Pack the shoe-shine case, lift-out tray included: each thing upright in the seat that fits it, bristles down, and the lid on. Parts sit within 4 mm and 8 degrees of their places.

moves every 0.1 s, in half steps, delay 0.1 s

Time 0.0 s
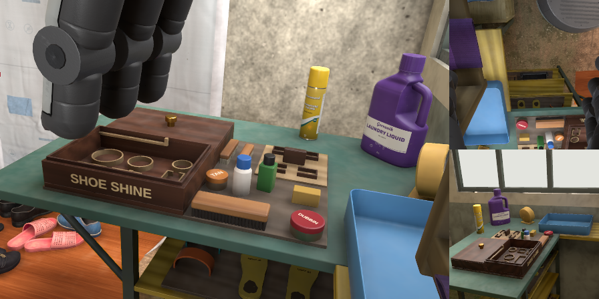C523 R510509291500600500406500533153t500408676i530590678m500590678r470590678e438354262

hold
Ri500503499r500503499
Ri500513494r500513494
Ri500520490r500520490
Ri500527483r500527483
Ri500521485r500521485
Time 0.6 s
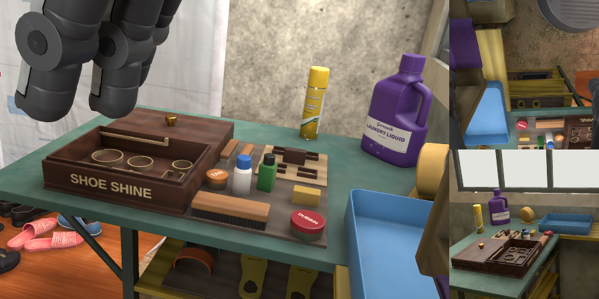C523 R510509291500600500406500533153t500408676i530606671m500590678r470606671e438354262

Ri500513490r500513490
Ri500507494r500507494
hold
hold
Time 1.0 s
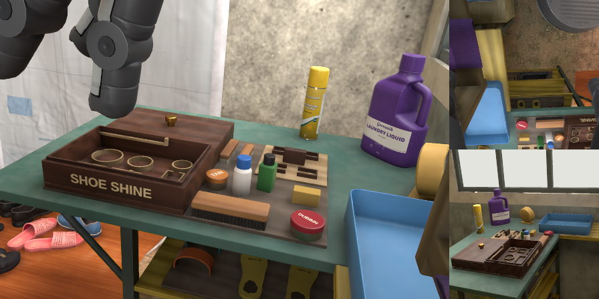C523 R510509291500600500406500533153t500407676i530624658m500590678r470624658e438354262

R492504504t500504500m500497500
R478508510500498500500t500507500m500493500
R456516521500494500500t500510500m500490500
R433526533500490500500t500510499m500490499e484494516
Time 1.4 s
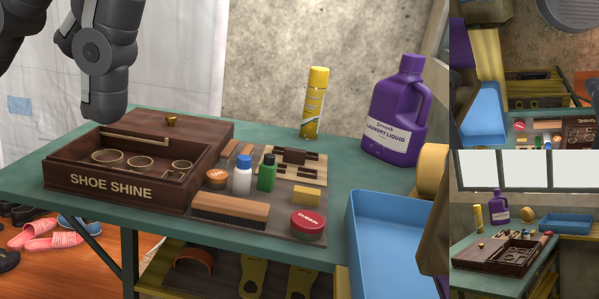C523 R507510293500600500405500532148t500413676i530625657m500584679r470625657e437354263

R431534551500482500500t500509499m500490499e500500506
R445542569500472500500t500508500m500490500e541512485
R468546581500464500500t500507500m500490500e584526466
R488544582502462501500t500506500m500490500e609540461
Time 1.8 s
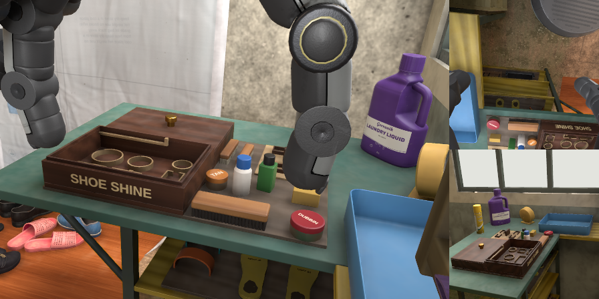C523 R493518305500600499401500516124t500424676i530625657m500571678r470625657e439354264

R499540578502464501500t500507500m500489500e616548467
R506538573502466501500t500507500m500489500e611550486
R510536572502468501500t500508499m500489500e597546509
R513534574500466500500t500509500m500489500e587544527
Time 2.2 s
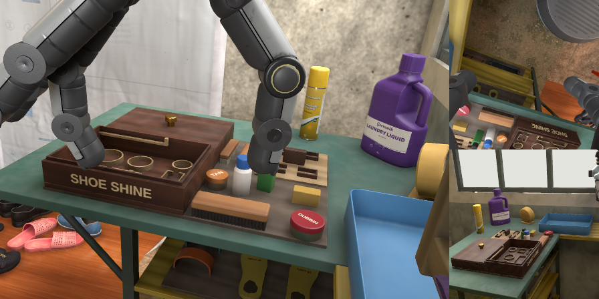C523 R493527321499600499401499489103t500432676i530625657m500558678r470625657e463363258

R516536577500464500500t500509500m500489500
R518540581500462500500t500509500m500489500
R520544588500458500500t500509500m500488500
R522546595500454500500t500509500m500490500
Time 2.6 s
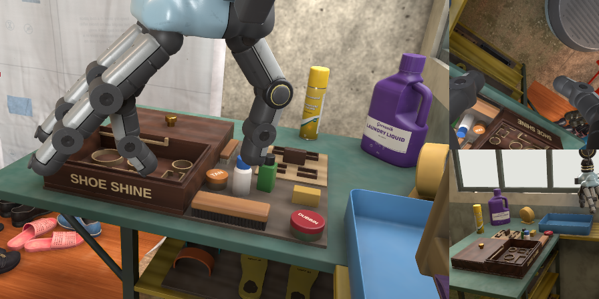C523 R497536339499600499408498461080t500441676i530625657m500544678r470625657e483375266

R524546596501454498500t500509500m500495500
R524546596501454498500t500510500m500497500
R524546596500454500500t500511500
R524546596500456500500t500511500e562580560
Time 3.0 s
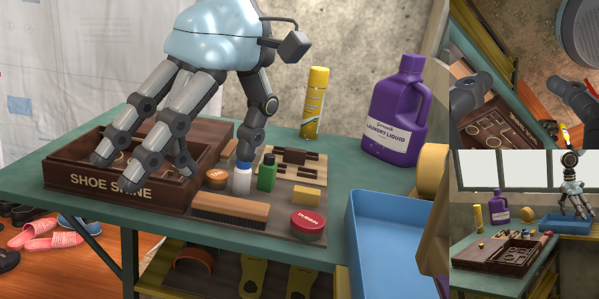C523 R502546360499600498427498431062t500452676i530625657m500537678r470625657e501390280

R524546596501456498500t500502499i500499501m500494499r500499501
R522546595503454500500t500501500i500500501m500499500r500500501
R521550593502454501500t500503500m500501500
R523554587501458498500t500504500i500499501m500497500r500499501
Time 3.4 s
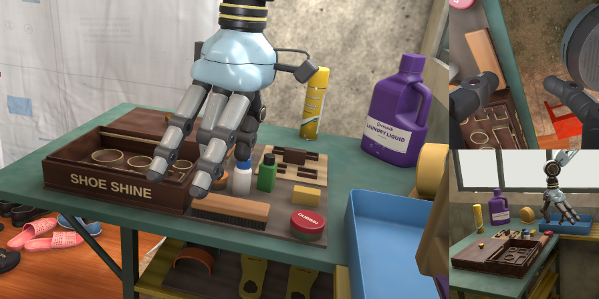C523 R507555379499600498453497412053t500458676i530625657m500534678r470625657e513408293

R510500501500500500500t500508499i500496503m500489498r500496503
Rt500512497i500493506m500482495r500493506
R507500504500498500500t500513497i500491507r500491507
Ri500493505r500493505
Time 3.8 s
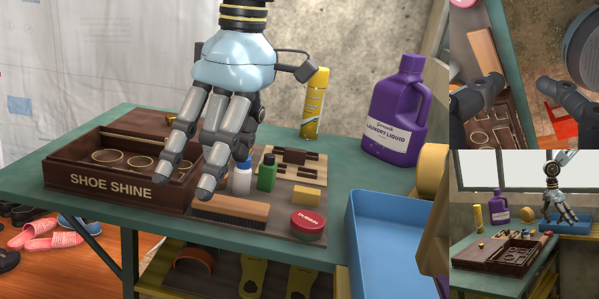C523 R506555379499600498452498412031t500467674i530617664m500521675r470617664e513409294

Ri500495504m500498500r500495504
R497502497i500498501r500498501
R492500494t500501500
R489500491i500499500r500499500
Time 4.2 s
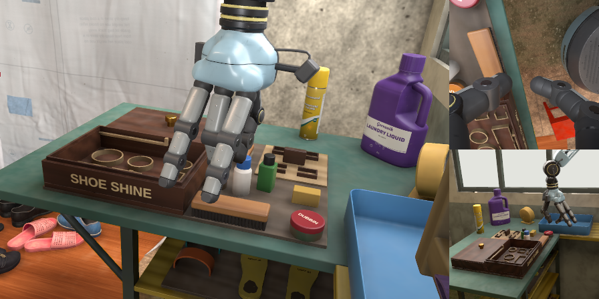C523 R506555379499600498453498412020t500474673i530608670m500517674r470608670e514409294

R489500491i500495503r500495503
R494500495i500494504r500494504
Ri500494503r500494503
Ri500497501r500497501
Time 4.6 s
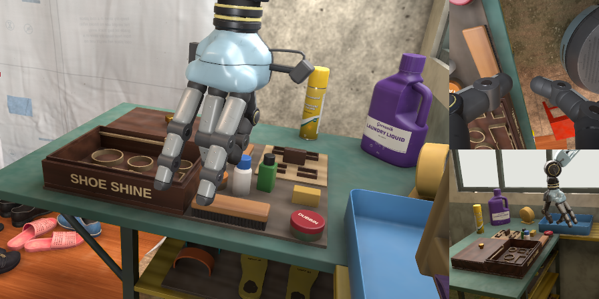C523 R505555378499600498453498412020t500474673i530603673m500517674r470603673e513408293

Ri500499500r500499500
Rt500493503i500522484m500513504r500522484
Rt500489503i500521485m500517504r500521485
Rt500489502i500516489m500516503r500516489
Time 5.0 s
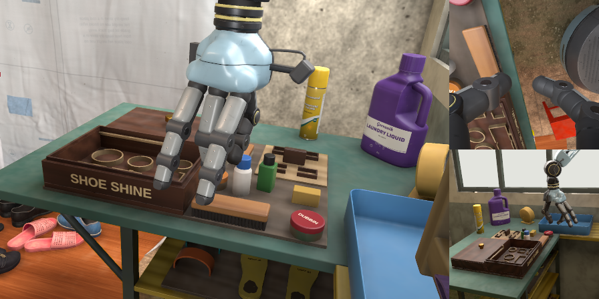C523 R505555378499600498453498412030t500471674i530612666m500524676r470612666e513408293

Ri500507495r500507495
Ri500504497r500504497
hold
R502502501501500498500
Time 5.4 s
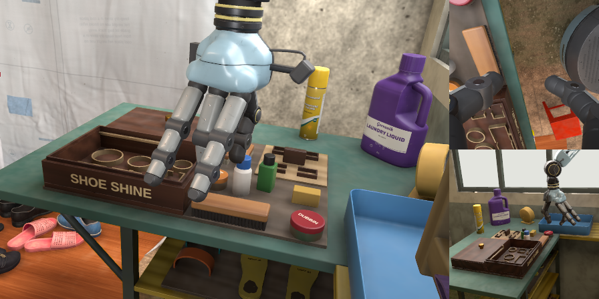C523 R505555378499600498453498412050t500463676i530624658m500536678r470624658e513408293

R503504505503500497500
R505504510504500495500
R508506515505500494500
R511508517506500492500
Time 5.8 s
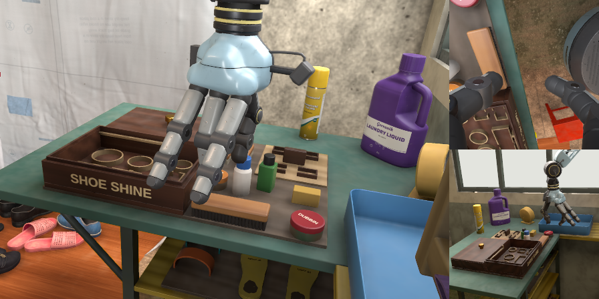C523 R506556379501600500453501412050t500462676i530625657m500536678r470625657e512408294

R512510520508500491500
R512510523511500491500
R511510527512500489500e487488525
R511508530513500490500e484486531
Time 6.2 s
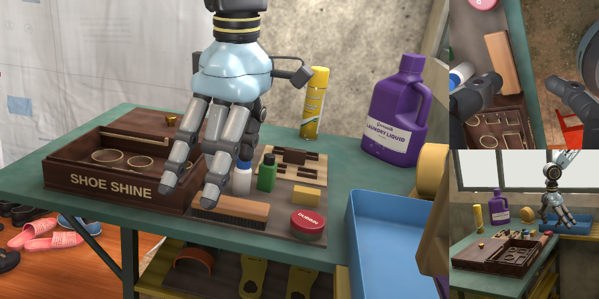C523 R509559384508599507453509412050t500462676i530625657m500536678r470625657e511407298

R507508535515498492500e484486531
R504508535515496492500e484488531
R500508537516496493500e481488531
R495506540518494494500e479486534
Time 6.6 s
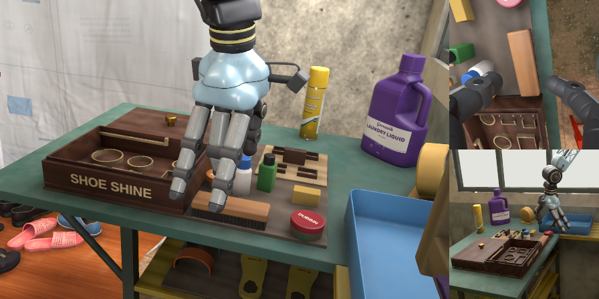C523 R510561392514598517456522413050t500462676i530625657m500536678r470625657e508404304

R489504538518492497500e477484533
R482504537518490500500e476486535
R474504533516488503500e476486535
R466502528513488506500e475484536
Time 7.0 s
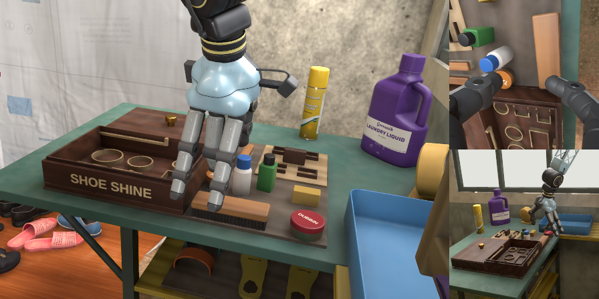C523 R507562401513594531462534414050t500462676i530625657m500536678r470625657e503402312

R461502525512488508500e473484535
R465500520509486508500e470484535
R476492516506488508500e464478533
R487486512505490507500e460474532
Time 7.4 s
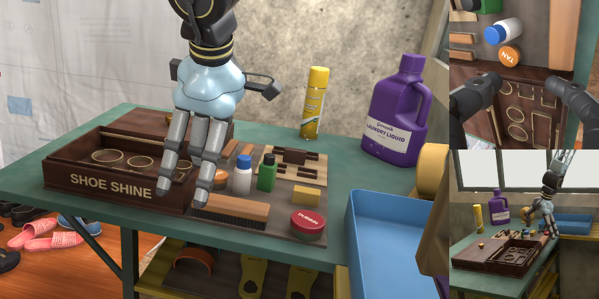C523 R499562406505592539468539414050t500462676i530625657m500536678r470625657e497398320

R492484509500490506500
R493480505498488506500
R494478498495490506500e456472528
R496480492493492505500e457474524
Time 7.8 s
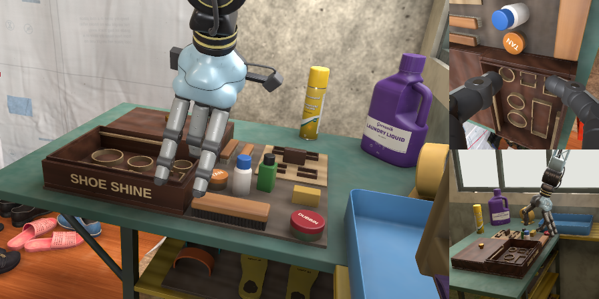C523 R497558407498592540473538411050t500462676i530625657m500536678r470625657e488392327

R499480486490492505500e457476524
R498480480486492504500e455476522
R501480474485494503500e455476519
R505478473483496501500e456478518
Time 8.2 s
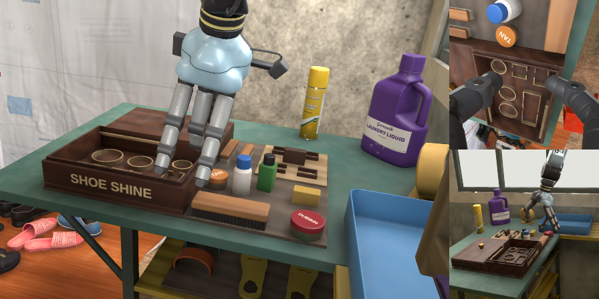C523 R497554404493594532477530407050t500462676i530625657m500536678r470625657e479387331

R506478471482496500500e457478516
R509476468483496499500e459480515
R513476466483498499500e461482512
R514476468481500497500e465484510
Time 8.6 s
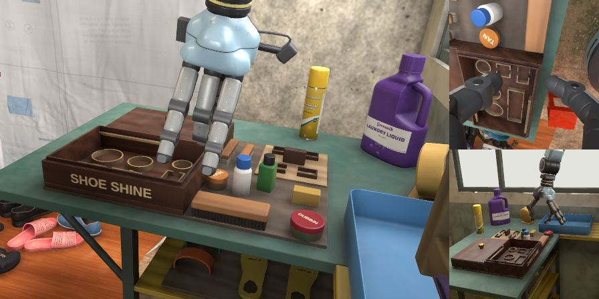C523 R499549396492598520479518404050t500462676i530625657m500536678r470625657e471382333

R514478468483500496500e468486510
R516478469483502496500e469486508
R516476472484502494500e474488506
R515478476485502496500e478490505
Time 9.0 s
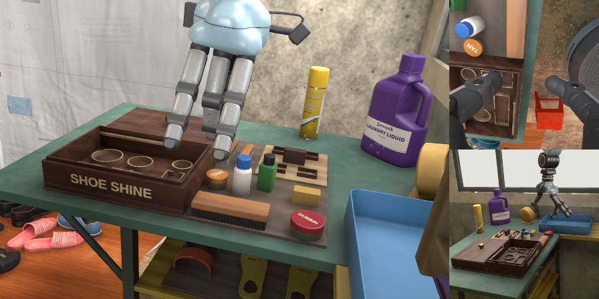C523 R502544389495600508479506402050t500462676i530625657m500536678r470625657e464379334

R512482479488502495500e481492504
R511484483491502495500e483494504
R510488485493500496500e486494504
R506492490494500498500e490498502
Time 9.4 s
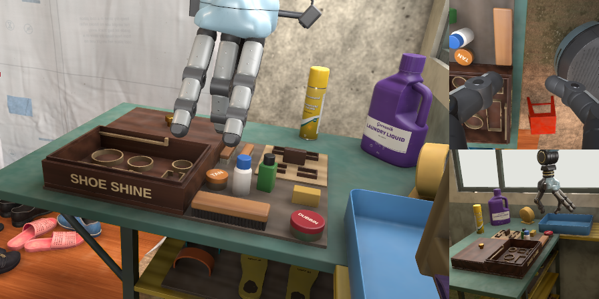C523 R505540385498600500478500403050t500462676i530625657m500536678r470625657e460377335

R504496493e493498502
Re496500502
hold
R499500502498500499500
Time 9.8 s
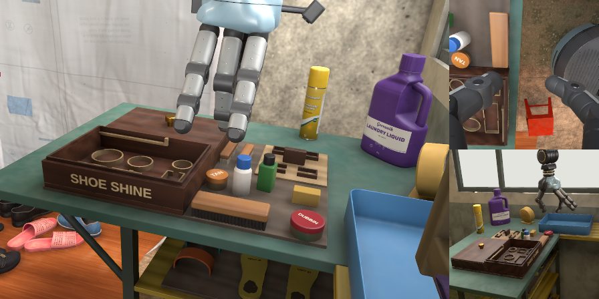C523 R506539383499600498478498403050t500462676i530625657m500536678r470625657e459376335

hold
hold
R502510504
R505522512
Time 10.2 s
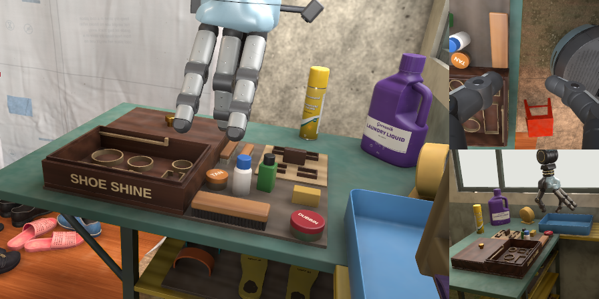C523 R506539383499600498478498403050t500462676i530625657m500536678r470625657e458376336

R508548522
R511572530e538552545
R513590534e546566554
R513598537e543574557
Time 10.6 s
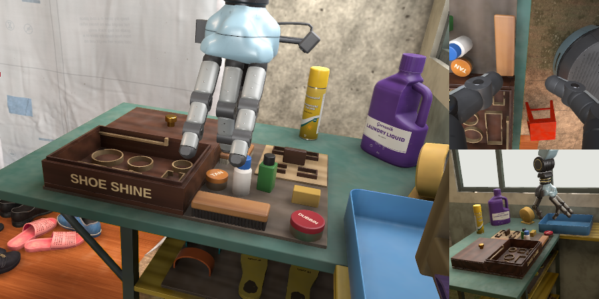C523 R508551389499600497478497403050t500462676i530625657m500536678r470625657e463384342

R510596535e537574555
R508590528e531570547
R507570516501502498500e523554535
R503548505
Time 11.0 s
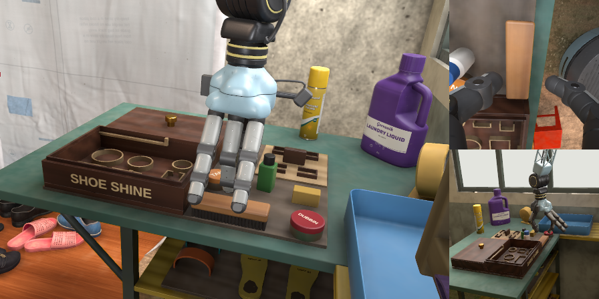C523 R510572395499600497478497403050t500462676i530625657m500536678r470625657e471400354

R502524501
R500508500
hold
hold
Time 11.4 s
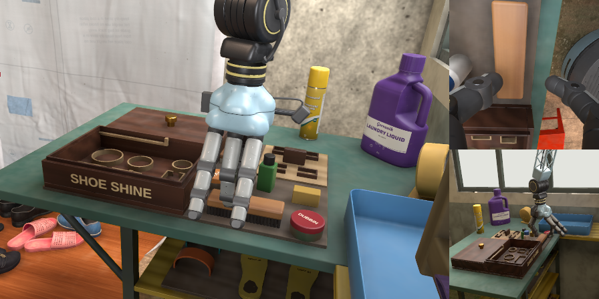C523 R510576396499600497477497403050t500462676i530625657m500536678r470625657e473405358

R515500504
R526500509
R532500511
R528500510
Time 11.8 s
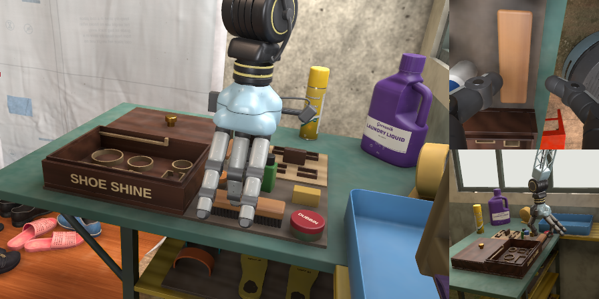C523 R514576397499600497477497403050t500462676i530625657m500536678r470625657e475406358

R518498507
R506500502
hold
hold
R500508503
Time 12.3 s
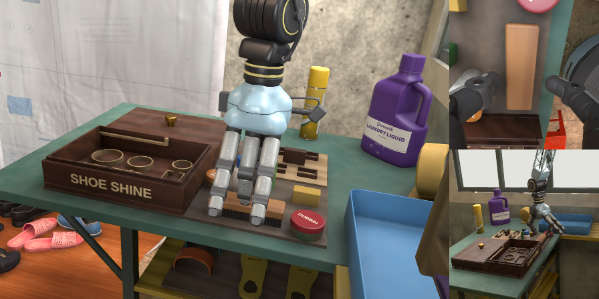C523 R517576399499600497477497403050t500462676i530625657m500536678r470625657e476407357

R502518504
R502528504
R502532504
R500528503
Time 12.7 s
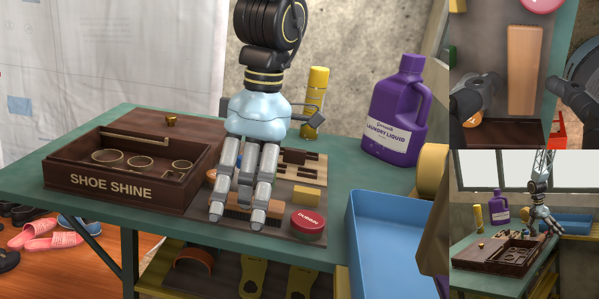C523 R517580399499600497477497403050t500462676i530625657m500536678r470625657e477410359

R500524500
hold
R500502500
hold
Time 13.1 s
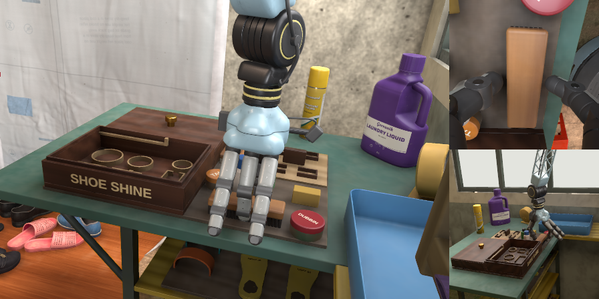C523 R517585399499600497477497403050t500462676i530625657m500536678r470625657e479414361

hold
R500500500t500501500m500499500
Rt500504500m500495500
hold
Rt500505500m500495500
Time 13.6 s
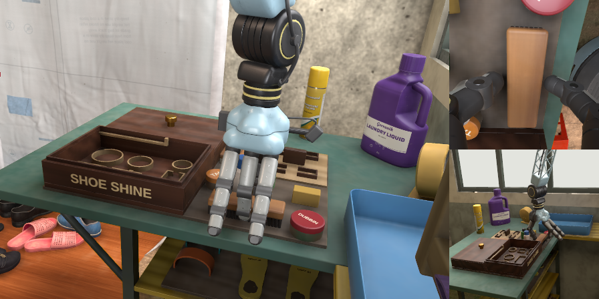C523 R517585399499600497477497403046t500464676i530625657m500533678r470625657e478414361

Rt500504500m500496500
Rt500504500m500496500
Rt500504500m500495500
Rt500504499i500499501m500494498r500499501
Rt500508498i500495504m500486496r500495504
Rt500513496i500491507m500480493r500491507
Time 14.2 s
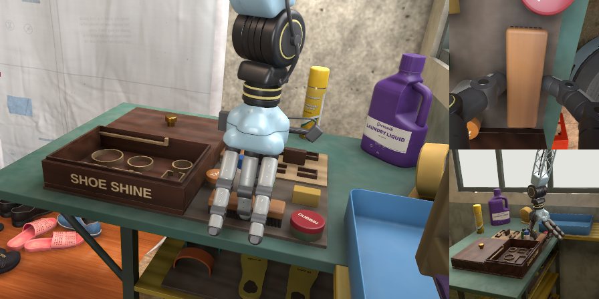C523 R517585399499600497477497403038t500468676i530625657m500529678r470625657e478414361

R500498500i500492506r500492506
R500484500t500514496i500492506m500480494r500492506
R499466502i500492505r500492505e496474483
R493440502i500492505r500492505
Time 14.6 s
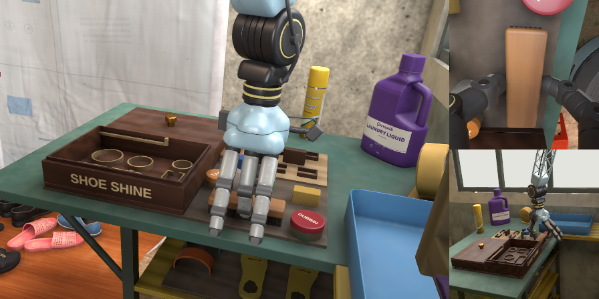C523 R517584399499600497477497403035t500469675i530615665m500528677r470615665e478413361

R483422504i500492505m500480493r500492505
R461418512497500500500i500492505r500492505
R441430521493500502500i500492505r500492505
R419454528492500504500i500491504r500491504
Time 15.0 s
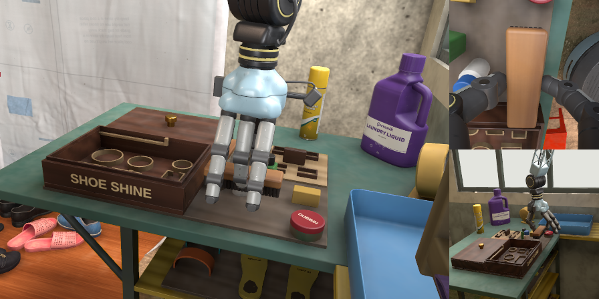C523 R513569401500600497477497403035t500469675i530605671m500528678r470605671e471402357

R405476535490500502500e436482527
R398492534490500502500i500495502r500495502
R397498536490500502500
R398500534490500502500
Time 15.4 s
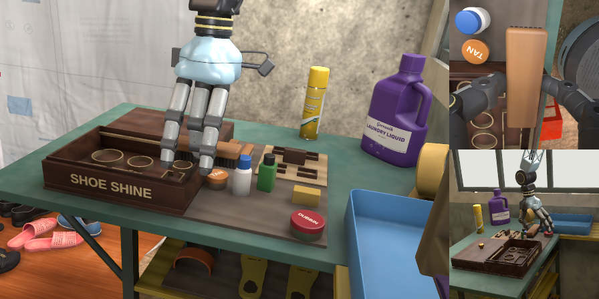C523 R493562407498600491477491403035t500469675i530596675m500528678r470596675e457397361

R397500536490500502500
R397500536492500504500e444506529
R399502535492500504500e450510526
R403512534492500504500e450518531
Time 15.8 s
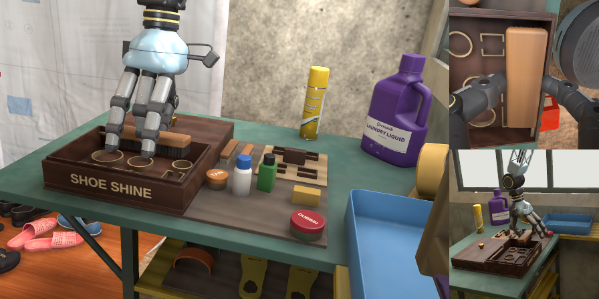C523 R471562415496599484477484404035t500469675i530595676m500528678r470595676e442397369

R409526530492500504500e446528539
R430544524493500502500e443540546
R453556515e444550547
R475552508e458544538
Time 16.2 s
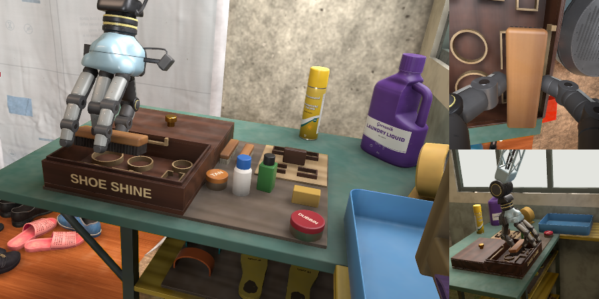C523 R452568421495597478477477405035t500469675i530595676m500528678r470595676e430403377

R493540502500500500500e471534525
R501520498e487518512
R500506500e495504503
hold
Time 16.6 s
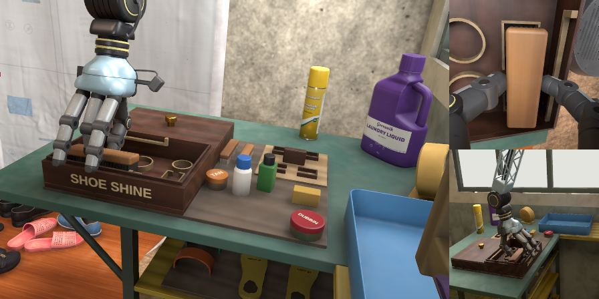C523 R448577422495597477477476406035t500469675i530595676m500528678r470595676e423411383

hold
hold
R500504500
R500508503499502502500e495510506
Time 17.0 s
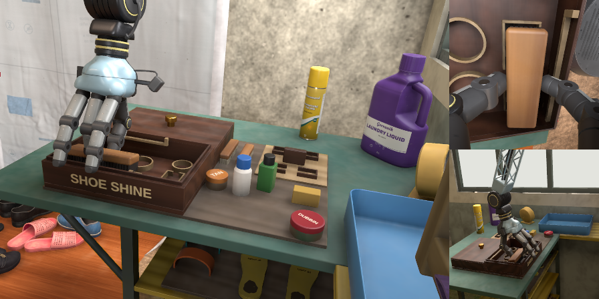C523 R448576422495597477477477405035t500469675i530595676m500528678r470595676e423411383

R499510504e492514509
R500510503e491512508
R500510500e491510508
R500508500e493508505
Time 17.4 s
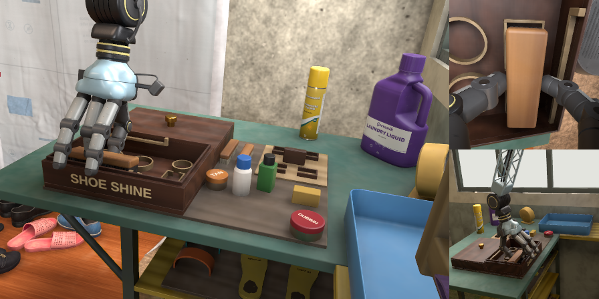C523 R448579422494597477477476406035t500469675i530595676m500528678r470595676e422413385

R500504500e496504502
Re497500500
hold
hold
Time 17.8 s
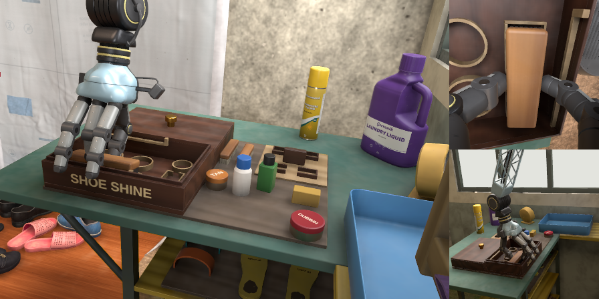C523 R448580422494597477477476406035t500469675i530595676m500528678r470595676e421414386

Rt500508498m500488497
Rt500501500m500498500
R500500500t500499500m500501500
hold
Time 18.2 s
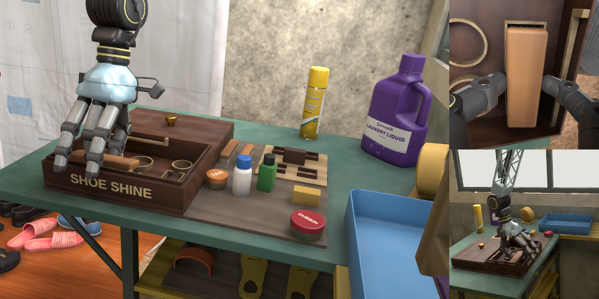C523 R448580422494597477477476406037t500469676i530595676m500529678r470595676e421414386

Rt500499500
Rt500499500m500500499
R500498500
R500494500m500501500e491496498
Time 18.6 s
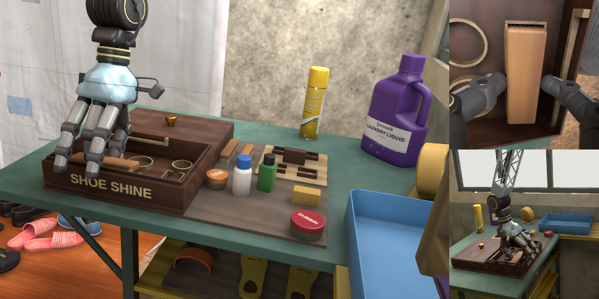C523 R448580422494597477477476406040t500467676i530595676m500530678r470595676e421415386

R500486500e481492497
R501474498e470486495
R507460498i500514493r500514493e465480492
R521442500503498500500i500517491m500501500r500517491e476468482
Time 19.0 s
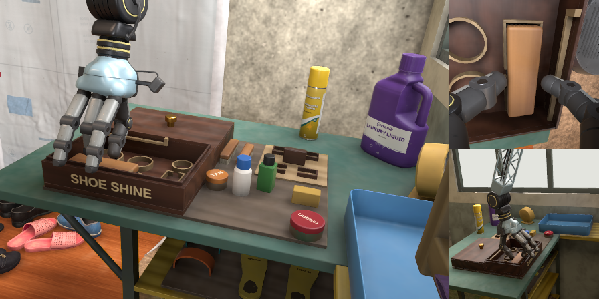C523 R449576422494597477477476406041t500467676i530595676m500531678r470595676e417413385

R544440501506494500500i500517490r500517490
R577462502507492501500i500516489r500516489
R600490503508490499500t500499500i500513490r500513490
R607500504510488498500i500509493r500509493
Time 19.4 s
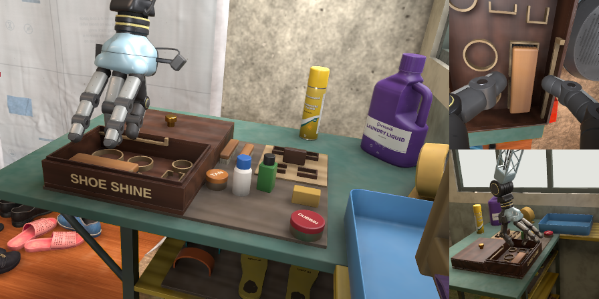C523 R461566423495598481481481404042t500467676i530618663m500532678r470618663e418406381

R604498501510488498500
R607498501510490498500i500502498r500502498
R608502502510490498500
R605504502510488498500i500501499r500501499e575510485
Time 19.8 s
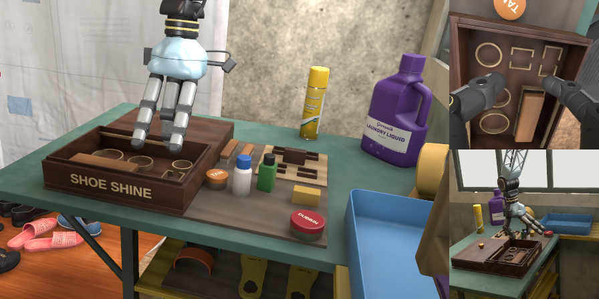C523 R484566424497599488489488401042t500466676i530623658m500532678r470623658e432408380

R592514502510490498500i500504496r500504496
R567540501508494496500i500504496r500504496
R538556501505496497500
R514550502
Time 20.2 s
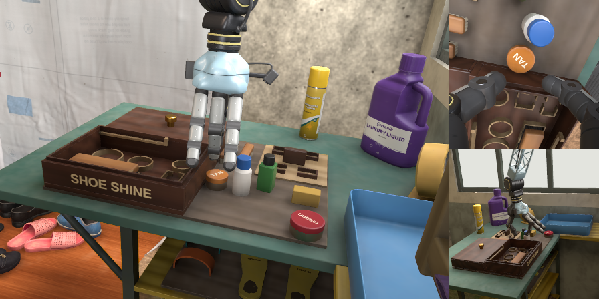C523 R502572424499600493496493400042t500466676i530622659m500532678r470622659e447413378

R503532500i500504496r500503497
R498514499r500503497
hold
hold
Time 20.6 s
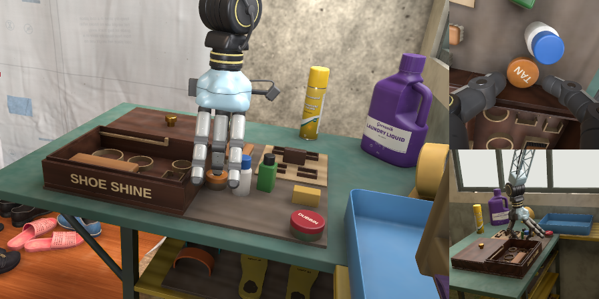C523 R503578425500600494496494400042t500466676i530622660m500532678r470621660e450418380

R500510500t500497500m500503500r500503497
R500522500t500494500m500506500
R501528498t500494500m500506500
R501528498r500503497
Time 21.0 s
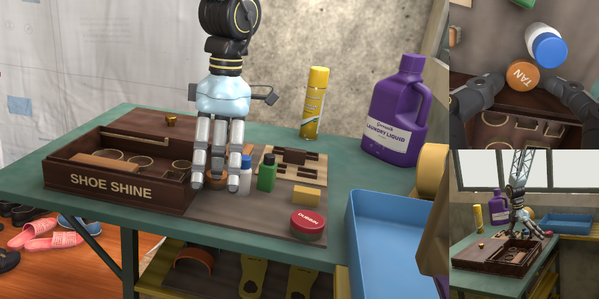C523 R503581425500600494496494400050t500463676i530622660m500536678r470620661e450420381

R502526501500500500500
R502522501r500503497
R500512500r500503497
Rr500506495
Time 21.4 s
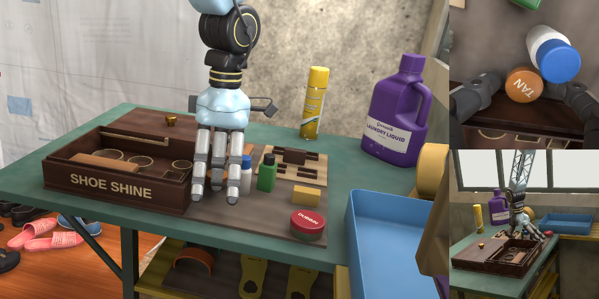C523 R503586425500600494496494400055t500460676i530622660m500538678r470618663e452424382

hold
R500500500r500505496
Rt500502500i500503497m500498500r500503497
Rt500505500m500495500
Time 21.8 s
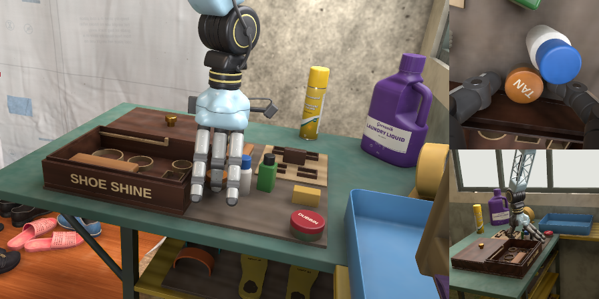C523 R503586425500600494496494400055t500460676i530622660m500538678r470623658e452424383

hold
Rt500505500m500495500
Rt500505500m500495500
Rt500505500m500495500
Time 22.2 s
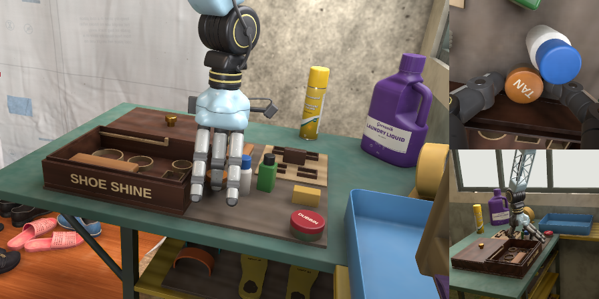C523 R503586425500600494496494400044t500465676i530621660m500532678r470625657e452424383

Rt500501500m500499500
Rt500504499i500503498m500493498r500498502
Rt500509497i500499501m500485495r500493506
Rt500514496i500494505m500479493r500493506
R500498500i500492506m500480494r500492506
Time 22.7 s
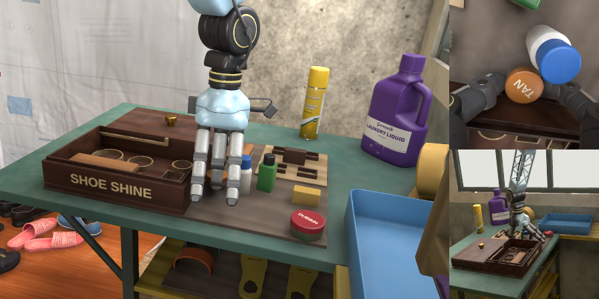C523 R503586425500600494496494400040t500467676i530622660m500530678r470622659e452424383

R500484500i500491507m500480494r500492506
R500464500i500493505r500492506
R500438500i500492505r500492505
R497418500500498500500i500495503r500492505
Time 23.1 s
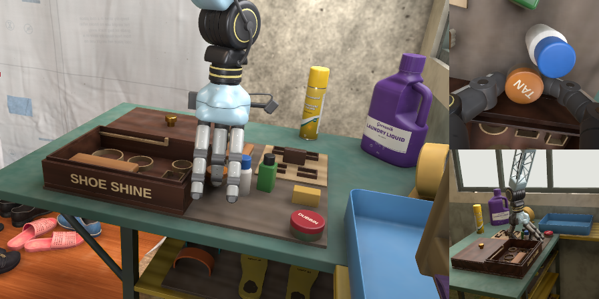C523 R503583425500600494496494400039t500468676i530612667m500530677r470612667e451422382

R490406502500496500500i500495503r500492505e478434471
R481406504499492502500i500494503r500492505e473436470
R454428514499480502500e464446477
R425458521500466500500i500495502r500496502e455460488
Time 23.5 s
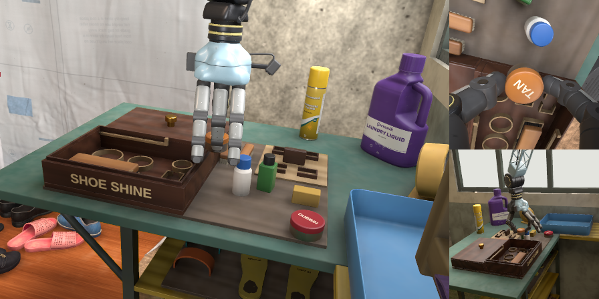C523 R501564425500600495499495400039t500468676i530604672m500530677r470603673e446408375

R403482528500458500500t500513496i500495502e450472497
R396494530498454499500i500495502e450482500
R396498530497452500500i500495502r500498501e451486503
R397506529499454502500e455492507
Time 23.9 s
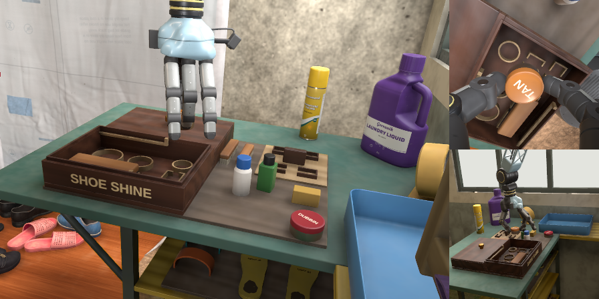C523 R482558430502600495529495404039t500468675i530597675m500530677r470599675e436401374

R420528524500464500500e469510515
R445556516500476500500
R469574508499488502500
R487576502500494503500
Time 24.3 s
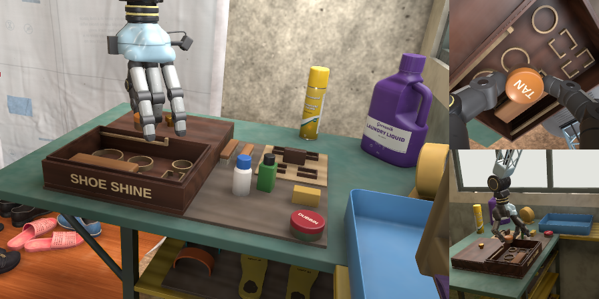C523 R464564435504600495554494416039t500468675i530594676m500530677r470597676e428403377

R497560500502498501500
R502540501
R499520502
hold
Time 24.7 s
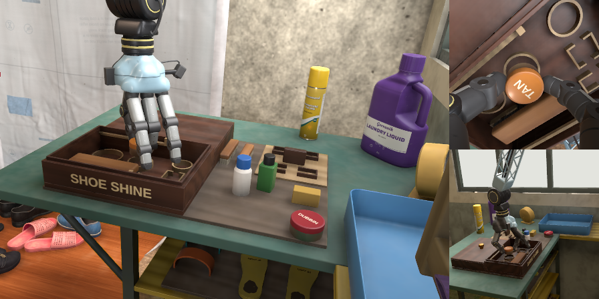C523 R463577436503600495556494417039t500468675i530594676m500530677r470597676e430412383

hold
hold
hold
R501500498
R501504498
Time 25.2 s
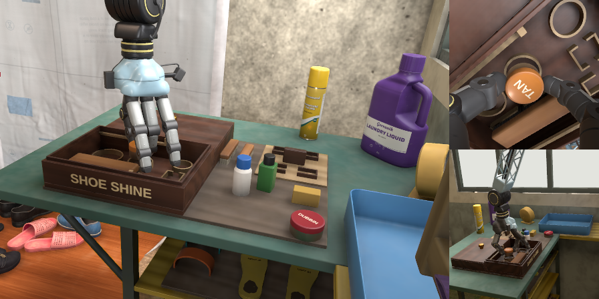C523 R463578436503600495556494417039t500468675i530594676m500530677r470597676e430412383

R500510500
R499512502
R500510500
R500510500
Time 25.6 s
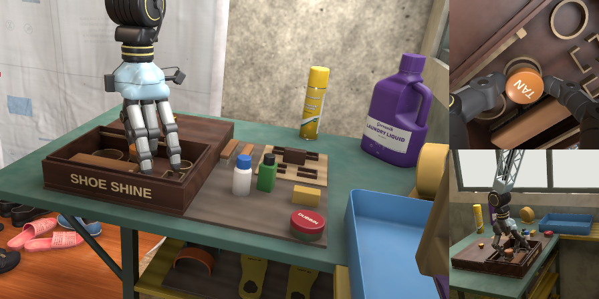C523 R463580436503600495556494417039t500468675i530594676m500530677r470597676e430414384

R500510500
R500512500
R500510500
R500508500
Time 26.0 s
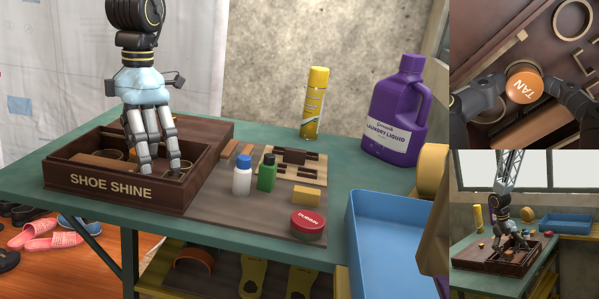C523 R463582436503600495556494417039t500468675i530594676m500530677r470597676e431416385

hold
hold
R501502498498500499500t500512497
Rt500506499m500490498
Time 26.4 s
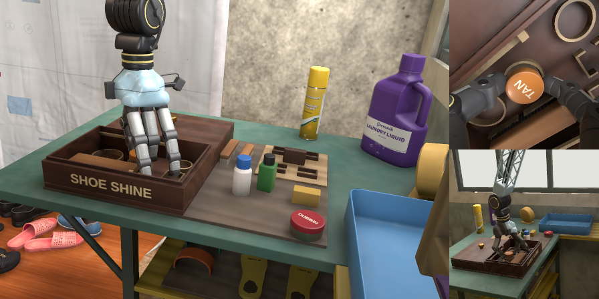C523 R463583436503600495556494417039t500468675i530594676m500530677r470597676e431416385

Rt500499500m500500501
Rm500501500
Rt500499500
Rt500499500m500500499
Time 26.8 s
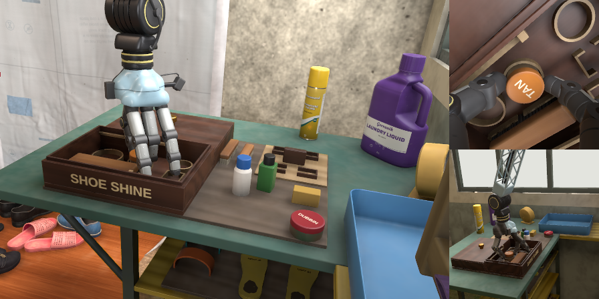C523 R463583436503600495556494417042t500467675i530594676m500532678r470597676e430416385

Rt500498500m500501499
Rt500496500m500502499
hold
Rt500496500m500501500
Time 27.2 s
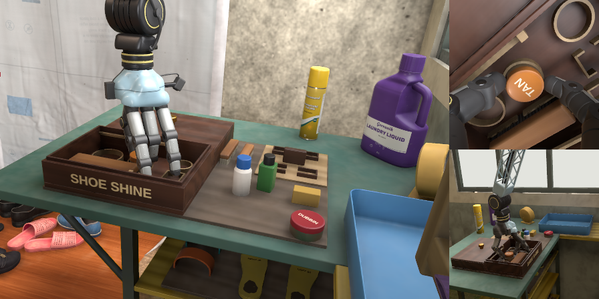C523 R463583436503600495556494417044t500466675i530594676m500533677r470597676e430416385

hold
R500496500
R499492502
R500482500
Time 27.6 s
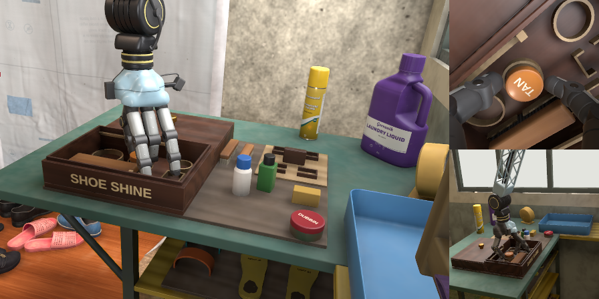C523 R463583436503600494556494417049t500463675i530594676m500534677r470597676e430416385

R501470498t500500501i500510495r500509495
R512452495500498500500i500517491m500501501r500516490
R530436489500494500500i500517491r500516490
R558436481500492500500i500516490r500516489e538454461
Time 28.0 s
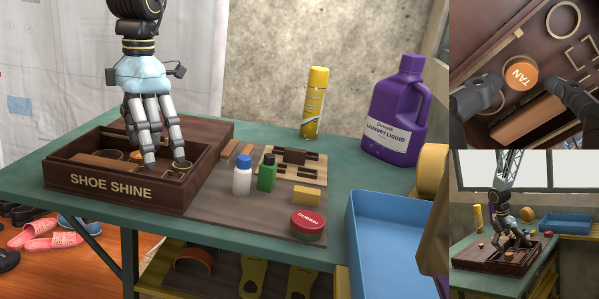C523 R464575435504600495557494418050t500462676i530607670m500535678r470608669e429411382

R582448475502488501500i500514490r500513490
R597468469502486501500i500510492r500509493
R602484466502486501500i500506495r500505496
R605494466502484501500r500502498
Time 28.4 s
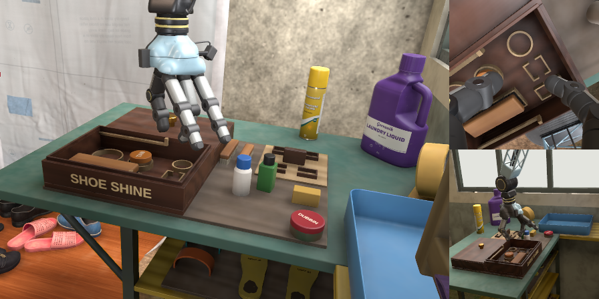C523 R482565430504600496565495424050t500462676i530623659m500535678r470623658e440404374

R606498467502484501500
R601502467502486501500i500501499r500501499
R594504469500486500500r500504496
R576506475500488500500r500504496
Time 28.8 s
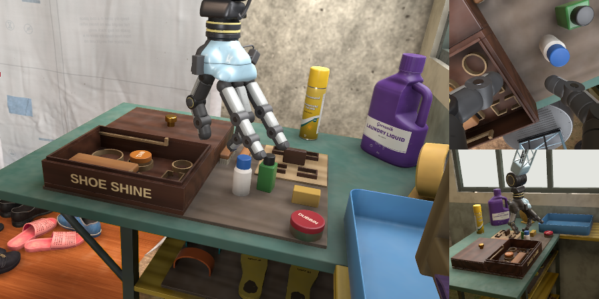C523 R505565423503600497573496432050t500462676i530624658m500535678r470622660e456405368

R551508483
R526504491501498498500r500504496
R508500496501498498500i500502498
R501500498
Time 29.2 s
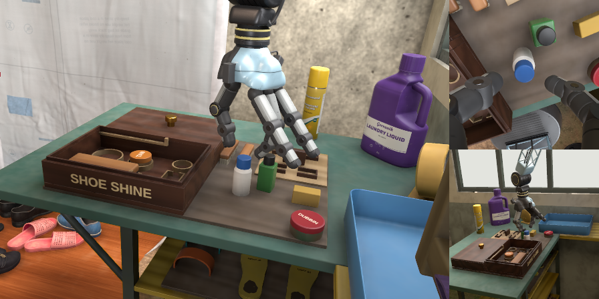C523 R515566420503600498576496436050t500462676i530623658m500535678r470622660e464407366

hold
Ri500502498r500503497
R500504500t500504500m500496500
R500514500t500505500m500495500e514508499
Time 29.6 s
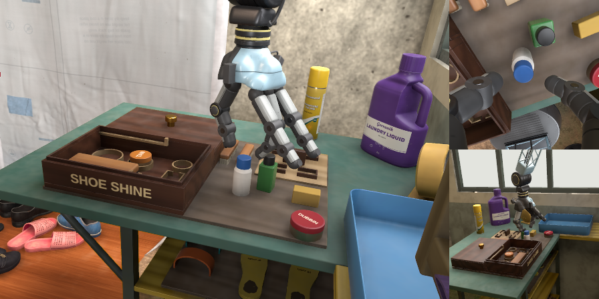C523 R515566419503600498576496436050t500462676i530623659m500535678r470622660e465407365

R501524498500500503500t500505500m500495500r500503497e517516501
R500530497i500502498m500496499r500503498e513520506
R497530500t500507498i500499501m500489497r500500499e509520508
R499524502t500502500i500502498m500497500r500503497e506516508
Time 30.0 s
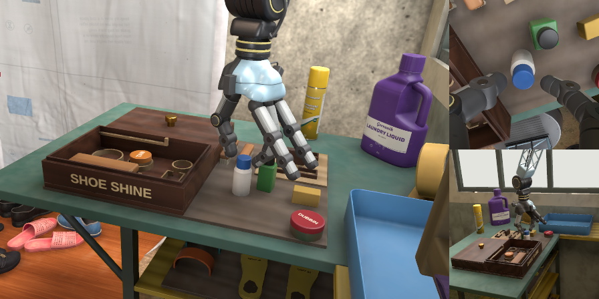C523 R515572419502600498577497436038t500468676i530622660m500529678r470622659e467410366

R501516498t500499500i500504496m500503501e503510505
Rt500498501i500504496e502504501
Ri500504496
Ri500505496m500501500
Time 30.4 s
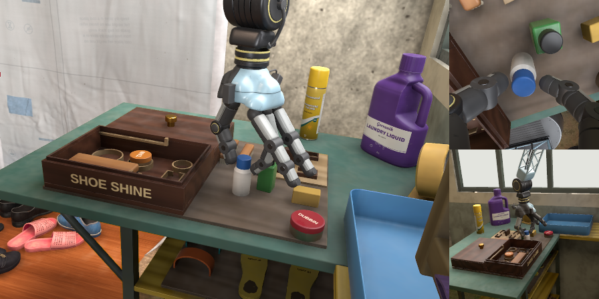C523 R515575419502600498576497436037t500469676i530621660m500529678r470624657e468413367

Ri500503497
Rt500504500m500496500
Rt500505500
Rt500505500m500495500
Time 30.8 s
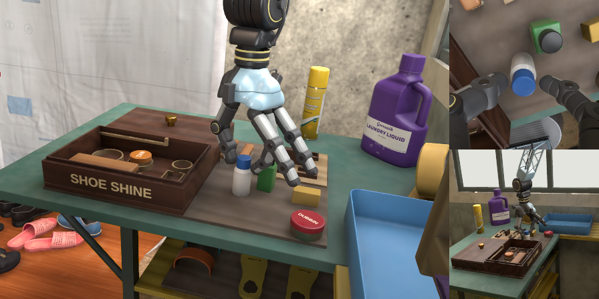C523 R515574419502600498577497436035t500470676i530624657m500528678r470625657e468413367

Rt500505500m500495500
Rt500505500m500496500
Rt500505500m500495500
Rt500501500m500499500
Rt500505498i500498502m500491497r500497502
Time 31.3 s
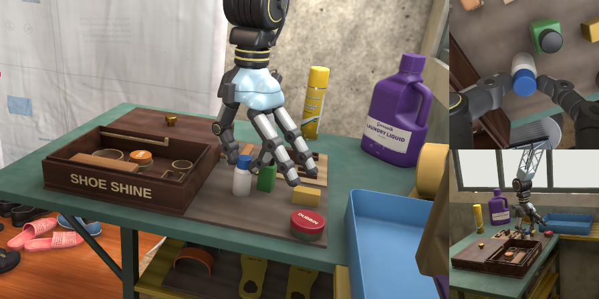C523 R515574419502600498577497436024t500476676i530624657m500523678r470625657e468413367

Rt500510496i500493506m500484494r500493506
Rt500513495i500493506m500480492r500492506
R499490502i500492506r500492506
R499474502t500513496i500492506m500480493r500492506
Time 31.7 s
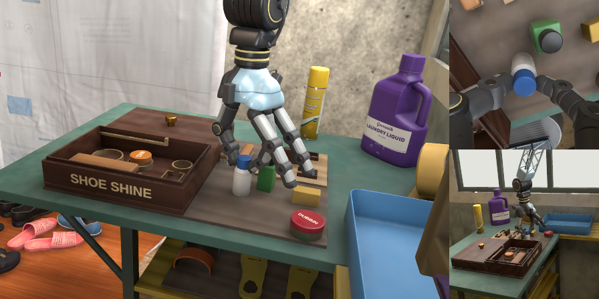C523 R515574419502600498577497436021t500477675i530618662m500521677r470617663e468413367

R497448500500502500500i500492506r500492505
R493426502i500492505r500492505
R478416510i500492505m500480492r500492505
R458420522500502500500i500492505r500492505
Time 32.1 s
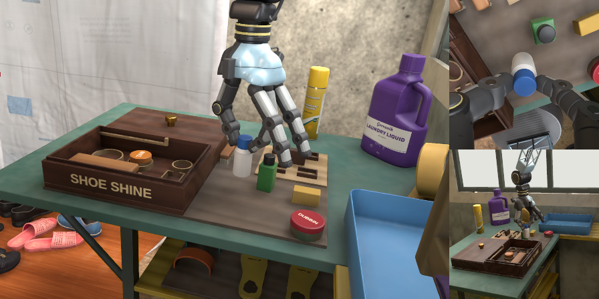C523 R513562420502600498576497435021t500477676i530608669m500521678r470608669e465406364

R436444535498504499500i500492505r500492504
R416476544497504500500i500493504r500492504e447484516
R406502549499506502500i500496502r500493503
R408514548500506500500
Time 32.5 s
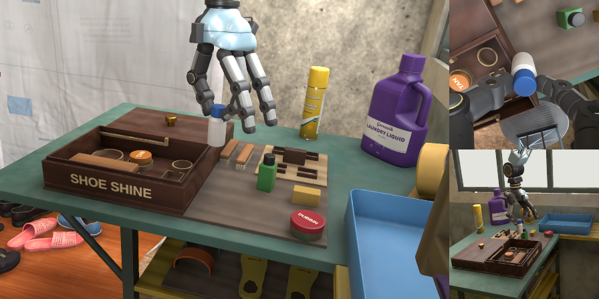C523 R498553428502600498574497433021t500477676i530599675m500521678r470598674e454398364

R427532537500504500500
R452556525i500498500r500499501
R480562512
R493550502i500497501
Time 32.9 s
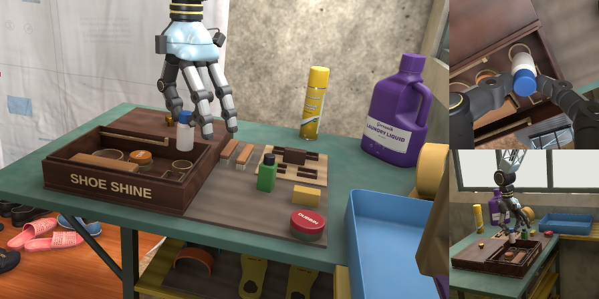C523 R485562435502600497572497431021t500477676i530597675m500521678r470595676e445402372

R497528500
hold
hold
R500498500
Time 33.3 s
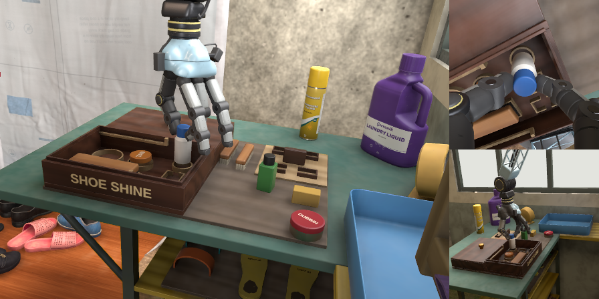C523 R484567435502600498572497431021t500477676i530595676m500521678r470594676e446407375

hold
R500502500
R500506500
R499510502
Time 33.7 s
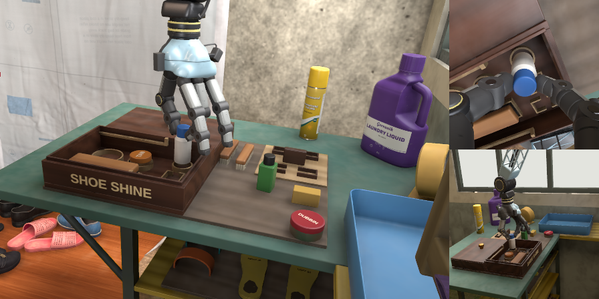C523 R484567435502600498572497431021t500477676i530595676m500521678r470594676e446407375

R500512503
R499510502500500497500
R500510500
R500510500
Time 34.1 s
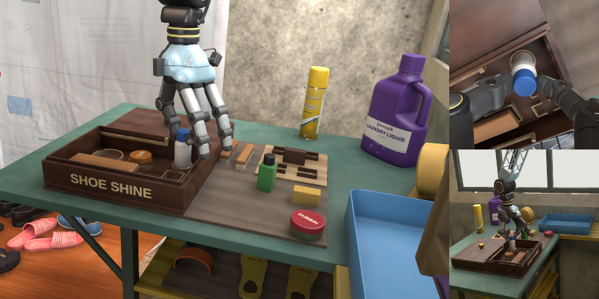C523 R484570435503600498572496431021t500477676i530595676m500521678r470594676e446408376

R501512498
R500508500
hold
hold
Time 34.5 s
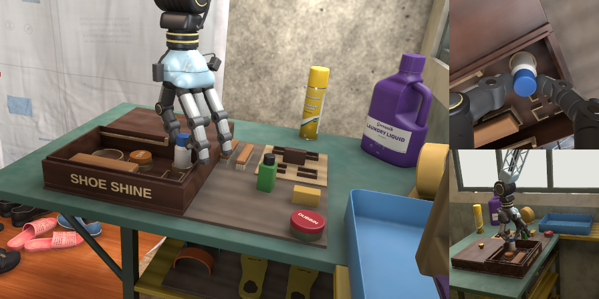C523 R484572435503600498572496431021t500477676i530595676m500521678r470594676e446410377

hold
Rt500509497m500486495
Rt500503499m500496499
Rt500499500m500501500
hold
Rt500499500
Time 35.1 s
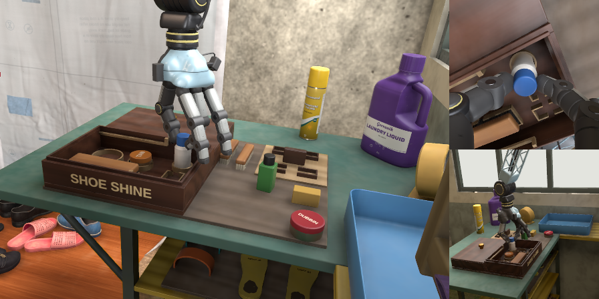C523 R484572435503600498572496431023t500476676i530595676m500523678r470594676e446410377

Rt500499500m500500499
Rt500497500m500503500
Rt500493500i500511494m500506500r500511494
Ri500519489r500519489
Rt500496500i500520488r500520488
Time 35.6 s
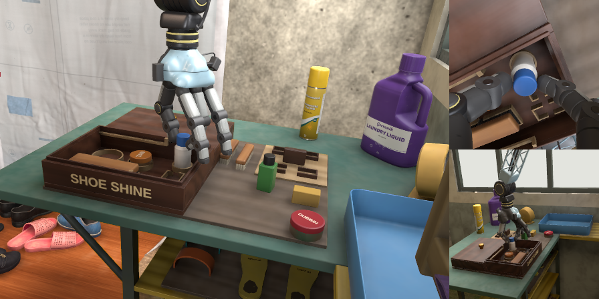C523 R484572435503600498572496431031t500472676i530597675m500526678r470597675e446410377

Ri500518488m500501500r500518488
Ri500512491
Ri500507494r500507494
R500494500i500504497r500504497
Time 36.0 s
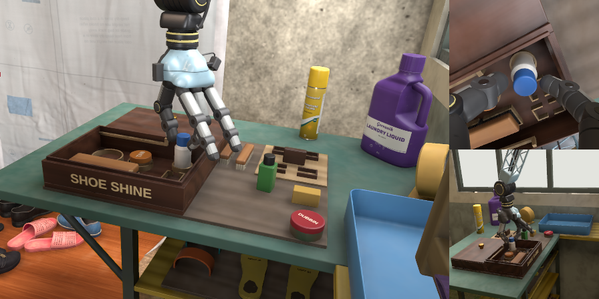C523 R484572435503600498572496431037t500469676i530621660m500529678r470620661e446410377

R500488500
R500480500i500501499
R504470498
R522458492499496502500
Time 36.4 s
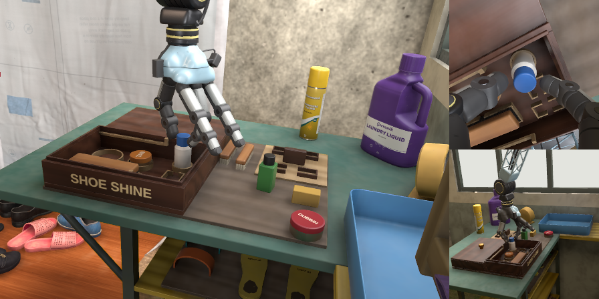C523 R484569435503600498572496431037t500469676i530624657m500529678r470624657e445408376

R544452488499490502500
R570460483500484500500r500500499
R585476480502480501500e562494466
R592488478500480503500r500501499e572506467
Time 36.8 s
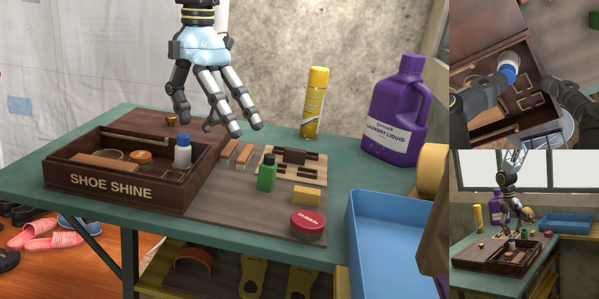C523 R493560433503600498577496436037t500469676i530624657m500529678r470624658e450403371

R597496475499480502500e569514472
R593504477500478500500
R589510478500478500500
R579520481500482500500
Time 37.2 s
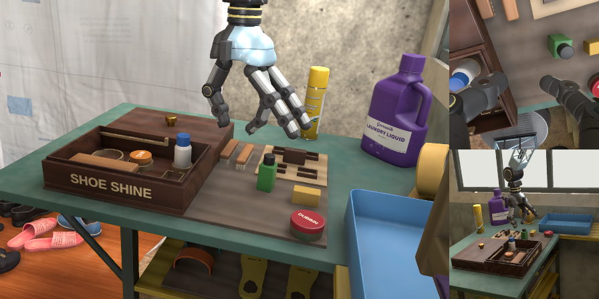C523 R513559428502600498586497450037t500469676i530624657m500529678r470625656e465406365

R563526485500486500500
R537530490500492500500
R517524496
R504514498501500498500
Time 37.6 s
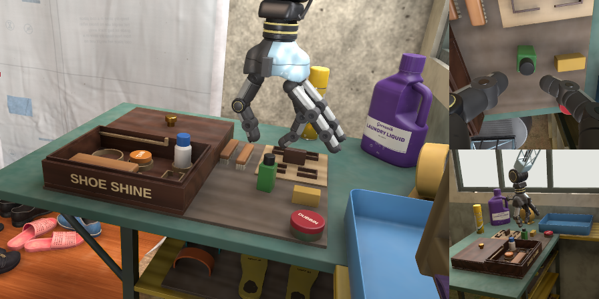C523 R527564425502600498591497459037t500469676i530624657m500529678r470625657e474413363

hold
hold
hold
R500510500t500502500m500498500
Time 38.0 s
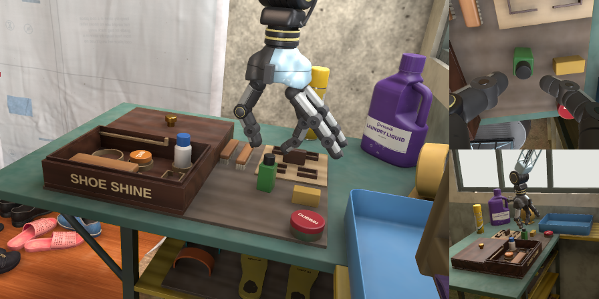C523 R527566425502600498591497460037t500469676i530624657m500529678r470625657e475414363

R500520500500498500500t500504499i500499501m500495499r500499501
R500530500t500502500i500501500m500499500r500500501
R498532499
R498528499
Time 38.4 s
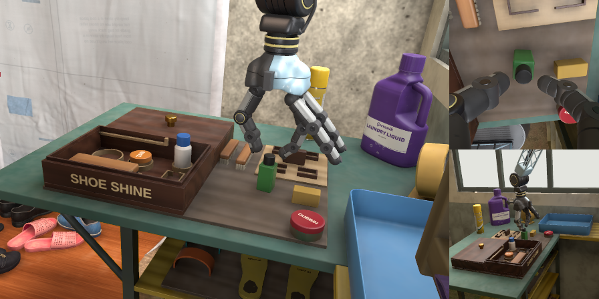C523 R528570425502600498592497460032t500471676i530625657m500526678r470625657e476416364

R500520500
R500512500
Rr500501499
hold
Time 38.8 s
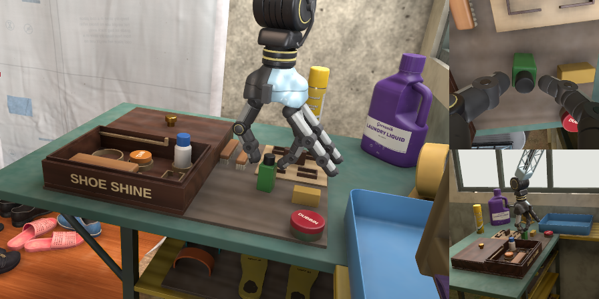C523 R527575425502600498592497460034t500471676i530623658m500527678r470624658e477419366

hold
Rt500504500m500497500
Rt500505500m500495500
Rt500505500
Rt500505500m500495500
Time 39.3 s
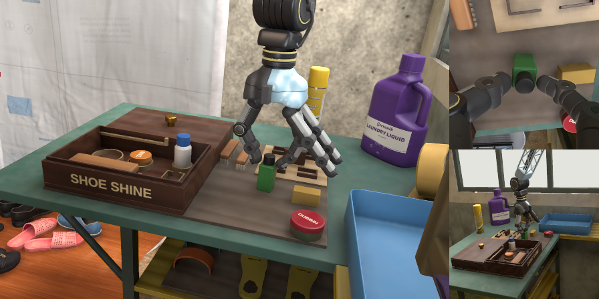C523 R527575425502600498592497460027t500474676i530623658m500524678r470623659e477419366

Rt500505500m500495500
Rt500501500i500501499m500499500
Rt500505498i500499500m500493497r500500499
Ri500498502r500498502
R500492500t500506498i500498502m500491497r500498502
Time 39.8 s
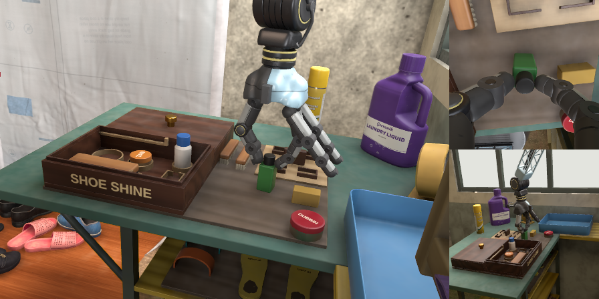C523 R527575425503600498592497460022t500476676i530622659m500522678r470622659e477419366

R500478500i500499500m500493498r500499501
R497454500i500499501
R491430498t500505498i500498501m500493498r500498501
R476416498500498500500t500506498i500495504m500491498r500498502e476436472
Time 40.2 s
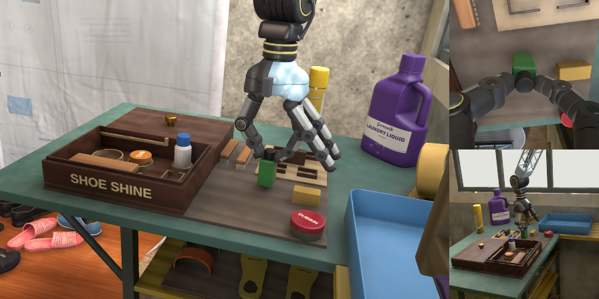C523 R527570425503600499592497460019t500478676i530619662m500520677r470619662e475416364

R453420497500494500500t500507498m500490497r500498502
R427442496500492500500i500494504m500489497r500494504
R405472495500490500500t500509497m500488496r500497503
R395492495499490502500i500496503m500487495r500498501
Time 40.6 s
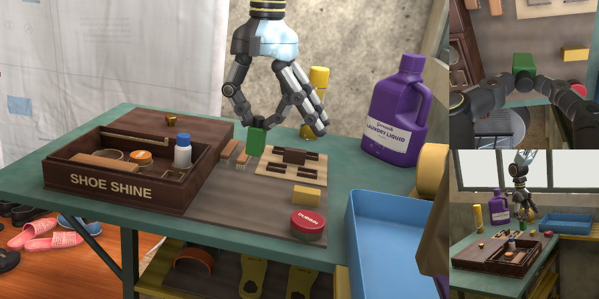C523 R517554424503600499593497464018t500478675i530613666m500519678r470615665e468402359

R393498493499488502500t500510497i500494504m500486495r500502499
R396504493499488502500t500511496m500484494r500501499
R397514494500490500500
R416532494500492500500t500512496i500497502m500482493r500499501
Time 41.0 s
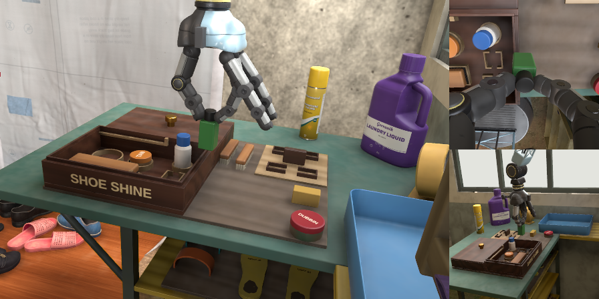C523 R494553423503600499596497472017t500479675i530607671m500519678r470611668e456394360

R443554496499494502500t500513495i500496502m500481492r500495503
R471560497
R490548499i500496502
R497528500i500496502r500495503
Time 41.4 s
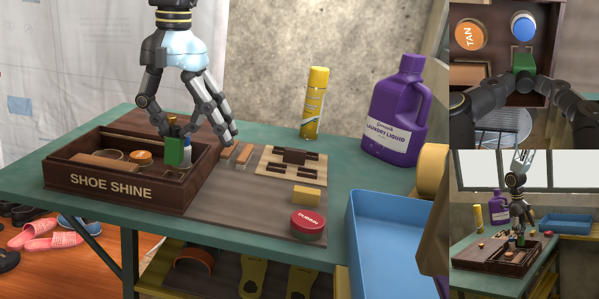C523 R481563422503600499597497476016t500479675i530602673m500519678r470607671e451397365

hold
R500502500t500512496i500496502m500483493r500495503
Rt500513495m500481492
Ri500497501
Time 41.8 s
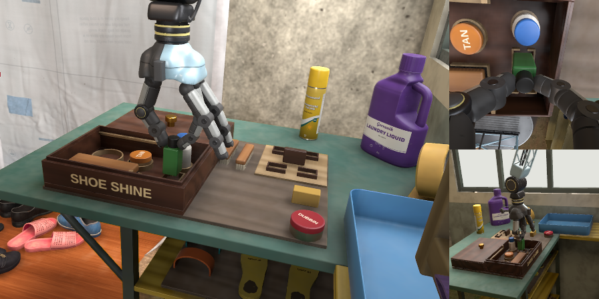C523 R481567422503600499597497476016t500479675i530598675m500519678r470602673e452400367

R500502500500498500500
R498506499500498497500i500498500
R500510497
R498510499500500497500e496506507
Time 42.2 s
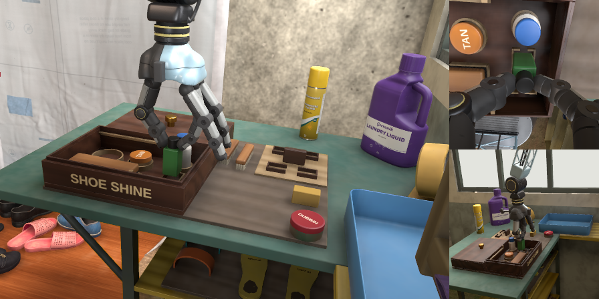C523 R481568421503600499597497477016t500480675i530595676m500519678r470601674e451400367

R500510500500500497500e498506506
R500510500
R500512500
R501512498
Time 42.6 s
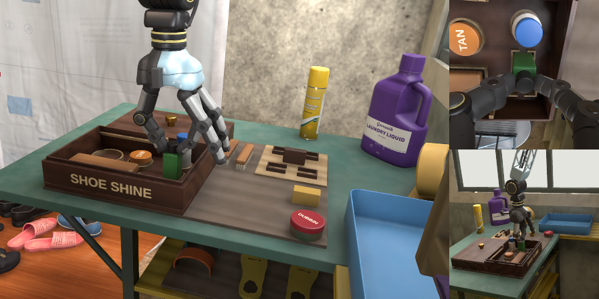C523 R480570421505600499597495477016t500480675i530594676m500519678r470601674e451402369

hold
hold
hold
Rt500510496m500484494
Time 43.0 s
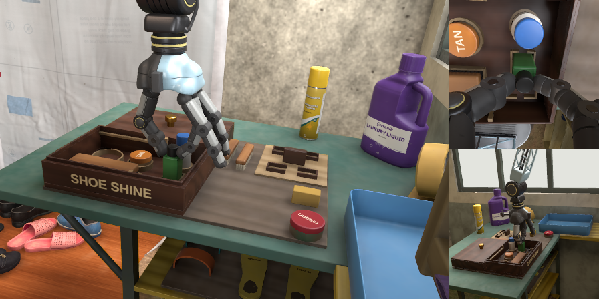C523 R481572421505600499597495477016t500480675i530594676m500519677r470601674e451403370

Rt500504499m500494498
Rt500499500m500501500
R500502500
Rt500499500
Rt500499500m500500499
Rt500496500i500502499m500502500r500502499
Rt500493500i500510495m500506500r500508495
Rt500492500i500520489m500506500r500513491
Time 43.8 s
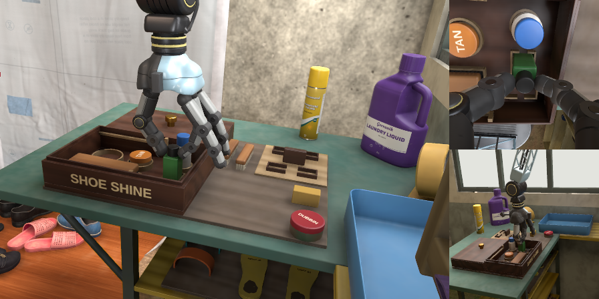C523 R481572421505600499597495477022t500477675i530595675m500522677r470602674e451403370

Ri500518490m500504500r500513491
R500498500t500498500i500514491r500514490
R500494500i500512491r500511491
R500490500i500509493r500507494
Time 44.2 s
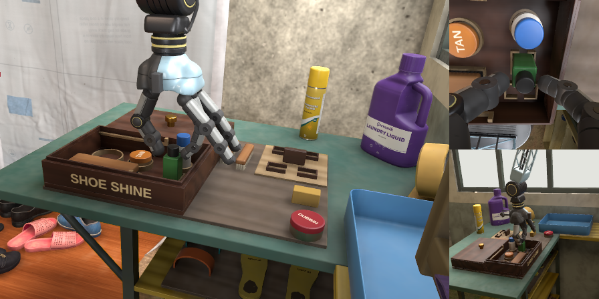C523 R481572421505600499597495477033t500470675i530616664m500527678r470619662e451403370

R500488500i500506495r500503497
R500488500r500503497
R500488500
R500490500
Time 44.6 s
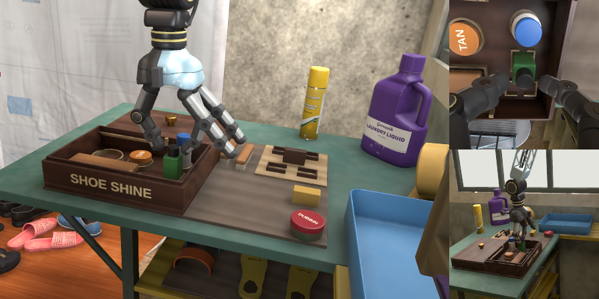C523 R481569421505600499597495477033t500470675i530624658m500527678r470620662e450401369

R500492500r500503497
Rr500503497
Rr500506494
hold
Rt500498500m500503500
R502488501500498500500t500494500m500506500
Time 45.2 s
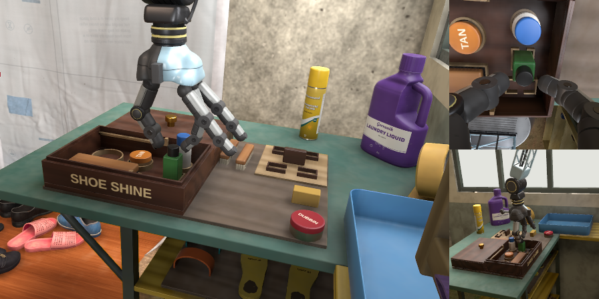C523 R481568421505600499597495477033t500470675i530624657m500527678r470618663e450400368

R506474505500492500500t500491500m500509500
R521466518500476500500t500489500m500511500
R537466534499458502500t500489500m500511500
R549476544497446503500t500488500m500511500
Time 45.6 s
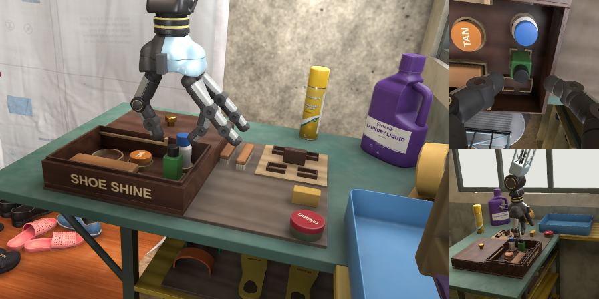C523 R483563423505600499599495485050t500463676i530624657m500536678r470619662e451398366

R554486548497440503500t500488500m500511500
R555496549499436502500t500488500m500512500
R555502549500436503500t500488500m500512500e569542490
R555506549500436503500t500488500m500512500e570550491
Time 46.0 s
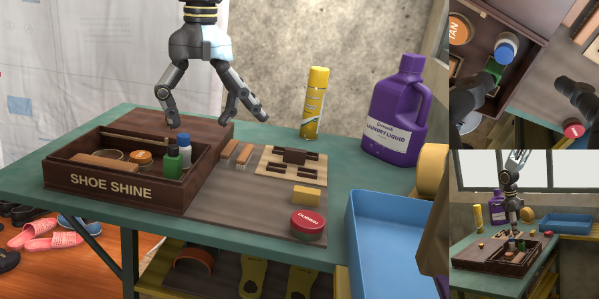C523 R494560434504600500595497530077t500449676i530624657m500549678r470619662e463403363

R558508549502436501500t500487500m500511500e565554495
R555514549502438501500t500489500m500510500
R552520550502438501500
R551530548502440501500
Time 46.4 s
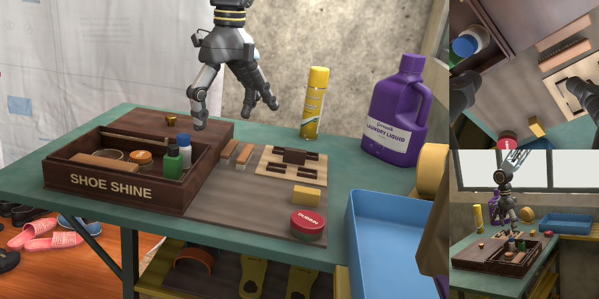C523 R506562444502600500570499571105t500435676i530624657m500563678r470619662e477415362

R549536544502446501500
R540548536501454498500
R529558527501464498500
R516552516503480500500
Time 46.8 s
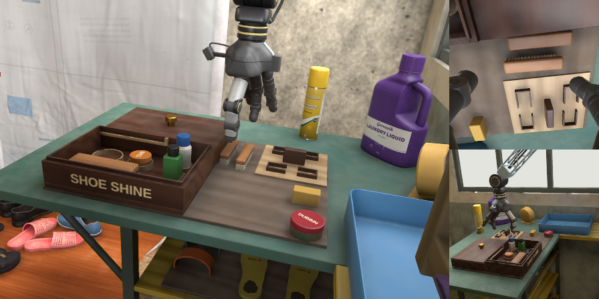C523 R516570454500600501536499593111t500432676i530624657m500566678r470619662e486432364

R506538508503492500500
R502520501
hold
hold
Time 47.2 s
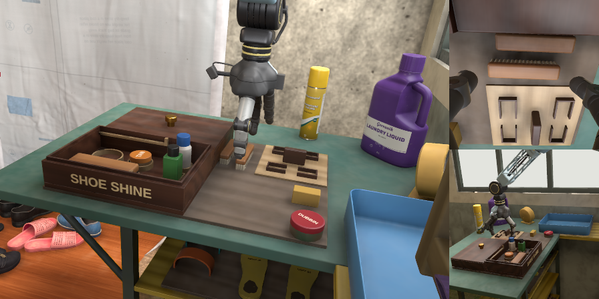C523 R518578456500600502526498597112t500432676i530624657m500566678r470619662e489441366

hold
hold
R502510501
R502520501
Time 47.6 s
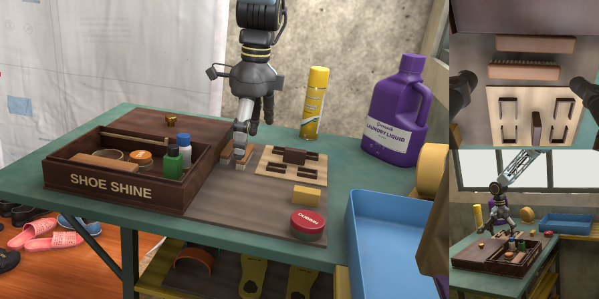C523 R518579456500600502526498596112t500432676i530624657m500566678r470619662e488440366

R502528501
R502528501
R502526501
R500522500
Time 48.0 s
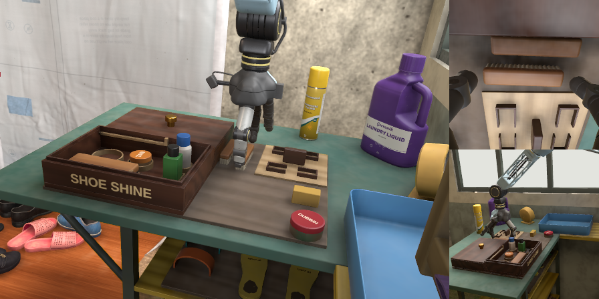C523 R519584457500600502526498596112t500432676i530624657m500566678r470619662e489444368

R500512500
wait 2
Rt500504500m500498500
Rt500507500m500495500
Rm500495500
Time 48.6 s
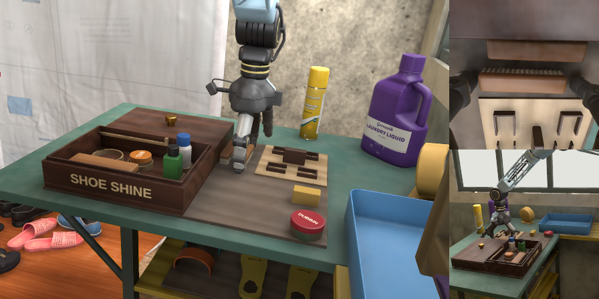C523 R519587457500600502526498596111t500432676i530624657m500566678r470619662e489447368

Rt500503500m500494500
Rm500494500
Rt500501500m500499500
Rt500499500i500499501m500497500r500505495
Rt500502500i500494505m500493500r500502498
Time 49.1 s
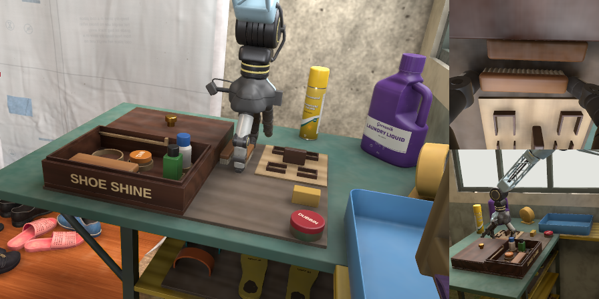C523 R519587457500600502526498596100t500437676i530624657m500560678r470619662e489447368

R500498500i500493506r500498501
R500486500t500506500i500492506m500492500r500497502
R501470498498496499500i500492506r500498501e506484490
R510452495498482499500i500492506r500501499e511474481
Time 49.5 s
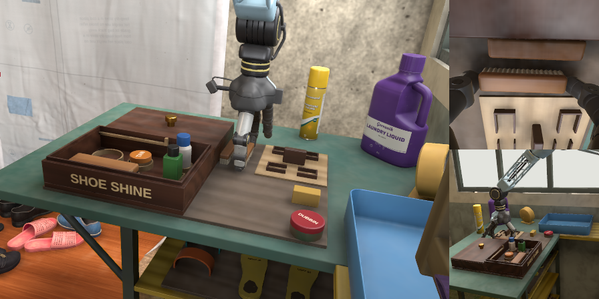C523 R519585457500600502526498597098t500437676i530616664m500558678r470611668e489446368

R518446491500466500500i500492505r500502498
R527460486499452502500i500494504m500492500
R531478485499442502500i500495503
R535494483499438502500i500495503
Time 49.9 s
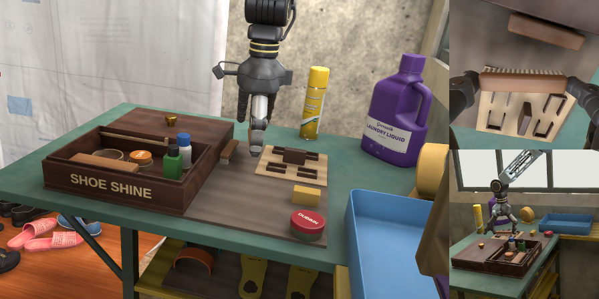C523 R523576454500600501497499600098t500437676i530607670m500558678r470607671e492441363

R535498483500438500500
R534500482500438500500
R533500483500438500500
R533500483500438500500
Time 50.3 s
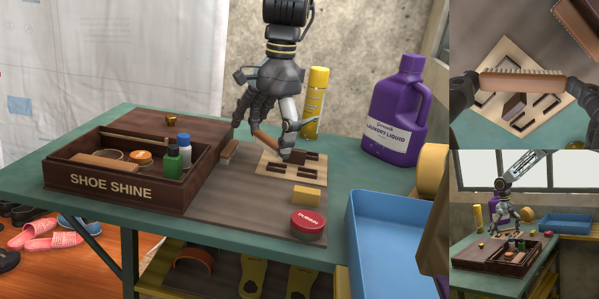C523 R531575451499600501451499587098t500437676i530603672m500558678r470607671e499444357

R534500482500438500500
R534500482500438500500e529522472
R534504482500438500500
R531508485500442500500
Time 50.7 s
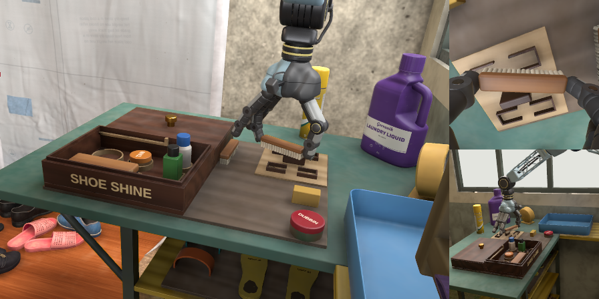C523 R538575447498600501417498555098t500437676i530603672m500558678r470607671e505448352

R527514486501450498500
R517522489500466500500
R511524493500482500500
R503516500
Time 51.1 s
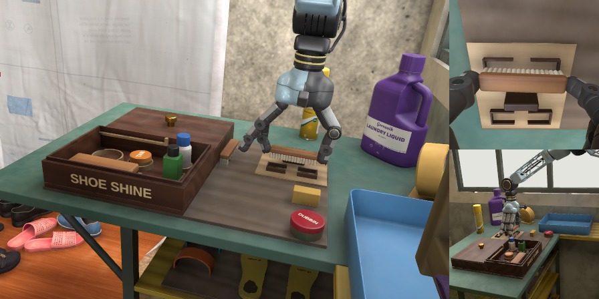C523 R543579444498600500403498525098t500437676i530603672m500558678r470607671e509453348

hold
hold
hold
hold
R500502500500498500500
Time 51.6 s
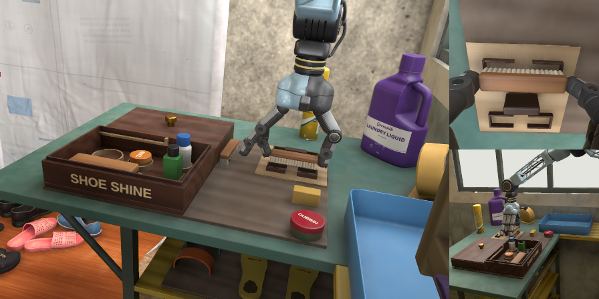C523 R543580444498600501403498524098t500437676i530603672m500558678r470607671e509455348

R500508500
R499512502499500502500
R499510502499500502500
R500510500
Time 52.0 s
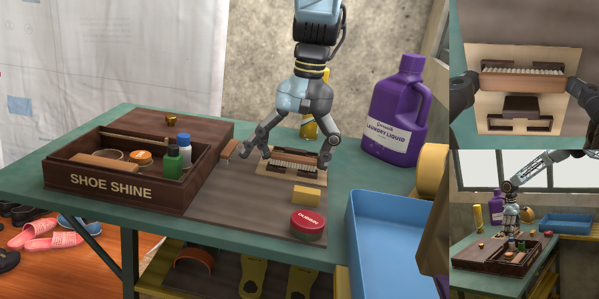C523 R543582444498600500403498524098t500437676i530603672m500558678r470607671e509456349

R501510498
R500512500
R500510500
R500506500
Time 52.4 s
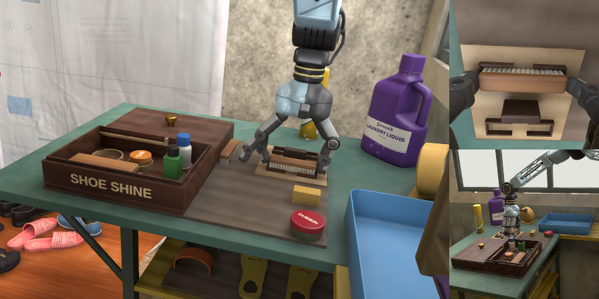C523 R543585444497600500403498523098t500437676i530603672m500558678r470607671e509458350

hold
hold
Rt500503500m500496500r500503498
Rt500501500m500499500r500501500
Rt500499500m500501500
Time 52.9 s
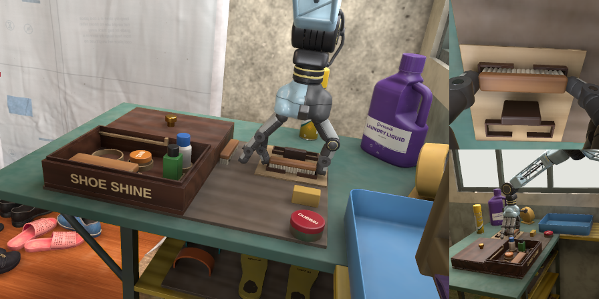C523 R543585444498600500403498523099t500437676i530603672m500559678r470606671e509459350

hold
Rt500499500m500501500r500499501
Rt500498500m500501500r500501500
Rt500495500m500505500
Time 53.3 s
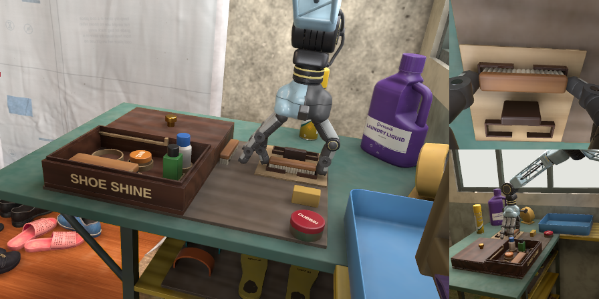C523 R543585444498600500403498523101t500436676i530603672m500560678r470607671e509459350

Rt500493500i500510493m500506500r500508494
Rt500495500i500516490r500507495
Rt500499500i500515489m500502500r500514489
Rt500501500i500511491
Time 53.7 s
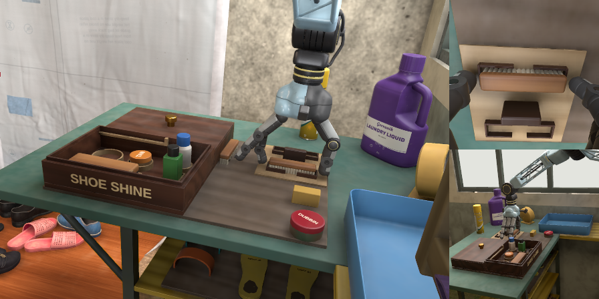C523 R543585444498600500403498523112t500430676i530615665m500566678r470610669e509459350

Ri500507494r500508494
R500498500r500505496
R500494500r500505496
R500488500i500501499r500505495
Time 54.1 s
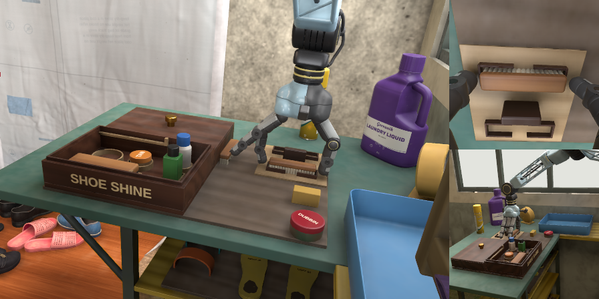C523 R543585444498600500403498523111t500431676i530624658m500566678r470619662e509459350

R498484499r500505495
R498482499r500504496
R500482500r500503497
R500486500
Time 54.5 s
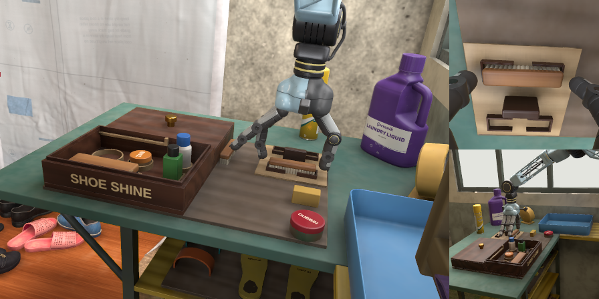C523 R543582444498600500403498523111t500431676i530624657m500566678r470620661e509456349

hold
R500498500r500503497
Rr500503497
Rr500503497
R500496497t500503500m500496500r500508493
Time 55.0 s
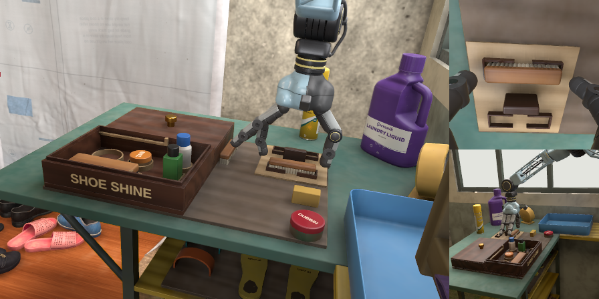C523 R543580444498600500403498523111t500431676i530624657m500566678r470617664e509455349

R501488493t500507500m500492500
R501480477t500510500m500490500e514480478
R503480453t500510500m500489500
R506484431t500508500m500489500
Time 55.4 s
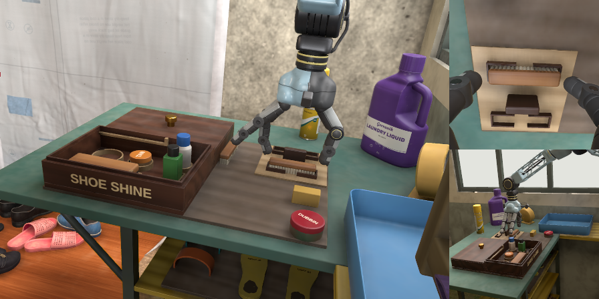C523 R543577441498600500403498523096t500439676i530624657m500557678r470622660e510452347

R507490417t500506500m500489500
R506498416t500506500m500489500
R506502421t500507500m500495500
R506504437t500509500m500496500
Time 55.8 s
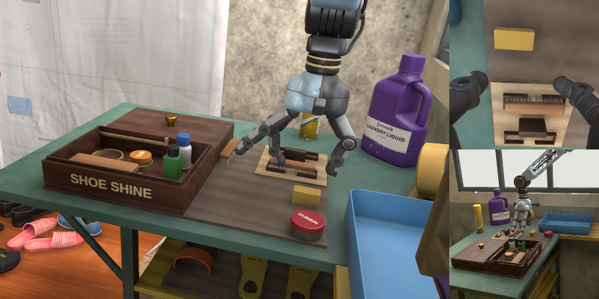C523 R545576423498600500403498523075t500446676i530624657m500544678r470622659e515442334

R505506457499502502500t500501500m500499500
R502508476t500503500i500498502m500493499r500502498
Rt500501500i500501500m500499500r500503497
R498500499t500505500
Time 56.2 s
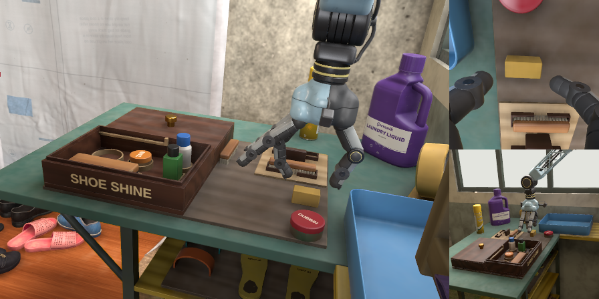C523 R546577415498600500403498524066t500451676i530624658m500540677r470622660e517438327

Rt500505500r500503497
Rt500502500i500499501m500497500
R500504500i500499500m500500501
R501514498502500501500t500502500m500498500
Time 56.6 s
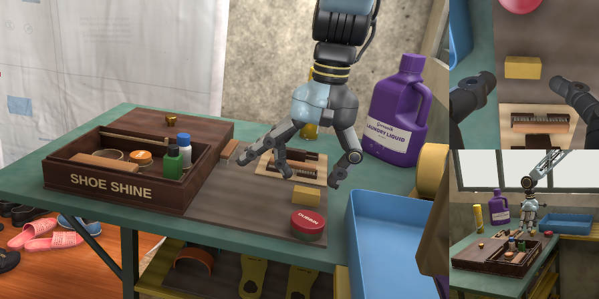C523 R546577415497600500403497524063t500454676i530625657m500540678r470621661e517438327

R500522497m500502500r500505496
R500528497m500501500e508524499
R499530502i500501500
R500526500i500500501r500501499
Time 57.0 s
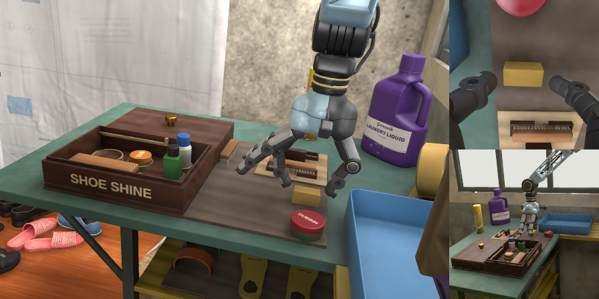C523 R546583415497600500403497524062t500456676i530624657m500541678r470624657e518441327

R500518500i500500501
hold
hold
Ri500501499
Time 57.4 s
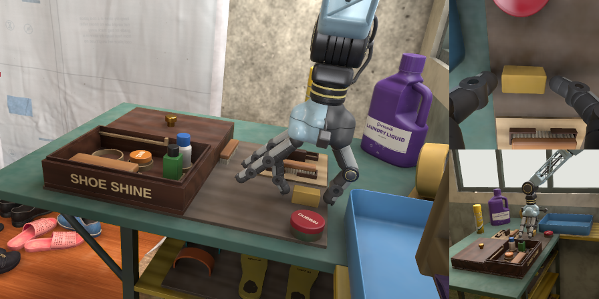C523 R546586415497600501403497524062t500456676i530623658m500541678r470625657e518444328

R498500499i500502498
Rt500503500i500502498m500497500
R500500500t500505500m500495500
Rt500505500i500502498m500495500
Rt500505500m500495500
Rt500505500m500495500
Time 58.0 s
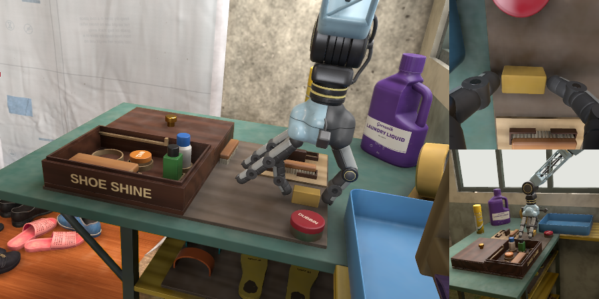C523 R546586415497600501403497524055t500459676i530622659m500537678r470625657e518444328

Rt500505500m500495500
Rt500501500m500499500
Rt500504499i500502498m500493498r500498502
Rt500508498i500498502m500486496r500494505
Rt500512497i500494505m500481495r500493506
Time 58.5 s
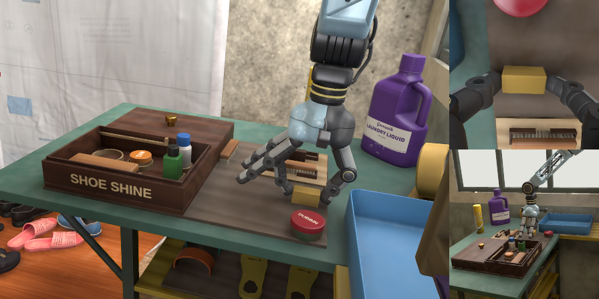C523 R546586415497600501403497524048t500463676i530622660m500534678r470625657e518444328

R500492500i500492506r500492506
R500476500t500513497i500492506m500482495r500492506
R496454499500506500500i500495504r500492506
R486430498498518499500i500498501r500492505
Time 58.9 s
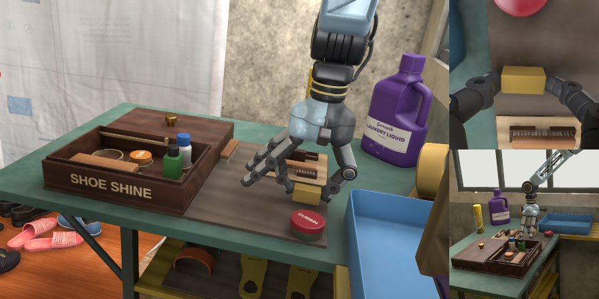C523 R546584415497600501403497524046t500463676i530611668m500532678r470615665e518443328

R472424500498534496500r500492505
R459436499498550496500i500499501r500492505
R451456496498562496500i500495503r500492505e459430518
R450472497500566494500e454438527
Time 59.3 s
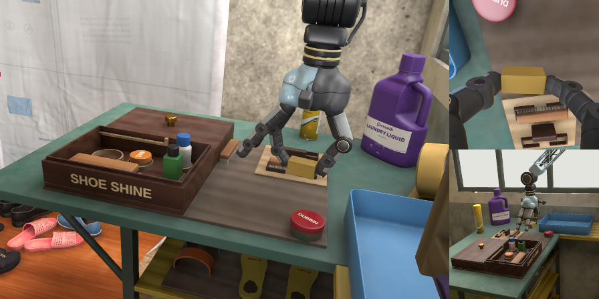C523 R540569414499600500412499547046t500464676i530608670m500532678r470605671e512427328

R447484497500566494500i500498501e450444534
R444492498500568494500i500498501e447452541
R446496496500568494500
R447498495501566493500
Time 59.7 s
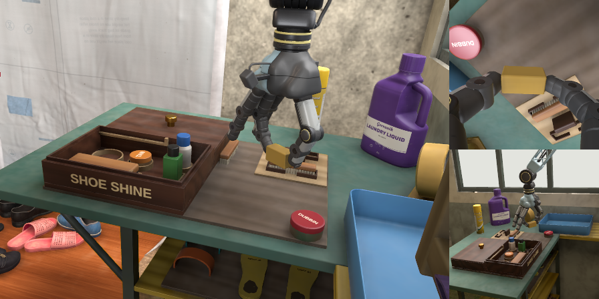C523 R529565414504600499446503584046t500464676i530604672m500532678r470600675e501414335

R447498497502566494500i500498501r500499500
R446500496502568494500
R446500496504568493500
R446498496505566491500i500498501r500497501
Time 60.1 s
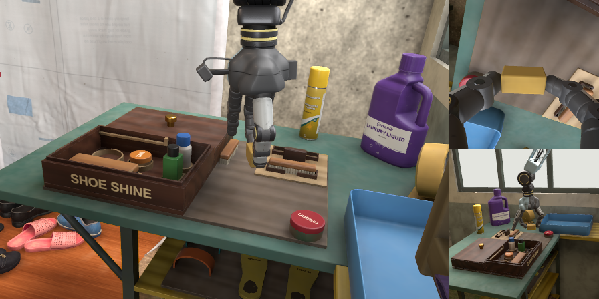C523 R518565412508600498495503600046t500464676i530602674m500532678r470598675e487406345

R446498496505566491500
R447498497506566492500
R446500496506566492500i500498501r500498501
R446498496508566491500e421482541
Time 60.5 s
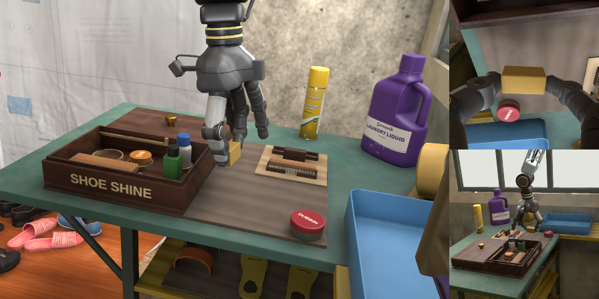C523 R506565411513599497544497590046t500464676i530600674m500532678r470596676e470400355

R446500496508566491500
R446500496511566491500
R446500496511566491500
R446502496511566491500
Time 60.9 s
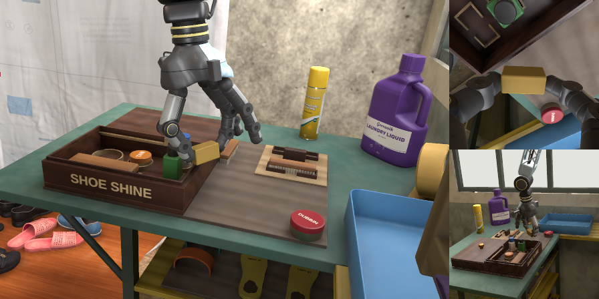C523 R494565410518598496582488556046t500464676i530599675m500532678r470594677e452396364

R446508496511566491500
R447514497512564489500
R450520497512558489500
R456530497512552492500
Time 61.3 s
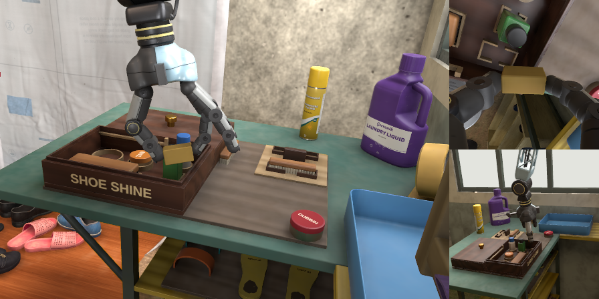C523 R483567409522597494597478509046t500464676i530599675m500532678r470594677e432397372

R466540497508540494500
R481542497504522495500
R493532499
hold
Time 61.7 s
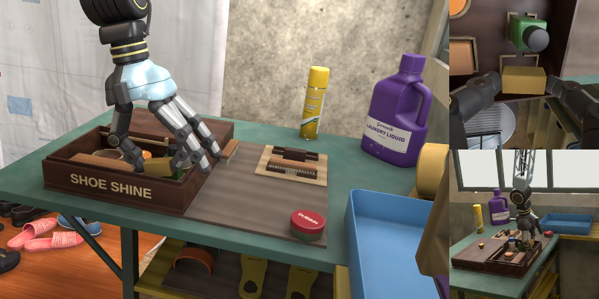C523 R476575409526596493594474478046t500464676i530599675m500532678r470594677e420404379

R500502500500500500500
hold
hold
R500502500
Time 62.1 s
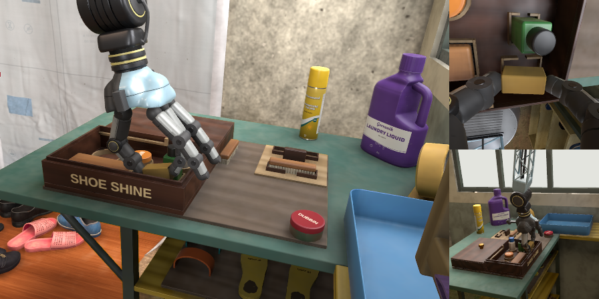C523 R475576409526596493594473477046t500464676i530599675m500532678r470594677e419406380

R502506501499500502500
R503508503497500503500
R503510503
R502510501
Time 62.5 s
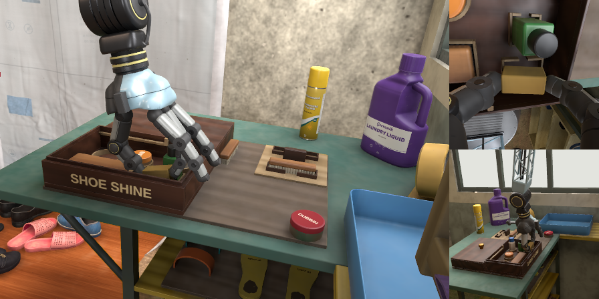C523 R476578409525597492594474478046t500464676i530599675m500532678r470594677e421407381

R500510500
R500506500
hold
R500500500
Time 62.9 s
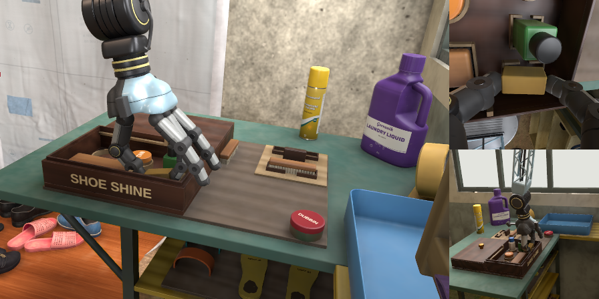C523 R476579409524597492594474478045t500464676i530599675m500533678r470594677e422408382

hold
hold
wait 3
R501498498498500499500
R501494498498502499500
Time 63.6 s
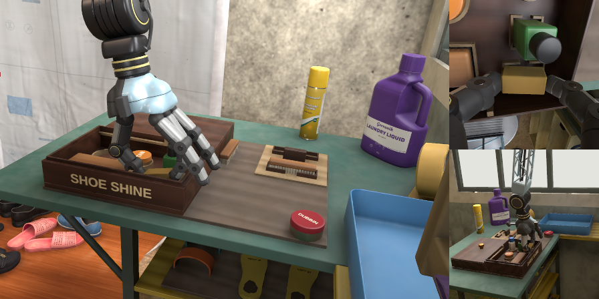C523 R476579410525597492594474478045t500464676i530599675m500533678r470594677e422408382

R500490500498502499500
hold
R500502500498500499500
R500510500
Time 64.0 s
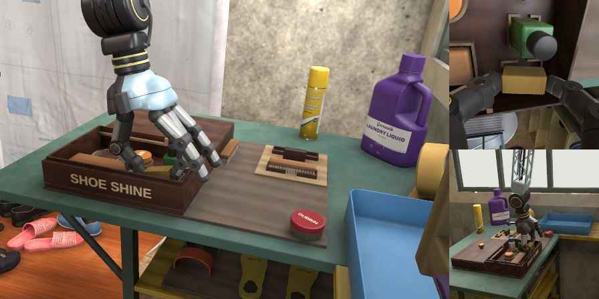C523 R476578409525596491594473477046t500464676i530599675m500533678r470594677e420407381

R498512499
hold
hold
hold
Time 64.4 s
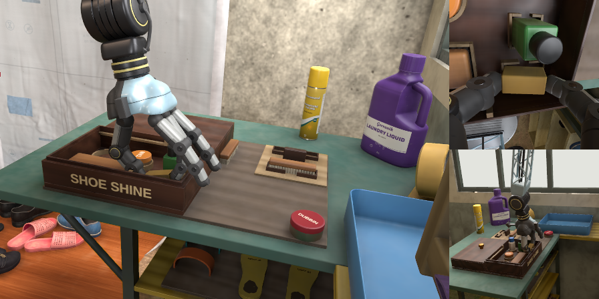C523 R476580409526596490594473477046t500464676i530599675m500533678r470594677e420409383

R500500500t500506499m500491498
Rt500499500m500499500
Rm500501500
Rt500499500
Rt500499500
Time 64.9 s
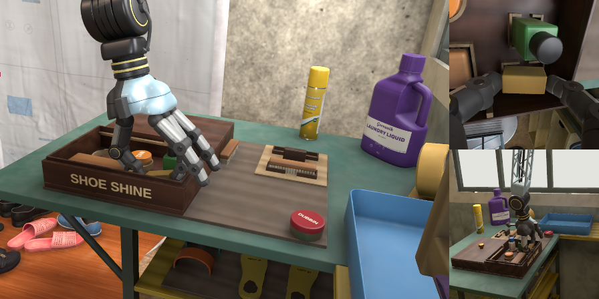C523 R476580409526596491594473477049t500463676i530599675m500534678r470594677e420409383

Rt500499500m500501500
R500496500t500499500
R500492500t500499500
R500484500i500503498m500501500r500504498
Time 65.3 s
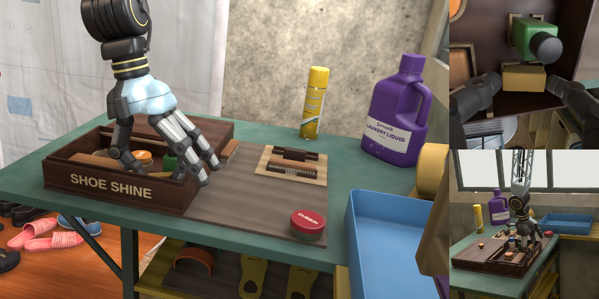C523 R476580409526596491594473477051t500462676i530599675m500536678r470594677e420409383

R501474498i500514491r500516491
R515464494497492503500i500516490r500520488
R539454488495476506500i500516489r500516490
R564456480495464509500i500513490r500513491
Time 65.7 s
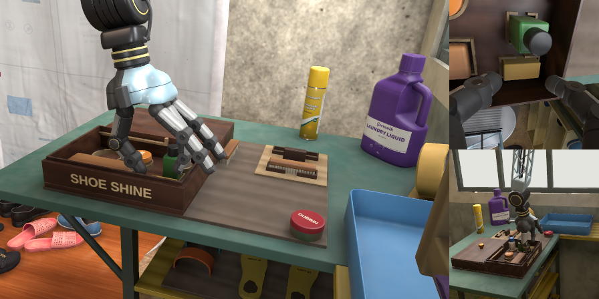C523 R477574409525596491594473480052t500461676i530610668m500536678r470608669e421405380

R577468476495456512500i500509493r500510492e593468455
R582480475494452513500i500506495r500508494e593480458
R584488474495450512500r500505496e592490460
R586492473497450510500e592494460
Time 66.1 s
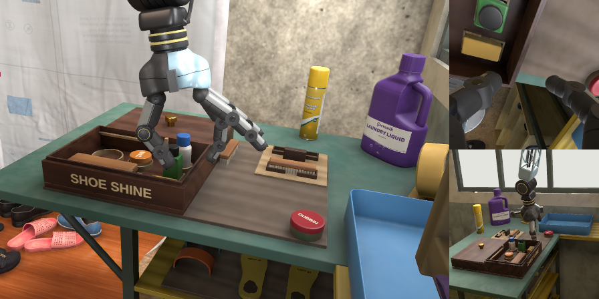C523 R492567404520598494597481512052t500461676i530623658m500536678r470622659e439397370

R583496473498450512500i500501499e591498457
R584498474498450512500r500502498e590504456
R584502474499450510500e587510456
R583504473501450508500e583512455
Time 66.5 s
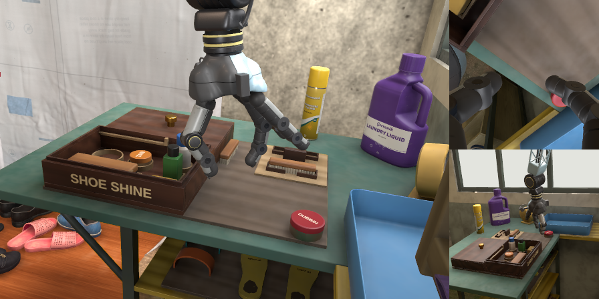C523 R510566399514599498587489548052t500461676i530624657m500536678r470622659e458397362

R583506473501448508500e580516455
R582512475501450508500e577524458
R580518476502452507500e583530455
R572528477503456505500e584534450
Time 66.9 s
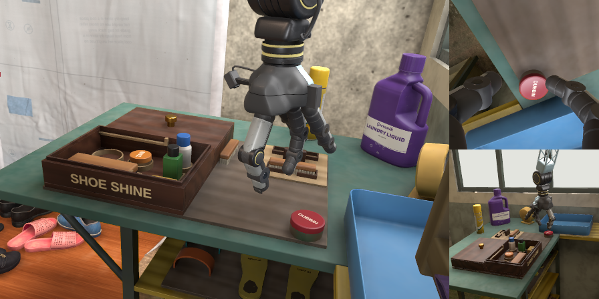C523 R528568394507600502563494577052t500461676i530625657m500536678r470622659e475401352

R561538481503462505500
R540540487503474503500
R519534496503488500500
R504520498
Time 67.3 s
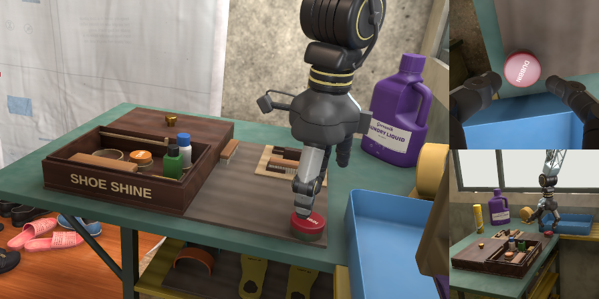C523 R542575390502600505539495592052t500461676i530625657m500536678r470622659e491410344

R501506498500500500500
hold
hold
R497510500t500499500m500501500
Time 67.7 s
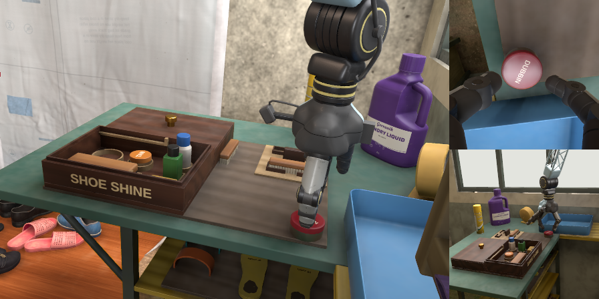C523 R542578390502600505538495592052t500461676i530625657m500536678r470622659e493412344

R497520500t500496500m500505500
R498526499t500492500m500508500
R500526500t500493500
R500526500
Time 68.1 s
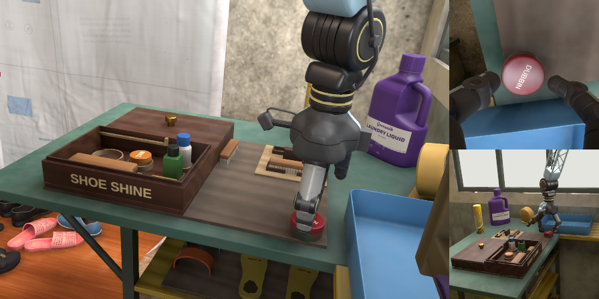C523 R542581390502600505538495592059t500458676i530625657m500540678r470622659e494414345

R500524500
R500514500
hold
hold
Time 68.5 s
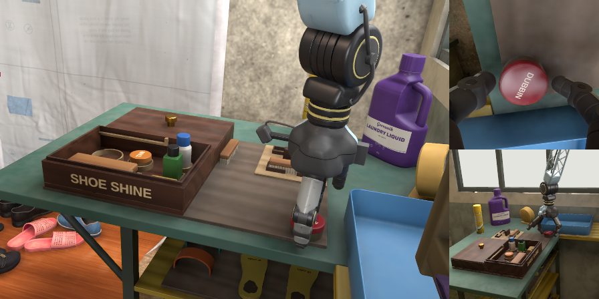C523 R542586390502600505538495592067t500454676i530625657m500544678r470622659e496418346

Rt500502500m500498500r500502498
Rt500505500m500495500
hold
Rt500505500m500495500
Rt500505500m500495500
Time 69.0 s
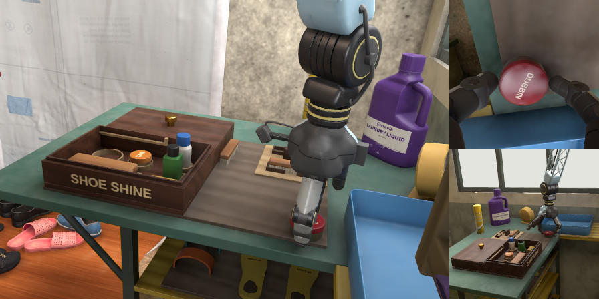C523 R542586390502600505538495592060t500457676i530625657m500540678r470622660e496418346

Rt500505500m500495500
Rt500505500m500495500
Rt500502500i500499501m500495499
Rt500505499i500493506m500490498r500499500
Rt500509498m500485496r500495504
R500498500i500492506r500493506
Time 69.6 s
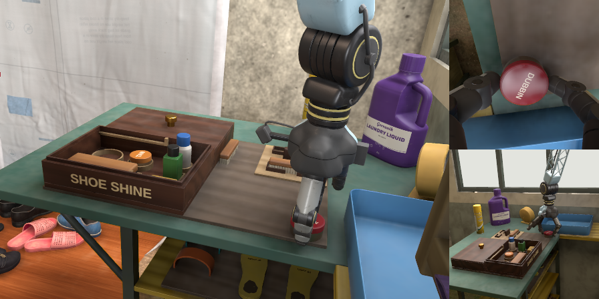C523 R542586390502600505538495592053t500461676i530623659m500537678r470620661e496418346

R500486500t500510498i500492506m500485497r500494504
R498468499i500492506r500495503
R493444502503498500500i500492505r500496503
R486424507i500492505r500492505
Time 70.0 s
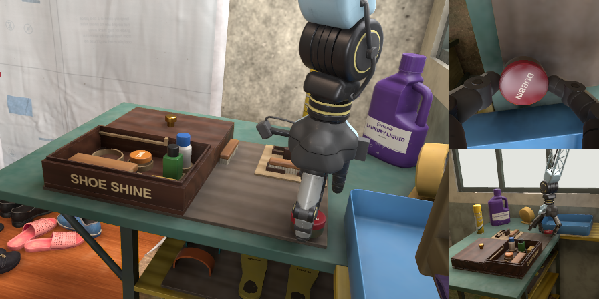C523 R542583390502600505538495592052t500461676i530613666m500536678r470610668e495415345

R473418514502492501500i500492505r500494504
R457424524500486503500i500492505r500498501
R439438532500482503500i500492504r500499501
R427452540502478501500
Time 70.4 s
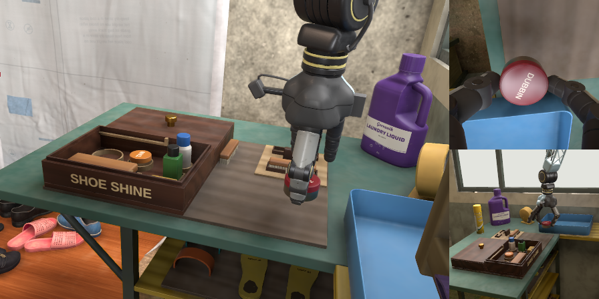C523 R536567392501600507532493594052t500461676i530603673m500536678r470605672e488402341

R413472544503476503500
R409486546505474504500i500497501r500503498
R410494547505472504500
R408500548503472503500
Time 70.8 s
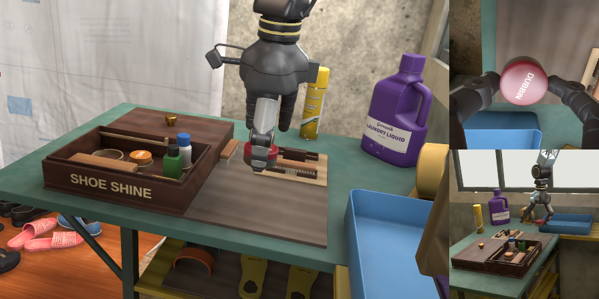C523 R518559402498600509515491598052t500461676i530597675m500536678r470605672e480395341

R406500549504474501500
R408500548506474502500
R410498547506474502500
R409500546506474502500
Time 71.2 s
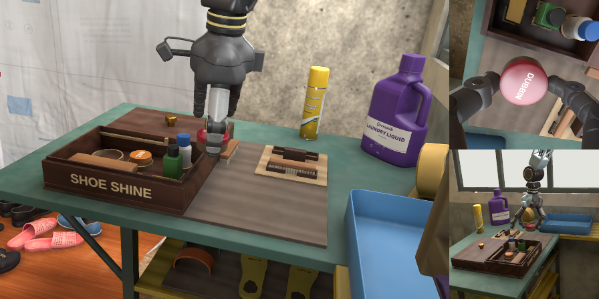C523 R497559412495599512495488599052t500461676i530595676m500536678r470605672e475394345

R408500548507472501500
R408498548507472501500
R409500546504474501500
R408502548506474502500
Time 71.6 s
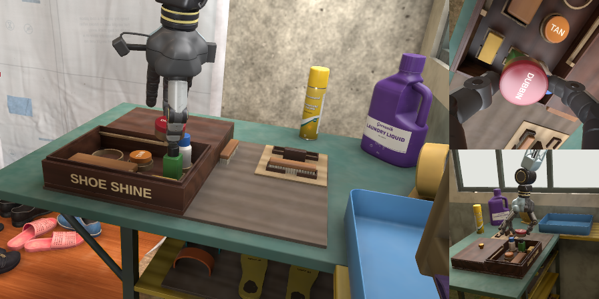C523 R477559422492599515474483595052t500461676i530595676m500536678r470605672e469394350

R410508547507474501500
R412514546508474499500
R418526541507476501500
R432538534506480500500
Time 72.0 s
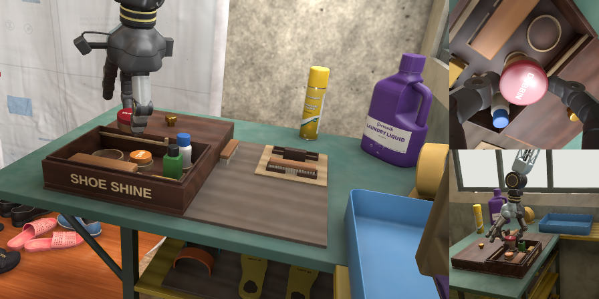C523 R457561432489598518456479587052t500461676i530595676m500536678r470605672e463396357

R452550525504486501500
R465558517503492500500
R482550509503496500500
R492536504
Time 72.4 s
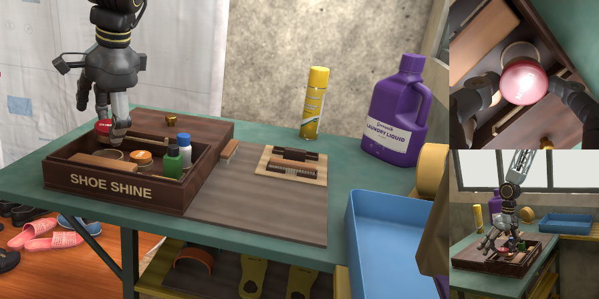C523 R446572438487597519446477581052t500461676i530595676m500536678r470606672e460404366

R501518498
R503506500
hold
hold
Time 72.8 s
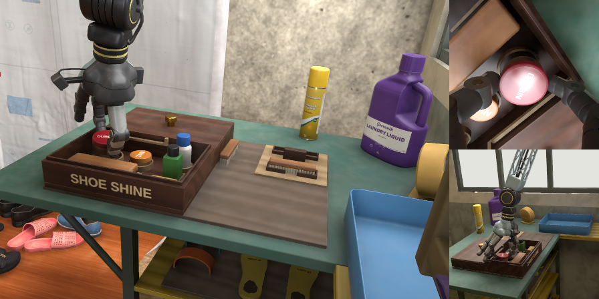C523 R445577439486597519446476581052t500461676i530595676m500536678r470606672e461408369

R500502500
R502506501498498499500
R502510501
R502510501
R500510500
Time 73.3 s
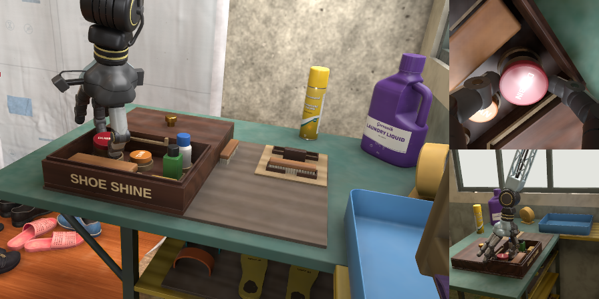C523 R445578439487597519445477580052t500461676i530595676m500536678r470606672e460409370

R500508500
R498506499
hold
hold
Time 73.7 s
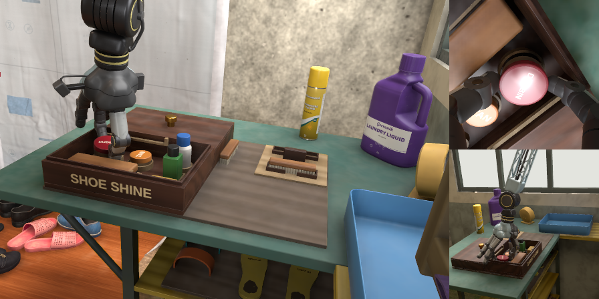C523 R445580439487597519445477580052t500461676i530595676m500536678r470606672e461411371

hold
Rt500505499m500493499r500501499
Rt500499500m500499500r500501500
Rm500501500r500501500
Rt500499500
Rt500499500m500501500
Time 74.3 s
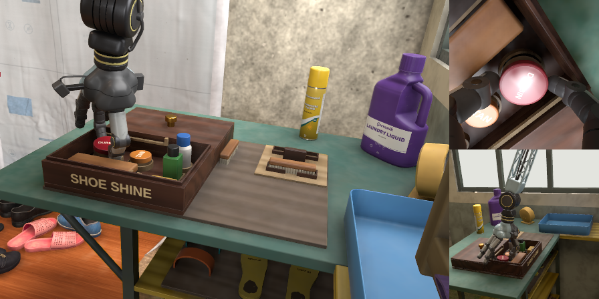C523 R445580439487597519445477580055t500459676i530595676m500537678r470606672e460411371

hold
Rt500498500m500502500
Rt500499500i500511494r500508495
Ri500517491r500507495
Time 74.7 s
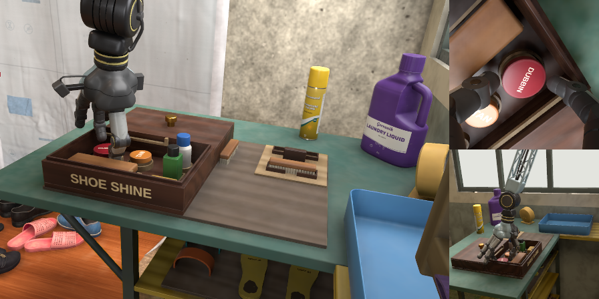C523 R445580439487597519445477580057t500458676i530595676m500539678r470605672e460411371

Ri500517490r500513491
R500498500i500515490r500509493
R500492500i500513491r500508494
R500484500i500510492r500512490
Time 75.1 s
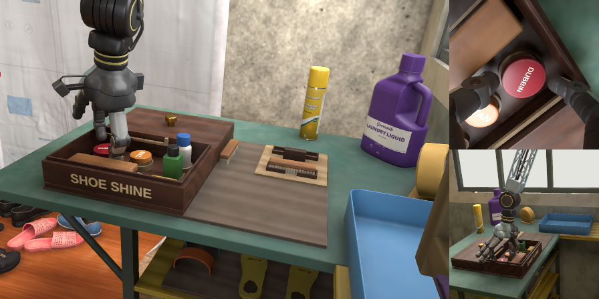C523 R445580439487597519445477580058t500458676i530616664m500539678r470613667e460410371

R500476500
R500472500
R500472500i500502499
R502478501r500503497
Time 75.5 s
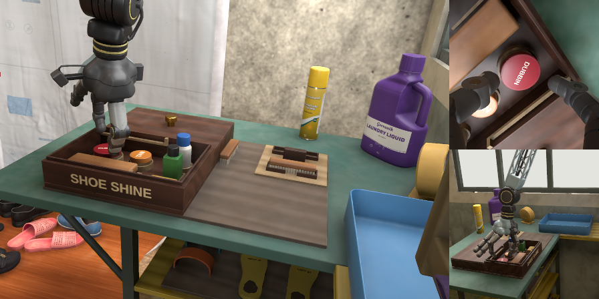C523 R445574439487597519445477580058t500458676i530624658m500539678r470622659e460407368

hold
Rr500503497
hold
hold
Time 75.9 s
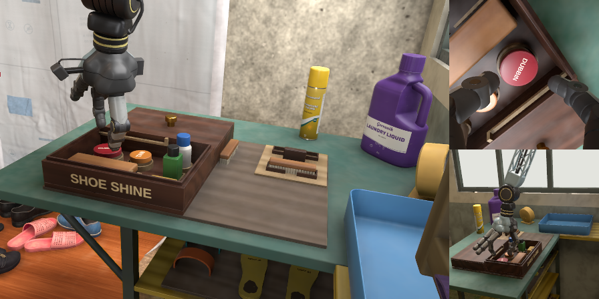C523 R445572439487597519445477580058t500458676i530625657m500539678r470622659e460405367

R503484500500502500500t500497500m500503500
R510468503499504502500t500493500m500507500
R532454511498512506500t500490500m500510500
R560450519494520510500t500489500m500511500
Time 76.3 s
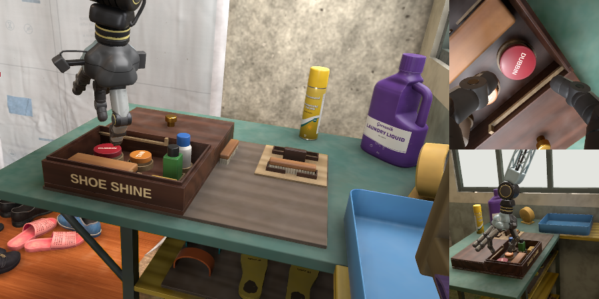C523 R446568440487597518447477582066t500454676i530625657m500544678r470622659e460403365

R585458527493528515500t500488500m500511500
R598472533491534516500t500488500m500511500
R604484535489536519500t500488500m500511500
R605492537489536519500t500488500m500511500
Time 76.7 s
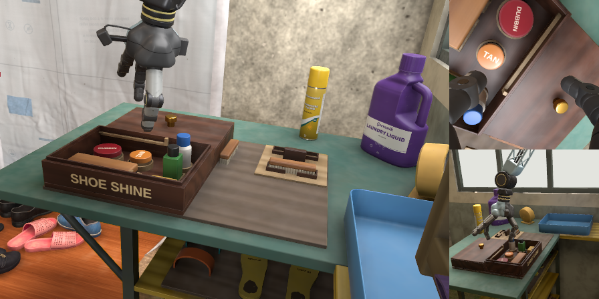C523 R465560446480597516470478593093t500441676i530625657m500557679r470622659e471404359

R607498535487536518500
R607504535487536518500m500504499
R604514535487536515500
R602524534487536515500
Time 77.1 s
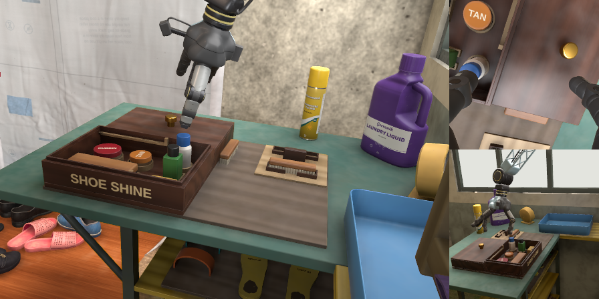C523 R488560454471595513499486599111t500432676i530625657m500566678r470622659e482417360

R589534531488532514500
R576544525490526512500
R557556519494520508500
R541564514495514503500
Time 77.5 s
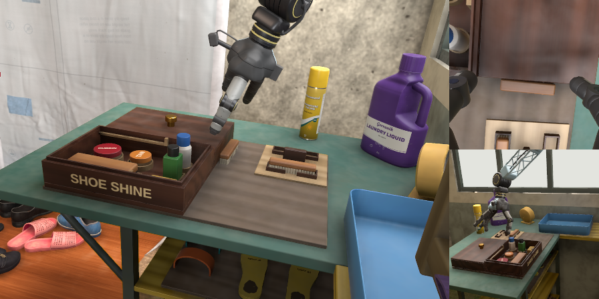C523 R506568460463592511522497598112t500431676i530625657m500567678r470622659e489437364

R523556507496508502500
R507542504
R502520501
hold
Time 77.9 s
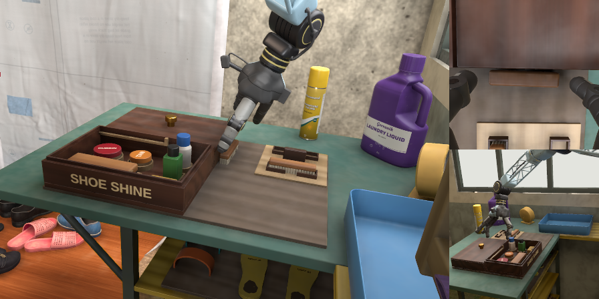C523 R510579462462592511526500596112t500431676i530625657m500567678r470622659e491452368

R500500500
hold
hold
R497508500
R496518502502500501500
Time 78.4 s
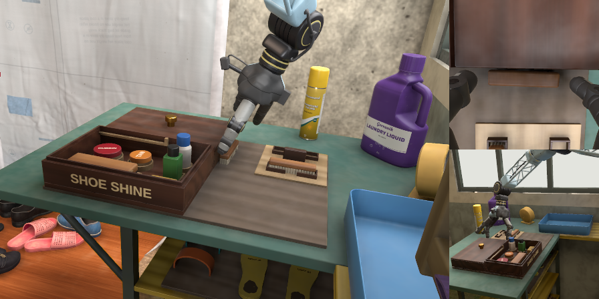C523 R510579462463592511526499596112t500431676i530625657m500567678r470622659e491452368

R497528503
R502530501
R500528500
R498524499
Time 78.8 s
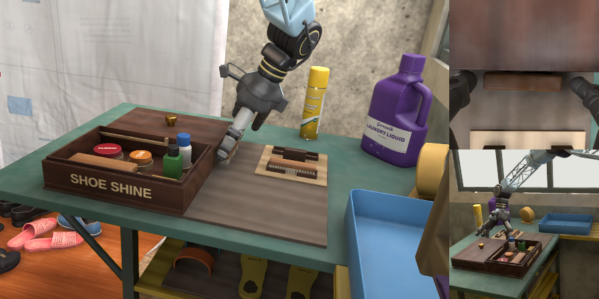C523 R510584462462592512526499596112t500431676i530625657m500567678r470622659e491456368

R500512500
hold
hold
Rt500506501i500501499m500496501r500502499
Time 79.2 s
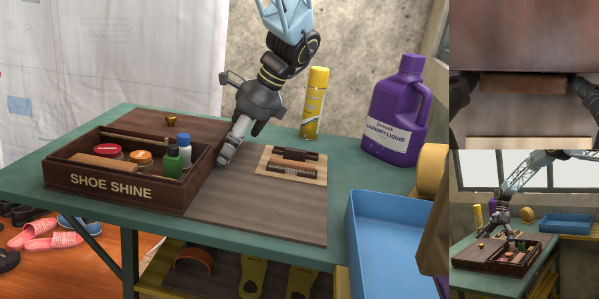C523 R510587462462592512526499596112t500431676i530625657m500567678r470622659e492459369

hold
Rt500506501m500496501
Rt500505500i500501499m500496500r500502498
Rt500504500m500496500r500503497
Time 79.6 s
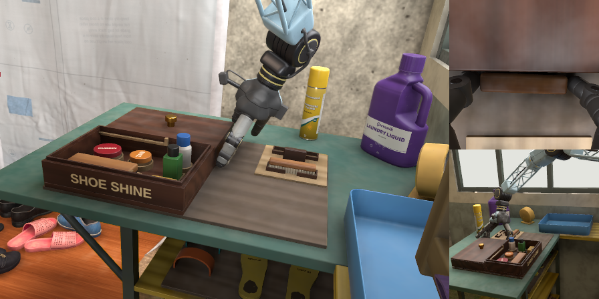C523 R510587462462592511526499596104t500436677i530626656m500563679r470623658e491459369

Rm500496500r500502498
Rm500496500
Rm500496500
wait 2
R500484500
R500466500
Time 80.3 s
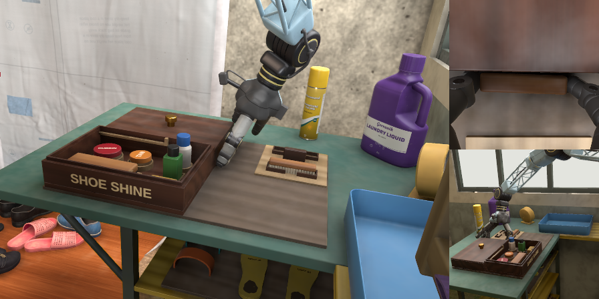C523 R510587462462592511526499596100t500437677i530626655m500560678r470625656e491459369

R502440501501502498500
R503420500500506500500
R514408502497516497500
R526416501494528495500
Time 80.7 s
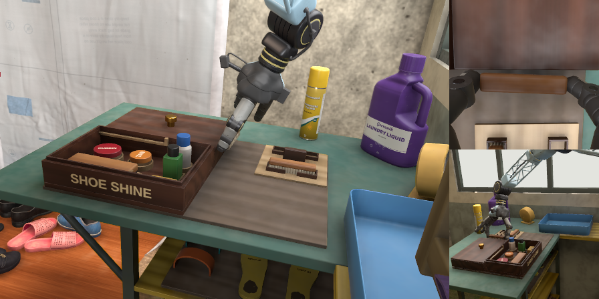C523 R510575462463592513529498596100t500437677i530626655m500560678r470625656e491449367

R537448503492544494500
R547480503492556491500
R551498504494560492500
R553498505496562492500
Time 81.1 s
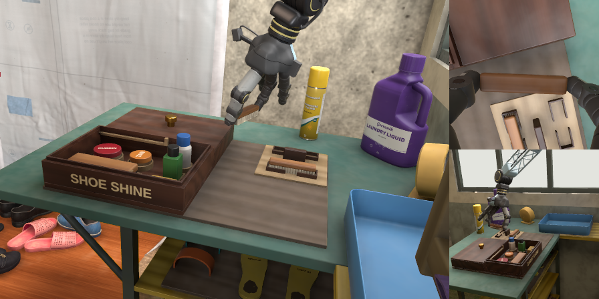C523 R518564463473595518557501582100t500437677i530626655m500560678r470626656e488437366

R554500504498562493500
R553498505501562496500
R550500506504562495500
R551500504507562495500
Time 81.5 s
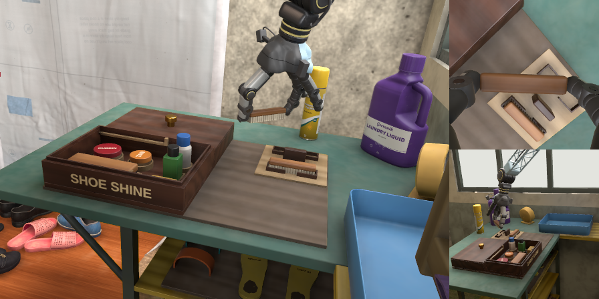C523 R530563464487596526588499547100t500437677i530626655m500560678r470626656e484433367

R550500506508560496500
R550502506510560498500
R547520503510556501500
R541538504512548502500
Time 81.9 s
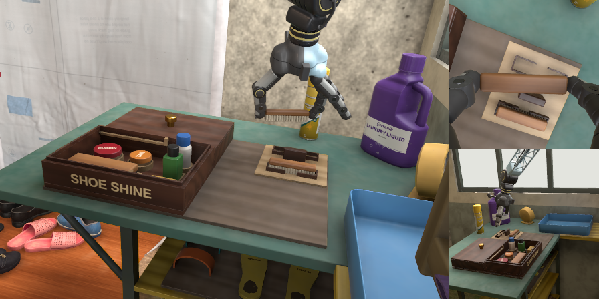C523 R542564466502594533600497502100t500437677i530626655m500560678r470626656e481432369

R529560503508532499500
R513570500506516500500
R503560500
R503542500501502498500
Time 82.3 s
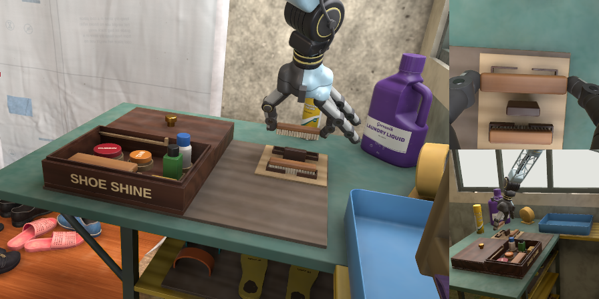C523 R549575467510592537597499476100t500437677i530626655m500560678r470626656e482440372

R499520502
hold
hold
hold
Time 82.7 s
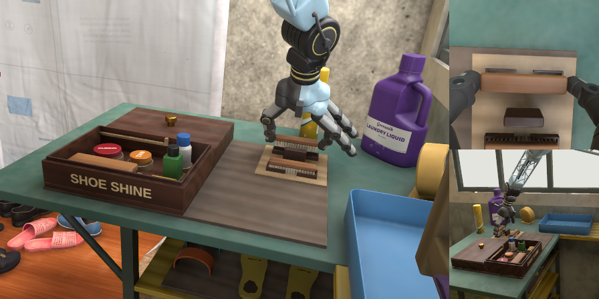C523 R549581467511592538597499475100t500437677i530626655m500560678r470626656e483444373

R500502500
R501504498
R501508498
R503510500502498501500
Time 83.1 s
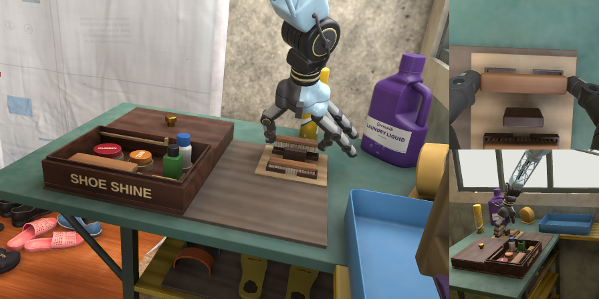C523 R549581466511592537597498475100t500437677i530626655m500560678r470626656e483444372

R502512501
R500512500
R497510500
R500508500
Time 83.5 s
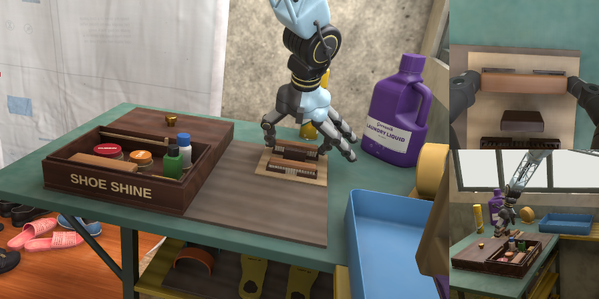C523 R549584467510592538597499476100t500437677i530626655m500560678r470626656e484446372

R501506498
hold
hold
R500502500t500501500m500498500
Rt500501500m500499500
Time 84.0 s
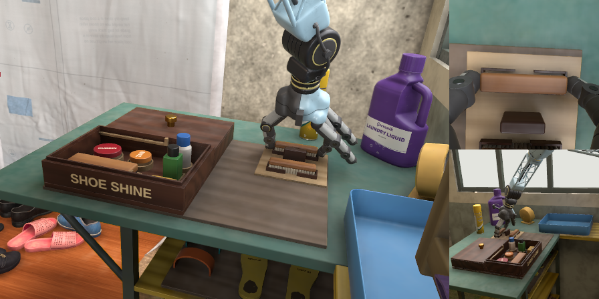C523 R549585466510592538597499476100t500437677i530626655m500560678r470626656e484447372

Rt500499500m500501500
hold
Rt500498500m500501500
Rm500502500
Rt500495500m500505500
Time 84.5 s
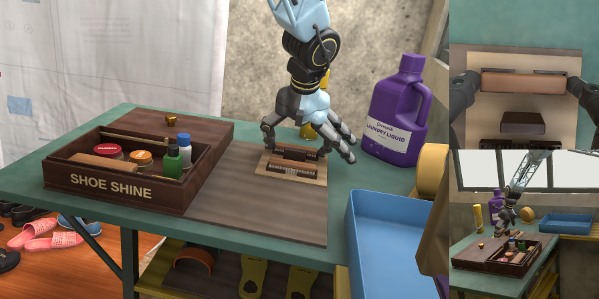C523 R549585466510592538597499476102t500436677i530626655m500561678r470626656e484447372

Rt500496500m500505500
Rm500503500
Ri500499501r500500501
R500496500t500499499
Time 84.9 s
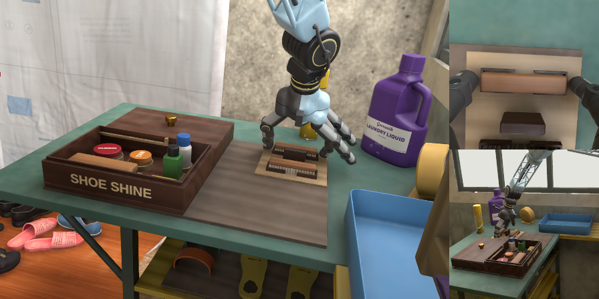C523 R549585466510592538597499476110t500432677i530626655m500566678r470626656e484448372

R500492500r500499501
R500488500i500499501
R500482500
R500478500
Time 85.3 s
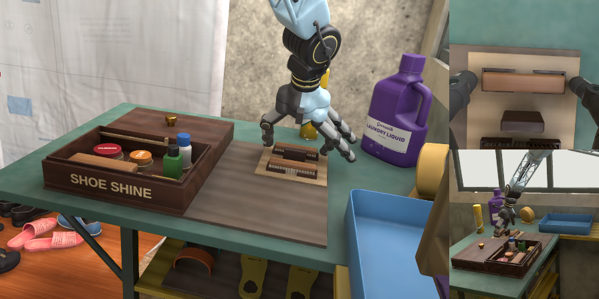C523 R549584466510592538597499476111t500432676i530625657m500566678r470625657e484446372

R500476500
R500482500
R500490500
hold
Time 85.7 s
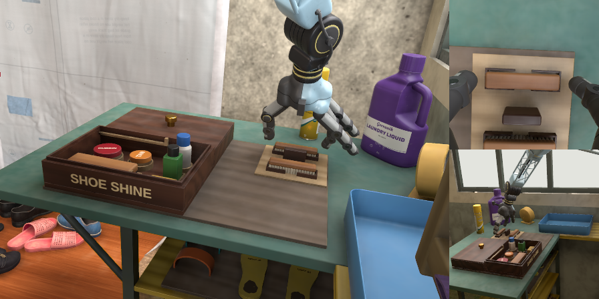C523 R549579466510592538597499476111t500431676i530625657m500566678r470625657e484443372

hold
R498488499t500502500
R497478495497500500500t500505500m500496500
R494476482489500501500t500508500m500493500
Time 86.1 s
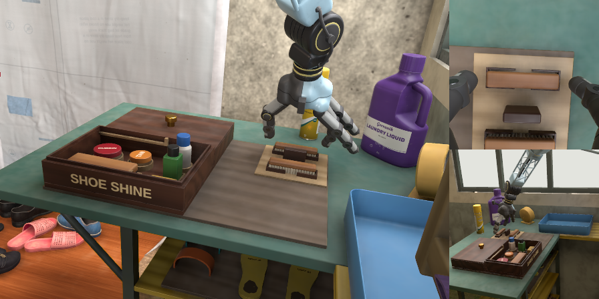C523 R549578466510592538597499476110t500432676i530625657m500565678r470625657e483442371

R490482471482500503500t500510500m500490500
R491488464478502505500t500509500m500489500
R493490462476502506500t500507500m500489500
R493498468479502503500t500506500m500489500
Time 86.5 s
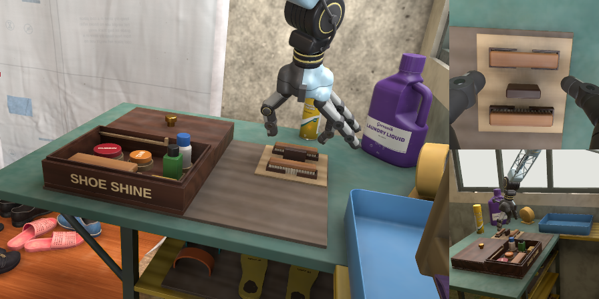C523 R547574459508596526597499475089t500442676i530625657m500554678r470625657e478438374

R494506476485500503500t500506500m500489500
R498506487490500502500t500507500m500495500
Rt500508500m500496500
Rt500501500
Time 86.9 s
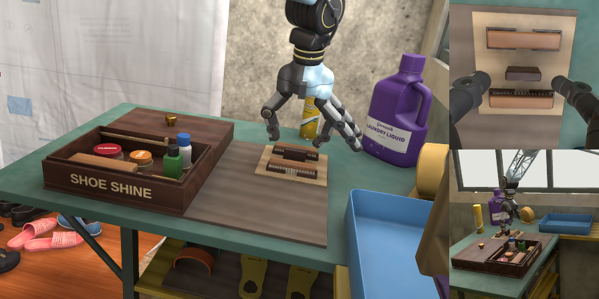C523 R547575455506598517597498475072t500449676i530625657m500544678r470625657e475440376

R497500500t500503500i500498502m500491499r500498502
Ri500500499m500499500r500501500
Rt500505500m500501500
hold
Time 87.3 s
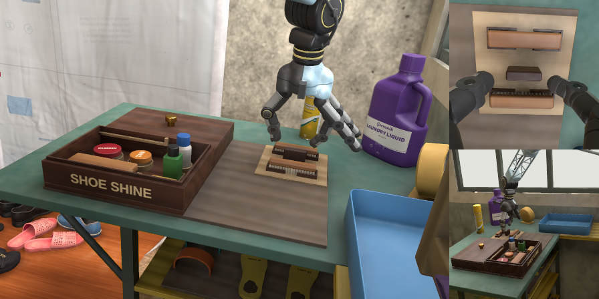C523 R546575455506598516597498475064t500452676i530623659m500539678r470625657e475440377

Rt500504500i500503497
Ri500503497
Ri500503497
hold
Ri500503497
R500502500i500506495
R501510498
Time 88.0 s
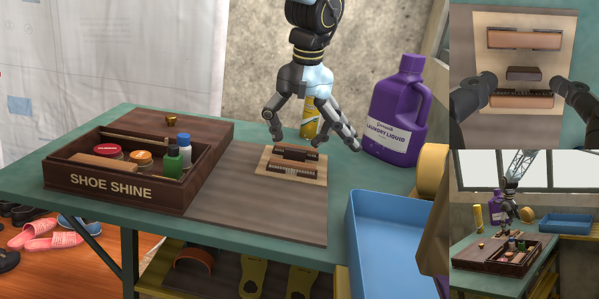C523 R546575455506598516597498475062t500456676i530618663m500541678r470624658e475440377

R501520498i500505496
R501530498i500503497
R501530498
R500526500
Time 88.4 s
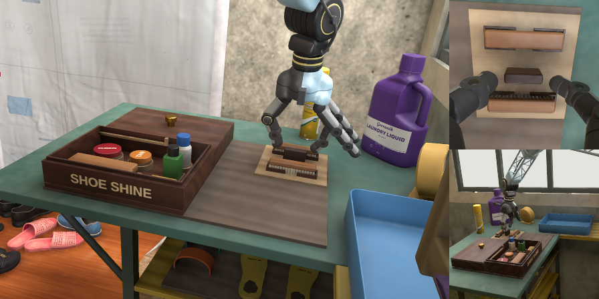C523 R546579455506598516597498475062t500456676i530623658m500541678r470624658e476443377

R498520499
R498512499
hold
hold
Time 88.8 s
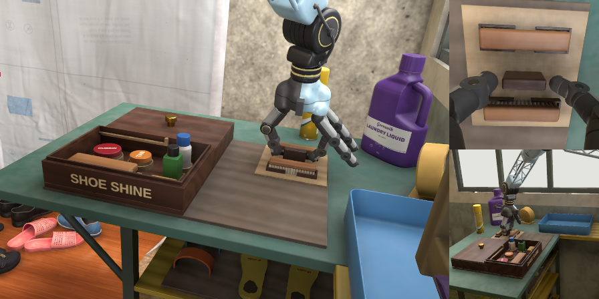C523 R546583455506598516597498475062t500456676i530625657m500541678r470624658e477446378

hold
Rt500501500m500499500
Rt500504500m500496500
Rt500505500m500495500
Rt500505500m500495500
Rt500505500m500495500
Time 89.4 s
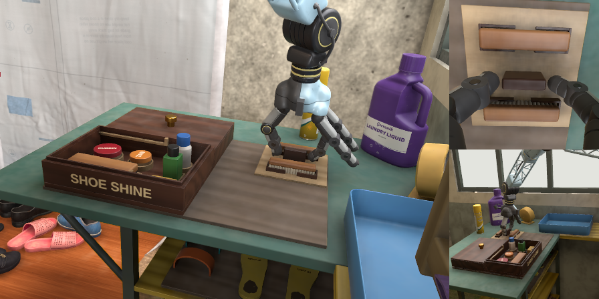C523 R546583455506598516597498475056t500459676i530625657m500538678r470624658e477446378

Rt500506500m500495500
Rt500506500m500495500
Rt500503499i500499501m500495499r500500499
Rt500507498i500494505m500488497r500497502
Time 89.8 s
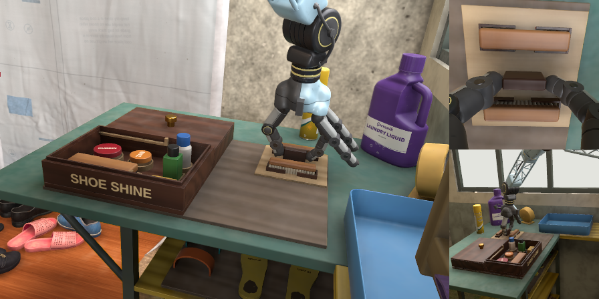C523 R546583455506598516597498475048t500463676i530625657m500535679r470624658e477446378

Rt500511497i500493506m500481495r500494505
R500498500t500512497i500492506m500481495r500493505
R500486500t500513497i500492506m500480495r500494504
R500470500i500492506r500496503
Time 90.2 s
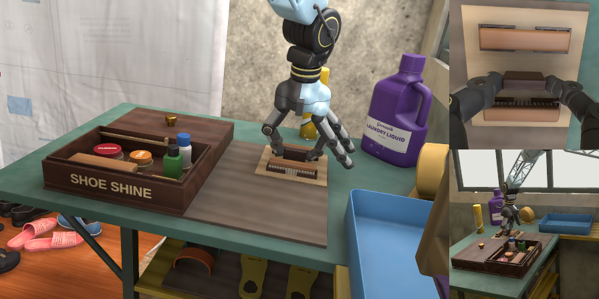C523 R546583455506598516597498475046t500464676i530618662m500533678r470614666e477446378

R497444500i500492505
R491420498i500492505r500501499
R480406496i500492505
R464408490i500492505
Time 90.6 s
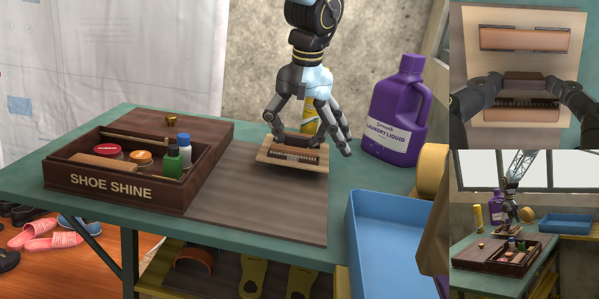C523 R546573455506598517597498475046t500464676i530608669m500533678r470608670e474437376

R438430484i500492505m500480494
R413460476
R396484475
R394494473
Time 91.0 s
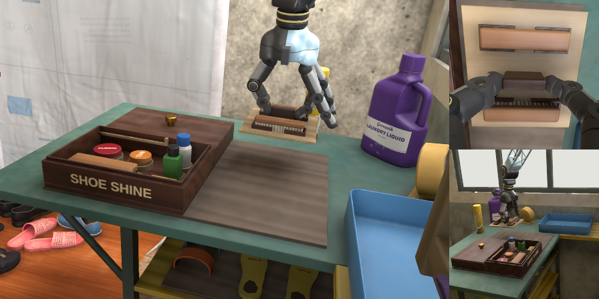C523 R533558451506598517597498475046t500464676i530599675m500533678r470603673e465419373

R393498472
R391498474
R391498474
R393498472
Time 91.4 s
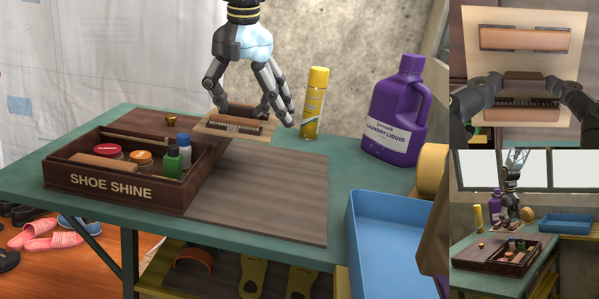C523 R509557445507598517597498475046t500464676i530598676m500533678r470603673e452406372

R393498472499498502500
R391498474
R391498474
R393500472
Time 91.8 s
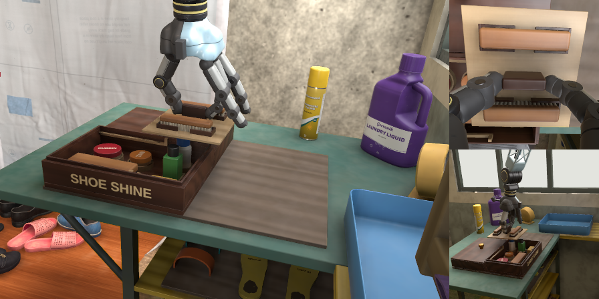C523 R486557439507598517597498476046t500464676i530598676m500533678r470603673e440397370

R393498472
R391500474
R400510476
R414526477
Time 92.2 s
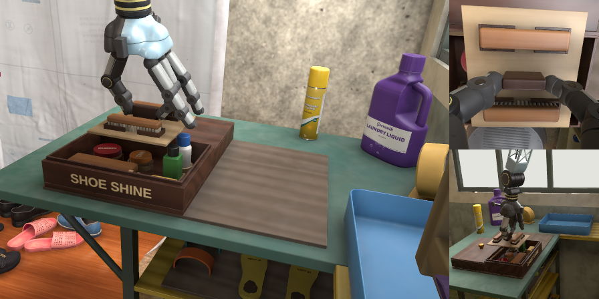C523 R462557433507598517597498476046t500464676i530598676m500533678r470603673e426391368

R445534485
R474536494
R493524499
R500510500
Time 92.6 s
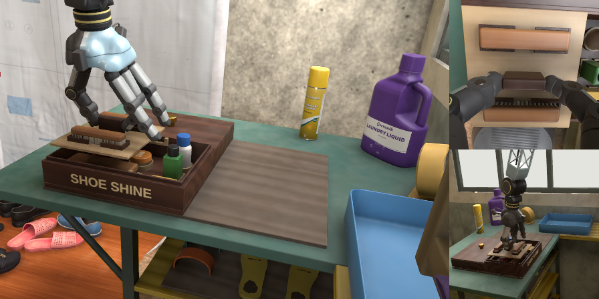C523 R449564430507598516597498476046t500464676i530598676m500533678r470603673e420393371

hold
hold
hold
R500502500
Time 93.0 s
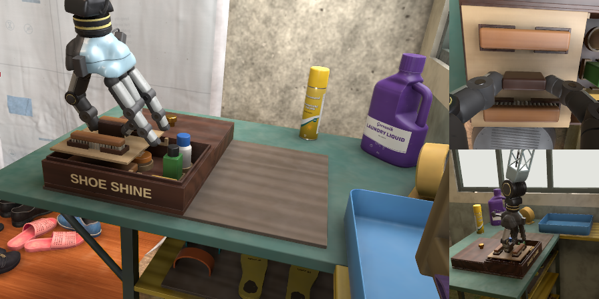C523 R449565430506598516597498476046t500464676i530598676m500533678r470603673e421394371

R500506500
R501510498
R500510497501500498500
R500510497
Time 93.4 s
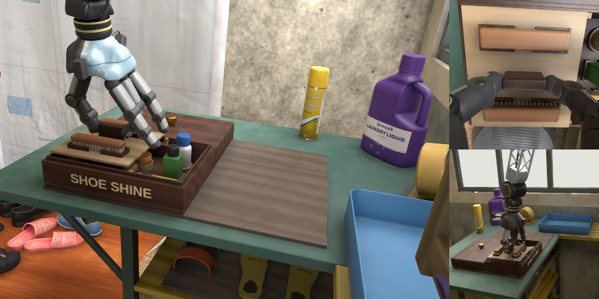C523 R449567430506598516597498476046t500464676i530598676m500533678r470603673e422395372

R500510500
R500510500
R500508500
R500508500
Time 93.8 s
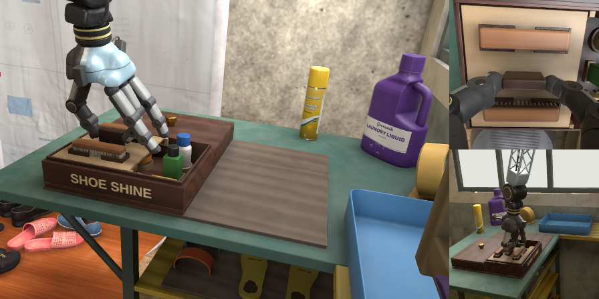C523 R449569429507598517597497476046t500464676i530598676m500533678r470603673e423397373

R500506500
hold
hold
hold
R500500500t500512497m500482495
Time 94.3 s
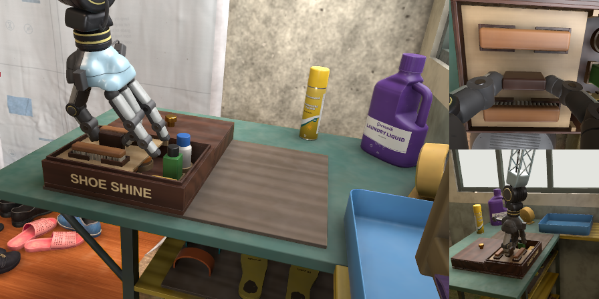C523 R449571429507598517597497476046t500464676i530598676m500533678r470603673e423398374

Rt500505499m500492498r500502499
Rt500499500m500500501r500501500
Rm500501500
Rt500499500
Rt500499500m500500499r500499501
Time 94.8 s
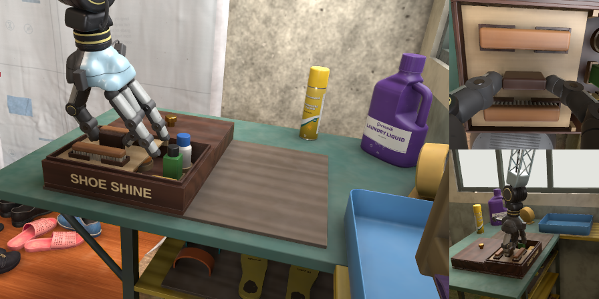C523 R449571429507598517597497476050t500462676i530598676m500535678r470603673e423398374

Rt500498500i500503498m500502500r500501499
Rt500494500i500508496m500506500r500506496
Rt500494500i500515491m500506500r500513491
Rt500496500i500518488r500514490
Ri500516488r500512491
R500496500i500511491r500510492
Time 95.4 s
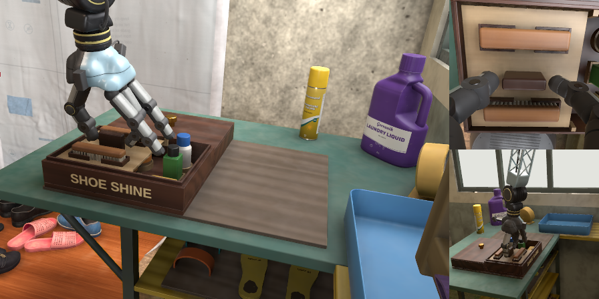C523 R449571429507598517597497476060t500457676i530612667m500541678r470614666e423398374

R500492500i500507494
R500482500r500504497
R502472501
R512464520497502500500i500501499
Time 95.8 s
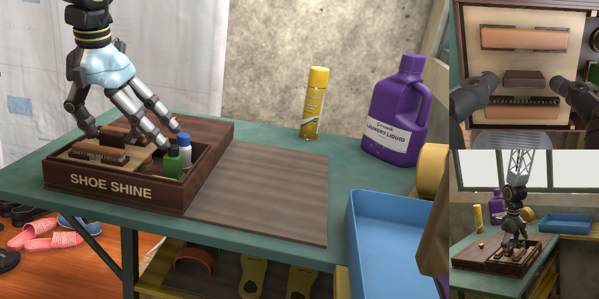C523 R449569429507598517597497476061t500457676i530624658m500541678r470623658e422396373

R524460543494502500500
R534468568490500502500
R545480583490500502500r500502498
R550490589489500501500
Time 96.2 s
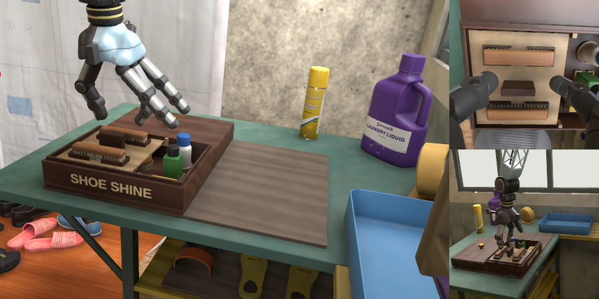C523 R454561438506599513597497475061t500457676i530624657m500541678r470623658e418396374

R549496591489500501500
R549502591490500502500
R550508589492500501500m500499500
R544516581493500502500
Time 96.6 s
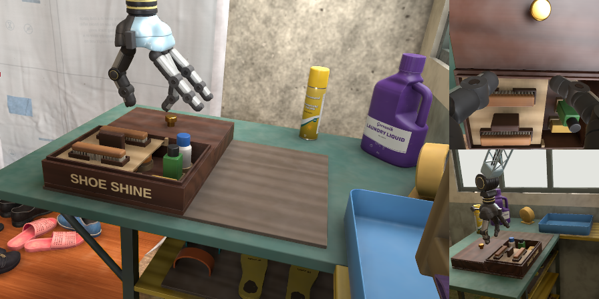C523 R464560458504600504597497475061t500457676i530624657m500541678r470623659e419410384

R536524569493500502500
R528528547
R515530526500500500500
R504518511
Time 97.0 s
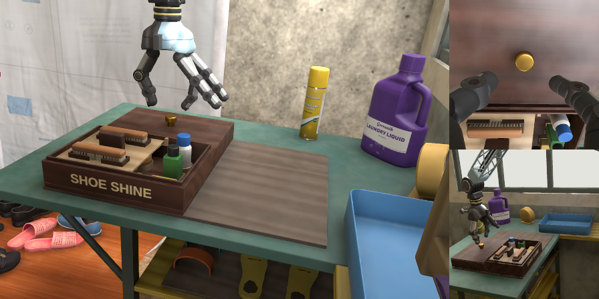C523 R472565473503600498597496476061t500457676i530624657m500541678r470623659e424428392

R500508503
hold
hold
R500508500t500501500m500499500r500502498
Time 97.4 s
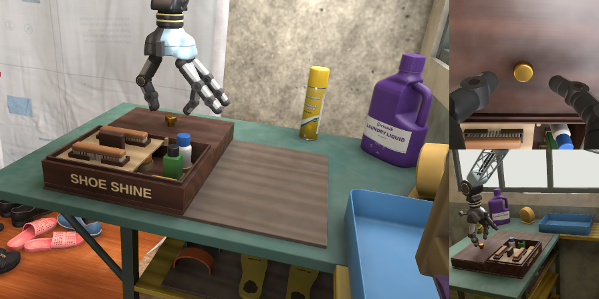C523 R473567474503600499597497476061t500457676i530624657m500541678r470623659e425431393

R500520500502500501500t500504500m500495500
R500528500t500508500m500492500
R503530500t500505500m500494500
R500528500500498500500t500505500m500494500
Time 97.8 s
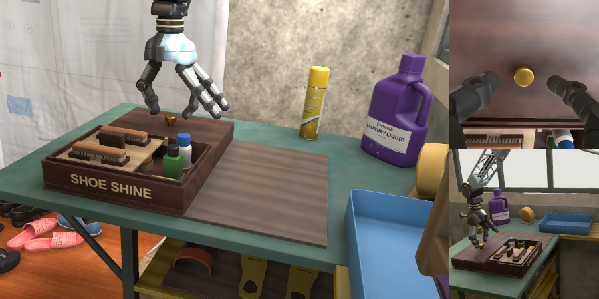C523 R473571474503600499597497476053t500460676i530624657m500537678r470622659e426433393

R500522500t500506500m500496500
R500510500t500504499i500499501m500494499r500502498
Rt500501500i500501500m500498500
Rt500502499m500497499
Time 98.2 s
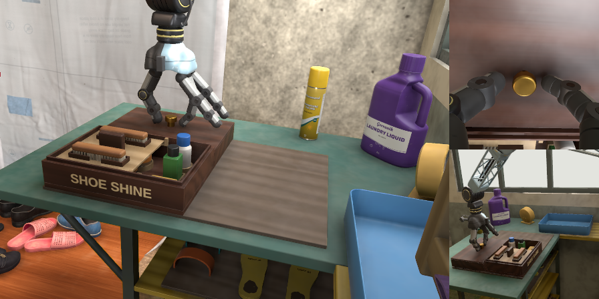C523 R473575474503600499597497477041t500466676i530624657m500530678r470622660e427436394

Rt500502500m500501500r500504496
Rm500499500r500504497
Rt500504500m500496500
Rt500504500
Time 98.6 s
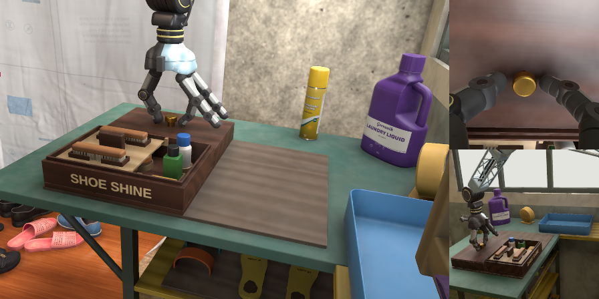C523 R473576474502600499597497477039t500467676i530624658m500529678r470622659e427436394

Rt500504500m500496500
Rt500504500m500496500
Rt500504500m500496500
Rt500504500m500501500
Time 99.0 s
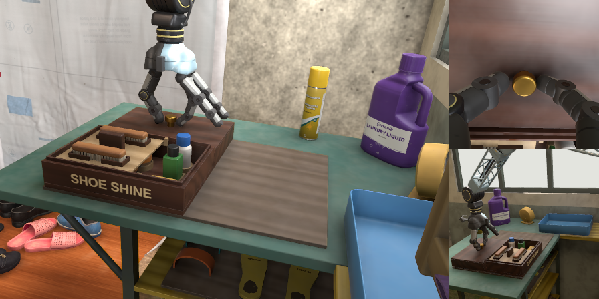C523 R473576474502600499597497477030t500471676i530624658m500524678r470625657e427436394

R500502500t500504500m500501500
Rt500504500
Rt500504500
Rt500502500m500496499
Rt500508497i500498502m500486495r500495504
Rt500514495i500494505m500477491r500493506
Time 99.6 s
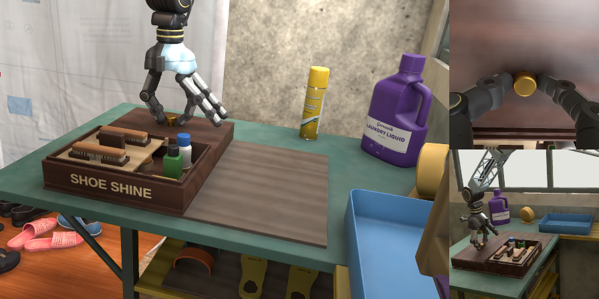C523 R473575474502600499597498477026t500475676i530624658m500524678r470624657e427436394

Rt500516494i500490508m500475490r500492506
R500498500t500516494m500475490r500492506
R500486500t500514495i500492506m500479492r500492506
R500468500t500509497i500492505m500487496r500492505
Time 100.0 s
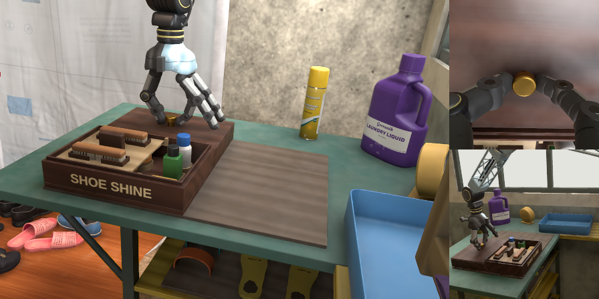C523 R473576474502600499597498476022t500476675i530615665m500522677r470615665e427436394

R500436500t500510497i500492505m500485495r500492505
R500412497t500512496i500492505m500482493r500492505
R500398494t500514495i500492505m500479492r500492505
R498404490t500512496m500484494r500492505
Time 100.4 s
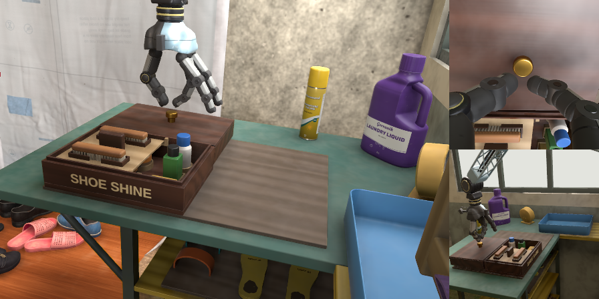C523 R473561474503600500597497477003t500483673i530605672m500509673r470605671e425428391

R496408483t500509497i500497501m500490496r500493504
R494426479t500494504i500524483m500510506r500524483
R498460487t500497504m500507506r500526482
R500494497t500499503m500505505
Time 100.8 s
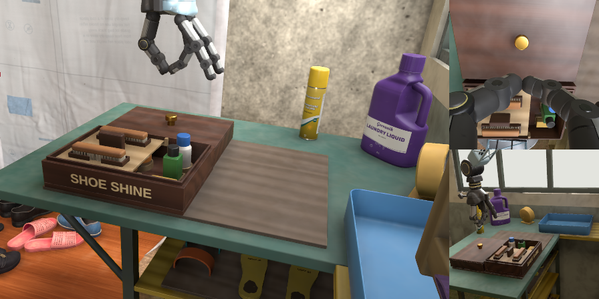C523 R472543470503600500597497476001t500485674i530614666m500509675r470612667e423414385

Rt500502501m500499502
Rt500504500m500496500
Rt500500501m500502500
R500508503t500495500m500506500
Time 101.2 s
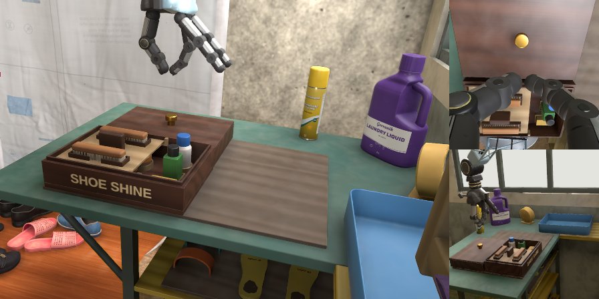C523 R472544470503600499597497477001t500486676i530625657m500510678r470624657e423413385

R500516506t500491500m500510500
R502538513t500489500m500511500
R503564518t500489500m500512500
R503580521t500489500m500511500
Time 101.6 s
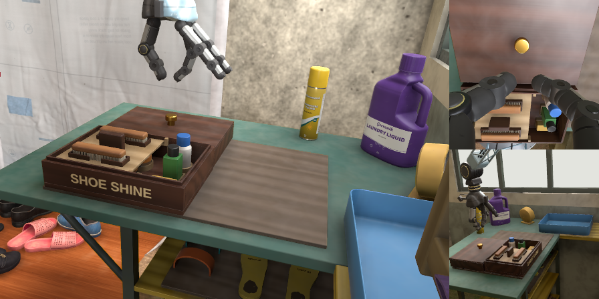C523 R472550472503600499597497477021t500477676i530625657m500521678r470625657e423417387

R501582517m500507500
R499566510
R502546504
R502522501
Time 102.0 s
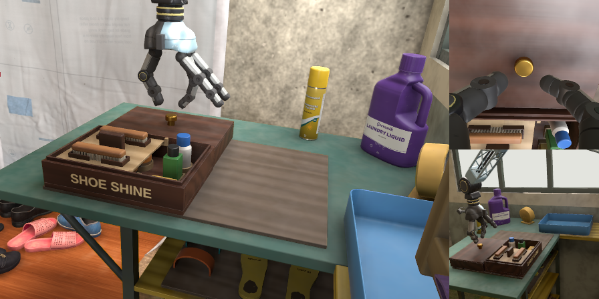C523 R472565476503600499597497477038t500468676i530625657m500530678r470625657e426430392

hold
R498500499
hold
hold
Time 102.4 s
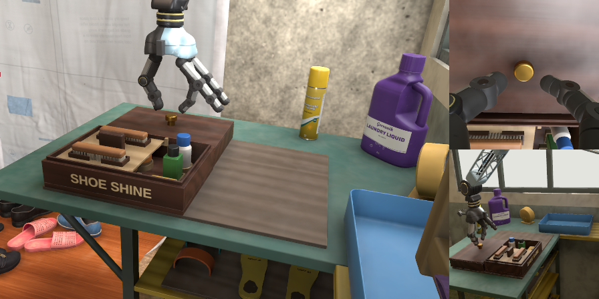C523 R472567476503600499597497477039t500468676i530625657m500530678r470625657e426431393

R500506500
R500516500
R500526500
R501532498
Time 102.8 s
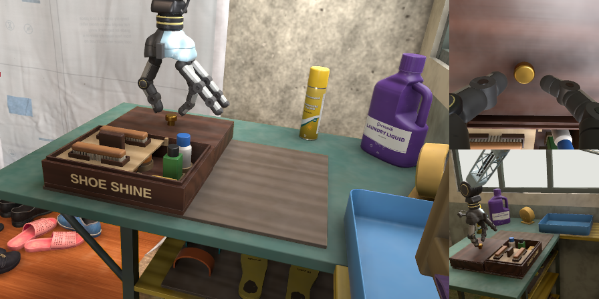C523 R472570476503600499597497477039t500468676i530625657m500530678r470625657e426432393

R500530500
R500524500
R500514500
R500506500
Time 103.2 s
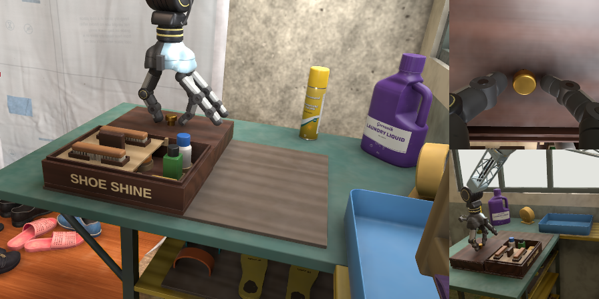C523 R472575476503600499597497477039t500468676i530625657m500530678r470625657e427437394

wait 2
R500500500t500502500m500498500
R500498500t500505500m500495500
hold
R498496499t500505500m500495500
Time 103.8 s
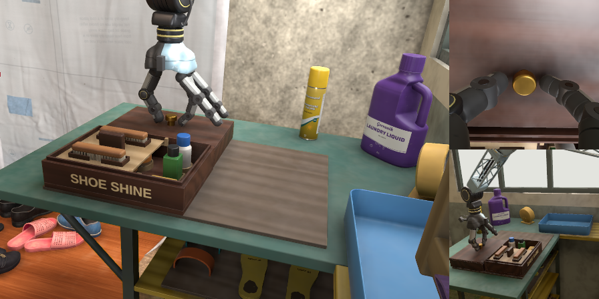C523 R472575476502600499597498477035t500470676i530625657m500528678r470625657e427437394

R500492500t500505500m500495500
R500486500t500505500m500495500
R500476500t500505500m500499500
R500466500t500503499i500499500m500493498r500499500
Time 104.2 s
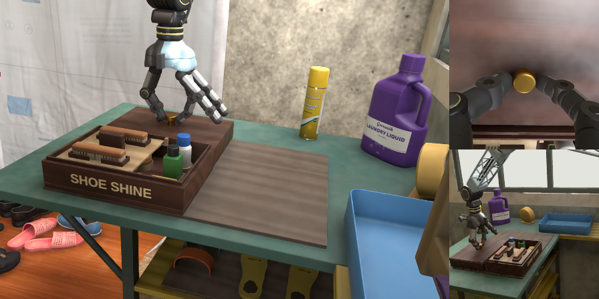C523 R472574476503600499597497477025t500475676i530625657m500523678r470625657e427436394

R500444497t500509496i500496503m500483493r500495504
R498428493t500516494i500493506m500474489r500493506
R497418485t500518493i500492506m500474488r500492506
R497432482t500496503i500504497m500510506r500504496
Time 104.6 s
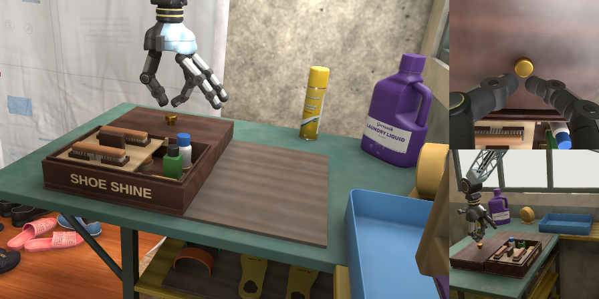C523 R472563475503600500597497477000t500484673i530621660m500507672r470620660e425428391

R499464489t500497504m500509507r500507494
Rt500499503m500506505
Rt500502501m500499502
R500500500t500505500m500496500
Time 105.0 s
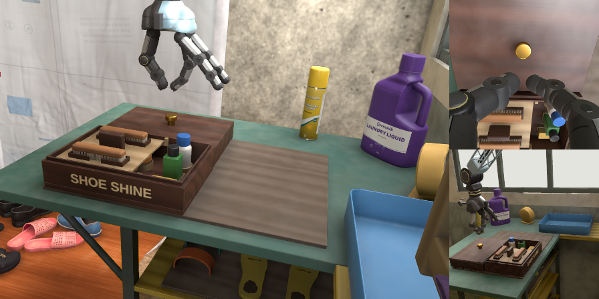C523 R472554473503600500597497476006t500483676i530625657m500513678r470624657e424420388

Rt500500501m500502500
R500508500t500495500m500507500
R500518503t500491500m500510500
R500528506t500489500m500511500
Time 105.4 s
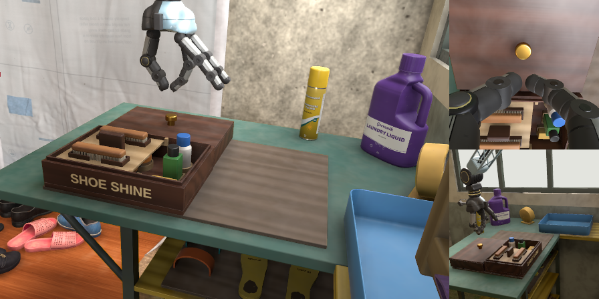C523 R472554473503600499597497477006t500484676i530625657m500513678r470625657e424421389

R502536507t500488500m500512500
R504540508t500490500m500510500
R504542508t500493500
R503544505
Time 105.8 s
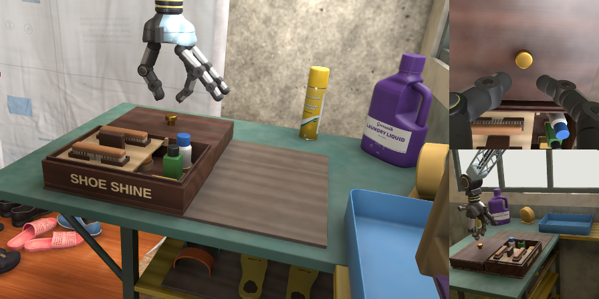C523 R472561474503600499597497477032t500472676i530625657m500527678r470625657e425427391

R500540506
R499534504m500501500
R500528503
R502524501
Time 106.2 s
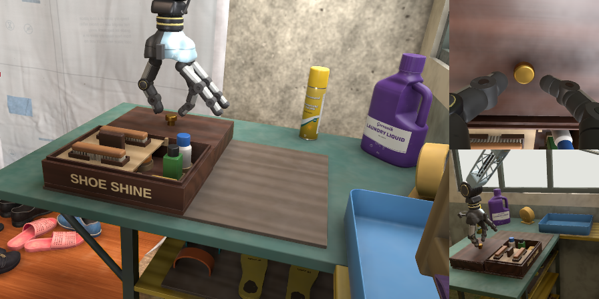C523 R472570476503600499597497477038t500468676i530625657m500529678r470625657e426433393

R500520500
R498514499
hold
R500500500
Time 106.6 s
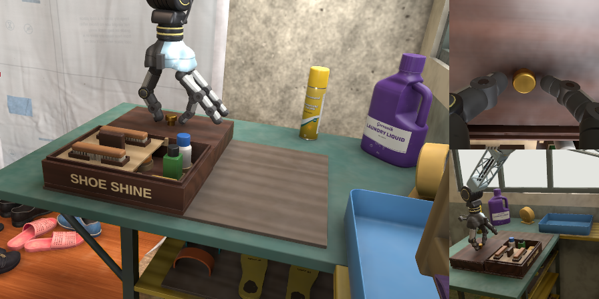C523 R472575476503600499597497477039t500468676i530625657m500530678r470625657e427436394

hold
Rt500502500m500499500
R500500500t500505500m500496500
Rt500506500m500495500
Rt500506500m500495500
Rt500506500m500495500
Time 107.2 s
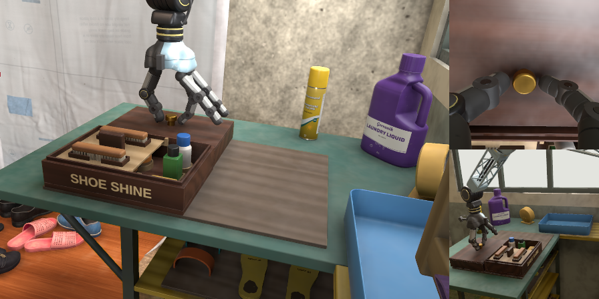C523 R472575476503600499597497477032t500472676i530625657m500527678r470625657e427436394

Rt500506500m500495500
Rt500501500m500495500
Rt500507497i500499501m500490496r500499502
Rt500516493i500496504m500476490r500495505
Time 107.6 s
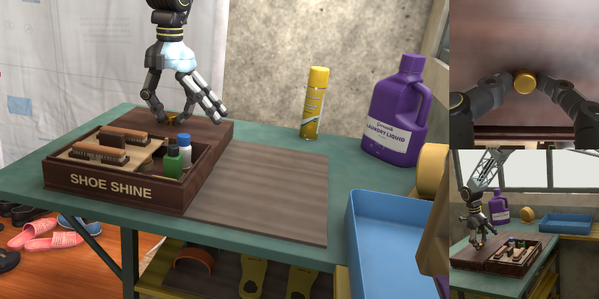C523 R472575476503600499597497477024t500475677i530625657m500523679r470625657e427436394

Rt500525488i500492507m500465482r500493506
Rt500526489i500491507m500464482r500491507
Ri500492507m500464482r500492506
Ri500492506r500492506
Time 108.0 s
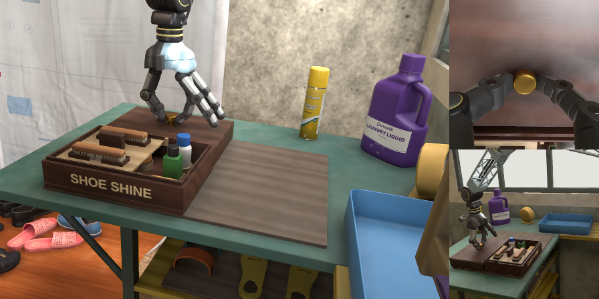C523 R472575476503600499597497477021t500478675i530616664m500521677r470616664e427436394

Ri500492505r500492505
Ri500492505r500492505
Ri500494504r500492505
Ri500493504r500492505
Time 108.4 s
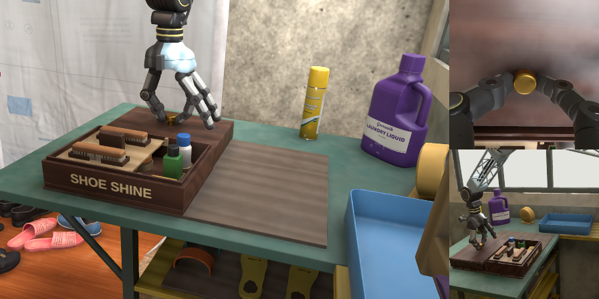C523 R472575476503600499597497477021t500478675i530607671m500521677r470607670e427436394

hold
Ri500497501
Ri500497501
Ri500497501
Ri500496502
R500496500i500496502
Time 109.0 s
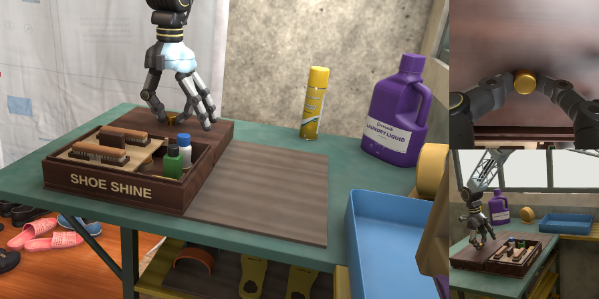C523 R472575476503600499597497477021t500478675i530598675m500521677r470600675e427436394

hold
hold
R500494500
R500492500
R500488500
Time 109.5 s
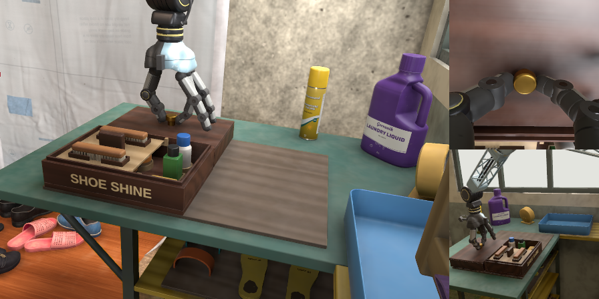C523 R472575476503600499597497477021t500478675i530595676m500521677r470600675e427436394

R500486500
R498484499
R498484499
R500482500
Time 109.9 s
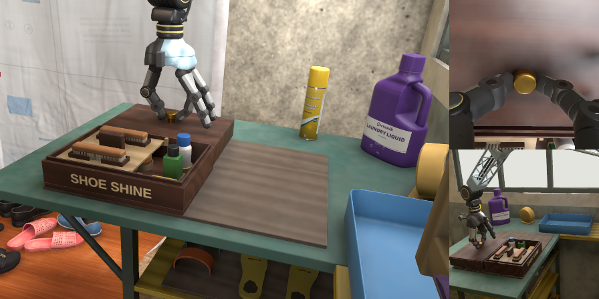C523 R472573476503600499597497477021t500478675i530595676m500521677r470600675e427435394

hold
hold
hold
hold
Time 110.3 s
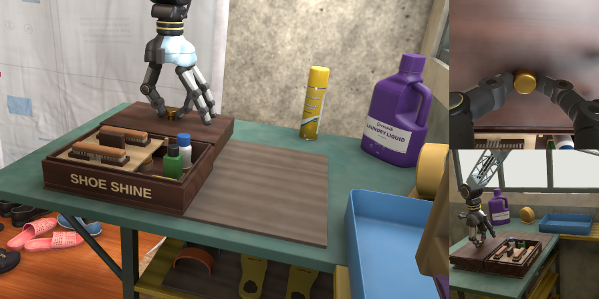C523 R472572476503600499597497477021t500478675i530595676m500521677r470600675e427434394

R500486500
R500474500
R500460497
R500452494
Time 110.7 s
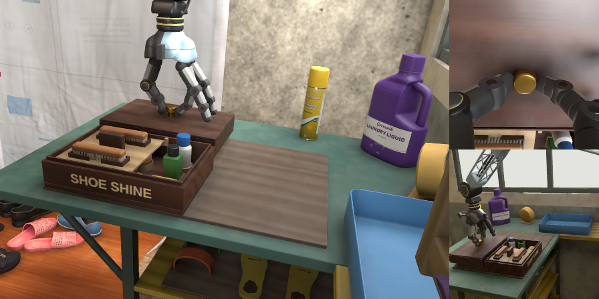C523 R472569476503600499597497477021t500478675i530595676m500521677r470600675e426433393

R498444493
R498436490
R496432483
R497434476
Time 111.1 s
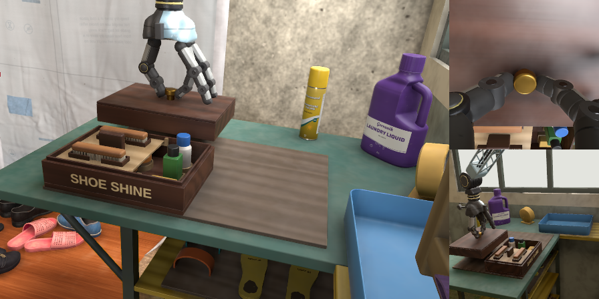C523 R472557474503600500597497477021t500478675i530595676m500521677r470600675e425424390

R491446461
R487462444
R483474433
R483482430
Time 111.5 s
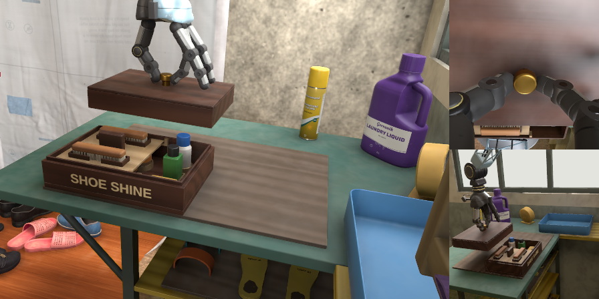C523 R470547464503600500597497476021t500478675i530595676m500521677r470600675e422412384

R483490430
R483494428
R484496426
R483496428
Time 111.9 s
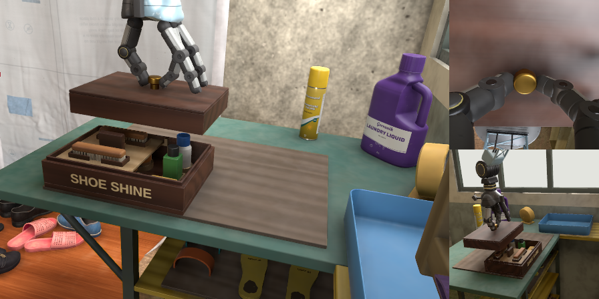C523 R466546449503600500597497476021t500478675i530595676m500521677r470600675e419400377

R483500430
R483506433
R487516442
R490524453
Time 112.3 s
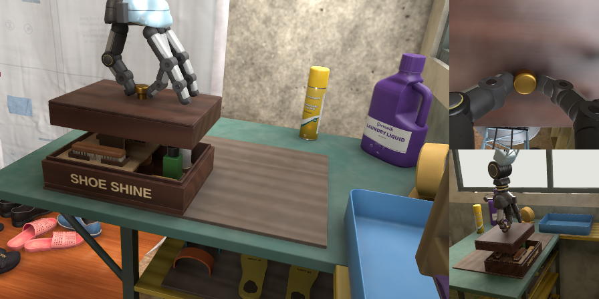C523 R463548434503600500597497476021t500478675i530595676m500521677r470600675e418392370

R492530467
R494530476
R498526487
R500520494
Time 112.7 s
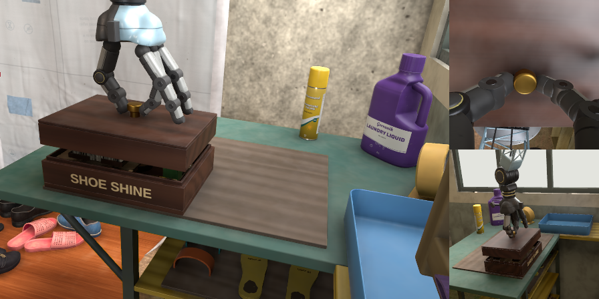C523 R461555427503600499597497476021t500478675i530595676m500521677r470600675e419393370

R500508500
hold
hold
hold
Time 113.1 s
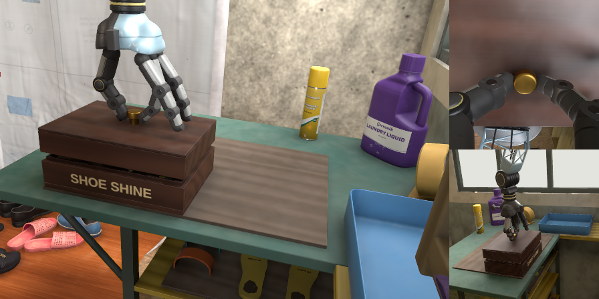C523 R461557427503600499597497476021t500478675i530595676m500521677r470600675e420394372

hold
R501500498
R500506497
R500508497
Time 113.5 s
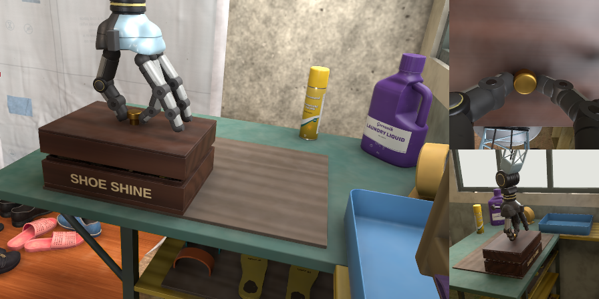C523 R461558427503600499597497476021t500478675i530595676m500521677r470600675e420394372

R498506499501502498500
R498506499
R500508500
R500508500
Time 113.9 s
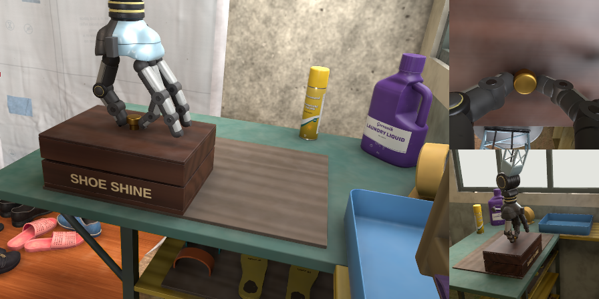C523 R461560427503600500597497476021t500478675i530595676m500521677r470600675e420396373

R500504500
R500496500
R500496500
hold
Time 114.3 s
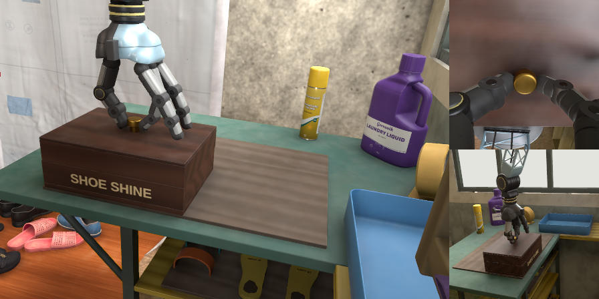C523 R461561427503600500597497476021t500478675i530595676m500521677r470600675e420397374

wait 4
R500498500
R498502499
R498504499
R500506500
R500506500
hold
hold
Rt500514495m500478492
R498504499t500501500m500498500
Rt500499500m500501500
R500502497
R501498498t500499500
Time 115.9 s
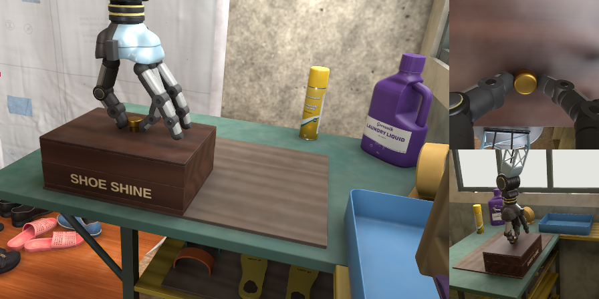C523 R461561427504600500597497476025t500476676i530595676m500524678r470600675e420397374

R500490500t500499500m500500499
R500482500t500496500m500503500
R498472499t500491500i500514492m500508500r500512493
R500454497t500488500i500517491m500511501r500515491
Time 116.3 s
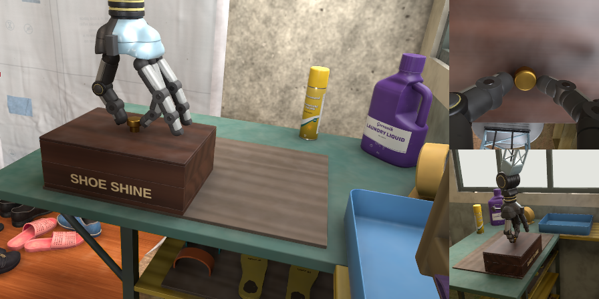C523 R461559427503600500597497476029t500474676i530596676m500526678r470600674e420395373

R500438494i500516490r500513491
R494428482t500494500i500515489r500508494
R489428473i500513490r500506496
R487432468i500510492r500507495
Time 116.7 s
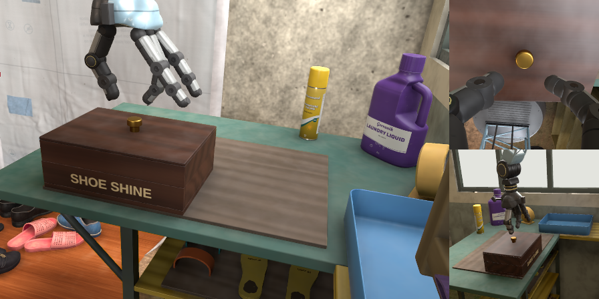C523 R460545424503600500597497476049t500463676i530617663m500535678r470613666e417387366

R487440466r500506495
R489456473r500507494
R494472482i500504497r500505496
R498490493r500505496
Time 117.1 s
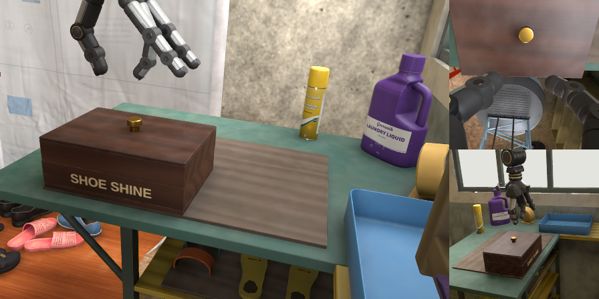C523 R458533418504600500597497475050t500463676i530621660m500535678r470621660e413377355

Ri500503497
R500500500i500501499
hold
Rr500502498
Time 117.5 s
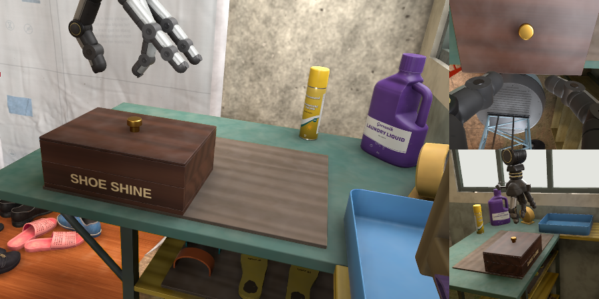C523 R458533417503600500597497476050t500463676i530625656m500535678r470623659e413376354

hold
hold
Rr500503497
hold
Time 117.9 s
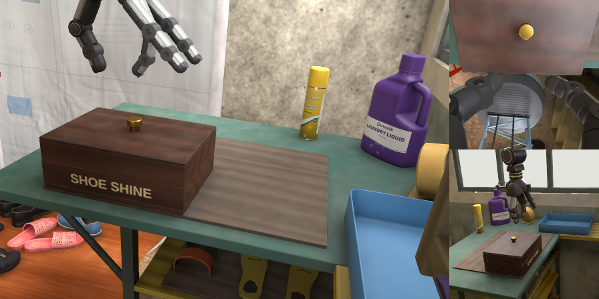C523 R458533417503600500597497476050t500463676i530625656m500535678r470622659e413376354

hold
hold
hold
hold
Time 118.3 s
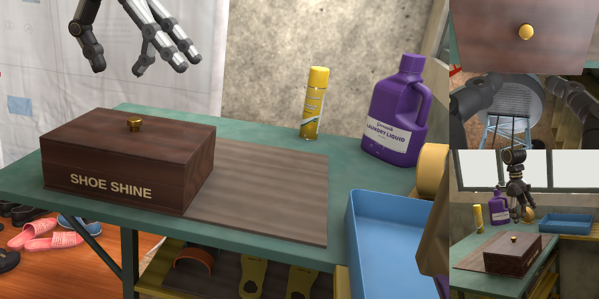C523 R458533417503600500597497476050t500463676i530625656m500535678r470622659e413376354

done
